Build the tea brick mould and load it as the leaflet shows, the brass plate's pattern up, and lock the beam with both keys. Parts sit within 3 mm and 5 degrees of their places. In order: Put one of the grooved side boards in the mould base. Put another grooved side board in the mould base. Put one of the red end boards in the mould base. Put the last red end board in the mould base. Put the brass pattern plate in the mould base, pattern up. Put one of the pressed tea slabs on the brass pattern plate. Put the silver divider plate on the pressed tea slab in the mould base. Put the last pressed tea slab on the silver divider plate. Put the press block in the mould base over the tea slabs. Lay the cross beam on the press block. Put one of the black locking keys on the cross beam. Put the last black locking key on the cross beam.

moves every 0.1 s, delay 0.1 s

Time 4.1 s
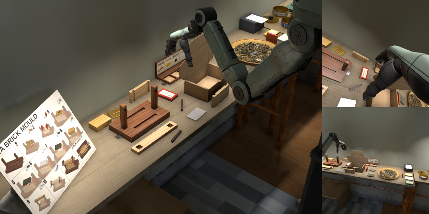C536 R522751691500600500432500573115t519487648i527625649m505626650r484626645e586741612

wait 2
Ri501500500m501500500r500488501
Ri502500500m502500500r500451492
Ri503500500m502500500r502430465
Rm502500500r503439438
Rr504471444
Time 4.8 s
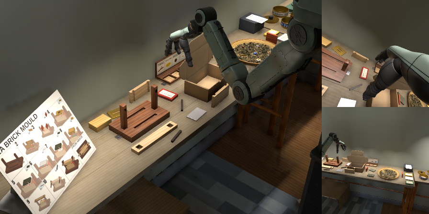C536 R522752691500600500432500573115t519487648i530625649m507626650r484564625e586741612

hold
hold
hold
R500502500
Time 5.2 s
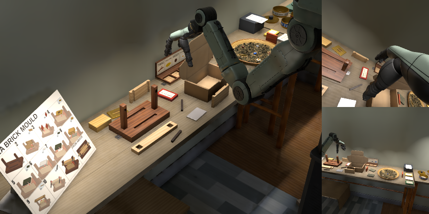C536 R523752691500600500432500573115t519487647i530625649m508626650r487548581e586741612

R500509500e500509500
R500517500e500518500
R500523500e500522499
R500524500e501522498
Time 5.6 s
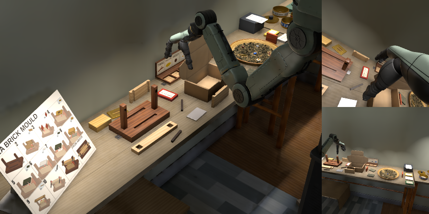C536 R523756691500600500432500573115t519487647i530625649m508626650r487548580e586745611

R500524500e501521499
R500520500e500520500
R500518500e500520500
R500517500e499519501
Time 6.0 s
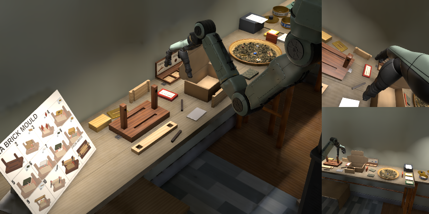C536 R523766691500600500432500573115t519487647i530625649m508626650r487548580e586754611

R500512500e498517503
hold
R500500500
hold
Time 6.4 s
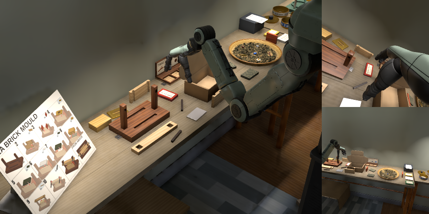C536 R522771691500600500432500573115t519487647i530625649m508626650r487548580e586761612

hold
hold
R497502501t500502501i500495501m500498500
R494503502t500506501i500492501m500494500
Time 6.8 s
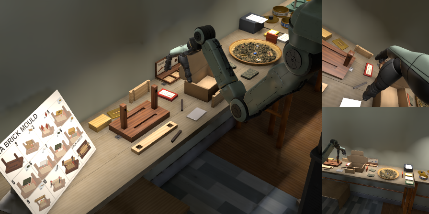C536 R523771691500600500432500573115t519487647i530625649m508626650r487548580e586761612

R492503504t500509501i500489500m500491500
R490504505t500511501i500490500m500489500
R489504505501499501500t500509501i500490500m500489500
R488505505t500506500i500490500m500489500
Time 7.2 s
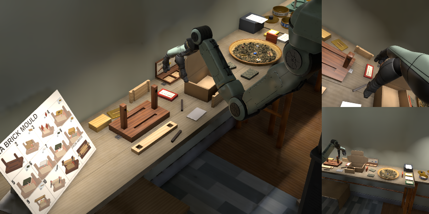C536 R519773693500600500432500573101t520495648i530613650m508617650r487548580e584759613

R488505505501499501500t500504499i500489500m500489500
R488505505501499501500t500503498i500489500m500489500
R488505505501499501500t500506499i500489500m500489500
R488505506501499501500t500508500i500489500m500489500
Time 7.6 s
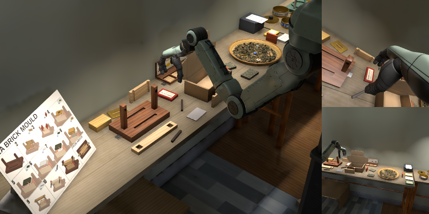C536 R513776696499600501430498572077t520504649i530598650m508601650r487548580e581758614

R488505506501499501500t500510500i500489500m500489500
R488505506501498501500t500511500i500489500m500489500
R489505505502498501500t500511500i500495500m500489500
R488505505502499502500t500511500i500495500m500495500
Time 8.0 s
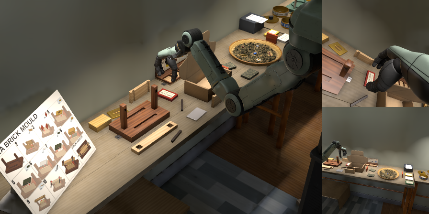C536 R508778698498600502429497570051t520516649i530584650m508587650r487548580e579756615

R488505505501499502500t500511500i500496500m500495500
R488505505501499501500t500511500m500497500
R488505505501498501500t500503499i500497499m500497499r500500499
R488506505501498501500t501513497i500493498m500492497r500500497
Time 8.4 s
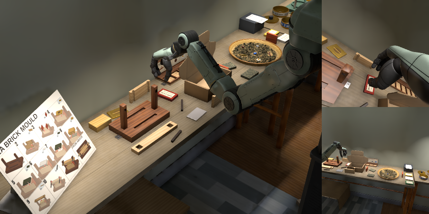C536 R503780700496600504428495569035t520527649i530580650m508581650r487548580e578755616

R489505506501499501500t500501500i501500500m500499500r500500499
R488504506502499502500t499502501r500500501
R488505505t500503500i500499500m500499500r500501500
R489506505501498501500t499500500i500502500m500502500r500500501
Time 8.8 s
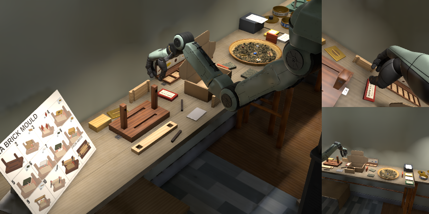C536 R497783703494600505426492567028t520532649i531578650m508579649r487548579e575752618

R488505505501498501500
R488505505501499502500m500503501
R488505505501499502500
R488505506501499501500
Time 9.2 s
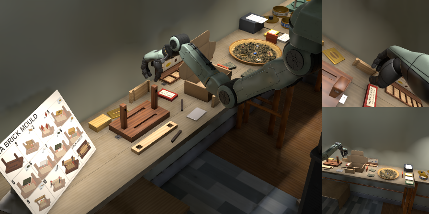C536 R491785706492600506425490565028t519533648i531580650m508580649r487548580e573749620

R488505506502499501500
R489506505501499501500
R489505505501499501500
R489505505501499501500
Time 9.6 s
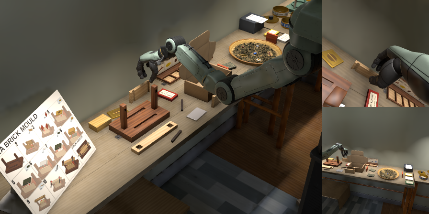C536 R486787708491599507424489564029t519532648i531580650m508580650r487548580e570746621

R489508505501499501500
R489508505501499501500
R491509504
R492509504
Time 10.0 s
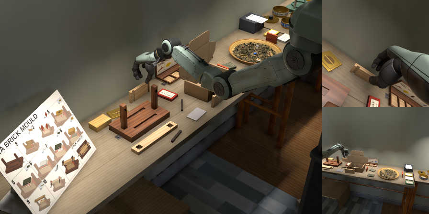C536 R481791711490599508423487562029t519532648i531580650m508580650r487548580e567741624

R494509503
R496509501
R498507500
R499505500
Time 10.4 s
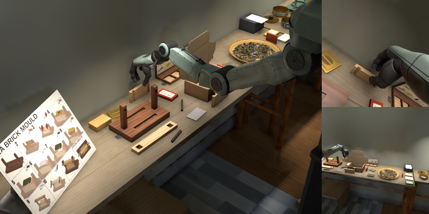C536 R478795712490599508423487562029t519532648i531580650m508580650r487548580e565739625

hold
hold
hold
hold
R500504499500499501500
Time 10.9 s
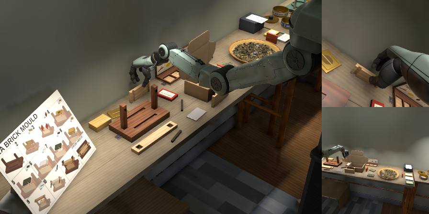C536 R478796712490599509423487562029t519532648i531580650m508580650r487548580e565739626

R500509499
R501513500
R500514500
R500512500
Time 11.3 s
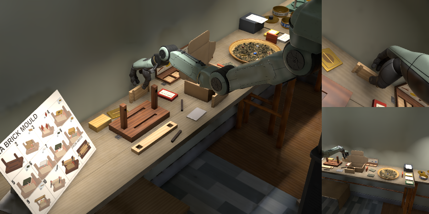C536 R478800712489599508422486562029t519532648i531580650m508580650r487548580e565739626

R500509500
R500505500
R500503500
hold
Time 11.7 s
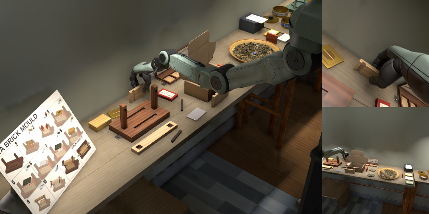C536 R478804712489599508422486562029t519532648i531580650m508580650r487548580e565738626

hold
hold
Rt500503500i500498500m500497500
Rt500504500i500496500m500495500
Rt500504500
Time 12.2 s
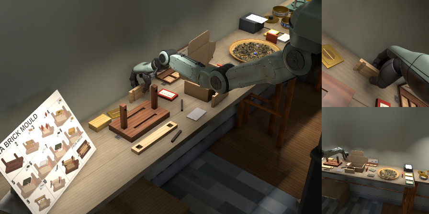C536 R478804712489599508422486562026t519534648i531579650m508579650r487548580e565738626

Rt500504500i500496500m500495500
Ri500496500m500495500
Rt500503500i500496500m500495500
Rt500503500i500496500m500495500
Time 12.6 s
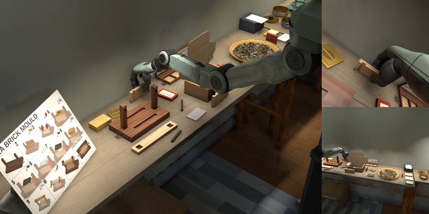C536 R478804712489599508422486562016t519538648i531574650m508572650r487548580e565738626

Rt500503500i500496500m500495500
Rt500499500i500496500m501500500
Ri500495500
Ri500497500m500501499
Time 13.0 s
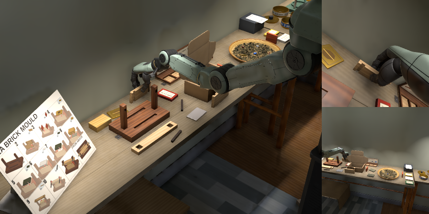C536 R478804712489599508422486562013t519538649i531570650m508570650r487548580e565738626

Rt501508498i499498499m499495498r500500499
Rt502516496i498496498m499492497r500500497
Rt502521494i498493497m499490496r500500496
R500499499r500500496
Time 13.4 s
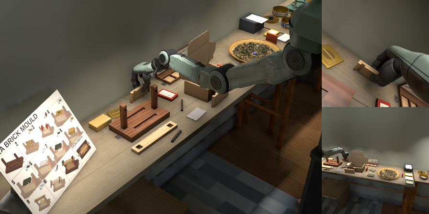C536 R478804712489599508422486562010t520540648i530569650m508568649r487548578e565738626

R500498499i499491496r500500496
R500495500t501517494r500500497
R500492500i498491497r500500497
R500489500i498492497r500501497
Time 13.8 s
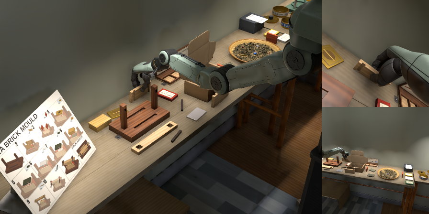C536 R478803711489599509422486562009t520541648i531569649m508568649r487548574e565738626

R500485500
R500487500r500501497
hold
Rr499501498
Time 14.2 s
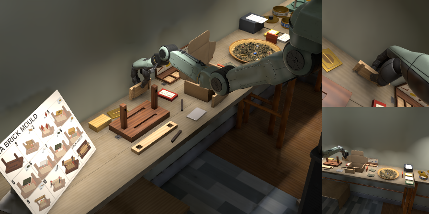C536 R478798711489599509422486562009t520541648i530569649m508568649r487549570e565739625

hold
Rr500502499
R500495498
R500486495501500500500
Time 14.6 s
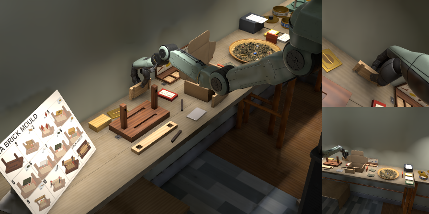C536 R478797711489599508422486562009t520541648i530569649m508568649r486551568e565739626

R497481488502500501500
R494481477503500502500
R493485466504500503500
R490490458505500504500
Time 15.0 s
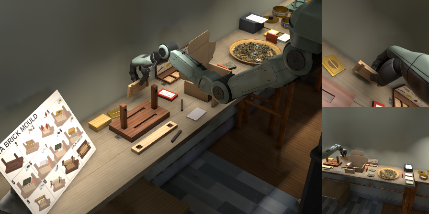C536 R476789702486598513423480561009t520541648i530569649m508568649r487551568e568749616

R490493455505501503500
R491493454505501503500
R494490454504500502500
R499487455503500500500t500517495m500490496r499500499
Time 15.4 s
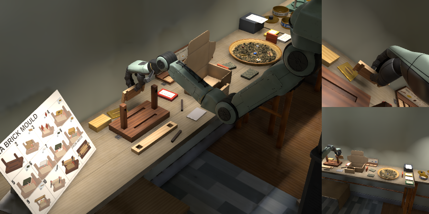C536 R472785682481596521425472560009t520541648i530569649m508568649r487551568e572760601

R503491459
R505504464500500499500
R505516474499500498500
R503523486
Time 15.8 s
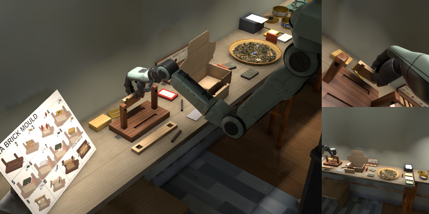C536 R474785667482596523425472560009t519540648i530568649m508568650r486551567e575765593

R501522496
R500516499
R500509500
hold
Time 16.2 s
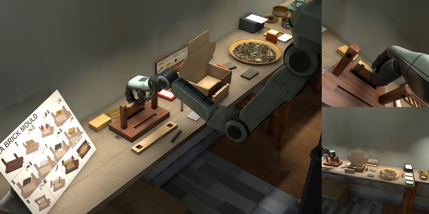C536 R474793665483596522425473560009t519540648i530568649m508568650r486551567e578767590

hold
hold
R499502500500500499500
R499504499501501498500
R499504499501501498500i499493498m499490495
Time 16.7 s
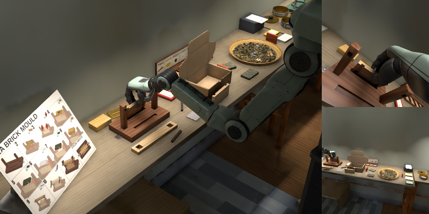C536 R474794665484596522424474560009t519540648i530568649m508568650r486551567e578767590

R499504499
R498503498
R498502497499500501500
R499503499498500502500
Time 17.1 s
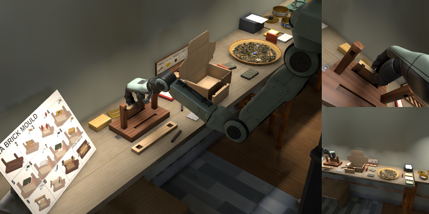C536 R474795664485596523424474560009t519540648i530568649m508568650r486551567e577767590

R501504500497500502500
R503504499
R504504498498500500500
R501505501497500498500
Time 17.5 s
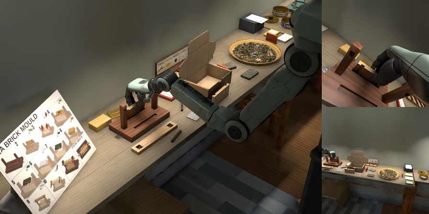C536 R474795664483596520425474561009t519540648i530568649m508568649r486551567e578767590

R498505504496500495500
R495507506493500491500
R493508508490500489500
R493510508491500489500
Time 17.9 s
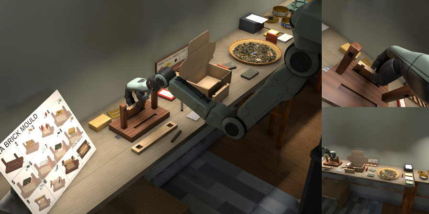C536 R474795665489598514424482562009t519540649i530568649m508567649r486551567e574764593

R495512507493500491500
hold
R501508501
R502508500499501499500
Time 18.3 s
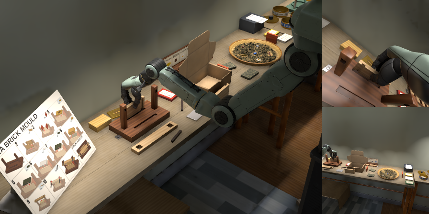C536 R471797667500600505422497563009t519540649i530568649m508567648r486551567e566757600

hold
hold
R501504500i499495498m499492497
R500501500500500500500
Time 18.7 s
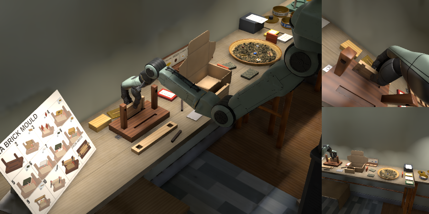C536 R471797667500600504423498563009t519540649i530568649m508567648r486551567e566757600

R500499500
R501497500501500500500
R503496498504500503500
R505496495507501506500
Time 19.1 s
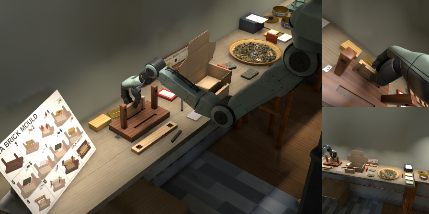C536 R471796667501600505423497563009t519540649i530568649m508568649r486551567e566757599

R507496494508501507500
R507496494508500507500
R506498495508500506500
R504498496506501505500
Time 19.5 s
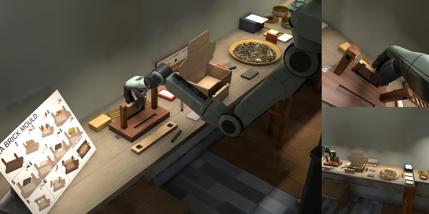C536 R474794665491598517424482563009t519540649i530568649m508568649r486551567e574764593

R502499498
R501500499501500500500
hold
R500500500500500500500
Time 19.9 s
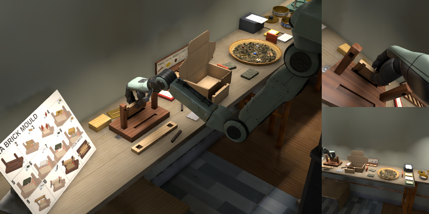C536 R475794664487597522425475562009t519540649i530568649m508568649r486551567e577767590

hold
R501500500503498501500
R502501499506497502500
R502504499504498502500
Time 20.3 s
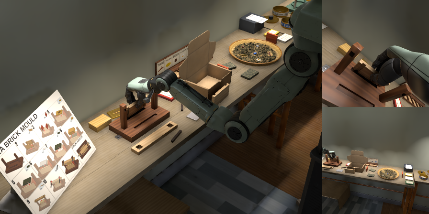C536 R475794664485595526424472559009t519540649i530568649m508568649r486551567e579768588

R500505499
R499505500
R499505499
R499503498
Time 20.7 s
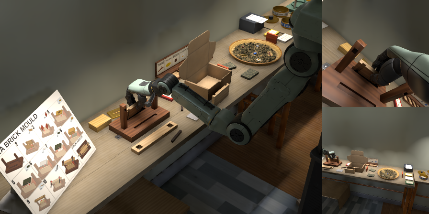C536 R475796664484595527424470558009t519540649i530568649m508568649r486551567e580768588

R499501497500500501500
R500501499498500502500
R501501501497500503500
R503501500
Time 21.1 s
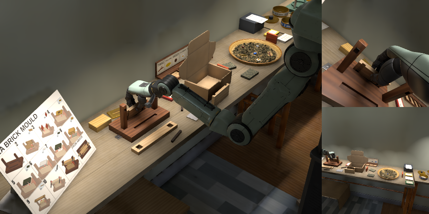C536 R475797663482595525425470559009t519540649i530568649m508568649r486551567e580769587

R504501499499500500500
R500501501496500496500
R496501504493500493500
R493502507491500490500
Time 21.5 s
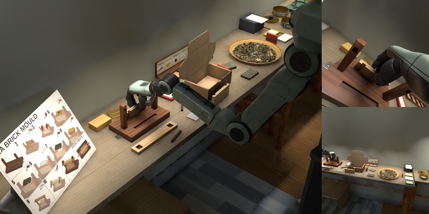C536 R475797664486597519424477561009t519540649i530569649m508568649r486551567e578767590

R492503509490500488500
R492502507491500489500
R494501505493500492500
R498501503496500495500
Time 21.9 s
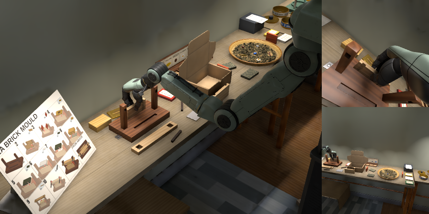C536 R472799666500600507422496562009t519540649i530569649m508568649r486551567e569760597

R500501501
hold
Ri500494498m499490495
Rt501514496i500496499m500493497
Rt500505499i500499500m500497499
R500500500t500499500i499500500m500501500
Ri499501500
Rt500499500m500501500
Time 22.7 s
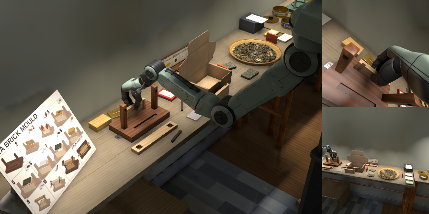C536 R472799666503600505422499562012t519538649i530570650m508569649r486551567e566757599

R500499500i500501500m500501500
R500498500t500498500i500503500m500503500
R500495500t500494500i500507500m500509500r500499504
R500491500t500493500i500508500m500509500r500499506
R500489501t501496500r500499507
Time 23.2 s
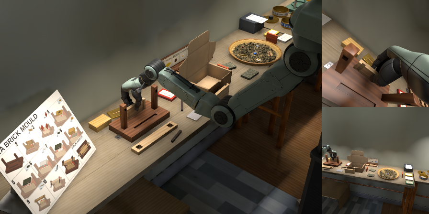C536 R472797666503600505422499562021t519535649i530575650m508575649r486551569e566757599

R500489500i501503500r501499507
R500489500r501499506
R500490500t500501500r501499505
R500493500
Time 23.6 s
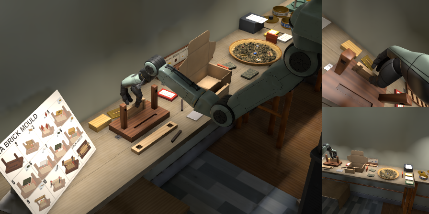C536 R472792666503600505422499562028t519532649i531579650m508579649r487549578e565756600

Rr500499501
hold
hold
R500489500
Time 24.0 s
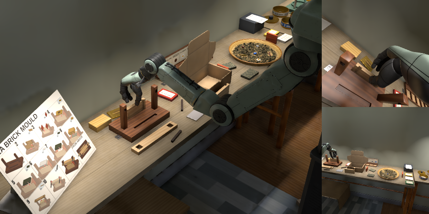C536 R472791666503600505422499562028t519533649i531579650m508579649r487548579e565756600

R501477501
R505467502501500502500
R510462503502500503500
R517461505502500503500
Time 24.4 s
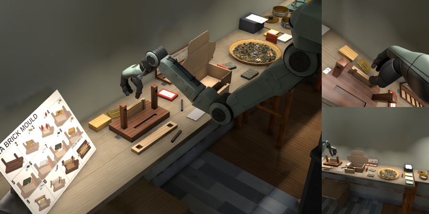C536 R474778667500600507422496562028t519533649i531579650m508579649r487548579e564755601

R525462508502499503500
R534469512502499503500
R541478515502499504500
R546489516502499505500
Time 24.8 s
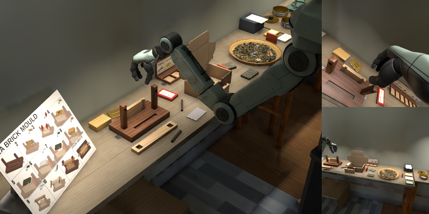C536 R488764672494599511422489561028t519533649i531579650m508579649r487548579e571758604

R548497517503500505500
R548502517503500505500
R547503516503499505500
R547504516503499505500
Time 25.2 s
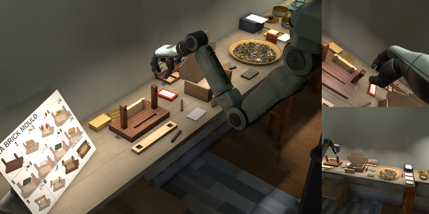C536 R509763680485598516422479559028t519533649i531579650m508579649r487548579e586765603

R548504517503499505500
R548504517503499505500
R547503517503500506500
R547503516503500506500
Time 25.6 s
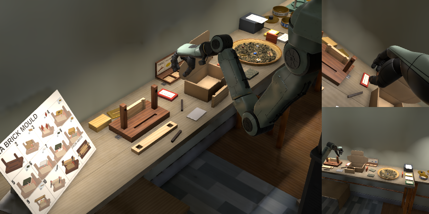C536 R530765688476595520424469557028t519533649i531579650m508579649r487548579e599770600

R547504516504499505500
R547504517504499505500
R547505517503500505500
R546509516502500505500
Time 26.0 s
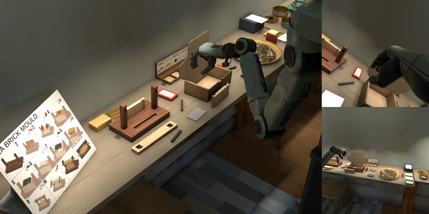C536 R548766694469592525426460554028t519533649i531579650m508579649r487548579e607772598

R545515515502500504500
R541523514502500504500
R535531513502500503500
R527538510502500503500
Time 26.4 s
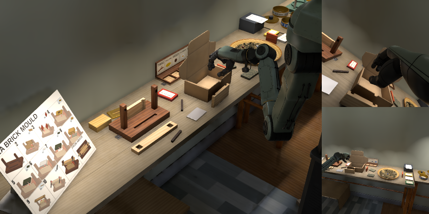C536 R567774701462588528429453553028t519533649i531579650m508579649r487548579e615773596

R519543507502500502500
R511540504501500501500
R506533501
R503524500
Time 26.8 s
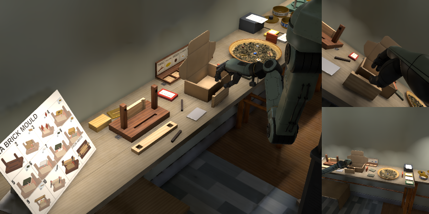C536 R575793704459586529430450551028t519533649i531579650m508579649r487548579e618774592

R501516500
R500509500
hold
hold
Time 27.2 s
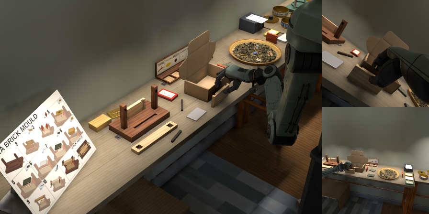C536 R575798704459586529430450551028t519533649i531579650m508579649r487548579e618774591

hold
R498503501
R497508501501500499500
R498511501
R499513500
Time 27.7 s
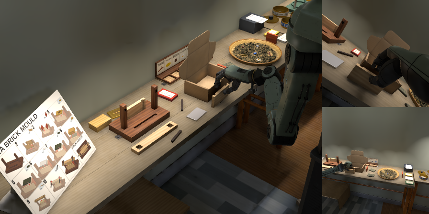C536 R575800705460587530430450551028t519533649i531579650m508579649r487548579e618774591

R500511500
R500508500
R500504500
R500503500
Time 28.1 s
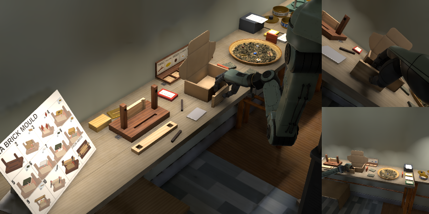C536 R574804705460587530430450551028t519533649i531579650m508579649r487548579e618775590

hold
Rm500501501
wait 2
Rt500502500i500499500m500498500
Rt500506500i500495500m500495500
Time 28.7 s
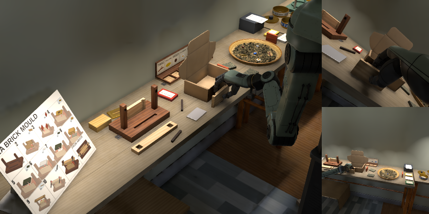C536 R574805705460587530430450551027t519533649i531579650m508580650r487548579e618775590

Rm500494500
Rt500505500i500495500m500494500
Rt500505500i500495500m500494500
Rt500500499i500495500m500494499
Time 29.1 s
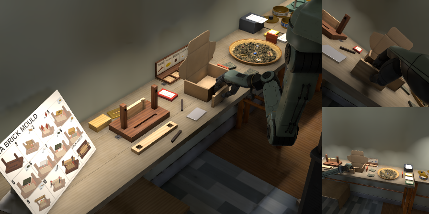C536 R574805705460587530430450551016t520538649i531573650m508573651r487548579e618775590

Rt500502499i500499500m500498499
Rt501509497i499498499m500497498r500500499
Rt502518495i499496498m500495497r500500497
Rt502521493i498492497m500492496r500500496
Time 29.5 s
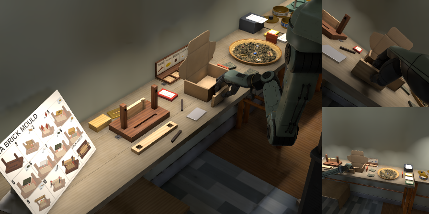C536 R574805705460587530430450551011t520541648i531572650m508571650r487548578e618775590

Rt501518494m499492496
R500498499t501516495i498492497r500500497
R500497499m499492497r500500497
R500494500i499492497r500500497
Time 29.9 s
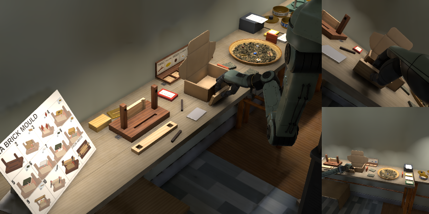C536 R574804705460587530430450551009t520542648i530571649m508570649r487548574e618775590

R500491500r500501497
R500487500r500501497
R500485500
R500489500i499493498m500494497r500501497
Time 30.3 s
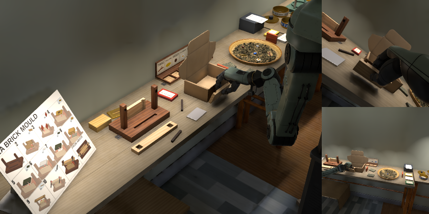C536 R574799705460587530430450551009t520542648i530571649m508570649r487549570e618774591

hold
hold
R497494494t501517494r499502499
R494487486
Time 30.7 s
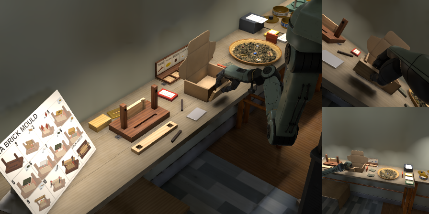C536 R574797704460587530430450551009t520542648i530571649m508570649r487550568e618775590

R490486475501501500500
R486488466502501500500
R481490461503501500500
R476491459503501501500
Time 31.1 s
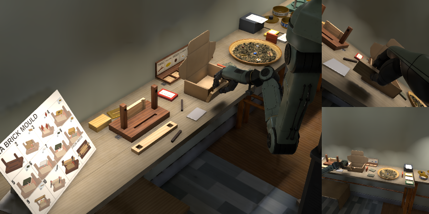C536 R568792690461586533431449551009t520542648i530571649m508570649r486552568e616777576

R470493462504502501500
R464494466505502500500
R459494471504501500500
R456494475503501501500
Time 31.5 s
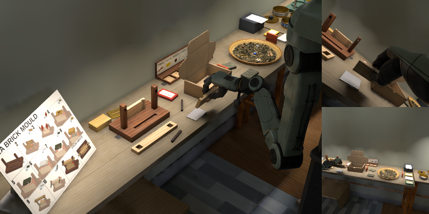C536 R552789675462584540432446549009t520542648i530571649m508570649r486552568e617778560

R455495478502501500500
R454496480
R454496482500500499500t500516495
R453496484499499499500
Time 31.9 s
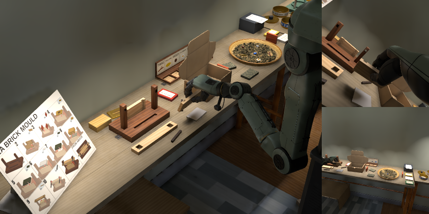C536 R532787665464584542432446550009t520542648i530571649m508570649r486552568e619778559

R452496485498499499500
R452497486496499498500
R452499486496499498500
R452501486496499499500
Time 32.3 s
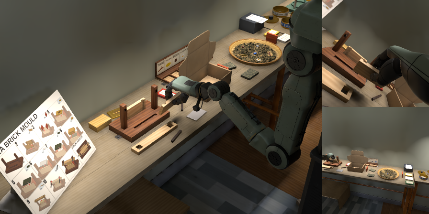C536 R511786659467586538430451551009t519542648i530571649m508570649r486552568e612778568

R454505486496498499500
R459509487497498499500
R468513489498499499500
R478516493
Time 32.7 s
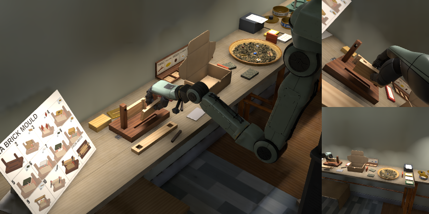C536 R492790653468589533428455552009t519542648i530571649m508570649r486552568e602777573

R489515496
R496511499
R499506500
hold
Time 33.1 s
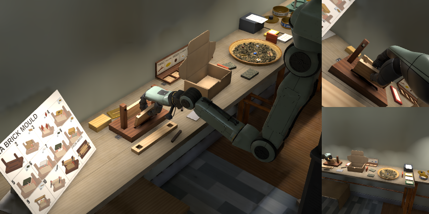C536 R489795652468589533428455552009t519542648i530571649m508570649r486552568e601777574

hold
hold
R501502500498501501500
R502504500496502502500
R501504500
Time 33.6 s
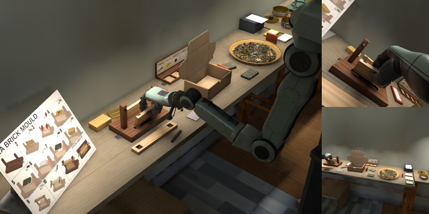C536 R489795652467589532428455553009t519542648i530571649m508570649r486552568e602777574

R499503499
R498502498
R498501497499500501500
R500501499498500502500
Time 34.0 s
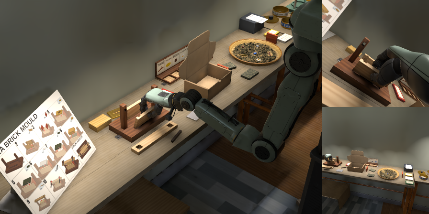C536 R489797651466589530430455555009t519542648i530571649m508570649r486552568e602777573

R502502501497500502500m499494498
R503502500498500502500
R504501499499500500500
R501500501497500496500
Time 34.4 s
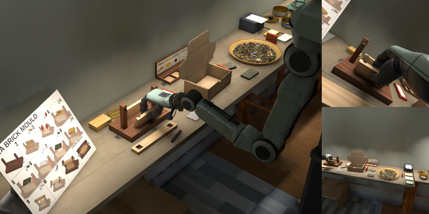C536 R489798651464589527431455557009t519542648i530571649m508570649r486552568e603777573

R497501504494500493500
R493502507491500490500
R492502508489500488500
R493502507490500489500
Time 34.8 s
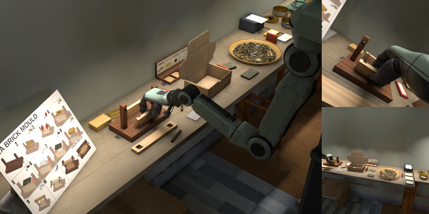C536 R488799653475595517426470561009t519542648i530571649m507570649r486552568e593774580

R494501505493500492500
R497500502497500496500
hold
hold
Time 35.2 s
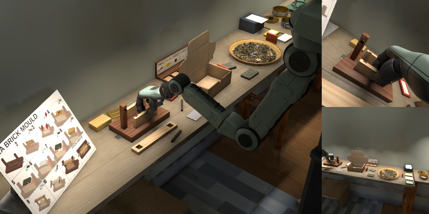C536 R487800654485598509424483563009t519542648i530571649m507570649r486552568e588772584

hold
Rt501512496i499494498m500495498
R500499500t500504499i500498500m500498500
Rt500499500i500501500m500501500
hold
R500499500i500501500
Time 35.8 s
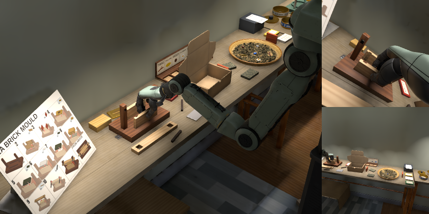C536 R487800654485598509424483563011t519541648i530571650m508571650r486552568e588772584

R500497501t500499500i500501500m500501500
R500494501t500497500i500503500m500503500
R500492500t500492500i500507500m500508500r500499503
R501489500m500507500r500499506
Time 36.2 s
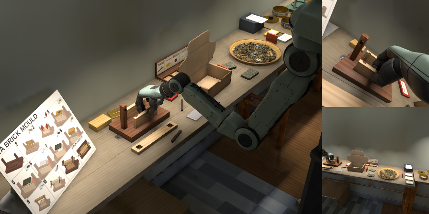C536 R487798654485598509424482563015t519539648i530573650m508573650r486552568e588772585

R502486500501500501500t501496500r500499506
R507480501502500503500t501499500r500499506
R513477503503500505500m501500500r501499505
R523476506506500507500r501498505
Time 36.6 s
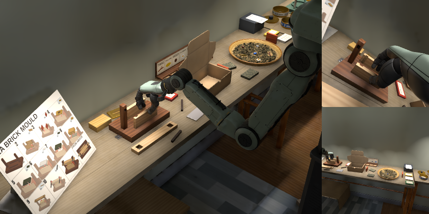C536 R488792654483598511425480562028t519533648i530579650m508580650r486550574e588772584

R532478508507500509500
R536479508507500510500r500499502
R535482508507500510500
R531491508506500508500
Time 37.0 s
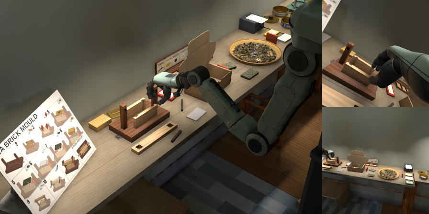C536 R502780658468592522429462559028t519533648i530579650m508580650r487548579e602776577

R525501507504500505500
R514509505502500503500
R505512502
R501509500
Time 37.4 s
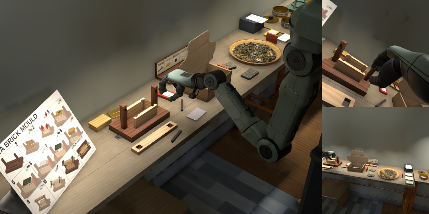C536 R511781661461588526432453557028t519533648i530579650m508580650r487548580e609777572

hold
hold
hold
Rt500498501i500502501
Rt500489502i499514503m499492495
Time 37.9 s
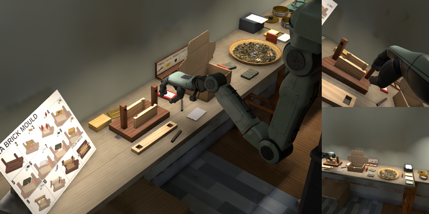C536 R511782661461588526432453557028t519533648i530580650m508580650r487548580e609778572

Rt500473503i497530503m498478474
Rt500466500i492534499m499475455
Rt500466497i493530496m500482454
Rt500478496i493518495m501494470
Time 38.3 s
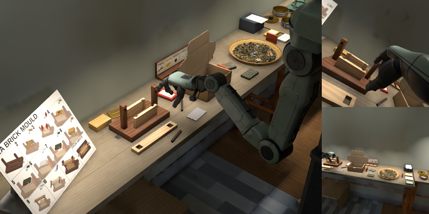C536 R511782661461588526432454557067t519498650i524616651m507553606r487548580e609778572

Rm501498488
Ri497502499m501500494
Ri499503499m500501495
R503498498t500503501i499496500m500501496
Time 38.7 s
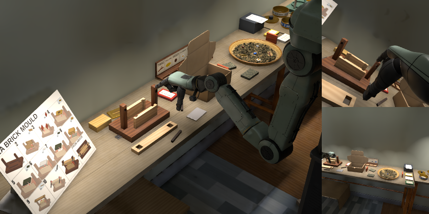C536 R511782661461588526432454557081t519487648i520623649m508552593r487548580e609778572

R508494493t501507501i500491501
R514495486t500510501i500490501
R520501481t500511500i500494500
R521504481t500511500i500495500
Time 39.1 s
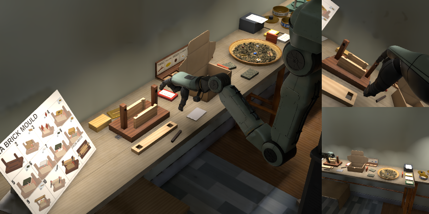C536 R517781655461588526432453557066t520498649i520613650m508552590r487548580e614778567

R517504485t500504500i500495500
R510503490t500504500i500496500
Rt500505500i500495500m500500499
Rt500501500i500499500m500500499
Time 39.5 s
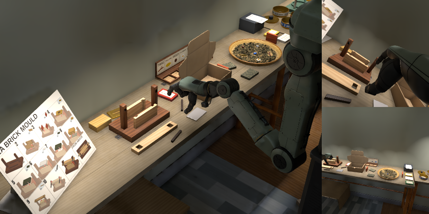C536 R522782651461588527432453557057t520504649i520607650m508552590r487548580e618778561

Rt500502500i500497500
Rt500499500i500501500m500500501
B501500498
B502500491
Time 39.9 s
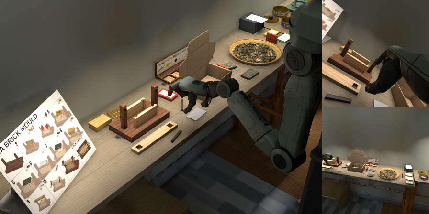C536 R522782651461588526432453557055t520505649i520607650m508552590r487548580e618778561

B505500482
B508500473
R501501501 B511500464
B512500456
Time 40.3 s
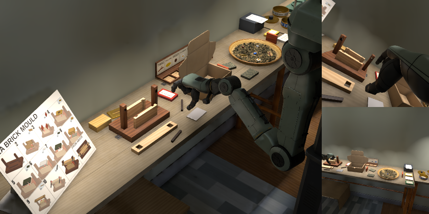C536 R527782659463588529436453561056t520505649i520607650m508552590r487548580e617778563

R500500501 B514499450
B516499445
R501500501 B517499442
B518499439
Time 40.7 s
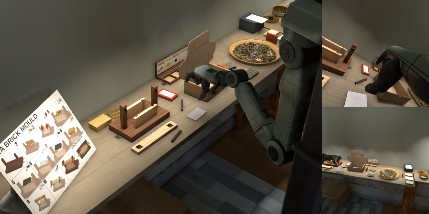C536 R542782680468588534446453570056t520505649i520607650m508552590r487548580e616778570

B519499437
B519499437
B518499438
B517499441
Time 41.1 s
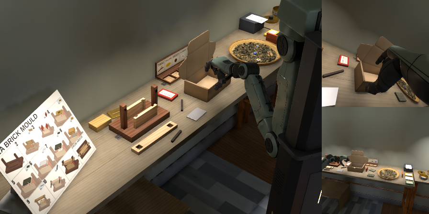C536 R564782702475588540461454580056t520505649i520607650m508552590r487548580e615778579

B516499446
B514499451
B512499457
R499500499 B510499465
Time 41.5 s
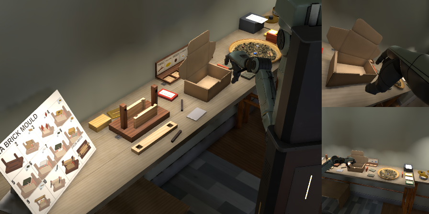C536 R586782716482588543475454585056t520505649i520607650m508552590r487548580e616778587

B508500474
B506500482
R499499500 B503500491
B502500495
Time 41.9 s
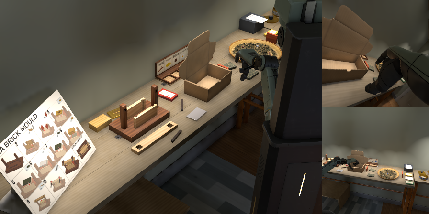C536 R596782721486588544481454587056t520505649i520607650m508552590r487548580e617778591

B506500491
B513499481
B520499471
R501502502 B526499464
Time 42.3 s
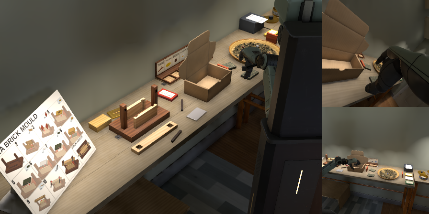C536 R603782725488588545485453587056t520505649i520607650m508552590r487548580e618778594

B531499458
B536498451
R501500500 B539498444
B541498441
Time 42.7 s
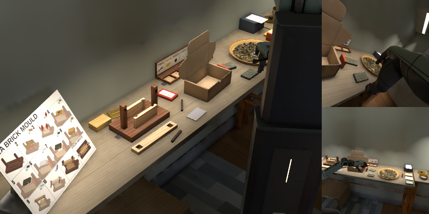C536 R628782743495588547500453588056t520505649i520607650m508552590r487548580e621778611

B543497439
B544497437
B544497439
B543497441
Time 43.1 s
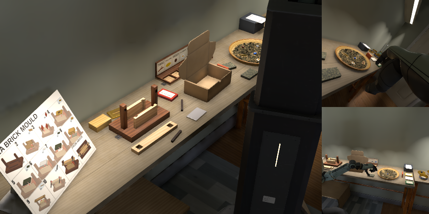C536 R661782758504588546517454587056t520505649i520607650m508552590r487548580e629778630

B540498444
B536498449
B532498454
B528498460
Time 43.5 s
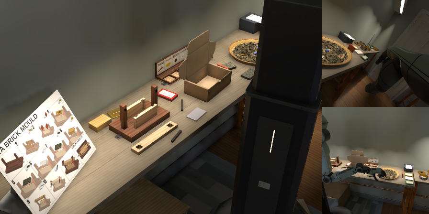C536 R688782764511589545530454583056t520505649i520607650m508552590r487548580e636778641

B523499470
R499500500 B516499479
B509499486
R498498499
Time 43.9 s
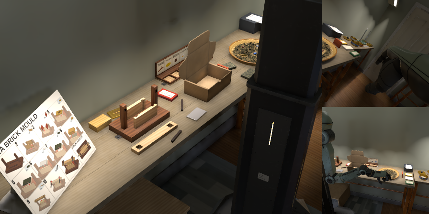C536 R704783767515589544537454581056t520505649i520607650m508552590r487548580e642778650

R498498499
hold
hold
hold
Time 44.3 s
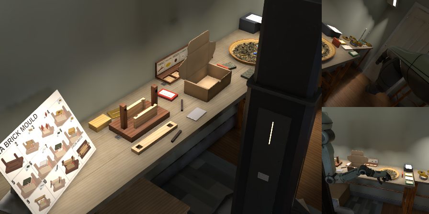C536 R704782767515588544537453580056t520505649i520607650m508552590r487548580e643778650

hold
hold
hold
hold
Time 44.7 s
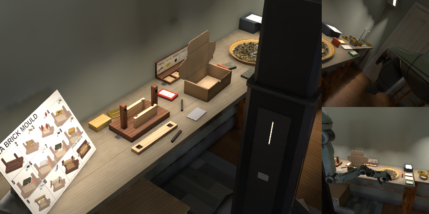C536 R705782767515588544537453580056t520505649i520607650m508552590r487548580e643778650

R496501510499499500500 B500500500
R490501522499497499500
R486501532497494498500
R484502538495491497500
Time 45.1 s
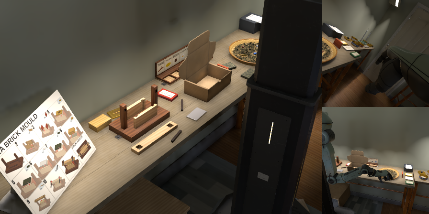C536 R702782773515589543534454582056t520505649i520607650m508552590r487548580e645778653

R483502541493488495500
R482501541493485495500
R483501538493484495500
R484501536493485494500
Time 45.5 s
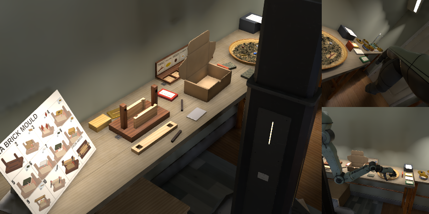C536 R693784793514593535511463592056t520505649i520607650m508552590r487548580e654776672

R484501534494485493500
R485501533495485493500
R486501532495485493500
R485501531495485492500
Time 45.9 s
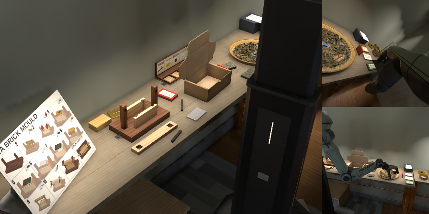C536 R686784808517594530485472595056t520505649i520607650m508552590r487548580e658771688

R486502531496485492500
R485502531496485492500
R485501531497485492500
R485501531498485492500
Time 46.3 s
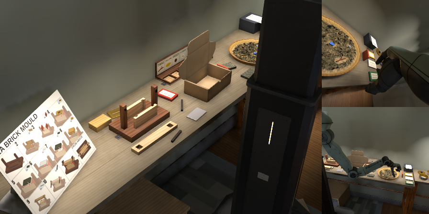C536 R680785822523593528461482590056t520505649i520607650m508552590r487548580e660764702

R485501532498485491500
R484502533499485491500
R483503536499485491500
R482504537500486491500
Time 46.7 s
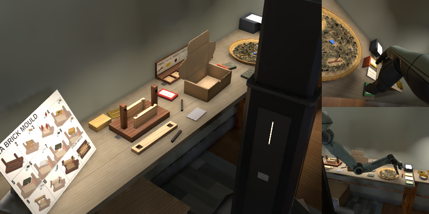C536 R673787837529591531439492579056t520505649i520607650m508552590r487548580e659754716

R483505536501487492500
R484508533501489494500
R487510530501492495500
R489514524501495497500
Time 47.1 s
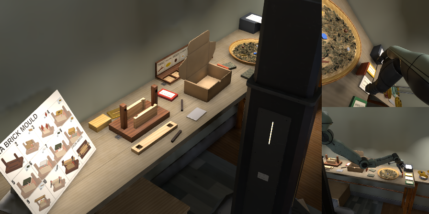C536 R666789851532588536427499568056t520505649i520607650m508552590r487548580e658745727

R491517519501497499500
R495516512
R498514506
R500509502
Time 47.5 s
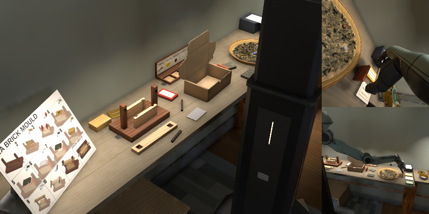C536 R663797858533587538424500565056t520505649i520607650m508552590r487548580e657733736

hold
hold
hold
R500504499
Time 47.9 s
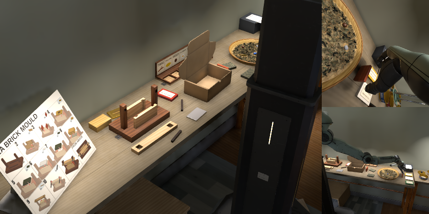C536 R663798859532587538424500565056t520505649i520607650m508552590r487548580e657733736

R500508499500500499500
R500511499
R500512499
R500510500
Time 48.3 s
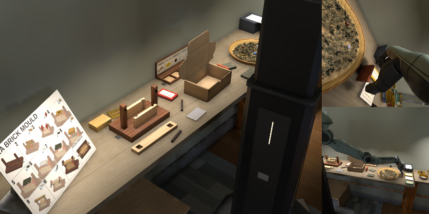C536 R663801858533586538424501565056t520505649i520607650m508552590r487548580e657733737

R500507500
R500504500
hold
R500500500
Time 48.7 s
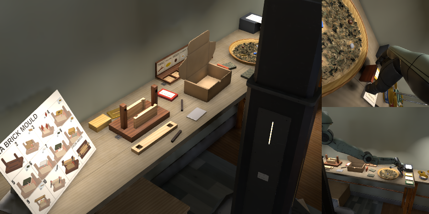C536 R663804858533586538424500565056t520505649i520607650m508552590r487548580e657731738

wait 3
R500500500t500503500i500496500
Rt500507500i500493500
Rt500510500i500490500
Rt500511500i500489500
Rt500510500i500495500
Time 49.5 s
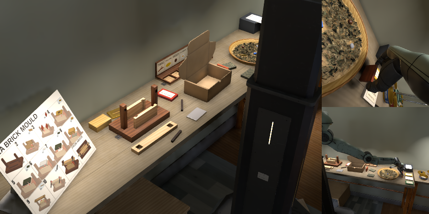C536 R663804858533586538424500565044t520513649i520599650m508552590r487548580e657731738

Rt500501500i500498500m500500499
Rt500506500i501492500m500500497r500500498
Rt500511499i501485499m500499496r500500496
R500499500t501514499i502484499m500500496
R500498500t501517498i501484498m500500496r500500496
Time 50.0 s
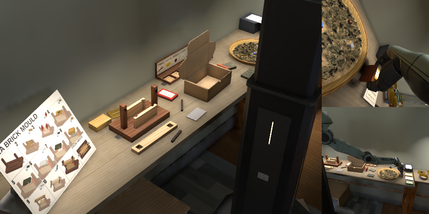C536 R663804858533586538424500565042t520514649i520597650m508552587r487548577e657731738

R500496500m500500496r500500497
R500493500i501484498m500500496r500500497
R500489500m500500496r500501497
R500485500
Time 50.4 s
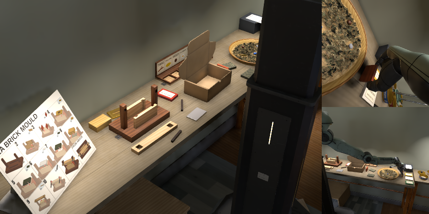C536 R663803858533586538424500565041t520514649i519596650m508552582r487548573e657732737

R500482499m500500496r500501497
R500480499
R500475500m500501497r500501497
R500468501
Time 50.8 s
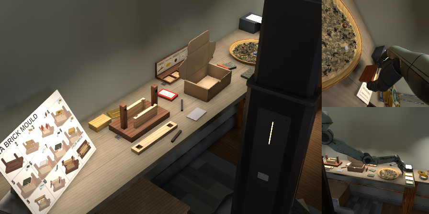C536 R663794858533586538424500565041t520514649i519596650m508552577r487550570e657735735

R500461500
R499456500m500501499r500501499
R500457500
R500462500
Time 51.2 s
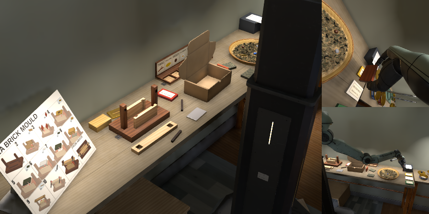C536 R663776858533586538424500565042t520514649i519596650m508554576r487551568e657734736

R500469500
R500478500
R500487500
R500494501
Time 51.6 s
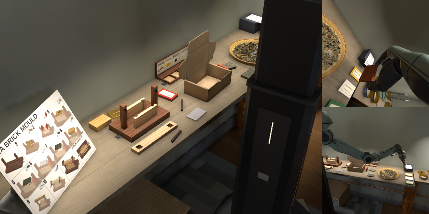C536 R663764858533586538424500565042t520514649i519596650m508554576r487551567e657732737

hold
hold
hold
B497500502
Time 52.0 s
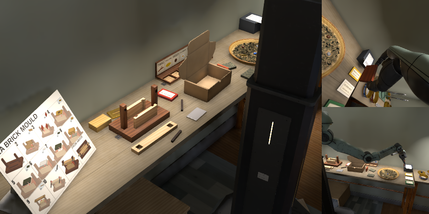C536 R663763858533586538424500565042t520514649i519596650m508554576r487551567e657731738

R500500499 B490500508
B479500517
B467499525
R496497497 B458499531
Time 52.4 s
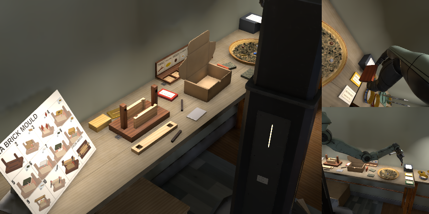C536 R647764852531587539421500561042t520514649i519596650m508554576r487551567e648731731

B452499536
B447498540
B444498543
R499499500 B445498542
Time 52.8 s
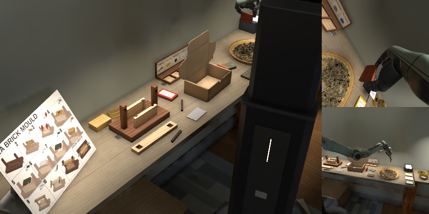C536 R609763831526586543414500551042t520514649i519596650m508554576r487551567e624732711

B448498540
B452498537
B459499531
R502501501 B468499524
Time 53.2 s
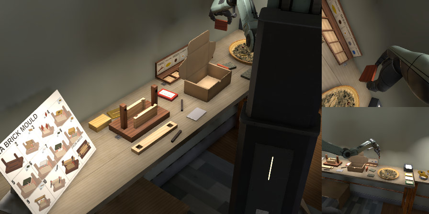C536 R578763810522586546409501542042t520514649i519596650m508554576r487551567e609731695

R503501501 B479499516
R503502502 B490500508
hold
hold
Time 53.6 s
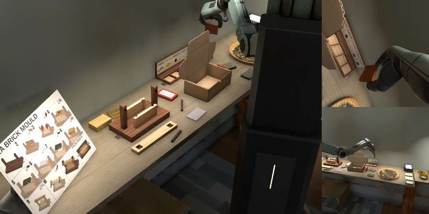C536 R568763801520586547408501538042t520514649i519596650m508554576r487551567e601732685

hold
hold
Rt499516498
hold
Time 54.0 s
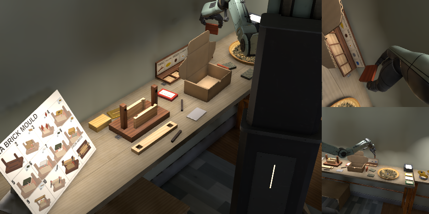C536 R568763801520586547408500538042t520514649i519596650m508554576r487551567e601732685

hold
hold
hold
R499489499
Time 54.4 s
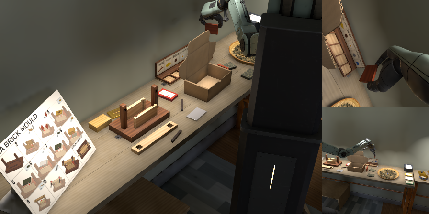C536 R568763802519586546407500538042t518514649i519596650m508554576r487551567e601732685

R499478498t502516498
R497468495
R493463490501501500500
R487459482
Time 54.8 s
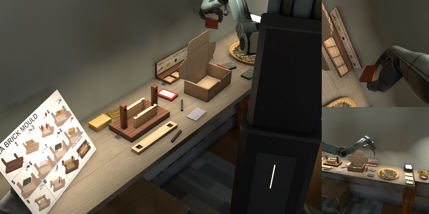C536 R566750799519586547408500538042t519514648i519596650m508554576r487551567e599730686

R482461473501502501500
R477467466502502501500
R474476462502502500500
R471483459502502500500
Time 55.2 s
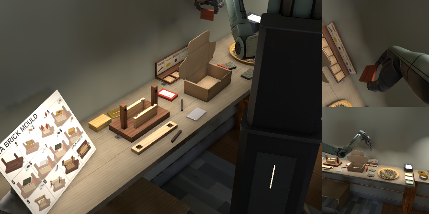C536 R558736787519585549409498540042t519514648i519596650m508554576r487551567e595733683

R470489457502502501500
R470494456502502501500
R470497455502502500500
R470499455502503500500
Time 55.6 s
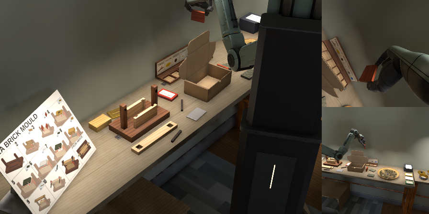C536 R544731766520583553410494543042t519514648i519596650m508554576r487551567e585744671

R469500455502503500500
R469501455502503500500
R470502455502503500500
R471503454502503500500
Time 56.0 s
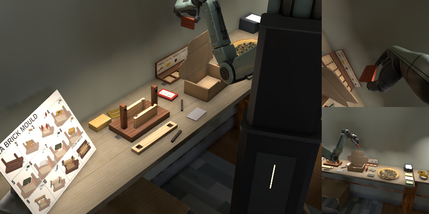C536 R532732748522581555412492547042t519514648i519596650m508554576r487551567e579750661

R471503454502503500500
R472504455502503499500
R472505455502503499500
R472506454502504499500
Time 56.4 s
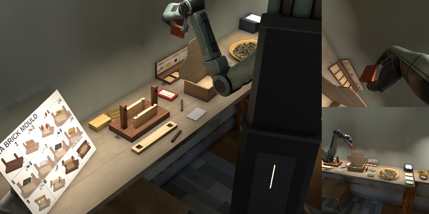C536 R519733728525579557414491551042t519514648i519596650m508554576r487551567e571755648

R473505454502504499500
R474506454502503499500
R474507454502503498500
R474510454501504498500
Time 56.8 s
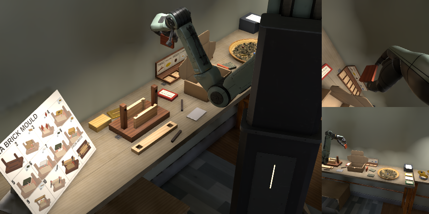C536 R506736705530576558417490555042t519514648i519596650m508554576r487551567e564759630

R474512455501504499500
R475516457501503498500
R477520458501503498500
R479526461500503499500
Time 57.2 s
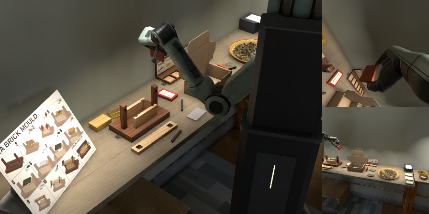C536 R495743685535574558420491560042t519514648i519596650m508554576r487551567e560760618

R480533464500503499500
R483540470500503499500
R486544476500502499500
R490546482
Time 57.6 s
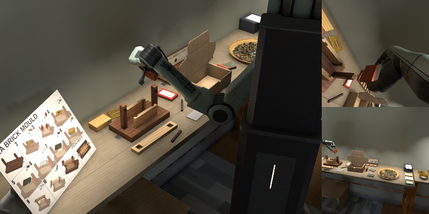C536 R488760671539573557423492563042t519514648i519596650m508554576r487551567e563763610

R494545488500500500500
R497540493
R498531497
R500522499
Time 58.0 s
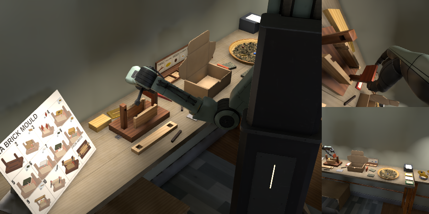C536 R486776667539572557423492564042t519514648i519596650m508554576r487551567e567766607

R500513499
R500506500
hold
R501500500
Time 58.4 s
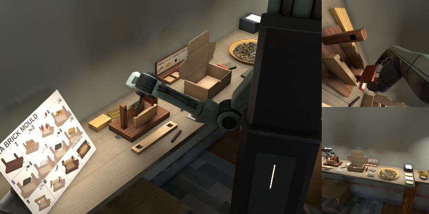C536 R486782667539573557423492563042t519514648i519596650m508554576r487551567e570767607

hold
hold
R501502500501501499500
R502504500501502499500
R501504499
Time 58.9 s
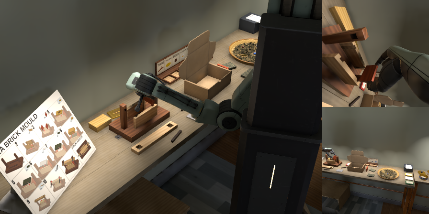C536 R486783667540572557424492564042t519514648i519596650m508554576r487551567e570767607

R500503499
R499503499
R499502498
R499502499498500499500
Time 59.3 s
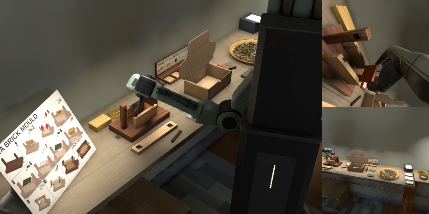C536 R486784667540572557424492565042t519514648i519596650m508554576r487551567e570767607

R500502500497501499500
R501502502495501501500
R502501504494500503500t502516499
R503502506492500504500
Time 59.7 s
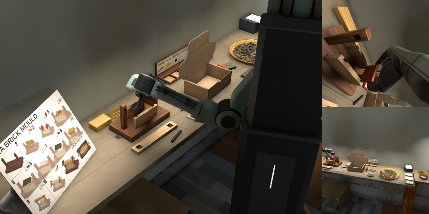C536 R486785667541575552425495566042t519514648i519596650m508554576r487551567e569767607

R503503506491501504500
R502502504494501503500
hold
hold
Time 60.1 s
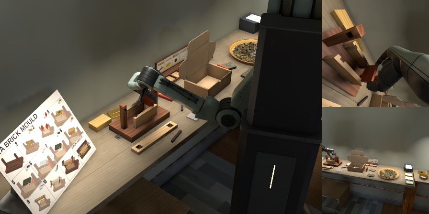C536 R487786669537582544425498566042t520514649i519596650m508554576r487551567e570767610

hold
R501503502495500502500
R502507505492500503500
R502510504494500503500
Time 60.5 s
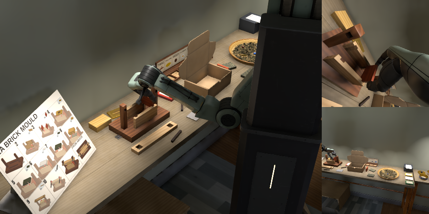C536 R487788669535585539425501566042t520514649i519596650m508554576r487551567e570767611

R501512502497500502500
R500510500498500501500
R500506500
R500503500
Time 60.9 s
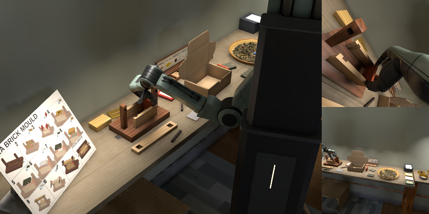C536 R487792670534587536425502566042t520514649i519596650m508554576r487551567e572768612

hold
hold
Rt500512499i501488499
R500499500t500504500i500496500
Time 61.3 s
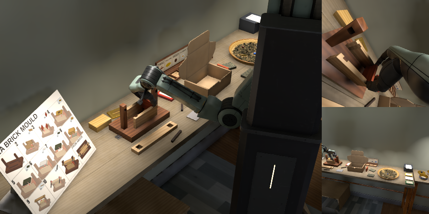C536 R487793670534587536425502566042t520514649i519596650m508554576r487551567e572768612

Rt500499500i500501500
R500499500
R500498500t500499500i500501500
R500497500
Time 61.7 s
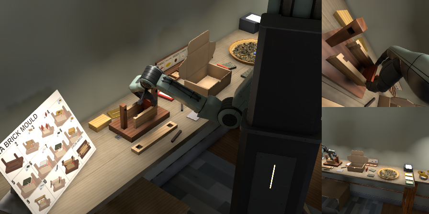C536 R487792670534587536425502566045t520512649i519598650m508554576r487551567e572768612

R500495500t500497500i500503500
R500492500t500494500i500507500m500499504r500499503
R500490500m500498508r500497507
R500489500t500497500m500498509r500498509
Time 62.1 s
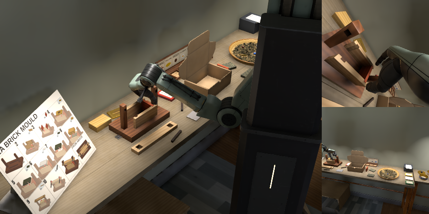C536 R487790670533587536425501566051t520508649i519603650m508553578r487551569e571768612

R500489500m500499508r500498507
R500490500m500500506r500500505
R501494500r500500503
Rm500501502r500500502
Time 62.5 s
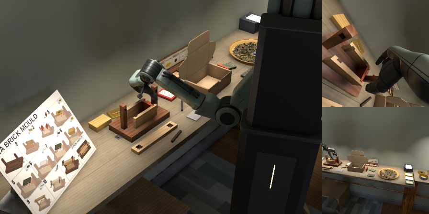C536 R487785670533587536425502566053t520507649i519605650m508552588r487548578e570767613

R500500500
Rm500500501
hold
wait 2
R503489501t500498500i501502500
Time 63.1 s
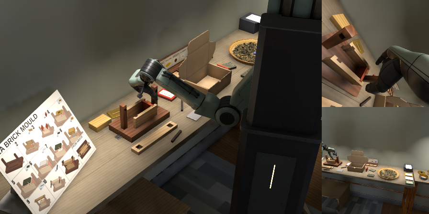C536 R487785670534587536425502566053t520507649i519605650m508552590r487548579e570767613

R508478503
R518473508499500502500t500499500
R529474513498501503500
R539479517497502504500
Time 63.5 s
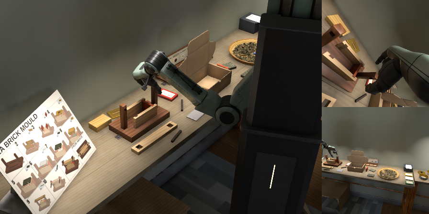C536 R495774673531589534425500567055t520505649i520607650m508552590r487548579e572767615

R544484520496502505500
R547488521496502506500
R548492521495503506500
R549495521495504507500
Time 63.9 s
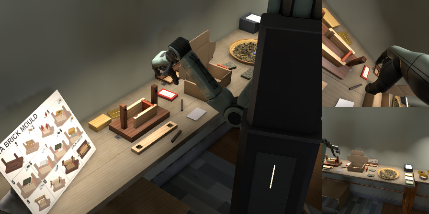C536 R515769682523593527428498569055t520505649i520607650m508552590r487548579e583771618

R549496522495504507500
R548498522494503507500
R547499521494503508500
R545500520495503508500
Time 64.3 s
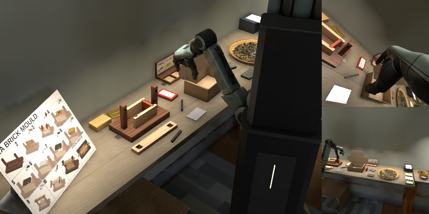C536 R536768691512598518431495573055t520505649i520607650m508552590r487548579e596774620

R543501519495502507500
R541501519494502506500
R540501520494502506500
R540501522494501506500
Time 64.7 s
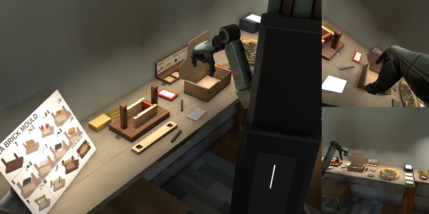C536 R554768699501600509434494575055t520505649i520607650m508552590r487548579e604775623

R540502523494501506500
R540502524494500506500
R541502527494499506500
R542502531493499506500
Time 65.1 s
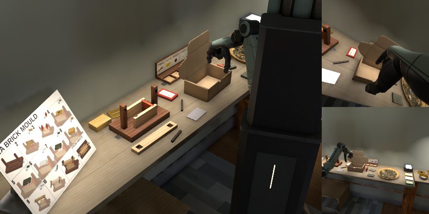C536 R570769708492600500434494575055t520505649i520607650m508552590r487548579e609774628

R541502534493499506500
R538502537493499505500
R534502540494498504500
R529502543494497504500
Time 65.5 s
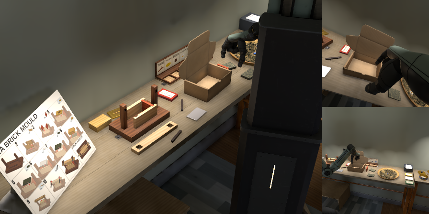C536 R587770724483598489433497574055t520505649i520607650m508552590r487548579e617770641

R520503544495497504500
R512503544496497504500
R505503542496497503500
R500503539497498502500
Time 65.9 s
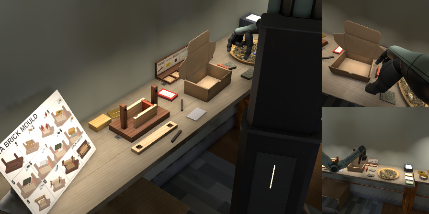C536 R595771745477595478428499570055t520505649i520607650m508552590r487548579e624756663

R496504537498498502500
R494507534498499501500
R493511530499499501500
R492514527499499501500
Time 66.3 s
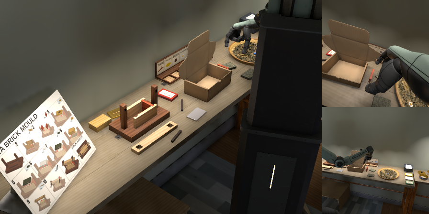C536 R594774758475593473427500568055t520505649i520607650m508552590r487548579e624747674

R491517524499499501500
R489523518499499501500
R488529514500499500500
R487531510500499500500
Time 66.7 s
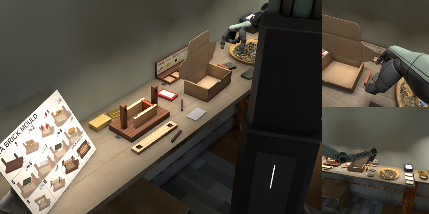C536 R590784768473591469425500566055t520505649i520607650m508552590r487548579e623735684

R488532502
R489530497
R491523495
R494514496
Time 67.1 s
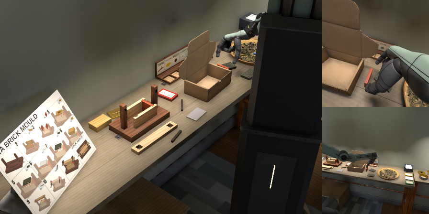C536 R585796768473591468424500565055t520505649i520607650m508552590r487548579e621734685

R498507498
hold
hold
hold
R498504500
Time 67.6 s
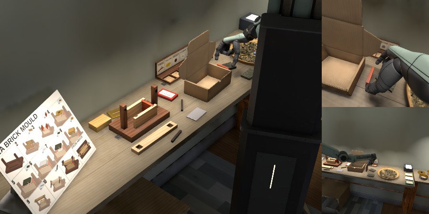C536 R585798768473591469425500566055t520505649i520607650m508552590r487548579e621735684

R496508500
R496510499
R497511497
R497510496
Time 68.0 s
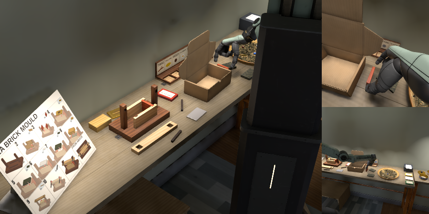C536 R584801768473591469424500566055t520505649i520607650m508552590r487548579e620734685

R497508497
R498505498
hold
R500501500
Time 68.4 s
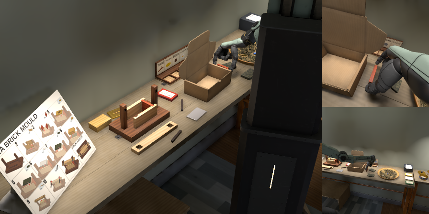C536 R583804766473591469424500566055t520505649i520607650m508552590r487548579e620735684

hold
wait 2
Rt500504500i500497500
Rt500507500i500493500
Rt500510500i500490500
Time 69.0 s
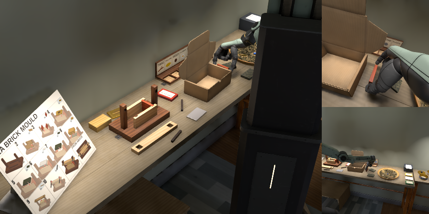C536 R583805766473591469425500566053t520507649i520606650m508552590r487548579e620735684

Rt500511500i500489500
Rt500504500i500495500
Rt500503500i500496500m500500499
Rt501509499i501491499m500500496r500500497
Rt500515499i501486499r500500496
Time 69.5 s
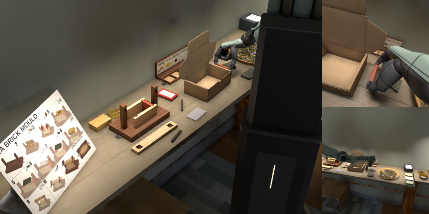C536 R583805766473591469425500566043t520513649i520598650m508552589r487548579e620735684

R500499500i501486499m500500496
R501498501t500517498i501483498m500500496r500500497
R501495501t501516498m500500496r500500497
R502492502m500500496r500500497
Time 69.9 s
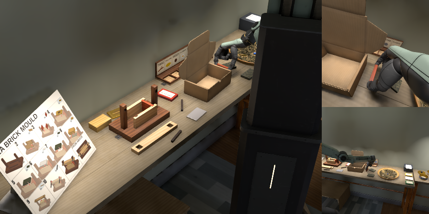C536 R583804766473591469424500566041t519515649i519597650m508552584r487548575e620735684

R503489504m500500496r500501497
R504486505m500500496r500501497
R506483502
R507481495499500500500m500501497r500501497
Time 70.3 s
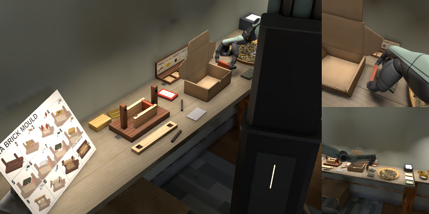C536 R584799768473591469424500566041t519515649i519597650m508552578r487549571e621734684

R507479487498499501500
R507476482
R505474479499499500500m500501499r500502499
R501475476
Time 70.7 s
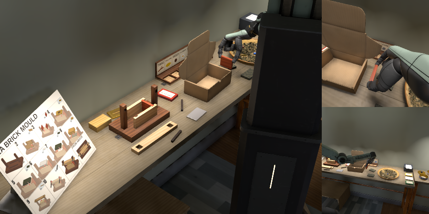C536 R587790763473591468424500565041t519515649i519597650m508553576r487550568e622741680

R496476474
R493478471500499500500
R487481469501500499500
R482483467501500498500
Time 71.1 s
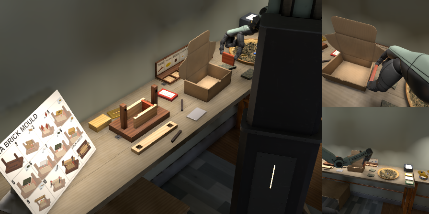C536 R586779752474591469424500565042t519515649i519597650m508554576r487552568e621750671

R477486464502500498500
R471489461503500498500
R467491460503500498500
R465493460502500498500
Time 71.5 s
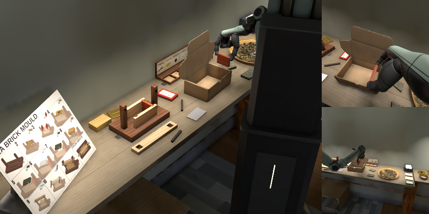C536 R575772734477594474425500566042t519515649i519597650m508554576r487552568e614762655

R464496460501500498500
R464497461501499498500
R464497461
R463498461500498499500
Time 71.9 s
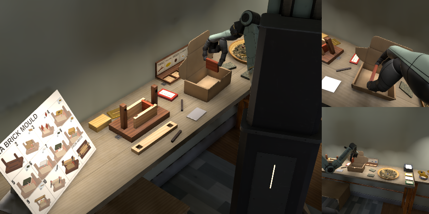C536 R561770718481595477425500566042t519515649i519597650m508554576r487552568e609767646

R463499462500498499500
R463500463499498499500
R464500463
R464499463499498500500
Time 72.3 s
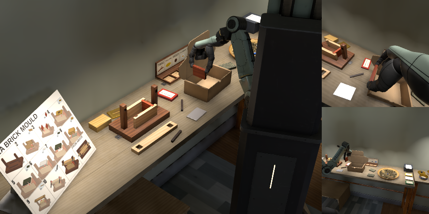C536 R545770701483596477423502564042t519515649i519597650m508554576r487552568e603771636

R463499463500499500500
R462499463
R462500464501500500500
R462500464
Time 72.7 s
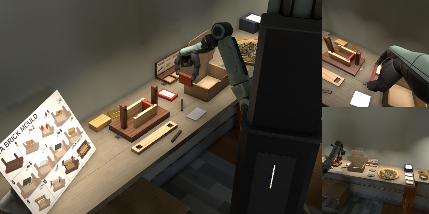C536 R526770682485596477423502563042t519515649i519597650m508554576r487552568e596773627

R461500465501501501500
R460501467502501501500
R459502468502501501500
R457503470
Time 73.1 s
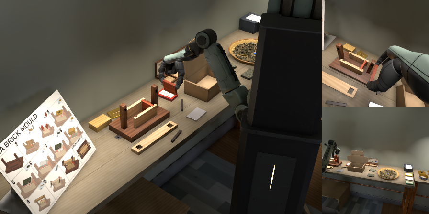C536 R510770669484597480423501564042t519515649i519597650m508554576r487552568e592773622

R456504473501500501500t500516498
R455506475502500501500
R455508477502500501500
R456510480502499501500
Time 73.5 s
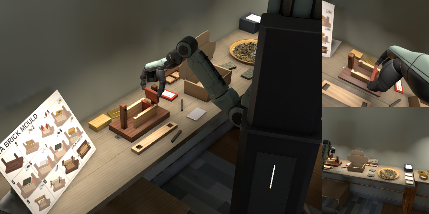C536 R488773655484597483424499565042t519515648i519597650m508554576r487552568e582771617

R462512485503499501500
R471514489504499502500
R481514493505500502500
R490512497504500502500
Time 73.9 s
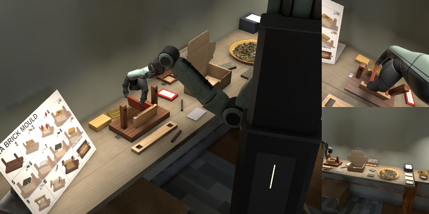C536 R472778648483598487423495563042t519515648i519597650m508554576r487552568e577770614

R497507500503500502500
R500503501
hold
hold
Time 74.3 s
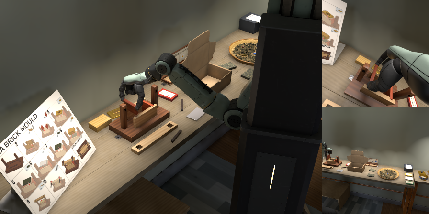C536 R471781648482598491423492563042t519515648i519597650m508554576r487552568e578770613

R499501501499501500500
R499504502498501500500
R499504501
R499503500
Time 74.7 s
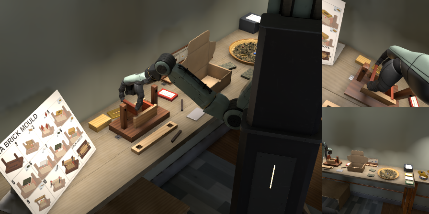C536 R470782648482598489423493564042t519515648i519597650m508554576r487552568e578770614

R499503499
R499503498499501499500
R500502499498501499500
R500502501497500500500
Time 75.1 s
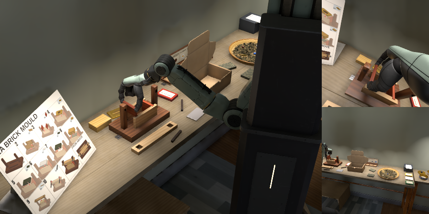C536 R470784648482598488424494565042t519515648i519597650m508554576r487552568e578770614

R501503503495500501500
R502503504494501503500
R503504506492501504500
R504505506491500504500
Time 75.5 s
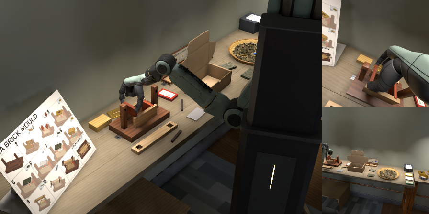C536 R470785649480596481425497566042t519515648i519597650m508554576r487552568e579770615

R503503505494500503500
hold
hold
hold
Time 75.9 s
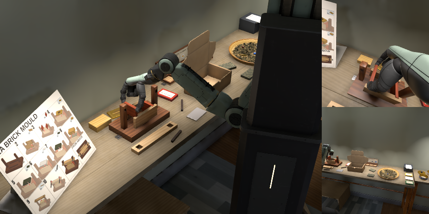C536 R471786650476594474425499566042t519515648i519597650m508554576r487552568e581771616

hold
R501505501497501500500
R502510502494502501500
R502512502495501502500
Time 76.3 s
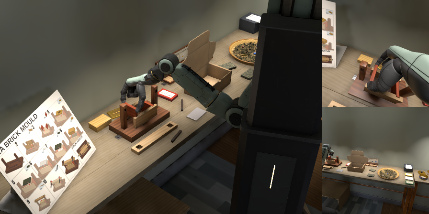C536 R471788650476592470426502567042t518515648i519597650m508554576r487552568e582771617

R501512502
R501510501499500501500
R500506500
R500503500
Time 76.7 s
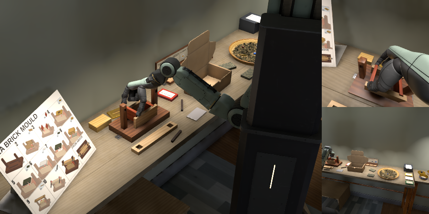C536 R472792651474591468426502567042t518515648i519597650m508554576r487552568e584772616

hold
hold
Rt501512499i502488499
R500499499t500504500i500496500
Rt500499500i500501500
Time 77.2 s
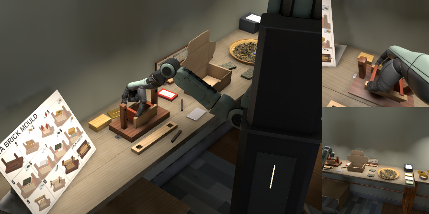C536 R472793651474591468426502567042t518515648i519597650m508554576r487552568e584772616

R500499500
R500498500t500499500
R500497500t500499500i500501500
R500495500t500497500i500503500
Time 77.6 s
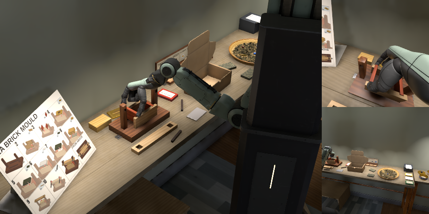C536 R472792651474591468426502567045t518513648i519599650m508554576r487552568e584772616

R500492500t501493500i500507500m500499504r500499503
R501490500t501494500m500498508r500499506
R500489500t501497500i500503500m500498509r500499506
R500489501m500499508r500499506
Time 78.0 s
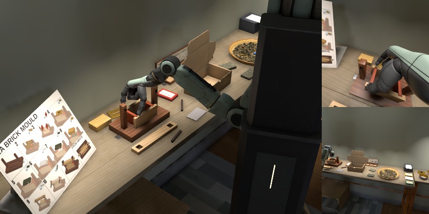C536 R472789651474591468426502567053t519507649i519605650m508552581r487551572e583771617

R500489500m500500506r500498505
R500493500r500498505
Rm500501502
hold
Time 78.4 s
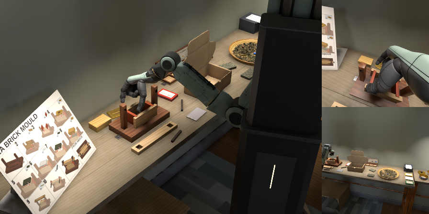C536 R472785651474591468426502567053t519507648i519605650m508552588r487549578e582771618

Rm500500501r500500501
hold
Rt500498501i500503501
Rt500492501i500510501
Rt500485500i500514500
Rt501484499i501515498
Rt501488498
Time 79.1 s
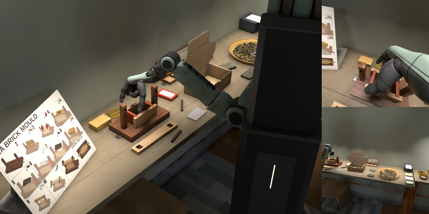C536 R472785651474591468426502567071t519495649i519618650m508552590r487548580e582771618

hold
Rt500498499
Ri500502499
hold
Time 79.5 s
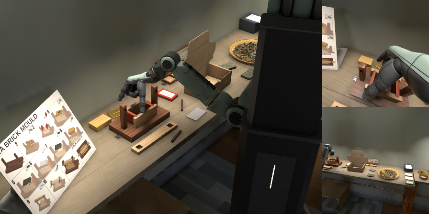C536 R472785651474591468426502567082t520487648i520623649m508552590r487548580e582771618

hold
hold
hold
R498491502501498499500t500506502i499500500
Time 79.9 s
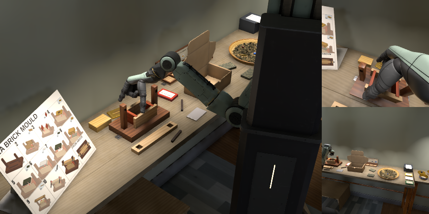C536 R472785651474591468426502567081t520487647i520620650m508552590r487548580e582771618

R495482504502495498500t500510501i500497500
R490482509503491498500i500497500
R486488514505488497500i500497500
R483493517506486497500t499503501i500497501
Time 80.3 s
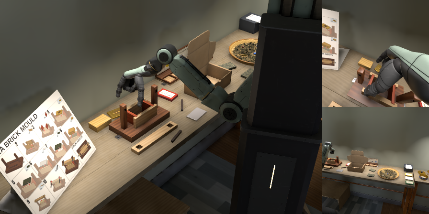C536 R469779654480593469419502559069t520497648i520617650m508552590r487548580e576768621

R483498517506485497500t499512502i500487502m500500497r500500497
R485500516507484497500t500501500i500498499m500501500r499500500
R487500516507484498500m500500501r500500501
R489500517507485498500t500494499
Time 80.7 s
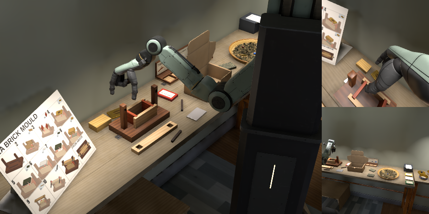C536 R462778661491596475407501538060t519502649i520610651m508553588r486548579e566761629

R490500517507485499500i500503500
R491501515507485499500
R492502515508485499500
R493505514508484500500
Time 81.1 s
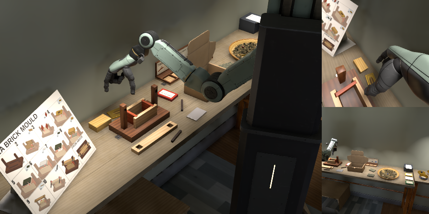C536 R458779669499599485401501515067t519498649i520615650m508552590r487548580e558753635

R494509512508484501500
R496513509507485501500
R497516507507485501500
R498518505507485502500
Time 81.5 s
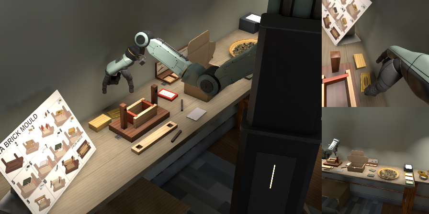C536 R455785675501600497401500487067t519498649i520615650m508552590r487548580e554748640

R499519503508485502500
R499520503508484502500
R500521502507484503500
R500523501506485504500
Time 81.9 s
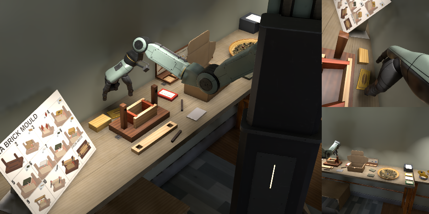C536 R454794677496600509407500463067t519498649i520615650m508552590r487548580e554747641

R501525500506485503500
R501524500506487503500
R500521500505489503500
R501518500503493502500
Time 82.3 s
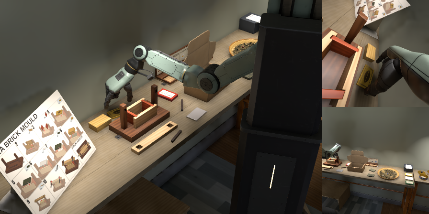C536 R454805677489598516417500445067t519498649i520615650m508552590r487548580e555747641

R500514500501496501500
R500508500
hold
hold
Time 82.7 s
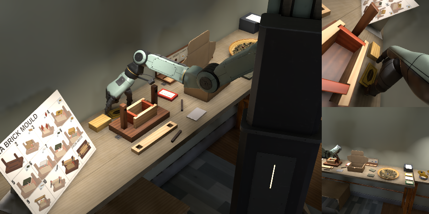C536 R454808677488598516419500442067t519498649i520615650m508552590r487548580e554747642

R501500499
hold
R500504500500501500500
R500507501
R500509501
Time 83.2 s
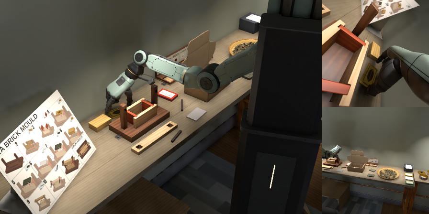C536 R454809677488598516418500442067t519498649i520615650m508552590r487548580e554747642

R499509502501500501500
R499509502
R500507501
R500504501
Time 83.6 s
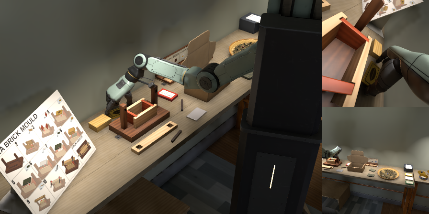C536 R454813678487598517418500443067t519498649i520615650m508552590r487548580e554746642

hold
R500502500
hold
hold
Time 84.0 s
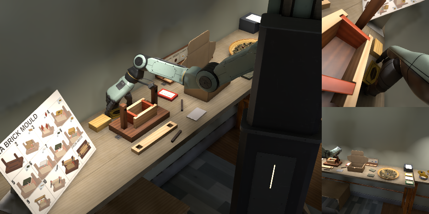C536 R454814678488598517418500443066t519498649i519613650m508552590r487548580e554746642

Rt500503500i500497500
Rt500505500i500496500
Ri500495500
Rt500506500i500495500
Rt500506500i500495500
Rt500506500i500495500
Rt500506500i500494500
Rt501506500i500494500
Rt501502500i500498500
Rt501506501i501495501m500500499r500500499
Rt501508501i501493501m500500497r500500497
Rm500499496r500500496
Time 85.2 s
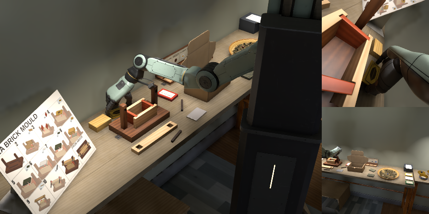C536 R454814678487598517418500443056t519504648i519607650m508552589r487549579e554746642

R501503500499502500500t501508500i501492500m500500496
R500503500499504500500m500500496r500500496
R500503500500507500500
R499502500500510500500m500500497r500501497
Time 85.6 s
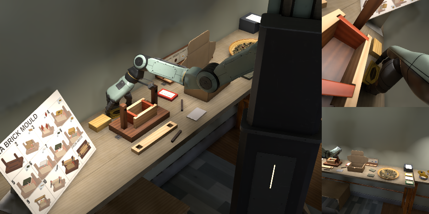C536 R454814678488598518415499448056t518505648i520606650m508552584r487549574e555747641

R499502501500513500500
R499502501500515500500
R499502501500516500500t503508501m500501499
R498502502500516500500
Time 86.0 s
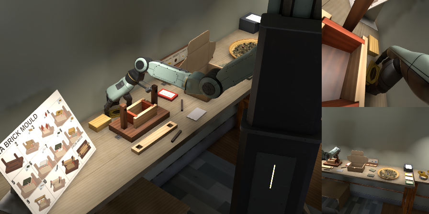C536 R453814679492598519407499464055t517505648i520606650m508552582r487550573e557751638

R498502501500515500500
R499503501500513500500
R500503501500511500500
R500502500500509500500
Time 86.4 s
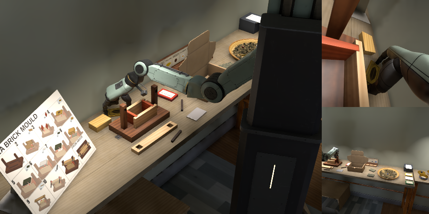C536 R453814680496598520401499484056t518505649i520606650m508553581r487550573e558754635

R500502500500506500500
Rt504508501i499493501r500500499
hold
hold
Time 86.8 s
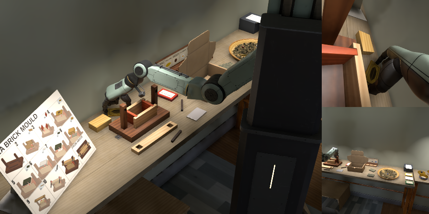C536 R452814680497598521400499491056t518505649i519606650m508553581r487550572e558754633

R500503500
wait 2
Rt502504500i500497500
R501502500t500501500i500501500
Rt500499500
hold
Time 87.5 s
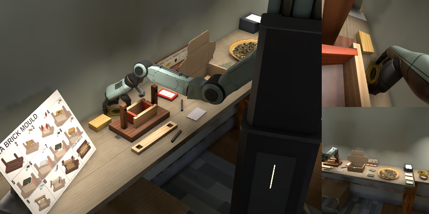C536 R452814680497598521400499491057t518504649i519607650m508553581r487550572e558754633

R500500499t500499500i500501500
R500498499t500499500
R501494498t501495500i500505500
R501490498t501495500i500505500m500499504r500499504
R500488498i500505500m500499506r500499506
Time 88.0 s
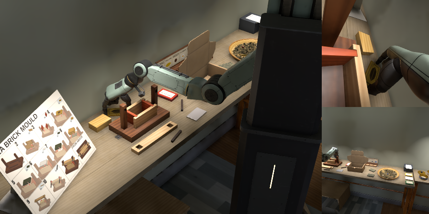C536 R452813679497598521400499491061t518502649i519609650m508553581r487550572e559755633

R500489498t501499500i501502500m500500506r500499506
Ri501501500m500500504r500500504
hold
R500500500m500500502
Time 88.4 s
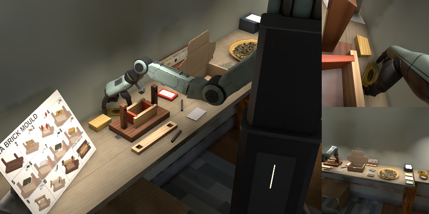C536 R453809678497598521400499491066t519498649i519614650m508552588r487548579e559755632

R500499500r500500501
hold
hold
R501489500500502500500t500504500i500498500
R501477499500504500500t500507500i500494500
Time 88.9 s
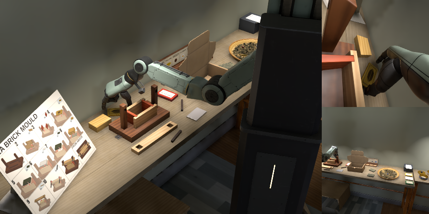C536 R453807678498598521400499492065t519499649i520613650m508552590r487548580e559755632

R502467498499508500500t500510500i500491500
R504462496498512499500t500510499i500490498
R507461493498515499500t500510494i500489493
R511463491499517500500t501509491i500492492
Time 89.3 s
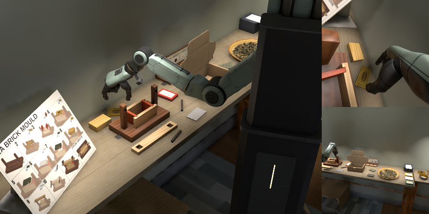C536 R455791676501598519400499509046t520511647i520600648m508552590r487548580e559756630

R515469489499518500500t501509500i501492501m500500498r500500499
R518475486498517499500t500495505i500501501m500501500r499500500
R521482484498517499500t499495504i500499495m500500501r499500500
R523488482498517500500t500499493m500500501r500500501
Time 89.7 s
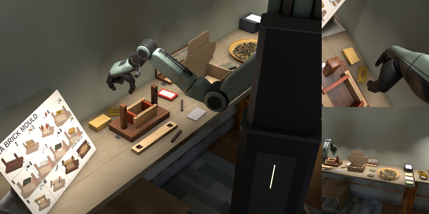C536 R461780672504599516405499532041t520514648i520595646m508553589r486548579e560758626

R524495481498517500500t500504491
R524499481498517500500t500506493i500499500r501500500
R523502482498517500500t500512498i501490498m500500497r500500497
R521504484498517500500t500500499i500501500m500499500r500500499
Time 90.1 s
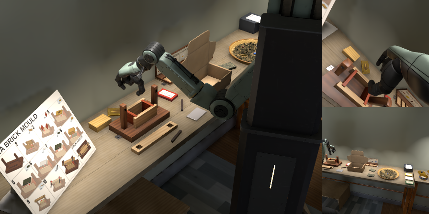C536 R472778663506599511417499556036t520518639i520594640m508553590r487548580e565763619

R514507490498517500500t500497499m500500501
R504509498498517500500r500500502
R491509508498517500500i500502500r500500501
R482507516499517501500
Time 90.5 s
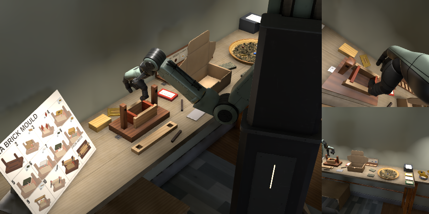C536 R476781660507600506434500576038t520517638i520595639m508552590r487548580e568765615

R477505519499517502500
R477505519499517502500
R477507519499516503500
R477511519500516503500
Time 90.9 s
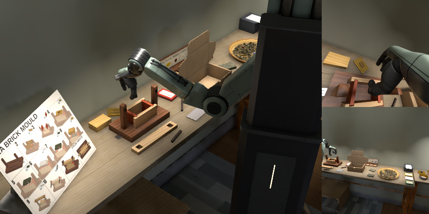C536 R465784669506600502459501591038t520517638i520595639m508553590r487548580e555757619

R478517519500516503500
R479522518500516503500
R482527514500514503500
R486531511500512503500
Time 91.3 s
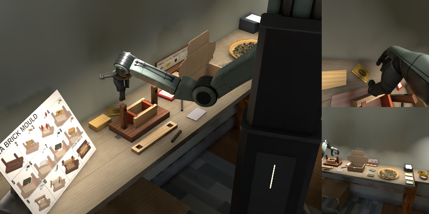C536 R456793677502600500483500598038t520517638i520595639m508553590r487548580e545747622

R490533509500509503500
R493533506
R496530503
R498523500
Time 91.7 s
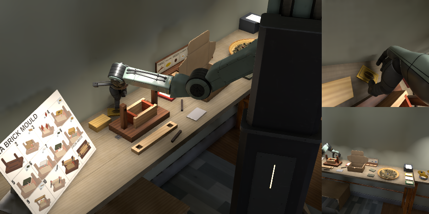C536 R452808680500600500491500600038t520517638i520595639m508553590r487548580e541742624

R499514499
R500507499
R501502500
hold
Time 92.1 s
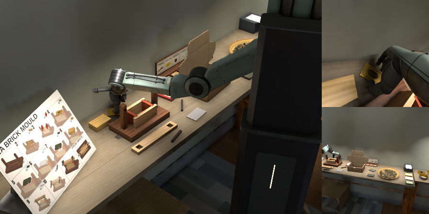C536 R452812680500600500490500600038t520517638i520595639m508553590r487548580e540741624

hold
R500503501500499500500
R501506501500498500500
R501509500
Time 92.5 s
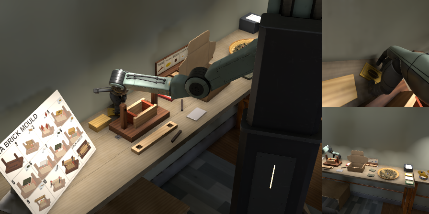C536 R452813680500600500489500599038t520517638i520595639m508553590r487548580e541741624

R501510500
R500508500
R500506500
R500504500
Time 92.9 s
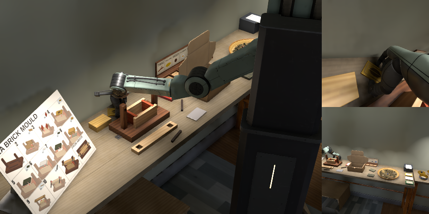C536 R452816680500600500489500599038t520517638i520595639m508553590r487548580e540741625

R501505500
hold
hold
R501506500t502504494i501497495
R501507500t503506491i502495492
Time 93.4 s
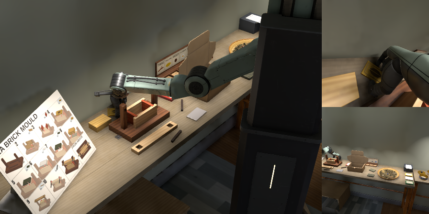C536 R452817680500600500489500599037t520517637i520595638m508553590r487548580e540740625

R500508500
Rt500502498i501495496
Rt499503501i500497500m500500499
Rt499503502i500496501m500500498r500500498
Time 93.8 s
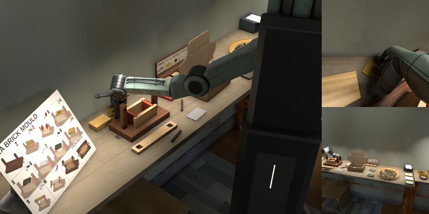C536 R452818680500600500489500599031t521522630i522591631m508553590r487548580e539740625

R501499500t500504500i500496499m500500497r500500497
R501498500m500500497
hold
R500499500
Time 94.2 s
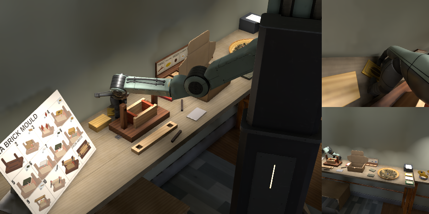C536 R452818680500600500489500599030t521523631i522589631m508553587r487548577e540740625

hold
R500499500
Rt501504499i501496499m500500499r500501499
Rt501505499m500500498r500501498
R500499500i501495499
R500498500t500506498
Rt500507498i500494498m500500499r500500499
Ri501493498m500500499
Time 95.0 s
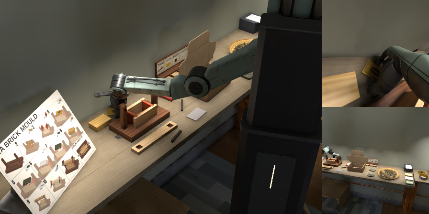C536 R452817680500600500489500599029t522523631i522589631m508553584r487549575e540741625

R500498500t500508498i501492498m500500498r500500499
Rt500509498r500500499
R500497500
Rt500510497i501491497m500500499r500500499
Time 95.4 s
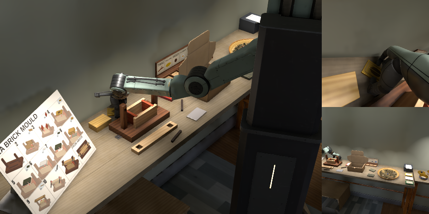C536 R452817680500600500489500599029t522523631i522589632m508553583r487549574e540741625

R500497500
R500496500t501511497i502489496m500500499r500501499
R500492499
R501489499t501512496i502488496m500500499r500500499
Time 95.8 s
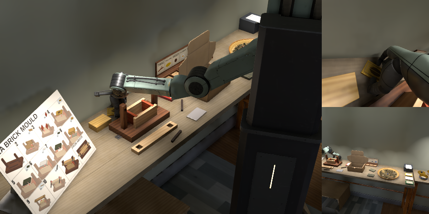C536 R452816680500600500489500599029t522523631i522589632m508553582r487550573e540741625

R501487500
R500486500t500514496i501487496m500500499r500500499
R500489500
Rt501515495i502486495m500500498r500501498
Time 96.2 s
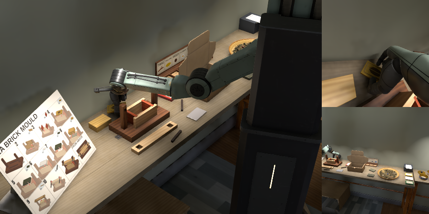C536 R452811680500600500489500599029t522523631i522589632m508553581r487550572e541742624

hold
Rt501516495i503484494
R500497500
R501492500t500518495i502483494m500501499r500500499
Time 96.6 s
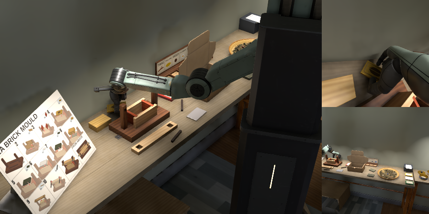C536 R452810680500600500489500599029t522523631i522589632m508553579r487551570e541743624

R502485499501499500500
R504478497501497500500t501519494i503482493
R508473494500495501500
R511474492500492502500
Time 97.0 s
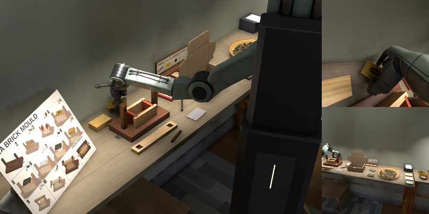C536 R453803679500600501486499599029t522523631i522589632m508554578r487551569e544745623

R514477491500489503500t501521493i503480492m500500499r500501499
R516480490500487503500
R518481488500485503500
R520484487499484503500
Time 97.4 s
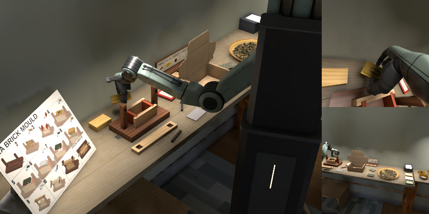C536 R460792674494600501465497594029t522523631i523589632m508554577r487552568e558758620

R522486486498483503500m500500499r500500499
R522487486498483503500
R523488485498483502500
R524490484498483502500
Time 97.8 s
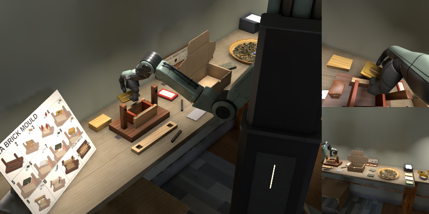C536 R470787667490599496442497581029t522523631i523589632m508554576r487552567e570766619

R524495482497484502500
R521504484497486501500
R513516489498489501500
R506522495498493500500
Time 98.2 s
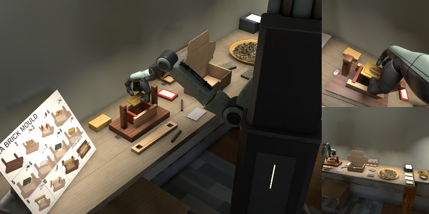C536 R478787661489599492427497568029t522523631i523589632m508554576r487552567e579770617

R502518499
R501511500499499500500
hold
hold
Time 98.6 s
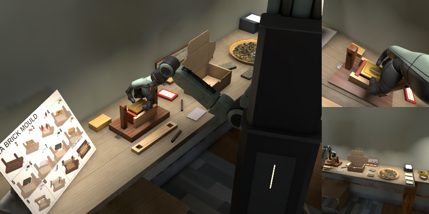C536 R479795660489599490424499565029t522523631i523589632m508554576r487552567e583772616

R500499500
hold
hold
R501500500499500498500
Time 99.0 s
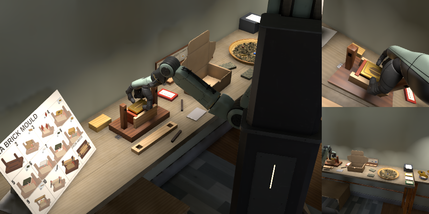C536 R479795660489599490424499565029t522523631i523589632m508554576r487552567e583772616

R501501500499500497500
R500502500499500498500t502522492
R500502500
R501501500
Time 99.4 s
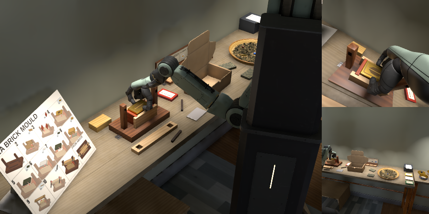C536 R480796660492599488424502565029t522523631i523590632m508554576r487552567e582771617

R501501500
hold
hold
R500498500t501519494i502483494
Rt501508498i501492498
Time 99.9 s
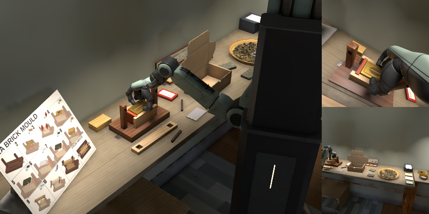C536 R480797660492599488424502565029t522523631i523590632m508554576r487552567e582771617

Rt500500501i500500501
Rt500499501i500501501
R500498500t499498502i500501502
R501498500t497497504i498504505m500499505r500498504
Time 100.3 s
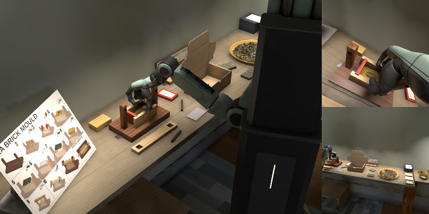C536 R480796660492599488424502565029t522523632i522590633m508554576r487552567e582771617

R501496500t498497503m500498508r500499506
R500493500t498497502i498503503m500498509r500499507
R500491500m500500507r500499507
R500490500t500498501m500501505r500499506
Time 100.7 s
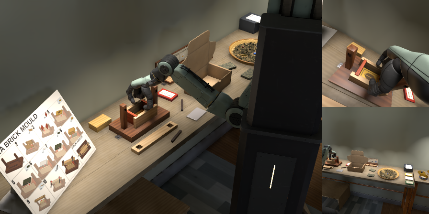C536 R480793660492599488424502565034t520520636i520594638m508551585r487550574e582771617

R500489500r500499504
R500489500m500500502r500499502
R500493500
Rm500500501
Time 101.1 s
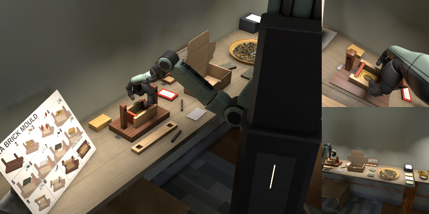C536 R480789660492599488424502565036t520518636i520594638m508552589r487548579e580770618

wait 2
Ri500501501
Rt501494506i499508507
Rt503483511i499519511
Rt499475511i500522510
Rt496477505i501517504
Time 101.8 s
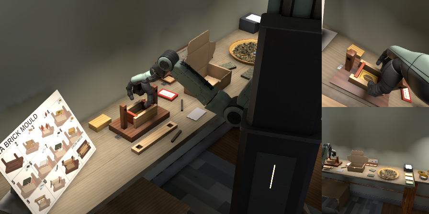C536 R480789660492599488424502565055t522507645i519609648m508552590r487548579e580770618

Rt499485500
Rt500493499i500506499
hold
hold
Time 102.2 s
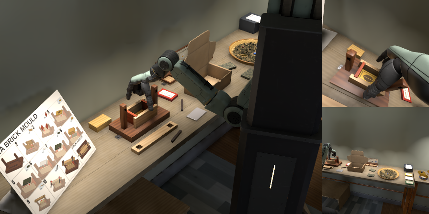C536 R480789660492599488424502565082t520487647i520623649m508552590r487548579e580770618

hold
hold
hold
hold
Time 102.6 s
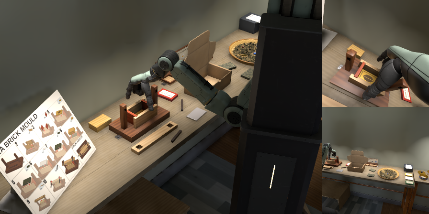C536 R480789660492599488424502565083t520487647i520625648m508552590r487548579e580770618

R501488500t500507501i500492501
R504476501t500511501i500488501
R510467503t500513501i500487501
R517464506501500499500t500512500i500489500
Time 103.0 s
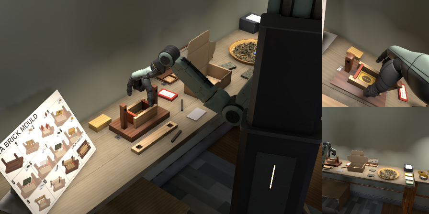C536 R482780661492599488424502565066t520497649i520613650m508552590r487548579e578769619

R528465510501501499500t500511500i500490500
R538470514501502499500t500511500
R545479516501502498500t500507500i500494500
R548487517501502497500t500505500i500495500
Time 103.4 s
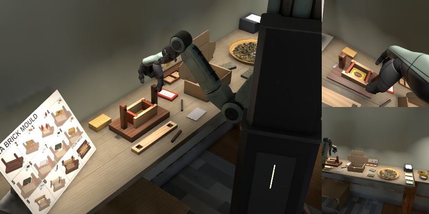C536 R497767667493599491426501567049t520510649i520603650m508552590r487548579e580769623

R549494518502503497500t499500500i500498500
R550498518502503497500t500509500i501490500m500500498r500500499
R550501518502503497500t500501500i500499500m499500500r500500501
R550505518502503497500t500504500i500496500m499500500r500500501
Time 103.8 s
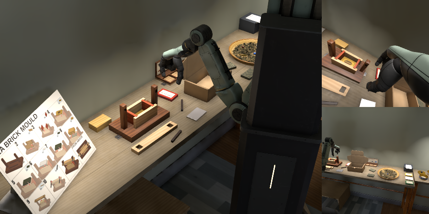C536 R519765675495600494429501570039t520516649i520595650m508552589r487548579e590772623

R550507518503504497500t500498500i499504500m500500501r500500501
R549507519503504497500
R548507521502504497500
R547508523502504497500
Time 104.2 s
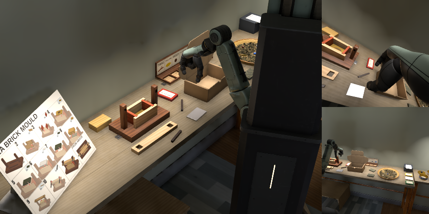C536 R539768682498600498433500574042t520514649i519598650m508552589r487548580e598775621

R546508525502504497500
R544506528502504498500
R542506531502504498500
R539506534502504498500
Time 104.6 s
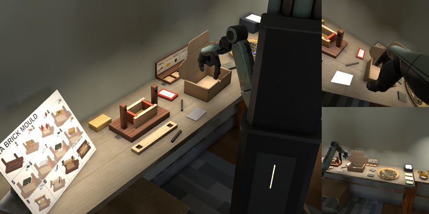C536 R561771696500600501438500578043t520514649i519599650m508552589r487548580e607776621

R536505537502505498500
R533505540501505499500
R530504543501504499500
R526503546501504499500
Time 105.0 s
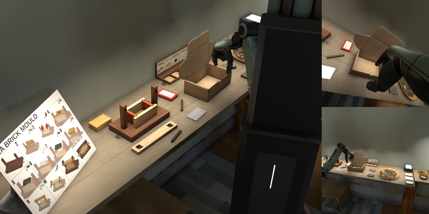C536 R575773712502600501442500582043t520514649i519599650m508552589r487548580e609775626

R521502548501504499500
R517501550502504499500
R512500551501504500500
R509500552501503500500
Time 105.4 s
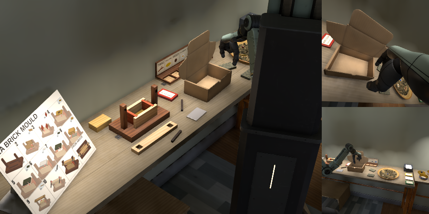C536 R584774736502600501448500585043t520514649i519599650m508552589r487548580e611768644

R507502552501503500500
R505505552501503501500
R505509552502503501500
R505514550502502501500
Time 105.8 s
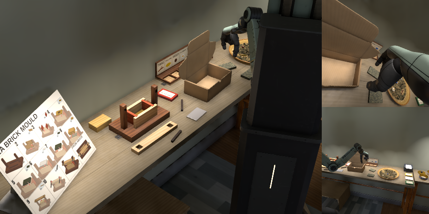C536 R588776759501600501451500587043t520514649i519599650m508552589r487548580e611760659

R504521546501501501500
R504528541501501501500
R503536534
R502542527
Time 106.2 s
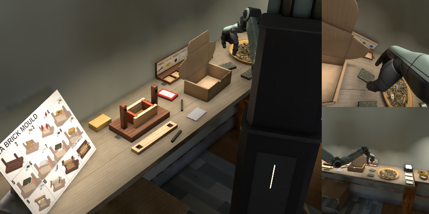C536 R590789778500600500452500588043t520514649i519599650m508552589r487548580e612751670

R500541517501500501500
R499536509
R498527504
R498519500
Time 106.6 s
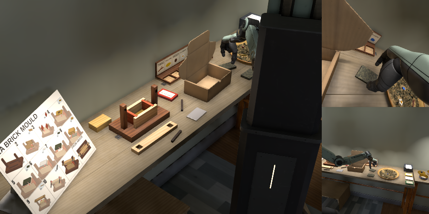C536 R591804783499600500452499588043t520514649i519599650m508552589r487548580e613748673

R498510499
hold
R499500500
hold
R499501500
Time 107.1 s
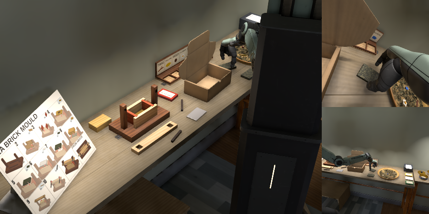C536 R590807783499600501452498588043t520514649i519599650m508552589r487548580e613749672

R499504500
R498507500
R499509500
R500511500
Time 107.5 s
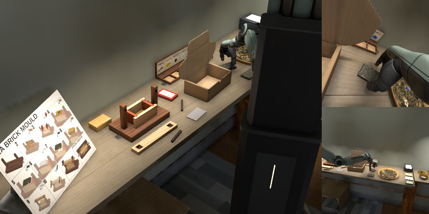C536 R590809783499600501452499588043t520514649i519599650m508552589r487548580e613749672

R500511500
R500508500
R500505500
R500503500
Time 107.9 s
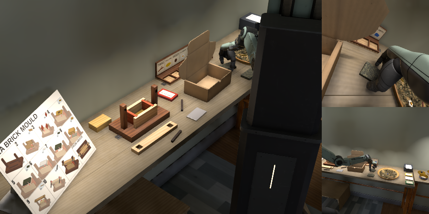C536 R590814783499600501452499588043t520514649i519599650m508552589r487548580e613748673

hold
hold
Rt500504500i500496500
Rt500506500i500495500
Ri500495500
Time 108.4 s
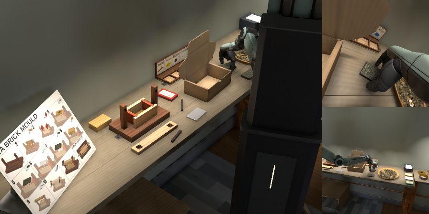C536 R590814783499600501452499588043t520514649i519598650m508552589r487548580e613748673

Ri500495500
Rt500504500i500495500
Rt500504500i500495500
Rt500504500i500495500
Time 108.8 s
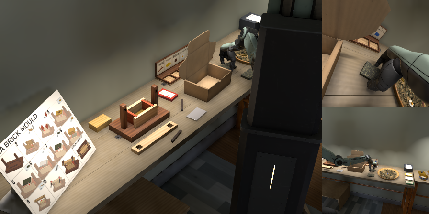C536 R590814783499600501452499588036t520517649i519591650m508552589r487548580e613748673

Rt500505500i500496500
Rt500502500i500499500
Rt500507499i501495499m500500498r500500498
Rt500512498i501490498m500500496r500500496
Rt501514498i502488498
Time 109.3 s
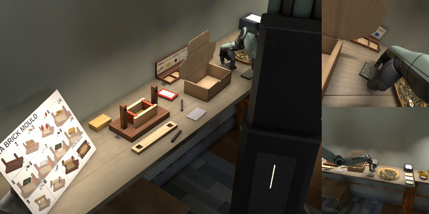C536 R590814783499600501452499588033t520518649i520588650m508552587r487548578e613748673

Rt501514498i501488498m500500496r500500496
R500500500m500500496r500500497
R500497500m500500496r500500497
R500493500m500500496r500500497
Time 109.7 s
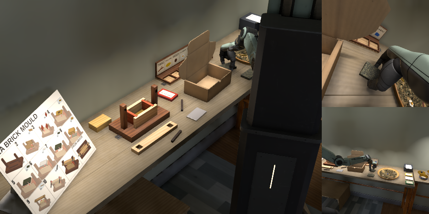C536 R590813783499600501452499588032t520519648i519588649m508553582r487548574e613749673

R500489500
R500486500m500500496r500501497
R500482499
R500478498
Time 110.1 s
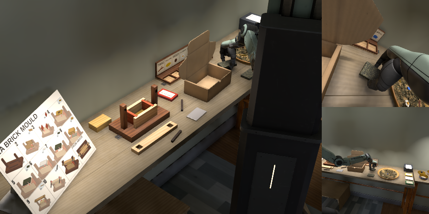C536 R590807783499600501452498588032t520519648i519588649m508553578r487549570e613749672

R499474494m500501498r500501498
R499469487
R499467479500499499500
R498469470r500502499
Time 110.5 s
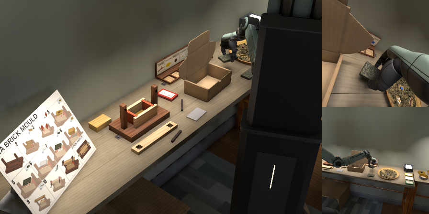C536 R590796779499600502452498588033t520519648i519588649m508554576r487550568e613752669

R498472463500498500500
R498477457499498500500
R498481453499498499500
R497484450499498499500
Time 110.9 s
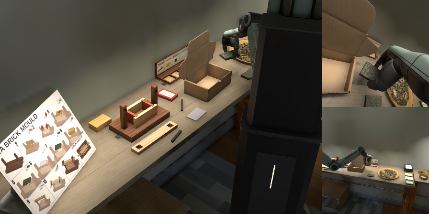C536 R589783759500600503450497587033t520519648i519588649m508554576r487552568e612762655

R496487449499497499500
R494489449499497499500
R491490450499497499500
R486491451499497499500
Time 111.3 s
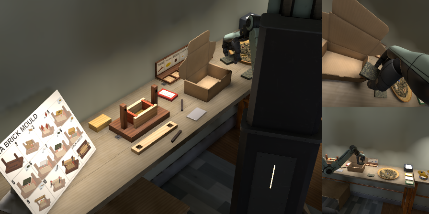C536 R587778739501600504447497585033t520519648i519588649m508554576r487552568e612768644

R480491452499497499500
R474491454499497499500
R470491457499497499500
R466491460499496500500
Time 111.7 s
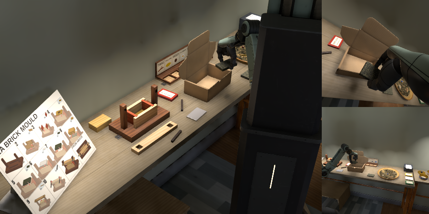C536 R575773716503600505443497582033t520519648i519588649m508554576r487552568e609774629

R464491463499496500500
R461492465499496499500
R459492467499496499500
R457493469500496500500
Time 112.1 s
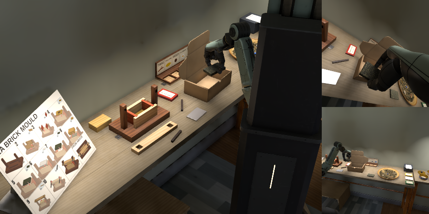C536 R561770702504600505439498579033t520519648i519588649m508554576r487552568e606775624

R456493472500496500500
R455493474500496500500
R454493475500495500500
R454493477499495500500
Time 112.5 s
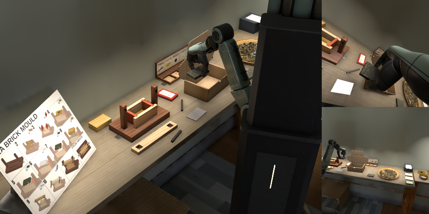C536 R538766688505600507434498575033t520519648i519588649m508554576r487552568e596774623

R453494478499496500500
R452496478500496501500
R453497477500496501500
R453499478500496500500
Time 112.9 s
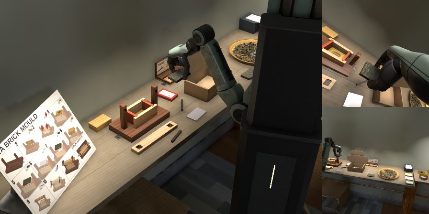C536 R517764678505600506429499571033t520519648i519588649m508554576r487552568e585771623

R453502478500496500500
R453506478500496501500
R454511479500497501500
R457517480500497501500
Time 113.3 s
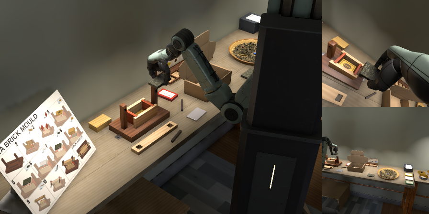C536 R496767668505600507426499567033t520519648i519588649m508554576r487552568e575768620

R461524481
R467532485500499501500
R476537489
R486536493
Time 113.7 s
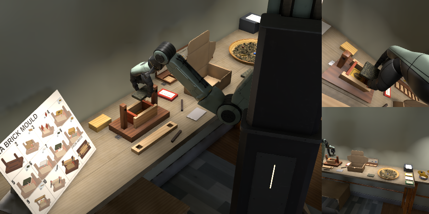C536 R481780661505600507424500565033t520519648i519588649m508554576r487552568e573768616

R494530497
R499521500
R501513501
R500506501
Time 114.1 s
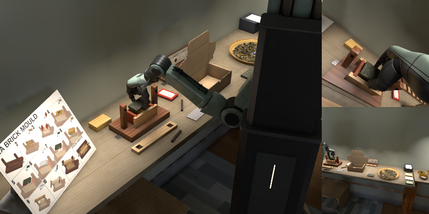C536 R479790660505600507424499565033t520519648i519588649m508554576r487552568e576769614

R500502500
hold
hold
R501501501501499500500
R501503502502499500500
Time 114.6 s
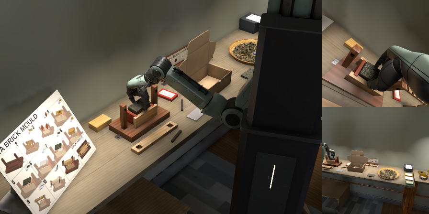C536 R479791660504600507424499565033t520519648i519588649m508554576r487552568e576770614

R501504502t500513498i502487498
R500503500
hold
R500500500
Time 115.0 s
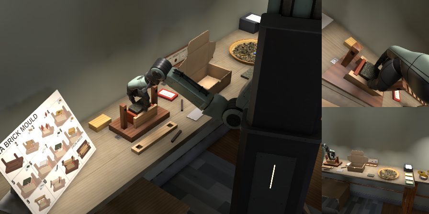C536 R479792661504600509424498565033t519519648i520588650m508554576r487552568e577770614

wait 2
Rt500506499i501493499
Rt501500500i500499500
R500499500t500499500i500501500
Ri500501500
R500498500t499500500i500501500
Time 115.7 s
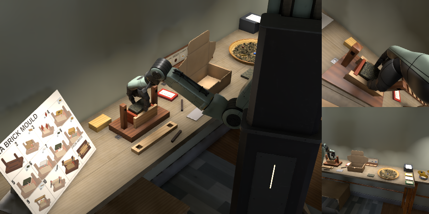C536 R479792661504600509424498565035t520517648i519590650m508554576r487552568e577770614

R501497500t500499500i500501500
R501495500t500496500i500504500m500500501r500500501
R500492500t500498500i500505500m500499506r500498505
R500490500i500505500m500500507r500497508
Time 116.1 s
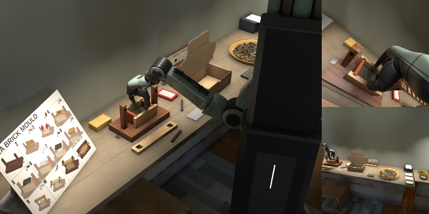C536 R479790661504600509424498565039t519515648i519593650m508553578r487551569e577770614

R500489500t500501500m500500507r500497508
R500489500m500500507r500499506
R500489500m500499506r500500504
R500493500
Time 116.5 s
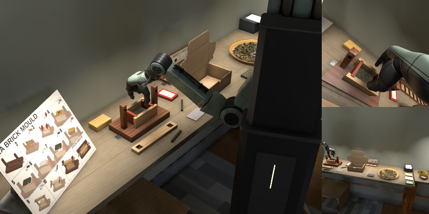C536 R479786661504600509424498565040t519516648i519596650m508553586r487549577e575769615

Rm500500502r500500502
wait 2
Rt500499501i500502501
Rt500493501i500509501
Rt500483502i500519501
Rt500478500i500523499
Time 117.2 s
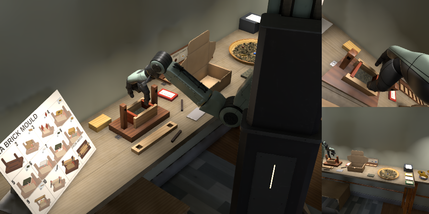C536 R479785661504600509424498565046t519512649i519602651m508553589r487549580e575769615

Rt500479498i500518498
Ri500510497
hold
hold
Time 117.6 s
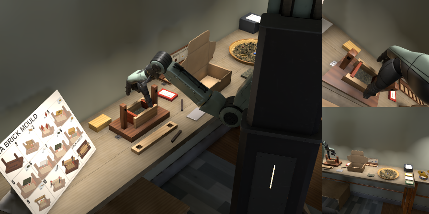C536 R479785661504600509424498565079t519489648i519622649m508553589r487549580e575769615

Rt500499500
hold
hold
R501489499t500503501i500498500
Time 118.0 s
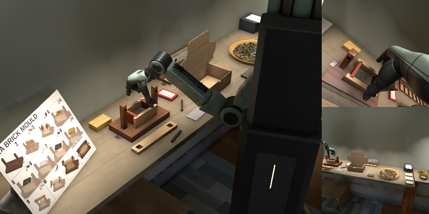C536 R479785661504600509424498565080t519487647i519620650m508553589r487549580e575769615

R504477499t500506501i500495500
R514471498t500509501i500492500
R525472497499499500500t500510500i500495498
R537485495498499500500t500511500i500497498
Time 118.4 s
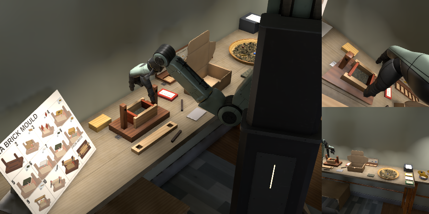C536 R484775660504600509424497564068t520495649i519611652m508553589r487549580e573768616

R547501494498499500500t500511500i500497499
R550512496498499500500t500511500i500494500
R550517499498498500500t500510496i500490496
R548519505498498500500t500510489i500489490
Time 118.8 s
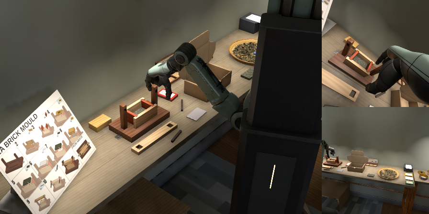C536 R504776658502600506422498563051t520508649i520605650m508553589r487549580e586773613

R547520510498499500500t501507497i500495500r500500499
R546520516498499500500t501512502i501489503m500500497r500500497
R543520520498498501500t500499501i500499496m500500501r500499500
R540522523t500502496i501498497m500500501r500500501
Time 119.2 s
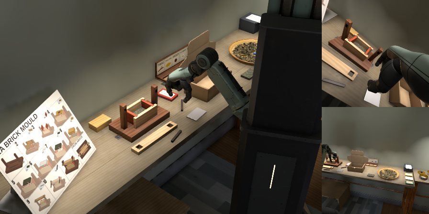C536 R527786665500600503420499560031t520521646i520591647m508553588r487549578e609778606

R537525525498499500500t500510495i501492499m500500499r500500499
R532532522t502523491i503479497m500500496r500500496
R527537518499499500500t502523493i503476494
R518536512m500500496r500500496
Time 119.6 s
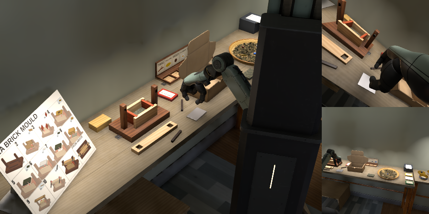C536 R540797673500600500419500559011t521535638i522578643m508553586r487548576e615778601

R510532507t501492493i500509491m500500503r500500504
R504525503t501484495i499515493m500499504
R501517501t500482496i498518495
R500509500t497486501i498513500m500500502
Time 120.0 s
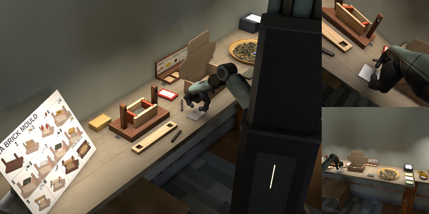C536 R544810676500600500419500559017t523531631i523582633m508552588r487548579e619778596

Rt496489507i498511507m500501501
Rt496493506
Rt498497504
R500501500t500498502
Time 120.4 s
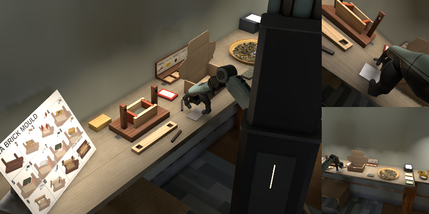C536 R544811676500600500419500559037t519518636i520595639m508552589r487548580e619778595

R500503499500501500500
R500506498
R500508499t501500500
R500509500
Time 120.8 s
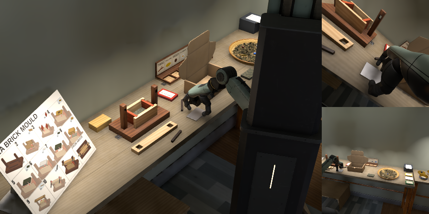C536 R544814676500600500420500560038t520517638i520595640m508552589r487548580e620778594

R500508500
R500507500
R500504500
R500503500
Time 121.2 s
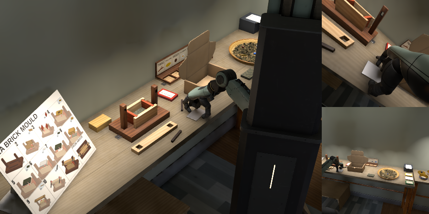C536 R544816676500600500420500560037t520517638i520595639m508552589r487548580e620778594

hold
hold
R500505500t501504494i501497494
R500506500t501505492i501496492
R500506500t501505492i501495492
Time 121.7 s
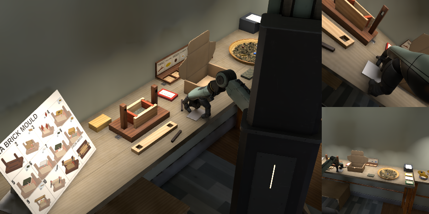C536 R544817676500600500420500560034t521520635i521593636m508552589r487548580e620778594

R500503500t501504496i501495496
Rt500503502i500496500
Rm500500498r500500498
R500499500t500503500i501496499m500500497
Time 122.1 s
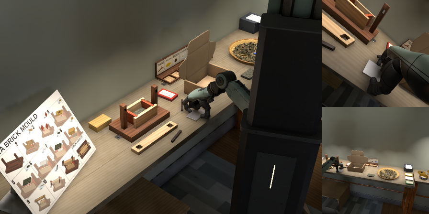C536 R544818676500600500420500560030t521523631i521590632m508553589r487548579e621778594

R500499500t500503499r500501497
R500499500m500500498
hold
R500498500
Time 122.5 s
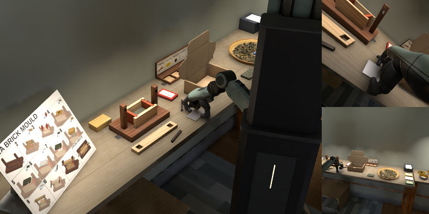C536 R544818676500600500420500560029t521523631i522590631m508553586r487549577e621778594

Rt500504499i500496499m500500499r500500499
Rt500505499i500495499m500500498r500500498
R500499500t500506499
Ri501494498
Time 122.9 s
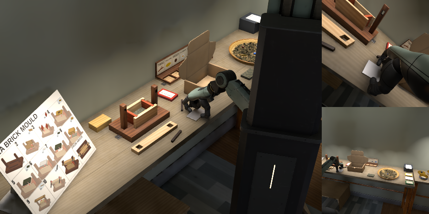C536 R544817676500600500420500560029t521523631i522589631m508553584r487549575e620778594

Rt501507498i501493498m500500499r500500499
R500499500t501508498m500500499
R500498500i501492498r500500499
Rt500509497i501491497m500500499
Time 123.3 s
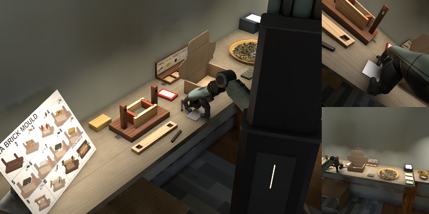C536 R544817676500600500420500560029t522523631i522589631m508553583r487549574e620778594

hold
R500499500t500511497i501490497m500500498r500501499
R500498500
R500497500
R500496500t501513497i502488497m500500499r500500499
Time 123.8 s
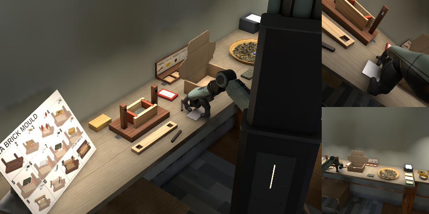C536 R544816676500600500420500560029t521523631i522589631m508553581r487550573e620778594

R500494500
R500491500t501514496i502487496r500500498
R500488500
R500486500t501515496i502486495m500501499
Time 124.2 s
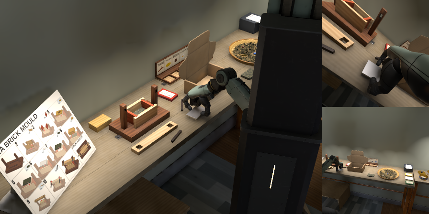C536 R544813676500600500420500560029t522523631i522590632m508553581r487550571e620778595

R500491500
Rt501516495i502485494m500500498r500500499
hold
Rt501517494i502483494r500501499
R500499500
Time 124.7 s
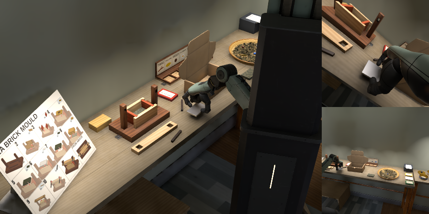C536 R544810676500600500420500560029t522523631i522589632m508553579r487550570e619778595

R500493500t501519494i503482494m500501499r500501499
R500486500
R499478499t501520494i503481493m500501499
R498470499500501499500
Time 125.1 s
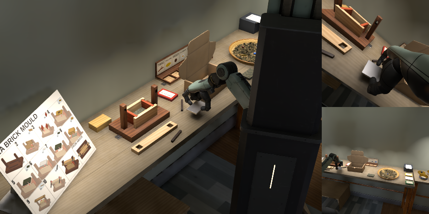C536 R544804676500600500420500560030t522523631i522589632m508554578r487551569e618778597

R494461499t501521493i503480492m500500499r500500499
R489456498500501500500
R481456496500501500500
R474460494
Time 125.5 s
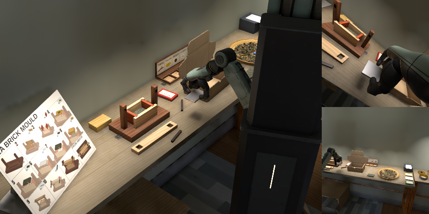C536 R539786675500600501421500561030t522523631i522589632m508554577r487551568e611778606

R465470491500501499500
R457481489
R454487489500501500500
R453490489500501501500
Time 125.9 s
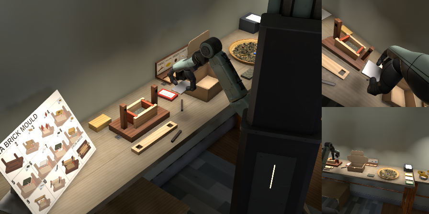C536 R521776670501600501422500562030t522523631i522589632m508554577r487551568e597776615

R453492488500501501500
R454492488500501501500
R454492489500501501500
R454495489500501501500
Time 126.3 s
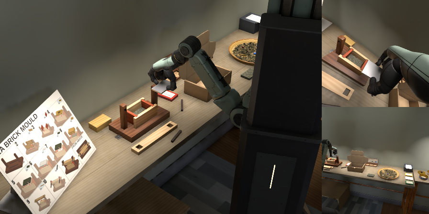C536 R500773665501600501423500564030t522523631i522589632m508554577r487551568e583771618

R455504489499501502500
R459515490
R471528493
R482537495500501501500
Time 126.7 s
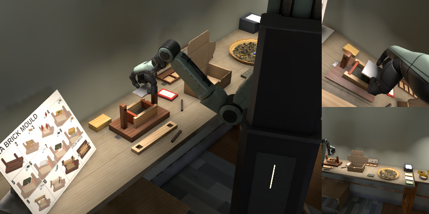C536 R483777661500600500424500565030t522523631i522589632m508554577r487551568e575768618

R491536497
R497530499
R500521500
R501514500
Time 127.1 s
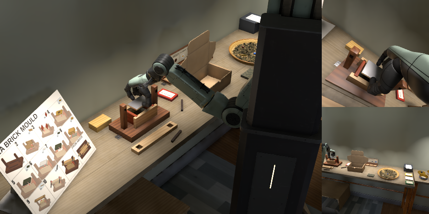C536 R479791660500600500424500565030t522523631i522589632m508554577r487551568e577770615

hold
R501501501
hold
hold
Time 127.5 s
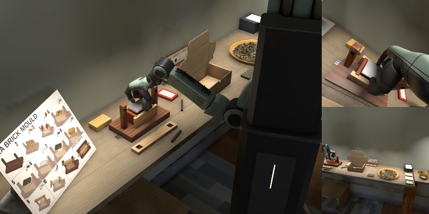C536 R479794660500600500424500565030t522523631i522589632m508554577r487551568e579771615

R500502500
R500505501500499500500
R501505501
R501503501
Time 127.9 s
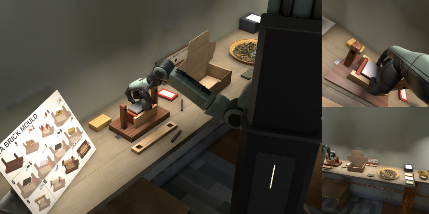C536 R479795660500600500424500565030t522523631i522589632m508554577r487551568e580771615

R500502500
R500502500
hold
hold
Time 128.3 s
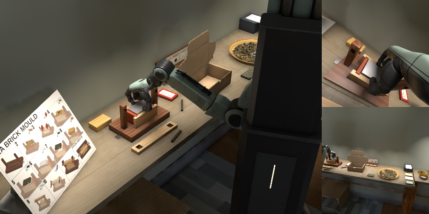C536 R479797660500600500424500565030t522523631i522589632m508554577r487551568e580771615

hold
Rt500511497i502489497
Rt501500500i500499500
R500499499t500499501i500501501
Rt498499502i499501502
R500498500t499498503i499502504m500500501r500500501
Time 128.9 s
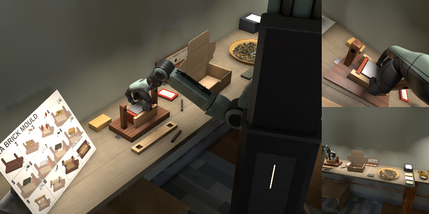C536 R479796660500600500424500565030t522523632i522590632m508554577r487551568e580771615

R500497500t498498504i499503505m500499506r500498505
R500495500t499497502i499503503m500498509r500497508
R500493500t499498502m500499509r500497508
R500491500t500498501m500500506r500499506
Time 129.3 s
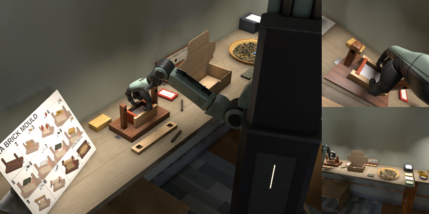C536 R479795660500600500424500565034t520520635i520593637m508552584r487549574e579771615

R500489500m500500504r500500504
R500488500
R500490500
R501494500
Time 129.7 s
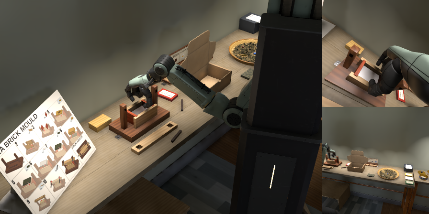C536 R479791660500600500424500565036t520518636i520594637m508552589r487548579e578770616

hold
R500500500
hold
Ri500501501
Rt500497503i499504505
Rt502488509i499514510
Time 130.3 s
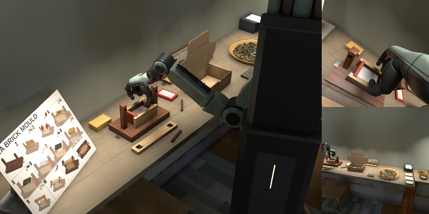C536 R479789660500600500424500565036t520518636i520594637m508552589r487548579e578770616

Rt498478512i499524511
Rt495476508i500525506
Rt500482502
Rt501492499
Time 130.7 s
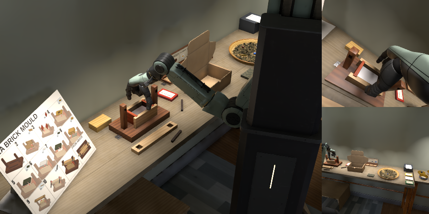C536 R479789660500600500424500565075t517494649i519623649m508552589r487548579e578770616

Rt502495499
hold
hold
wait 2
R501488501t500502501i500498501
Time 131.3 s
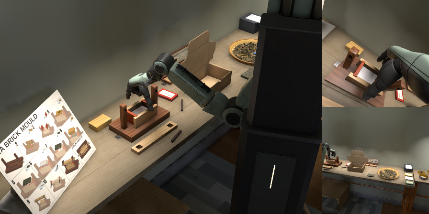C536 R479789660500600500424500565082t519487647i519624649m508552589r487548579e578770616

R503476501t500506501i500494501
R508466503t500509501i500491501
R514461506t500511501i500490500
R525463511t500510501i500490500
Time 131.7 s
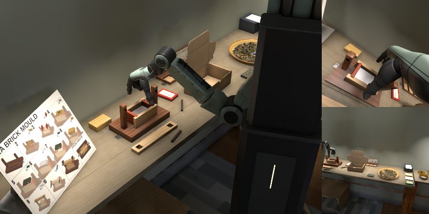C536 R482778661499600500424499565072t519493648i519615650m508552589r487548579e574768618

R535468516t500507500i500490500
R543477519t500504499i500490500
R547486521500500499500t500502498i500495500
R548494521t500505499i500495500
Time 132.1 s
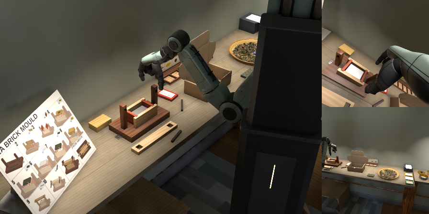C536 R498765668499600500424499565056t520502649i519603650m508552589r487548579e579769623

R549500521t500508500
R549504522500501499500t500501500i500499500
R549506523501501499500t500509500i501490499m500500499r500500499
R548508523t500501500i500499500m500500501r500500501
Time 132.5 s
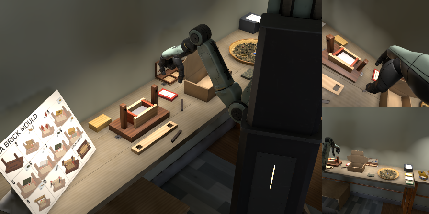C536 R520765678499600501424499565049t520508649i519600650m508552589r487548579e591773624

R547508524t500504500
R546508526t500502500r500500501
R545508527
R544508528501501499500
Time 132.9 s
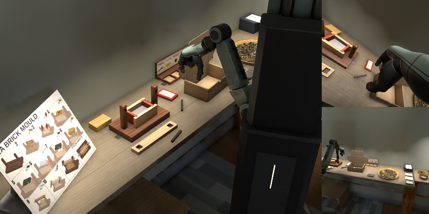C536 R538768688499600501424499565044t520512649i520598650m508552590r487548580e599774624

R543508529
R542507531
R541507533
R540508534
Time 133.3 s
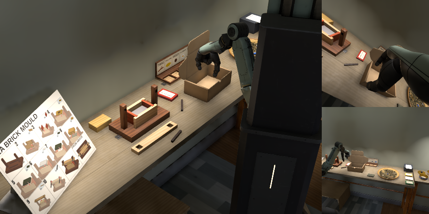C536 R560772703499600502424498565043t520514649i520598650m508552590r487548580e607774628

R539508534
R539507536500501500500
R538507537
R536507538
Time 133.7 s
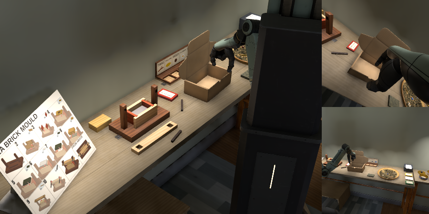C536 R578776719499600501425499566043t520514649i520599650m508552590r487548580e612772636

R535507538
R534508539
R534510539501501500500
R534512538
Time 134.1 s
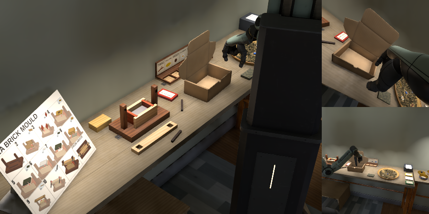C536 R593779736499600501425499566043t520514649i520599650m508552590r487548580e618767648

R533514538
R532518538
R530522536500501500500
R527529532
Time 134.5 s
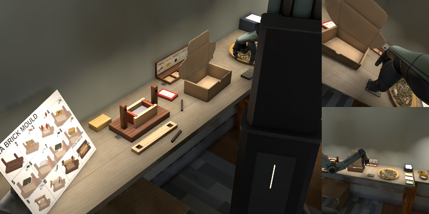C536 R606785751499600501425498566043t520514649i520599650m508552590r487548580e623762656

R524534528
R517535520
R509532512
R503525505
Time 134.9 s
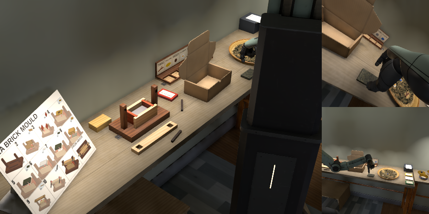C536 R617800763498600500425499567043t520514649i520599650m508552590r487548580e628756664

R500517501
R499509500
R499503500
hold
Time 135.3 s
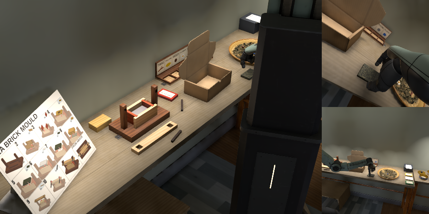C536 R618808765498600501426498567043t520514649i520599650m508552590r487548580e628755664

hold
R500503500
R500507499
R500509499
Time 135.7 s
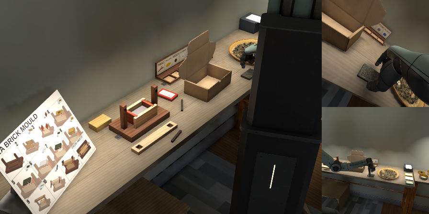C536 R618808765499600501426498567043t520514649i520599650m508552590r487548580e628755664

R500510500
R500509500
R500506500
R500503500
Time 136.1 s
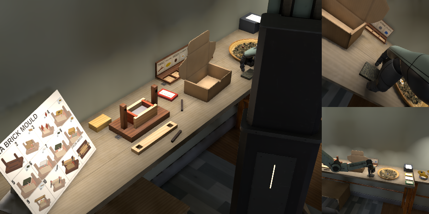C536 R618813765499600501426498567043t520514649i520599650m508552590r487548580e628756664

R500502500
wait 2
Rt500502500i500498500
Rt500505500i500495500
hold
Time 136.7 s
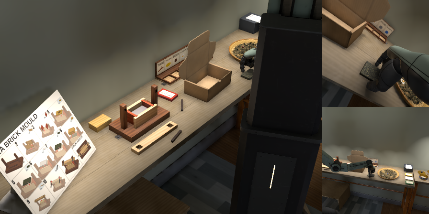C536 R618814765499600501426498567042t520514649i520598650m508552590r487548580e628756664

Rt500505500i500495500
Rt500504500i500495500
Rt500504500i500495500
Rt500504500i500495500
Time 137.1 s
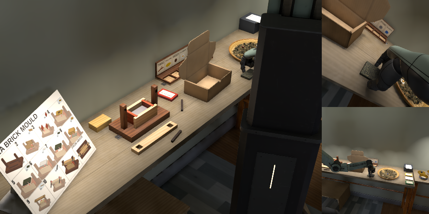C536 R618814765499600501426499567035t519518649i520592650m508552590r487548580e628756664

R500501500501500500500t500501500i500498500
Rt501506499i501494499m500500498r500500498
Rt500511498i501489498m500499496r500500496
R500501500500500500500t500513498i501488498
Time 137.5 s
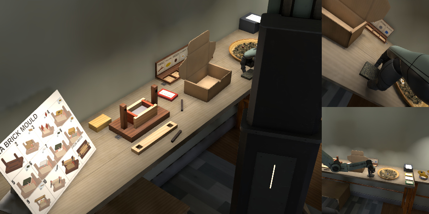C536 R618814765499600501426498567033t520519649i520589650m508552589r487548579e628756663

R500499500t500515498i501488498m500500496r500500496
R499497501t501514498i502487498m500500496r500500497
R500494500m500500496r500500497
R500490500m500500496r500500497
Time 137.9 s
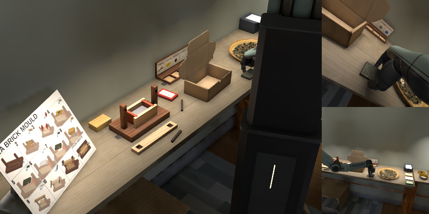C536 R618813765499600501426498567031t519520648i519589650m508552584r487548575e628756663

R500487500
R500484500i501487498m500500496r500501497
R500480500
R499476499m500501497r500501497
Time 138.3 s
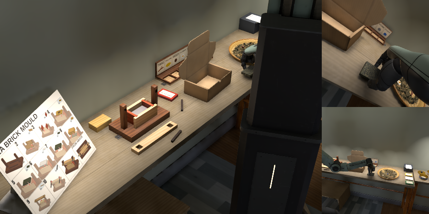C536 R618808765499600502426498567031t519520648i520589650m508552580r487549571e628756663

R496470496
R492463493500499500500m500502498r500501498
R486459488
R479459482499498500500
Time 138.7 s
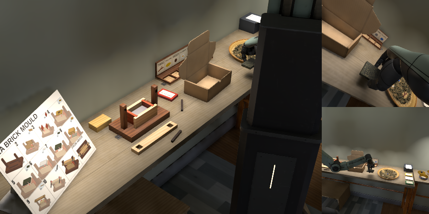C536 R616792762499600502425498566032t520520648i519589650m508553576r487550568e627757663

R473465476499498500500r499502499
R469472473500498500500
R465478469500497499500
R463484467499497499500
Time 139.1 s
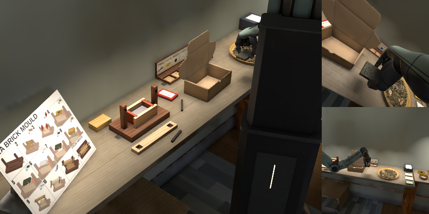C536 R603777752500600503423498564032t520520648i519589650m508554576r486552567e621761658

R461489467499497500500
R460492467500497500500
R460494466500497500500
R460495466
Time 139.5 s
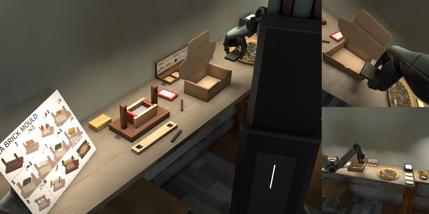C536 R586772737501600504421498561032t520520648i519589650m508554576r486552567e613766649

R460496467499498500500
R460495468500497500500
R460495469
R459495468500498500500
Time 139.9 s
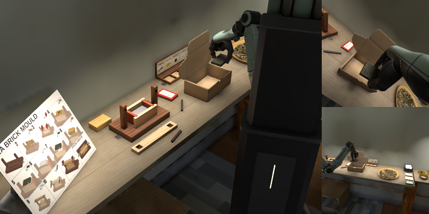C536 R570770724501600504419498559032t520520648i519589650m508554576r486552567e608769643

R459495469
R459495469
R459495470500500500500
R459495470
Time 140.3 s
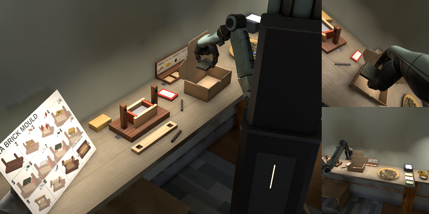C536 R552768710502600505418499557032t520520648i519589650m508554576r486552567e601771636

R458496470500500500500
R458496471501501500500
R458495471
R458495471500501500500
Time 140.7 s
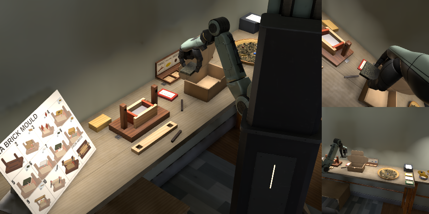C536 R533766696503600506419499558032t520520648i519589650m508554576r486552567e594771631

R457496471500502500500
R457497471500502500500
R457499471501502500500
R458502472501502500500
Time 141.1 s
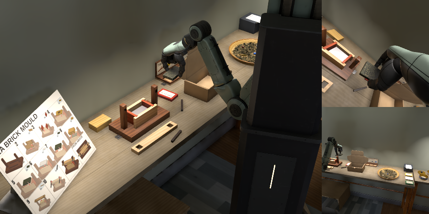C536 R514764683504600506420499561032t520520648i519589650m508554576r486552567e584770627

R458506472500502501500
R459510472500502501500
R461516473
R463523475500501501500
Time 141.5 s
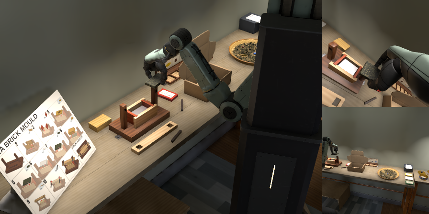C536 R493768669504600507423499563032t520520648i519589650m508554576r486552567e574767620

R470531480t500513499
R478536485501501501500
R487535491
R494529496
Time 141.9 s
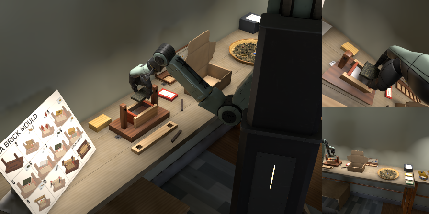C536 R481780661505600507424499565032t519520649i519589650m508554576r486552567e574768616

R499522499
R500514500
R500506500
R501502500
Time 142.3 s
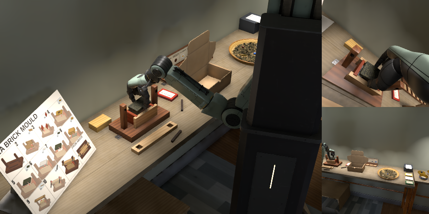C536 R479790660504600508424498565032t519520649i519589650m508554576r486552567e577770614

hold
hold
R500501501499501500500
R499503502498502500500
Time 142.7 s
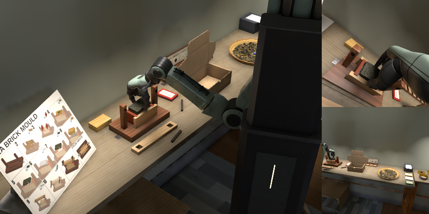C536 R480791660504600508424498565032t519520649i519589650m508554576r486552567e577770614

R499504501499502500500
R500503500
hold
hold
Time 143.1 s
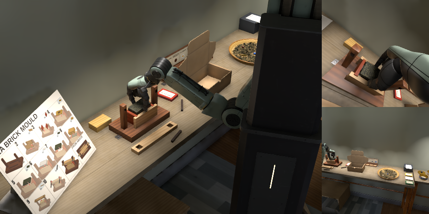C536 R479792660504600506425499567032t519520649i519589650m508554576r486552567e577770614

hold
Rt500507499i501493499
Rt500501500i500499500
Rt500499500i500501500
hold
R500498500t500499500i500501500
R500497500t500499500i500501500
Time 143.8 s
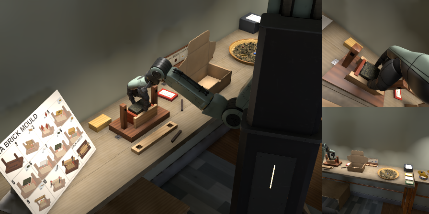C536 R479792660504600506425499567035t519518649i519591650m508554576r486552567e577770614

R500494500t500495500i500505500m500500501r500500501
R500492500t500497500m500499506r500498505
R500490500m500500507r501497508
R500489500t500501500m500500507r501497508
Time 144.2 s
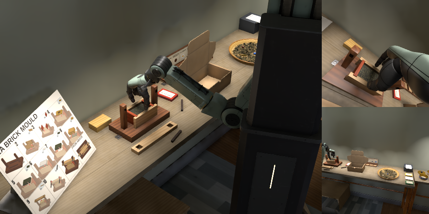C536 R479789660504600506425499567040t519515649i519595650m508553579r486551570e576769615

R500489500m500500507r500499506
R500489500m500499506r500499505
hold
R500498500m500500502
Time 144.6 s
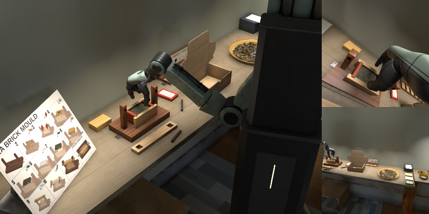C536 R479785660504600506425499566039t519516649i519596650m508553587r486549578e574769615

hold
hold
R500489500t500499500i500501500
R498477500
R491468499501500499500
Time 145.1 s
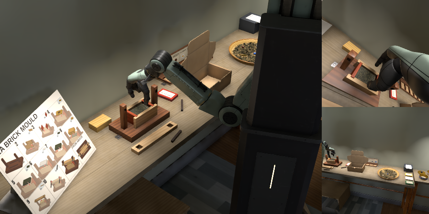C536 R479783660504600506425499567039t519516649i519596650m508553589r487548579e573768615

R483466497502499498500
R469475495502499497500
R457487493502500497500
R451497493503500498500
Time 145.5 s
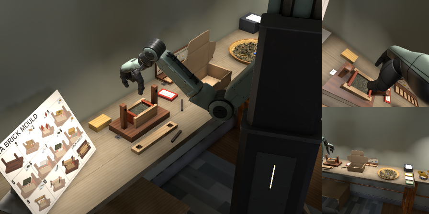C536 R469769659507599509425500566040t519515649i519597650m508553589r487548579e557758617

R450504492503499498500
R452507492502499498500
R455510493502499499500
R463522494502499499500
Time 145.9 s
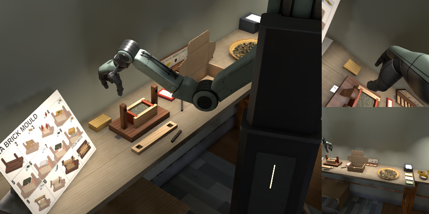C536 R450770656511599512424501565040t519515649i519597650m508553589r487548579e545749616

R472537495502499500500
R482546497502500500500
R489550498
R494545499501499501500
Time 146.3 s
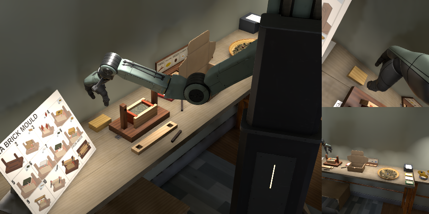C536 R436787654514598515424501565040t519515649i519597650m508553589r487548579e538741614

R498539499
R500529500
R501521500
R501511500
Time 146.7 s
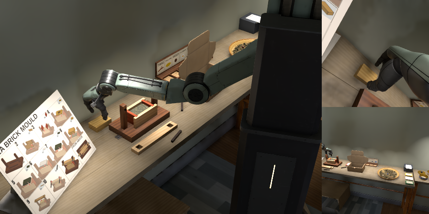C536 R435802653514598515424501564040t519515649i519597650m508553589r487548579e538741614

R501504500
R501501500500500500500
hold
hold
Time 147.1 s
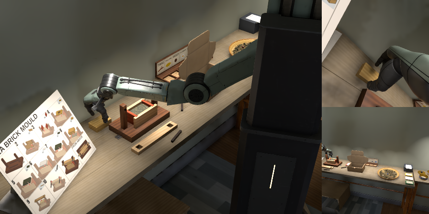C536 R435804653514598516423501564040t519515649i519597650m508553589r487548579e538741614

R500502500
R500506500
R500510500
R500512500
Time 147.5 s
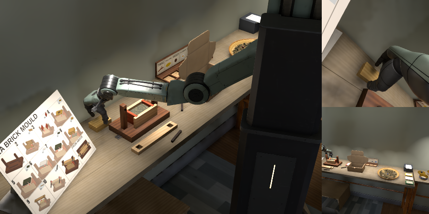C536 R435807653514598515424501564040t519515649i519597650m508553589r487548579e538741614

R500511500
R500508500
R500504500501500501500
R500502500
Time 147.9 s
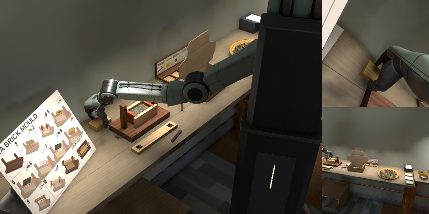C536 R435811654513598516424500564040t519515649i519597650m508553589r487548579e537740614

R500501500500500500500
hold
hold
Rt500503500i500497500
Rt500505500i500495500
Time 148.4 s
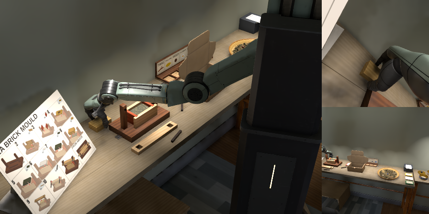C536 R435811654513598516424500564040t519515649i519597650m508553589r487548579e537740614

Ri500495500
Rt500504500i500495500
Rt500504500i500495500
Rt501501500i501498500
R501500500t501508499i501491499m500500498r500501498
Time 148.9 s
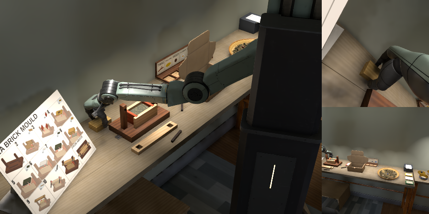C536 R435811654513598516424500564033t519520649i519591650m508553589r487548579e537740614

Rt501516497i502484497m500500496r500500496
Rt501519496i502481496
R500498500t501520496i502480496m500500496r500500497
R500496500i503480496m500500496r500500497
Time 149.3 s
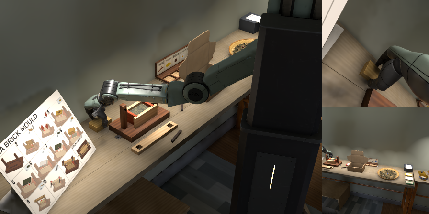C536 R435811654513598516424500564031t520521649i519590650m508553585r487548575e537741614

R500493500m500500496r500500497
R501490500m500500496r500501497
R500485500m500500496r500501497
R500482500
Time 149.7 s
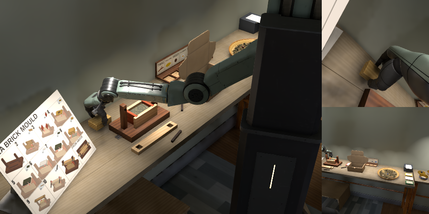C536 R435806654513598516424500564031t520521649i520590650m508553580r487549572e538741614

R500480500m500500497r500501497
R501476500
R502468500m500501498r500501498
R504461501
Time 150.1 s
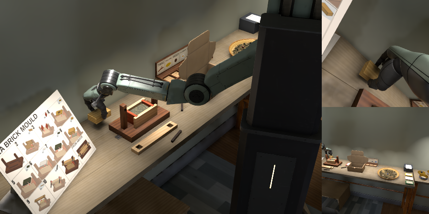C536 R435795654513598516423500564031t520521649i520590650m508553577r487550569e539742614

R507456502r500501499
R512455503
R520458504501501499500
R528464506
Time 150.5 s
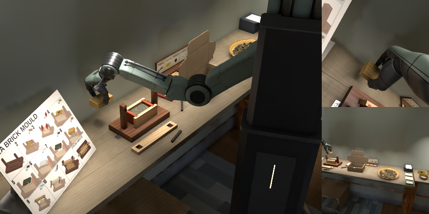C536 R441776655513598517424499565031t519521649i520590650m508554576r486551568e541744614

R537474507
R543483508
R547490507
R547497506
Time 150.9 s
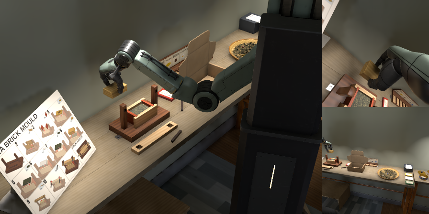C536 R459767658513598517424499565031t519521649i520590650m508554576r486551568e550754616

R546507504
R541517502499500498500
R529530501499500499500
R518537501
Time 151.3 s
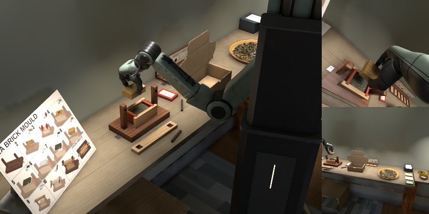C536 R476774659513598516424499565031t519522649i520590650m508554576r487551568e565764615

R509534500
R504526500
R501517500
R501510500
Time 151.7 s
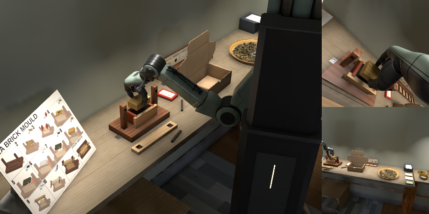C536 R479787659514598516424500565031t519522649i520590650m508554576r487551568e571767613

R501505499
R500501499
hold
hold
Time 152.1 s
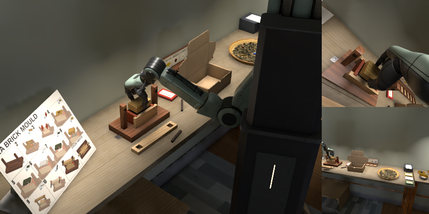C536 R479788659514598516424500565031t519522649i520590650m508554576r487551568e572768613

hold
R500501501500501500500
R500503501
R500504500
R501505500
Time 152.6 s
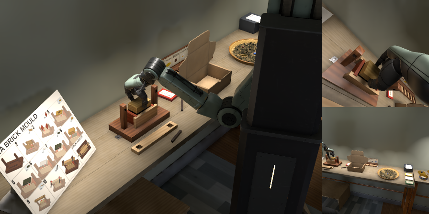C536 R479789659514598516425500566031t519522649i520590650m508554576r487551568e572768613

R501505500
R500505500
R500504500
R500503500
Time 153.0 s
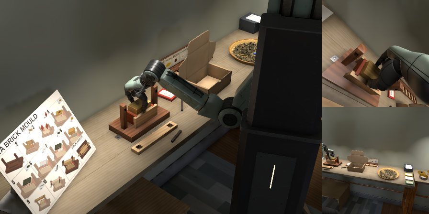C536 R479792659514598516424500566031t519522649i520590650m508554576r487551568e573768613

hold
hold
R500500499
hold
hold
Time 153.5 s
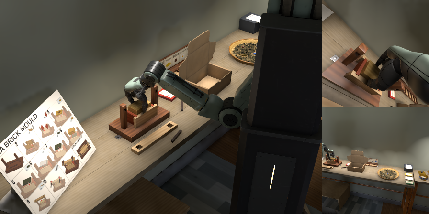C536 R479792659514598516424500566031t519521649i520590650m508554576r487551568e573768612

hold
R501499500t501510499i501490499
Rt499500500i500499500
Rt500499500i500501500
R500499500
R500498500t501500500i500501500
R500497500t500499500
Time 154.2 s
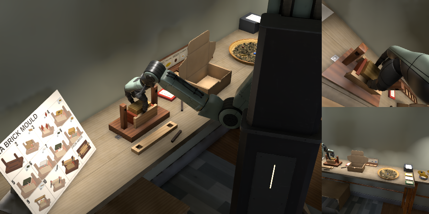C536 R479792659514598516424500566034t519519649i520592650m508554576r487551568e573768612

R500495500t500495500i500505500m500500501r500500501
R500492500t500494500i500506500m500499506r500498505
R500490500t500496500i500505500m500500507r500499506
R500489500i500502500m500500507r500499506
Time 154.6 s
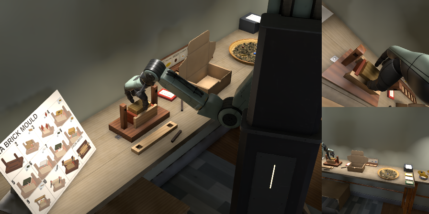C536 R479789659514598516424500566041t519515649i520597650m508553579r487550571e572768613

R500488500m500500507r500499506
R500489500m500499506r500499506
R500494500r500499504
Rm500500502
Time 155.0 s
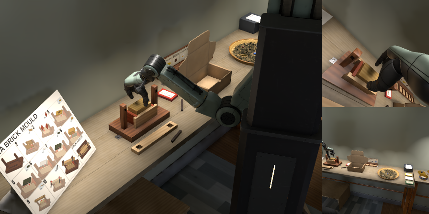C536 R479784659514598516424500566042t520514649i520598650m508553588r487549578e570767613

R501500500t500501500
hold
R501499499t500502500i500498500
R504494495499500501500t500505500i500495500
R508490489t500504500i500496500
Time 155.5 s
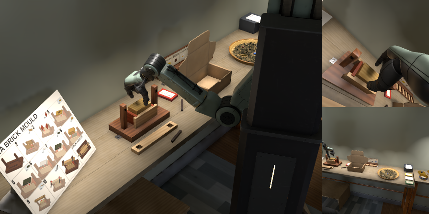C536 R479784659514598516424500566041t520515649i520597650m508553589r487549579e570767613

R514493480498500501500t501515498i502485498m500500498r500500498
R520499472497501502500t500501500i500499500m500500501r500500501
R523503468496501504500t500507499i500494499m500499500r500500499
R525506466495500504500t500494501i499506501m500500501r500500501
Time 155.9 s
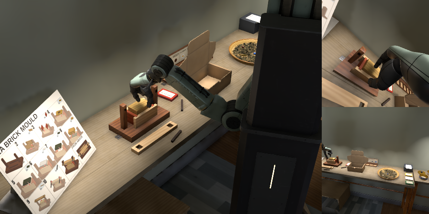C536 R487782647509599511425499566029t520523648i520589650m508552589r487548579e579771609

R524511467494499504500
R521519471494500504500t500495501r500500501
R515530480494500504500
R509538489495500503500
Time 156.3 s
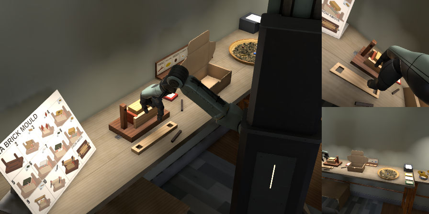C536 R496791634502600503425500566034t520519649i520592650m508553589r487548579e594776604

R505537495496500502500
R502531497
R501522499499500501500
R500514500
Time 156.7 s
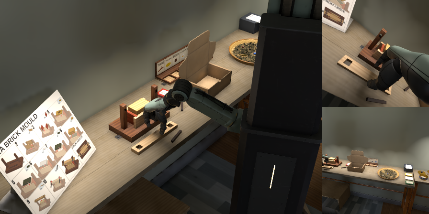C536 R497804632500600500425501566034t520519649i520592650m508553589r487549580e602777603

R500507500
hold
hold
R500500500
R500501500
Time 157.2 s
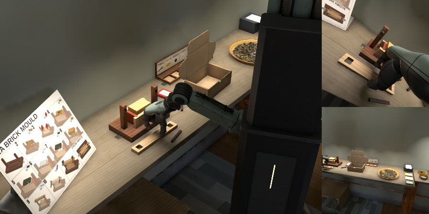C536 R497806632500600499425500566034t520519649i520592650m508553589r487549580e603777603

R501504500
R501507500
R500510500
R500511500
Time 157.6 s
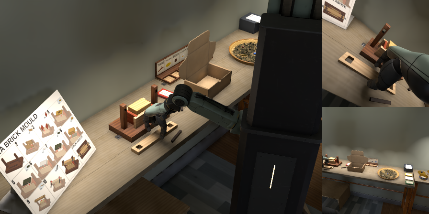C536 R497809632500600499425500566034t520519649i520592650m508553589r487549580e604778603

R500510500501500500500
R500508500
R500505500
R500503500
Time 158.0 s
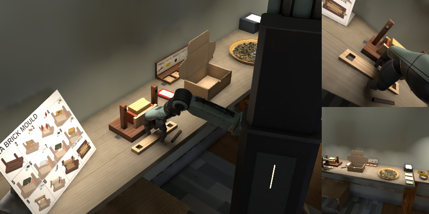C536 R497813632500600500425500566034t520519649i520592650m508553589r487549580e605778602

hold
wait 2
Rt500506500i500496500
Rt500507500i500495500
Rt500507500i500495500
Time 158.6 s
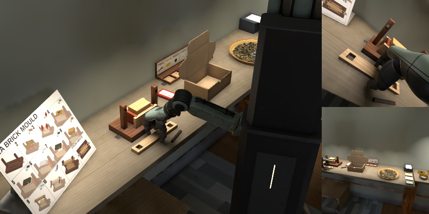C536 R497813632500600500425500566033t520520649i520591650m508553589r487549580e605778602

Rt500505500i500495500
Rt499505500i500495500
Rt499505500i500495500
Rt500505499i500495499
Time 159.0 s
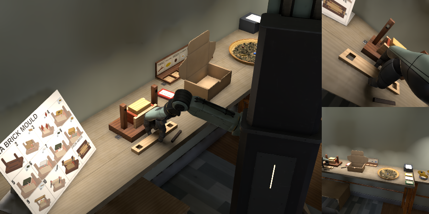C536 R497813632500600500425500566023t520527649i520586650m508553589r487549580e605778602

Rt501515496i502486496m500500497r500500497
Rt502524493i504477493m500500496r500500496
Rt502525493i504475493
R500499500t502525493m500500496r500500497
R500497500i503475493m500500496r500500497
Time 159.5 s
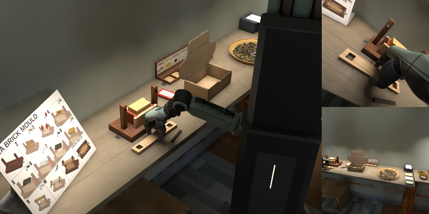C536 R497813632500600500425500566020t520529649i520584650m508553585r487549576e605778602

R500495500m500500496r500500497
R500492500m500500496r500501497
R500489500m500500496r500501497
R500485500
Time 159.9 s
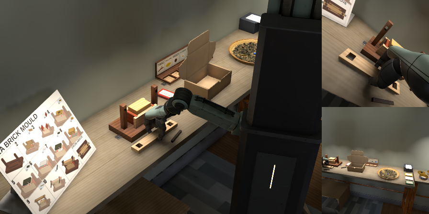C536 R497811632500600500425500566020t520529649i520584650m508553580r487549572e605778602

R500482500m500500497r500501497
R500479500
R500474501500500501500m500501498r500501498
R500467501501500502500
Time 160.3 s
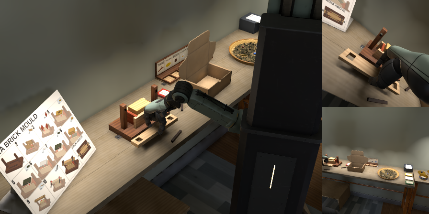C536 R497801632499600500425499566020t520529649i520584650m508553576r487550569e602777603

R499461502502500502500r500501499
R498456503503500502500
R496454506503500503500
R494454510503500504500
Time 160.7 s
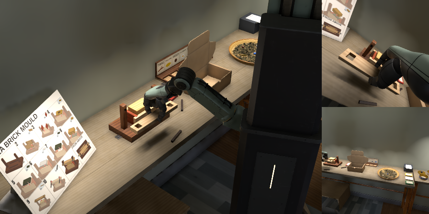C536 R497784634495600504425494566021t520529649i520584650m508554576r487551568e597777604

R489463519503500503500
R482477530503500503500
R478488536503499503500
R478492538503499503500
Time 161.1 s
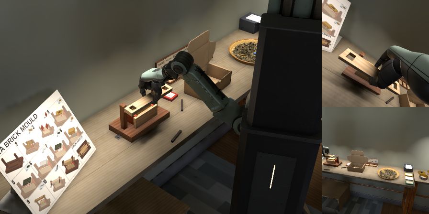C536 R489770646490599509425487565021t520529649i520584650m508554576r487551568e584773609

R480496534503500503500
R484502527
R490507517
R495510508
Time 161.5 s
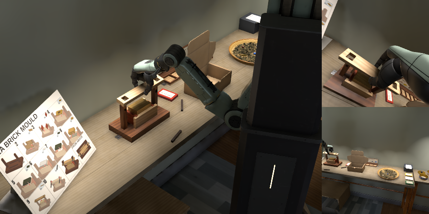C536 R482770658488599511425484564021t520529649i520584650m508554576r487551568e579771613

R498508502
R500504500
hold
hold
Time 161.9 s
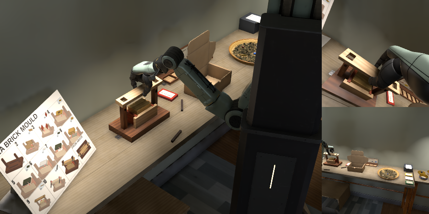C536 R481773659487599511425483564021t520529649i520584650m508554576r487551568e580771613

hold
R500503499
R500506499
R501506499
R500504500
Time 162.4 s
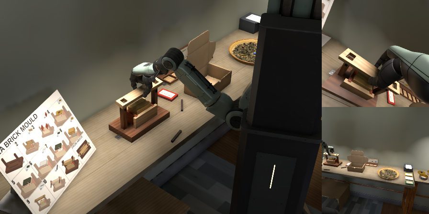C536 R481775659487599511425483564021t520529649i520584650m508554576r487551568e581772613

R498502502
R496500503499500499500
R496500503498500497500
R498502502496500496500
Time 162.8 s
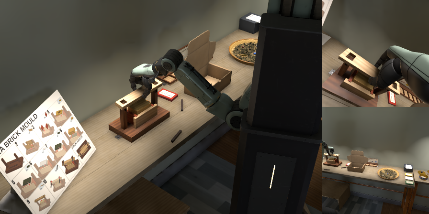C536 R480776660488599511425484564021t520529649i520584650m508554576r487551568e580771613

R499503502495500495500
R499503502494500493500
R499502501495500493500
R499501500496500495500
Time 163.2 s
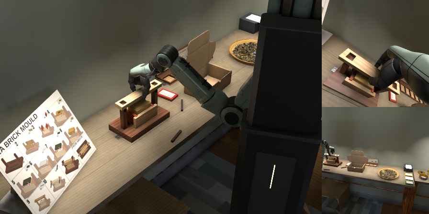C536 R480777660496600503424495565021t520529649i520584650m508554576r487551568e575769616

hold
hold
R501500500
hold
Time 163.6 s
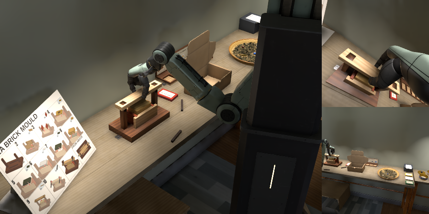C536 R480777660501600500424501565021t520529649i520584650m508554576r487551568e572767618

hold
hold
R500503500
R500508500
R500512500
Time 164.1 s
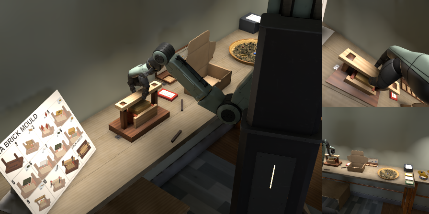C536 R480779660501600500424501565021t520529649i520584650m508554576r487551568e573768617

R500515500
R500515500
R500513500
R500509500
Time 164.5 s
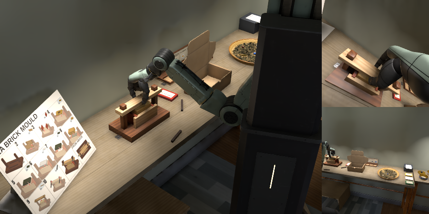C536 R480786660501600500424501565021t520529649i520584650m508554576r487551568e576769616

R500506500
hold
hold
Rt502519495i503482496
R500499500t501507499i501494499
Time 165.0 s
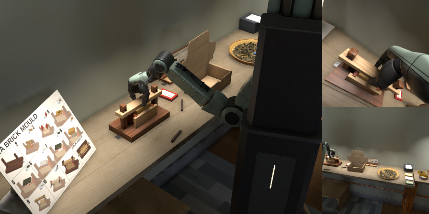C536 R480787660501600500424501565021t520529649i520584650m508554576r487551568e577769616

Rt500499500i500501500
R500499500
R500498500t500499500
R500497500i500500499
R500495500t500497500i500502500
R500492500499500499500t500493499i500507500m500499504r500499503
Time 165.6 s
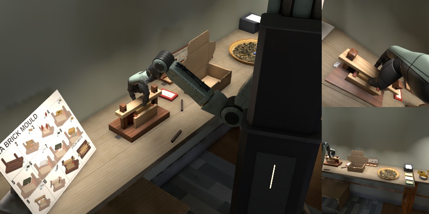C536 R480787660501600500424501565024t520527649i520586650m508554576r487551568e576769616

R500490500t500493500m500499507r500498507
R500489500500500500500t500496500i500504500m500500507r500497508
R501489500i500500501m500500507r500498508
R500489500i500499500m500500507
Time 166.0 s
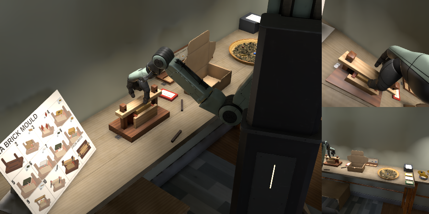C536 R480782660501600499424501565034t520520649i520593650m508553583r487549575e574768617

R500493500i500499500r500500503
Rr500500502
hold
hold
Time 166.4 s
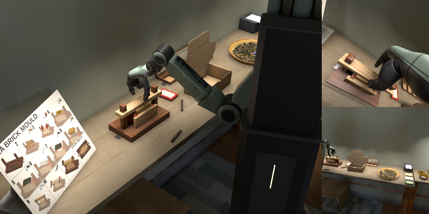C536 R480780660501600499424501565033t520520649i520592650m508553589r487548580e573767618

Rt500499500i500502500
Rt499493501i499510501
Rt500481501i500519501
Rt500474500i500528499
Rt501477499i501520499
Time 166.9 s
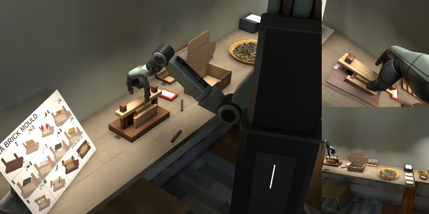C536 R480780660501600499424501565052t519508650i519606651m508553589r487548580e573767618

Rt500484497i500514497
hold
Ri500504499
hold
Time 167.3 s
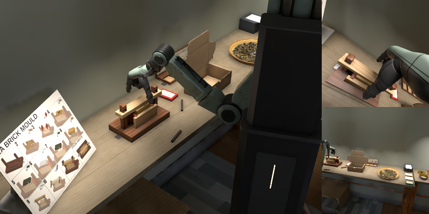C536 R480780660501600499424501565080t519488648i519622649m508553589r487548580e573767618

Rt500499500
hold
hold
R505494500t500507502i500494502
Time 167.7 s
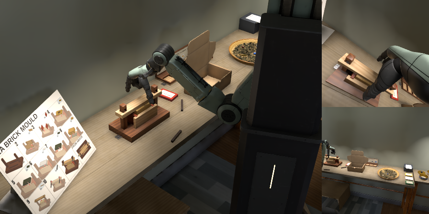C536 R480780660501600499424501565084t519487647i520625648m508553589r487548580e573767618

R511488500500499500500t500511502i500490502
R521488500501497499500t500513501i500488501
R529492500502496498500t500512500i500489500
R535497499502494498500t500509499i500490499
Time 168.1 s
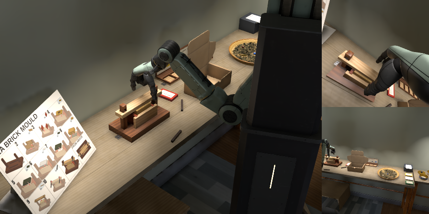C536 R488775660502600501422501562063t520501649i520612650m508553589r487548580e577769617

R538501499503493498500t500509500i500490500
R540503500504492497500t500508498i500490494
R539505500504491497500t500510493i500489489
R539507501504490497500t501511485i501490484
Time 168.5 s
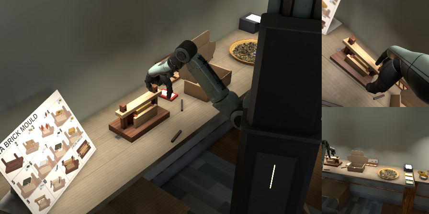C536 R506776660504600508415500552044t520512647i520597644m508553589r487548580e590774614

R538508502504490497500t502510482i502491486
R537509505504490497500t502507487i502491492
R535512509504489497500t501507494i501491497
R532516514505489498500t500509498i501490499
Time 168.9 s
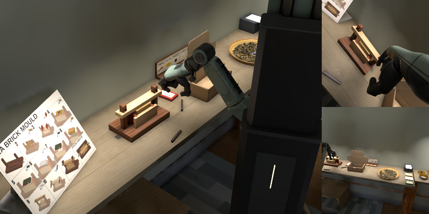C536 R523780663506599515407500537026t522524629i522585631m508553589r487548580e603777609

R527518519505490498500t500509499i501494499
R520520525505490498500i501495500
R512521529505490498500t501505500i501496500
R505521531505490499500t500504500i500499500
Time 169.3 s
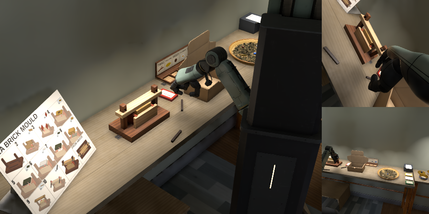C536 R532789674505597524402500522013t522533629i524577631m508553589r487548580e610778606

R500521532505491499500t501501499i501495498m500500499r500500499
R497521532505492499500t500498500i500499500m499500501r500501500
R495522531505492500500t500501500r500501500
R495522531504493500500t500501500i500499500m500500501
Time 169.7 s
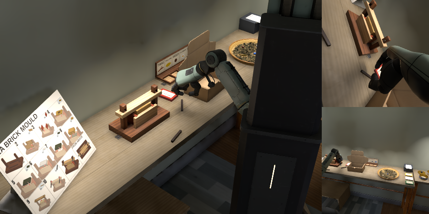C536 R531799689503595531400500508011t523534628i524575630m508553589r487549580e608777611

R495523529503495500500t500509497i501492497m500500497r500500498
R496521524502497500500t500501500i499500500m500499500r500499500
R497519518t500501500i500500501
R498514511t500498502i499505502m500500502
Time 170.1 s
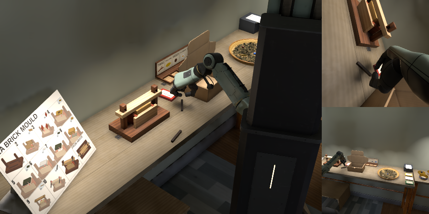C536 R529808700501594533400500503005t523538628i524573630m508552589r487548579e605776616

R499511505
R500506502
hold
hold
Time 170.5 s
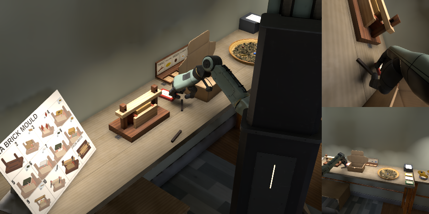C536 R529811702501594534400500503007t522538629i524575631m508552590r487548580e605776617

R500503500
R500508500501500501500
R500511500
R501511500
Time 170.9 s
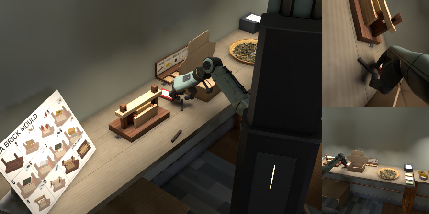C536 R528814702500594534400499503007t522538629i524575631m508552590r487548580e605777616

R500510500
R500508500
R500505500
R500502500
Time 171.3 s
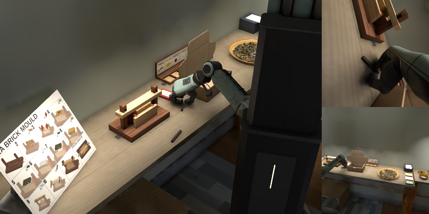C536 R529818702500594534400499503007t522537629i524575630m508552590r487548580e606777615

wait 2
Rt500505500i501497500
Rt500507500i501495500
hold
Ri500495501
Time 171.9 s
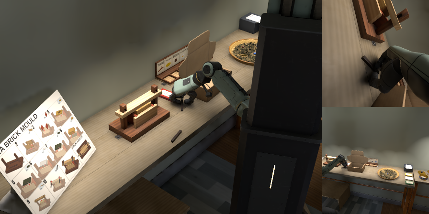C536 R528818702500594534400499503003t522541629i524573630m508552590r487548580e606777615

Rt500502500i500495501
Rt500499499i500499499m500500499
Rt500501497i500498497m500500497r500501497
Rt501504496i501497496m500500496r500500496
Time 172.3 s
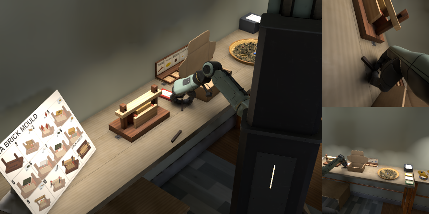C536 R528818702500594534400499503000t522543629i524569631m508552589r487548579e606777615

Rt501503498i501498499m500500496
R500498500t500502500i500498500m500500496r500500497
R500495500t500501501i500499501m500500496r500500497
R500492500t500501500m500500496r500500497
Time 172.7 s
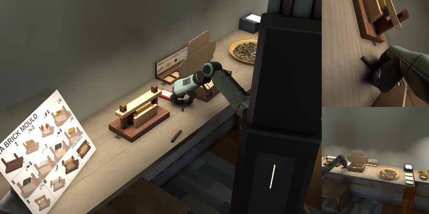C536 R529818702500594534400499503000t523543628i525569630m508553584r487548575e606777615

R500489500t500502500i500498500r500501498
R500486500
R500488500
R500494500t500503499i500497499
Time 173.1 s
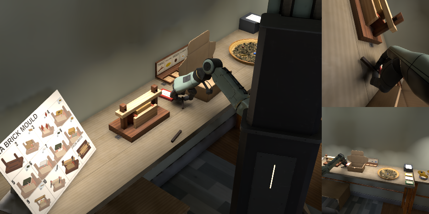C536 R529813702500594535400499503000t522543629i524569631m508553581r487549572e605777616

hold
hold
R499494499500499500500
R496486497500497500500
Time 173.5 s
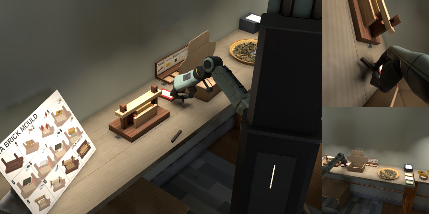C536 R529811701500594534400499503000t522543629i524569631m508553581r487549572e605776616

R492479494499495500500
R489473490498493501500
R484465486498490502500t501503499i501497498r500501499
R480459484497487502500i501496498m500501499
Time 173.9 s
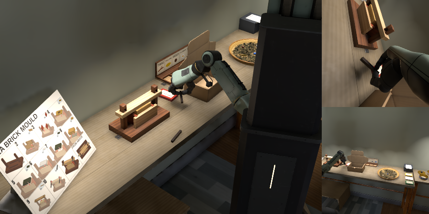C536 R524801698496594533400498494000t522543629i524569631m508553581r487549572e602775620

R477458483496485502500t501504498m500501498r500501498
R474460485496483501500t501505498i501495498m500501497r500501497
R470465489497482501500m500500497
R465471493497482501500t501506498i501495497m500500497r500501498
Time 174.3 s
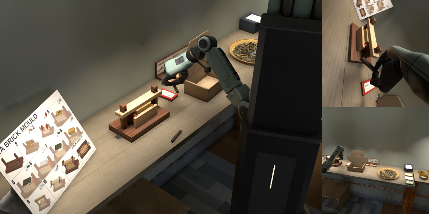C536 R515785691488595528404495473000t522544629i525568631m508554579r487551570e595772628

R461479500498482501500
R458486505499482501500i501494497
R458495510500483500500r500500499
R459501514501484500500
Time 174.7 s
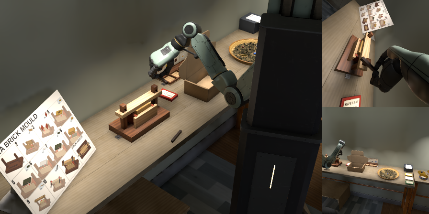C536 R495775691479596521417494445000t522544629i525568631m508554576r487552568e577760645

R462506515502486501500
R464510513502488501500
R472515508502490501500
R485520500501494501500
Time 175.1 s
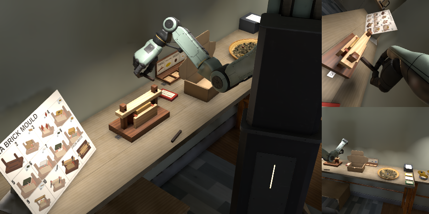C536 R478778697476595518430495429000t522544629i525568631m508554576r487552567e566749653

R497520494501497501500
R504515493t501505498i501495497
R505508495t500503499i500496498
R503503498t500502499i500497498m500500502r500499502
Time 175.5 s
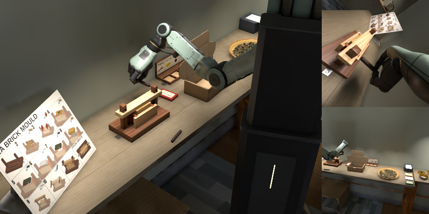C536 R477785694474595517433496425000t523544629i525568631m508554576r487552567e567751651

Rm500500503r500499503
Rm500500503r500499503
Rm500500503
R502500499
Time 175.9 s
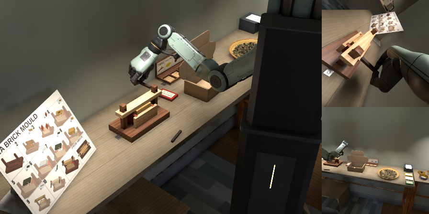C536 R477786694474595518433496426000t522543629i524568630m508553579r487551570e567751650

R504503498501500498500
R504505497501499497500
R503504498
R502503499
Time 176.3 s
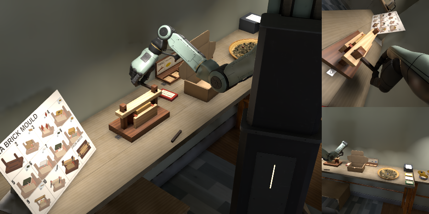C536 R479787693476595518434498425000t522543629i524568630m508553580r487550571e567752650

hold
hold
R500499499501501501500
R501498498502501501500
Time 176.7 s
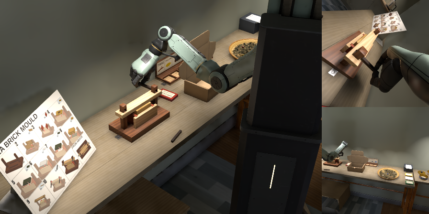C536 R479788693476595519434498425000t522543629i524568630m508553580r487550571e568753649

hold
R502500498
R502500498
R503500498
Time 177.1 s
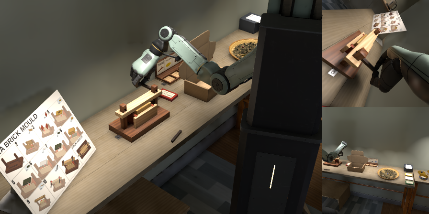C536 R480788692476595520433499426000t522543629i524568630m508553580r487550571e569754648

R504500497
R506500495
R509500493
R511500491
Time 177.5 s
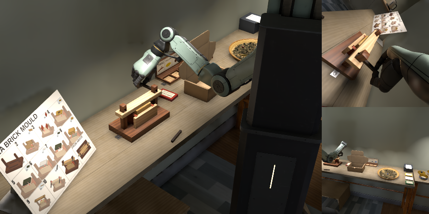C536 R481788691476595520433499426000t522543629i524568630m508553580r487550571e570755647

R512499489
R513500489
R512500491
R509500492
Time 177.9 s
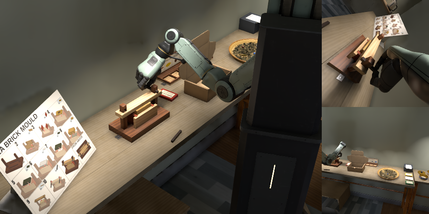C536 R487788686476595520433499426000t522543629i524568630m508553580r487550571e575760642

R506500495
R503501497
R501500499
hold
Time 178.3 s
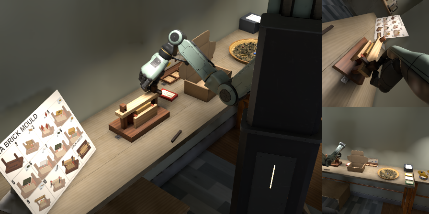C536 R490788684476595520433499426000t522543629i524568630m508553580r487550571e577762641

hold
Rt500501499i500498499
Rt499500500i500499500
Rt500499500i500501500
hold
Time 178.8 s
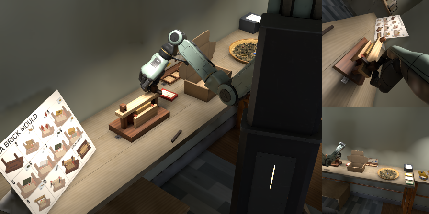C536 R490788684476595520433499426000t522543629i524569631m508553580r487550571e576762641

Rt501499500i500502500
Rt500498500
Rt500496500i499504500
Rt500497500m500500501r500500501
Rm500499505r500499505
Ri500501500m500499506r500499506
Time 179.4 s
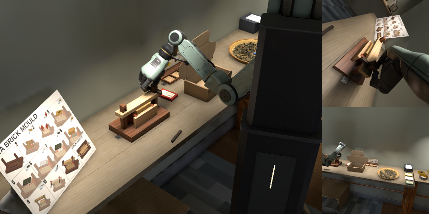C536 R490788684476595520433499426006t522539629i524573631m508553581r487550571e576762641

R501499499m500499506r500499506
R501497499r500499504
R500494500m500500503r500499503
R500492500
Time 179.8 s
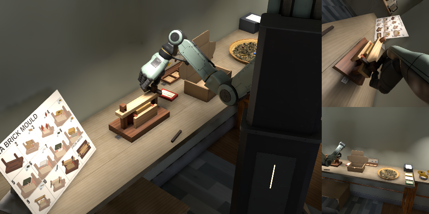C536 R490787684476595520433499426006t522538629i524574631m508552587r487549578e577762641

R500490500501500500500
R500489500501498499500
R500488500
R500489500500501500500
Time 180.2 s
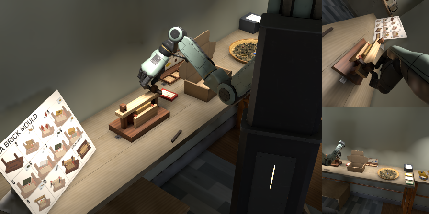C536 R490782684476595521435500424006t522538629i524574631m508552589r487548579e575760642

R500492500499502501500
hold
hold
hold
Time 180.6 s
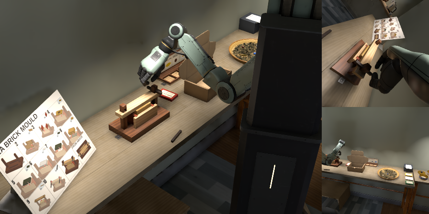C536 R490779684476595520433499426006t522538629i524574631m508552589r487548579e575760643

R504492495500503499500t500498500i500503500
R509485489499507499500
R515489481498511499500t500498500
R519497475498514498500
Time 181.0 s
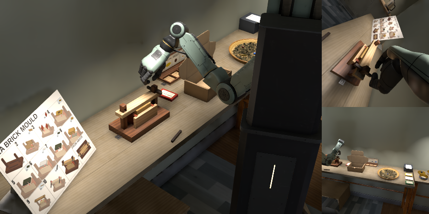C536 R492775681478595521428499431009t522537629i524577631m508552589r487548579e577763639

R520503474497516497500
R519505475496517497500
R518506477496517498500
R517506478497517498500
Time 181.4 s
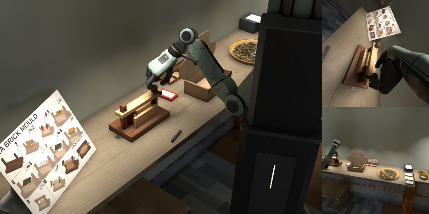C536 R502777669487597521413499451009t522536629i524577631m508552589r487548579e586770627

R517506478497518498500
R516506479496518498500
R515506480496517499500
R515506481496517499500
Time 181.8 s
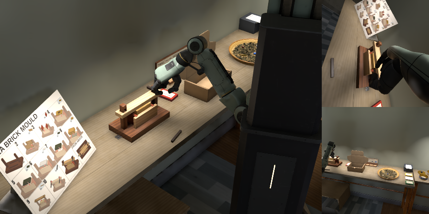C536 R509779661494598519403499474009t522536629i524577631m508552589r487548579e593774619

R516506481495517499500
R516507480495517499500
R515510481496517500500
R514515483496517500500
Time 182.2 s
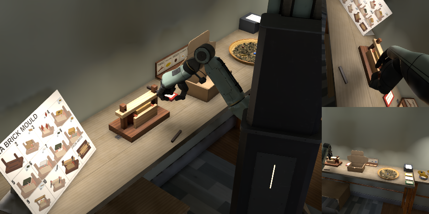C536 R517782651500599512400499504009t522536629i524577631m508552589r487548579e605777608

R513521485495517500500
R511526487495517501500
R509531490496517501500
R507536493496517501500
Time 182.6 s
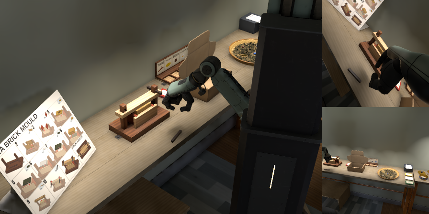C536 R522791645501600505404500528009t522536629i524577631m508552589r487548579e615778601

R504537496497513502500
R502533497498508501500
R501526499499504501500
R501518500
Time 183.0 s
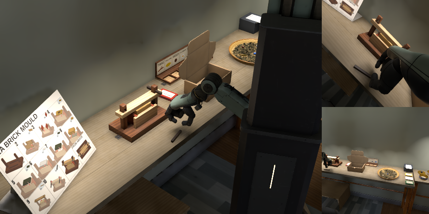C536 R524807642500600500411501546009t522536629i524577631m508552589r487548579e625778596

R500509500
hold
hold
hold
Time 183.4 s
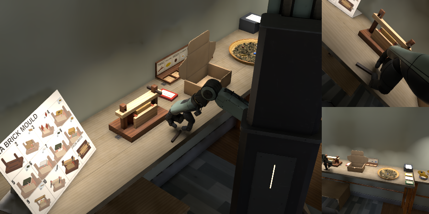C536 R524812642500600500412500547009t522536629i524577631m508552589r487548579e627777595

R500503499
R500507499500500499500
R500510499
R500512500
R500511500
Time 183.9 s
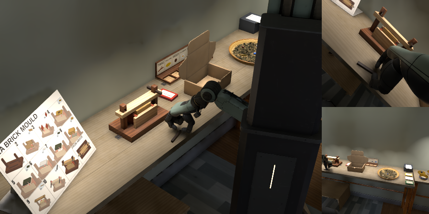C536 R524815642500600500412501547009t522536629i524577631m508552589r487548579e628777595

R500507500
R500504500
R500503500
hold
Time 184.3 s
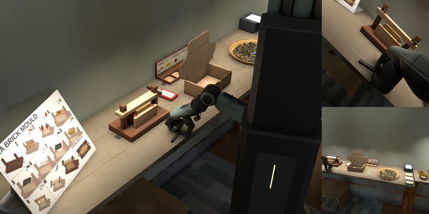C536 R524818642500600500412501547009t522536629i524577631m508552589r487548579e628777595

hold
hold
Rt500504500i500496500
Rt500505500i500495500
Rt500505500i500495500
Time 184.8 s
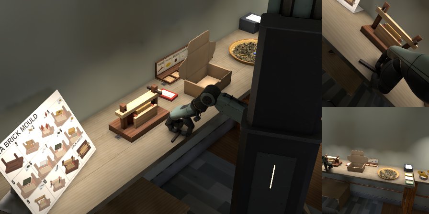C536 R524818642500600500412500547007t522538629i524575631m508552589r487548579e628777594

Rt500502500i501495500
Ri501495500
Rt500502500i501495500
Rt500503500i500495500
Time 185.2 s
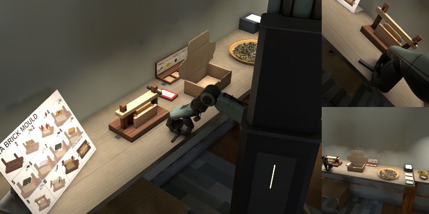C536 R524818642500600500412500547000t522541629i525569631m508552589r487548579e628777594

Rt500500499i500499499
Rt500502498i500498498m500500499r500500499
Rt501504497i501496497m500500496r500500497
Rt501505497i501495497r500500496
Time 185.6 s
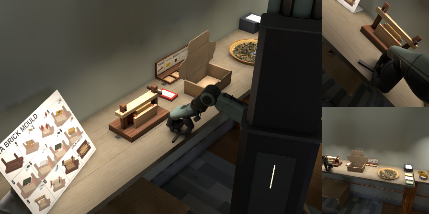C536 R524818642500600500412500547000t522542628i525567630m508552588r487548578e628777594

Rm500500496
R500499500t501505498i501494497m500500496r500500497
R500498500i501495498m500500496r500500497
R500496500m500500496r500500497
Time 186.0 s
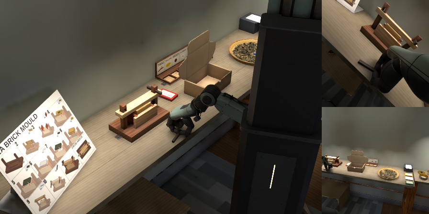C536 R524818642500600500412500547000t522542628i525567630m508552583r487548575e628777594

R500493500m500500496r500501497
R500489500m500500496r500501497
R500486500
R500488500m500501497r500501497
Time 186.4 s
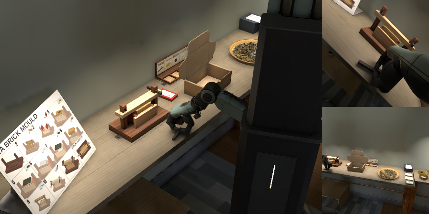C536 R524814642500600500412500547000t522542628i525567630m508552578r487549571e628777595

R500494500
hold
Ri501495497m500501499r500502499
hold
R500497500
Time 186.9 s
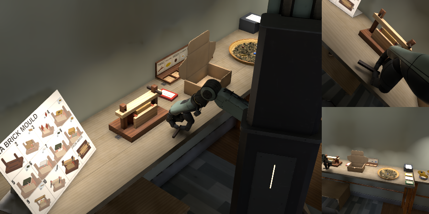C536 R524812642500600500412500547000t523542628i525567630m508554575r487552568e627777595

R500490500
R499482500500499500500
R499474500500497500500
R497465501500493500500
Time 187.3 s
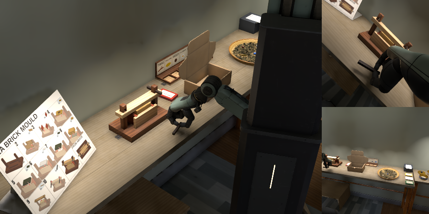C536 R523806642500600500411500546000t523542628i525567630m508554575r487552568e625778596

R494457501500490500500
R490453502500488500500
R486453503500485500500
R480456504499484500500
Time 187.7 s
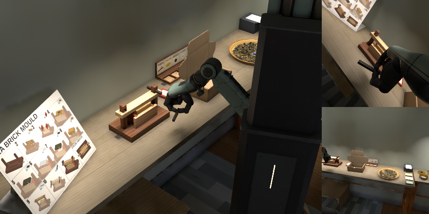C536 R520787642499600501405499531000t523542628i525567630m508554575r487552568e615778601

R473462505499484500500
R466472506499483501500
R460483506499483501500
R458492507500483501500
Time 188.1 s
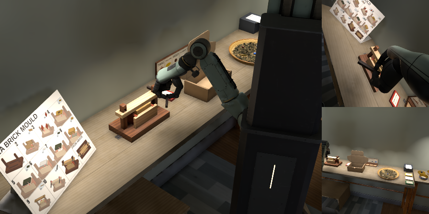C536 R505772645499600500400499503000t523542628i525567630m508554575r487552568e589774617

R459499507500483501500
R459503508499483501500
R458505509499483502500
R458505510499484502500
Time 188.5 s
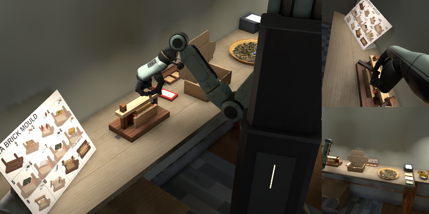C536 R486772648498600498403498476000t523542628i525567630m508554575r487552568e574766626

R458505510499484502500
R460504511500484502500
R463504511500486502500
R465505511499487501500
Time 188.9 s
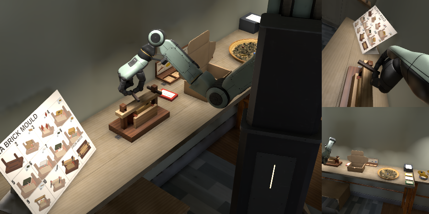C536 R470774652498600497411497455000t523542628i525567630m508554575r487552568e563758632

R468505511500489501500
R470504511500491501500
R471504510500491501500
R475505508500492502500
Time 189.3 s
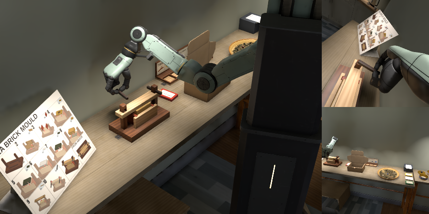C536 R454775657499600496421496439000t523542628i525567630m508554575r487552568e548741641

R480507506500494502500
R483509505500495501500
R483509504500495501500
R485510501500495501500
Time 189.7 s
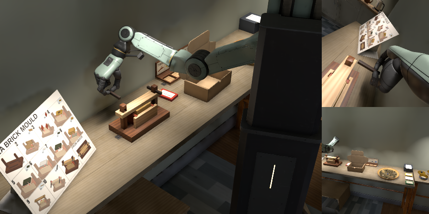C536 R447778660498600495426495433000t523542628i525567630m508554575r487552568e542733644

R494515495501495501500
R502519491501496501500
R506515492500497500500
R506507495500498500500
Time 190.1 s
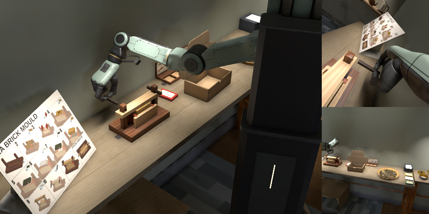C536 R445785657498600495431495427000t523542628i525567630m508554575r487552568e538727644

hold
R501502499
hold
hold
R503501499
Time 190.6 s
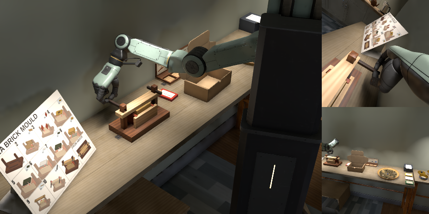C536 R446787656498600495432495427000t523542628i525567630m508554575r487552568e539729643

R504504497501501500500
R503505498
R502504498
hold
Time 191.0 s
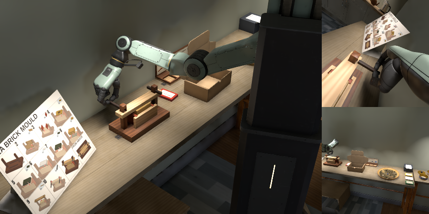C536 R447788655498600496432495427000t523542628i525567630m508554575r487552568e541732642

hold
hold
R501499500501500501500
R502498499502500502500
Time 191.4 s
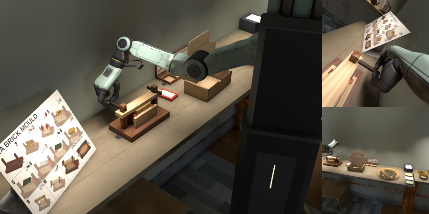C536 R447788655498600496432495427000t523542628i525567630m508554575r487552568e541733642

R502499498
R502500498
R502500498
R503500498
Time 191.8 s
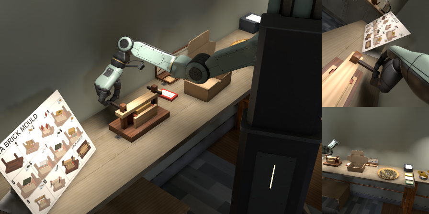C536 R448788655496600498432495427000t523542628i525567630m508554575r487552568e543735641

R504500497
R506500495
R509500492
R511500490
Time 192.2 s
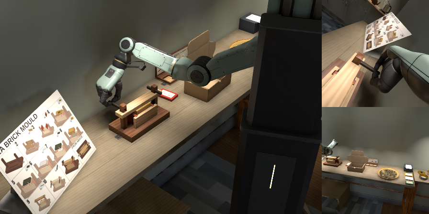C536 R450788653496600498432495427000t523542628i525567630m508554575r487552568e545740639

R513500489
R513500489
R511500490
R509500492
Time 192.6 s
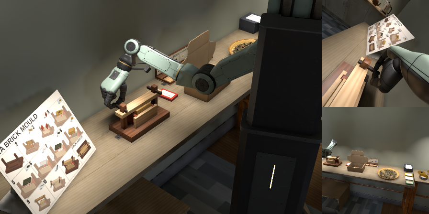C536 R455788649496600498432495427000t523542628i525567630m508554575r487552568e550746636

R506500495
R503500497
R502500499
R501500500
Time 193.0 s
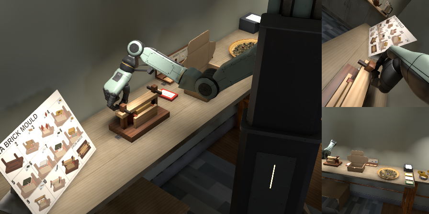C536 R458788646496600498432495427000t523542628i525567630m508554575r487552568e552749634

hold
hold
Rt501503500
Rt500501500i500498499
R500499500t500499500i500501500
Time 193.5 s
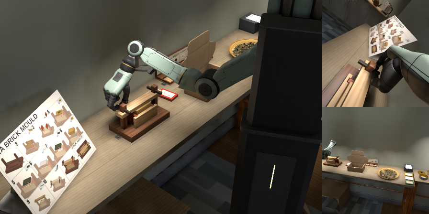C536 R458788646496600497432495427000t523542628i525567630m508554575r487552568e552749634

hold
Ri500501500
Rt500499500i500501500
Rt500497500i500503500
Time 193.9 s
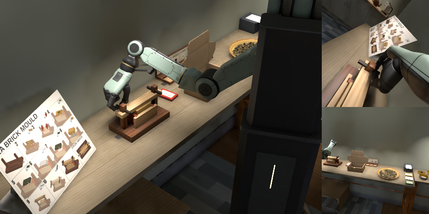C536 R458788646496600497432495427001t522541628i525568631m508554575r487552568e552749634

Rt500492500i499509500m500499504r500499503
Rt500490502i498511500m500498508r500499506
Rt500489502i498512500m500499510r500499506
Rt500489502i498511500m500499509r500499506
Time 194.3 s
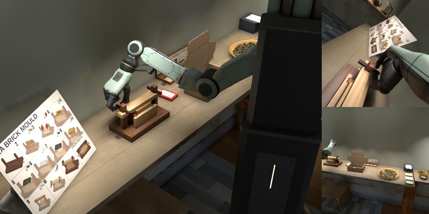C536 R458788646496600497432495427011t522534628i524576631m508553579r487551570e552749634

Rt498489503i498511501m500500506r500498505
Rt499493502r500498505
Rt499497500i499504501m500500502
Rt500498500
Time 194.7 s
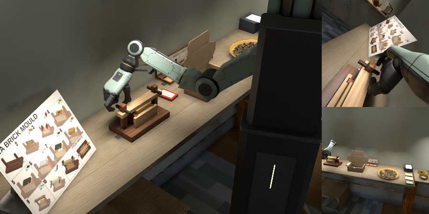C536 R458788646496600498432495427030t521522631i522589631m508552588r487549578e552749634

Rr500500501
Rt499498500
Rt500498500
hold
R500499500
R500497500
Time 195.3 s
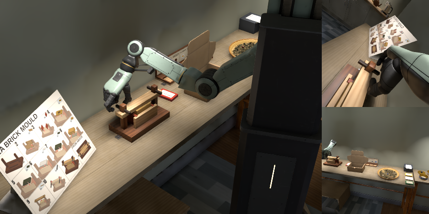C536 R458788646496600498432496427032t521521631i521591632m508552589r487548580e552749634

R500493500t500500501
R500490500t500501500
R501487500501500501500
R501485500t500501499
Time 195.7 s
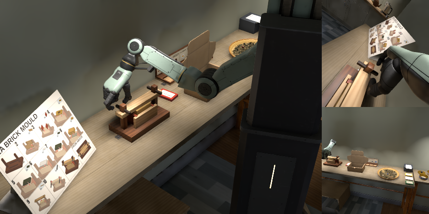C536 R458785646496600498432495427032t521520631i521591632m508552589r487548580e552748634

R501479499501500503500
R501471499502500505500
R502464500503500507500
R502459500504500509500
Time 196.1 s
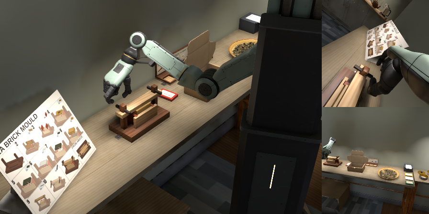C536 R458775646491600500432494427031t521522630i521591632m508552589r487548580e552749634

R502457499504500509500
R501458499504500509500
R501463500503500507500
R501469500502500505500
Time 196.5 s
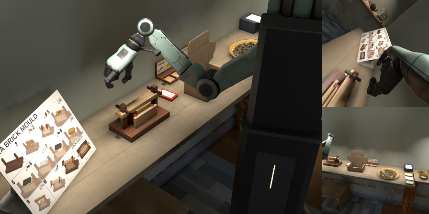C536 R458757646477597507433489427031t521522630i521591632m508552589r487548580e553749634

R500477500
R500484500
R500491500
hold
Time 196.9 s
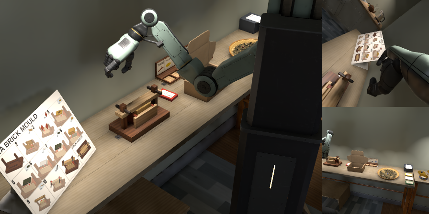C536 R458745646472596508434487426031t521522630i521591632m508552589r487548580e550746636

hold
hold
hold
hold
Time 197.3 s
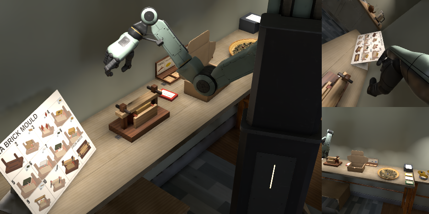C536 R458745646472596508434487426031t521522630i521591632m508552589r487548580e550746636

hold
hold
hold
hold
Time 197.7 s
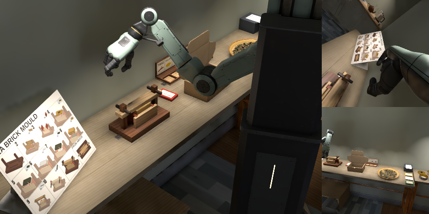C536 R458745646472596508434487426031t521522630i521591632m508552589r487548580e550746636

done
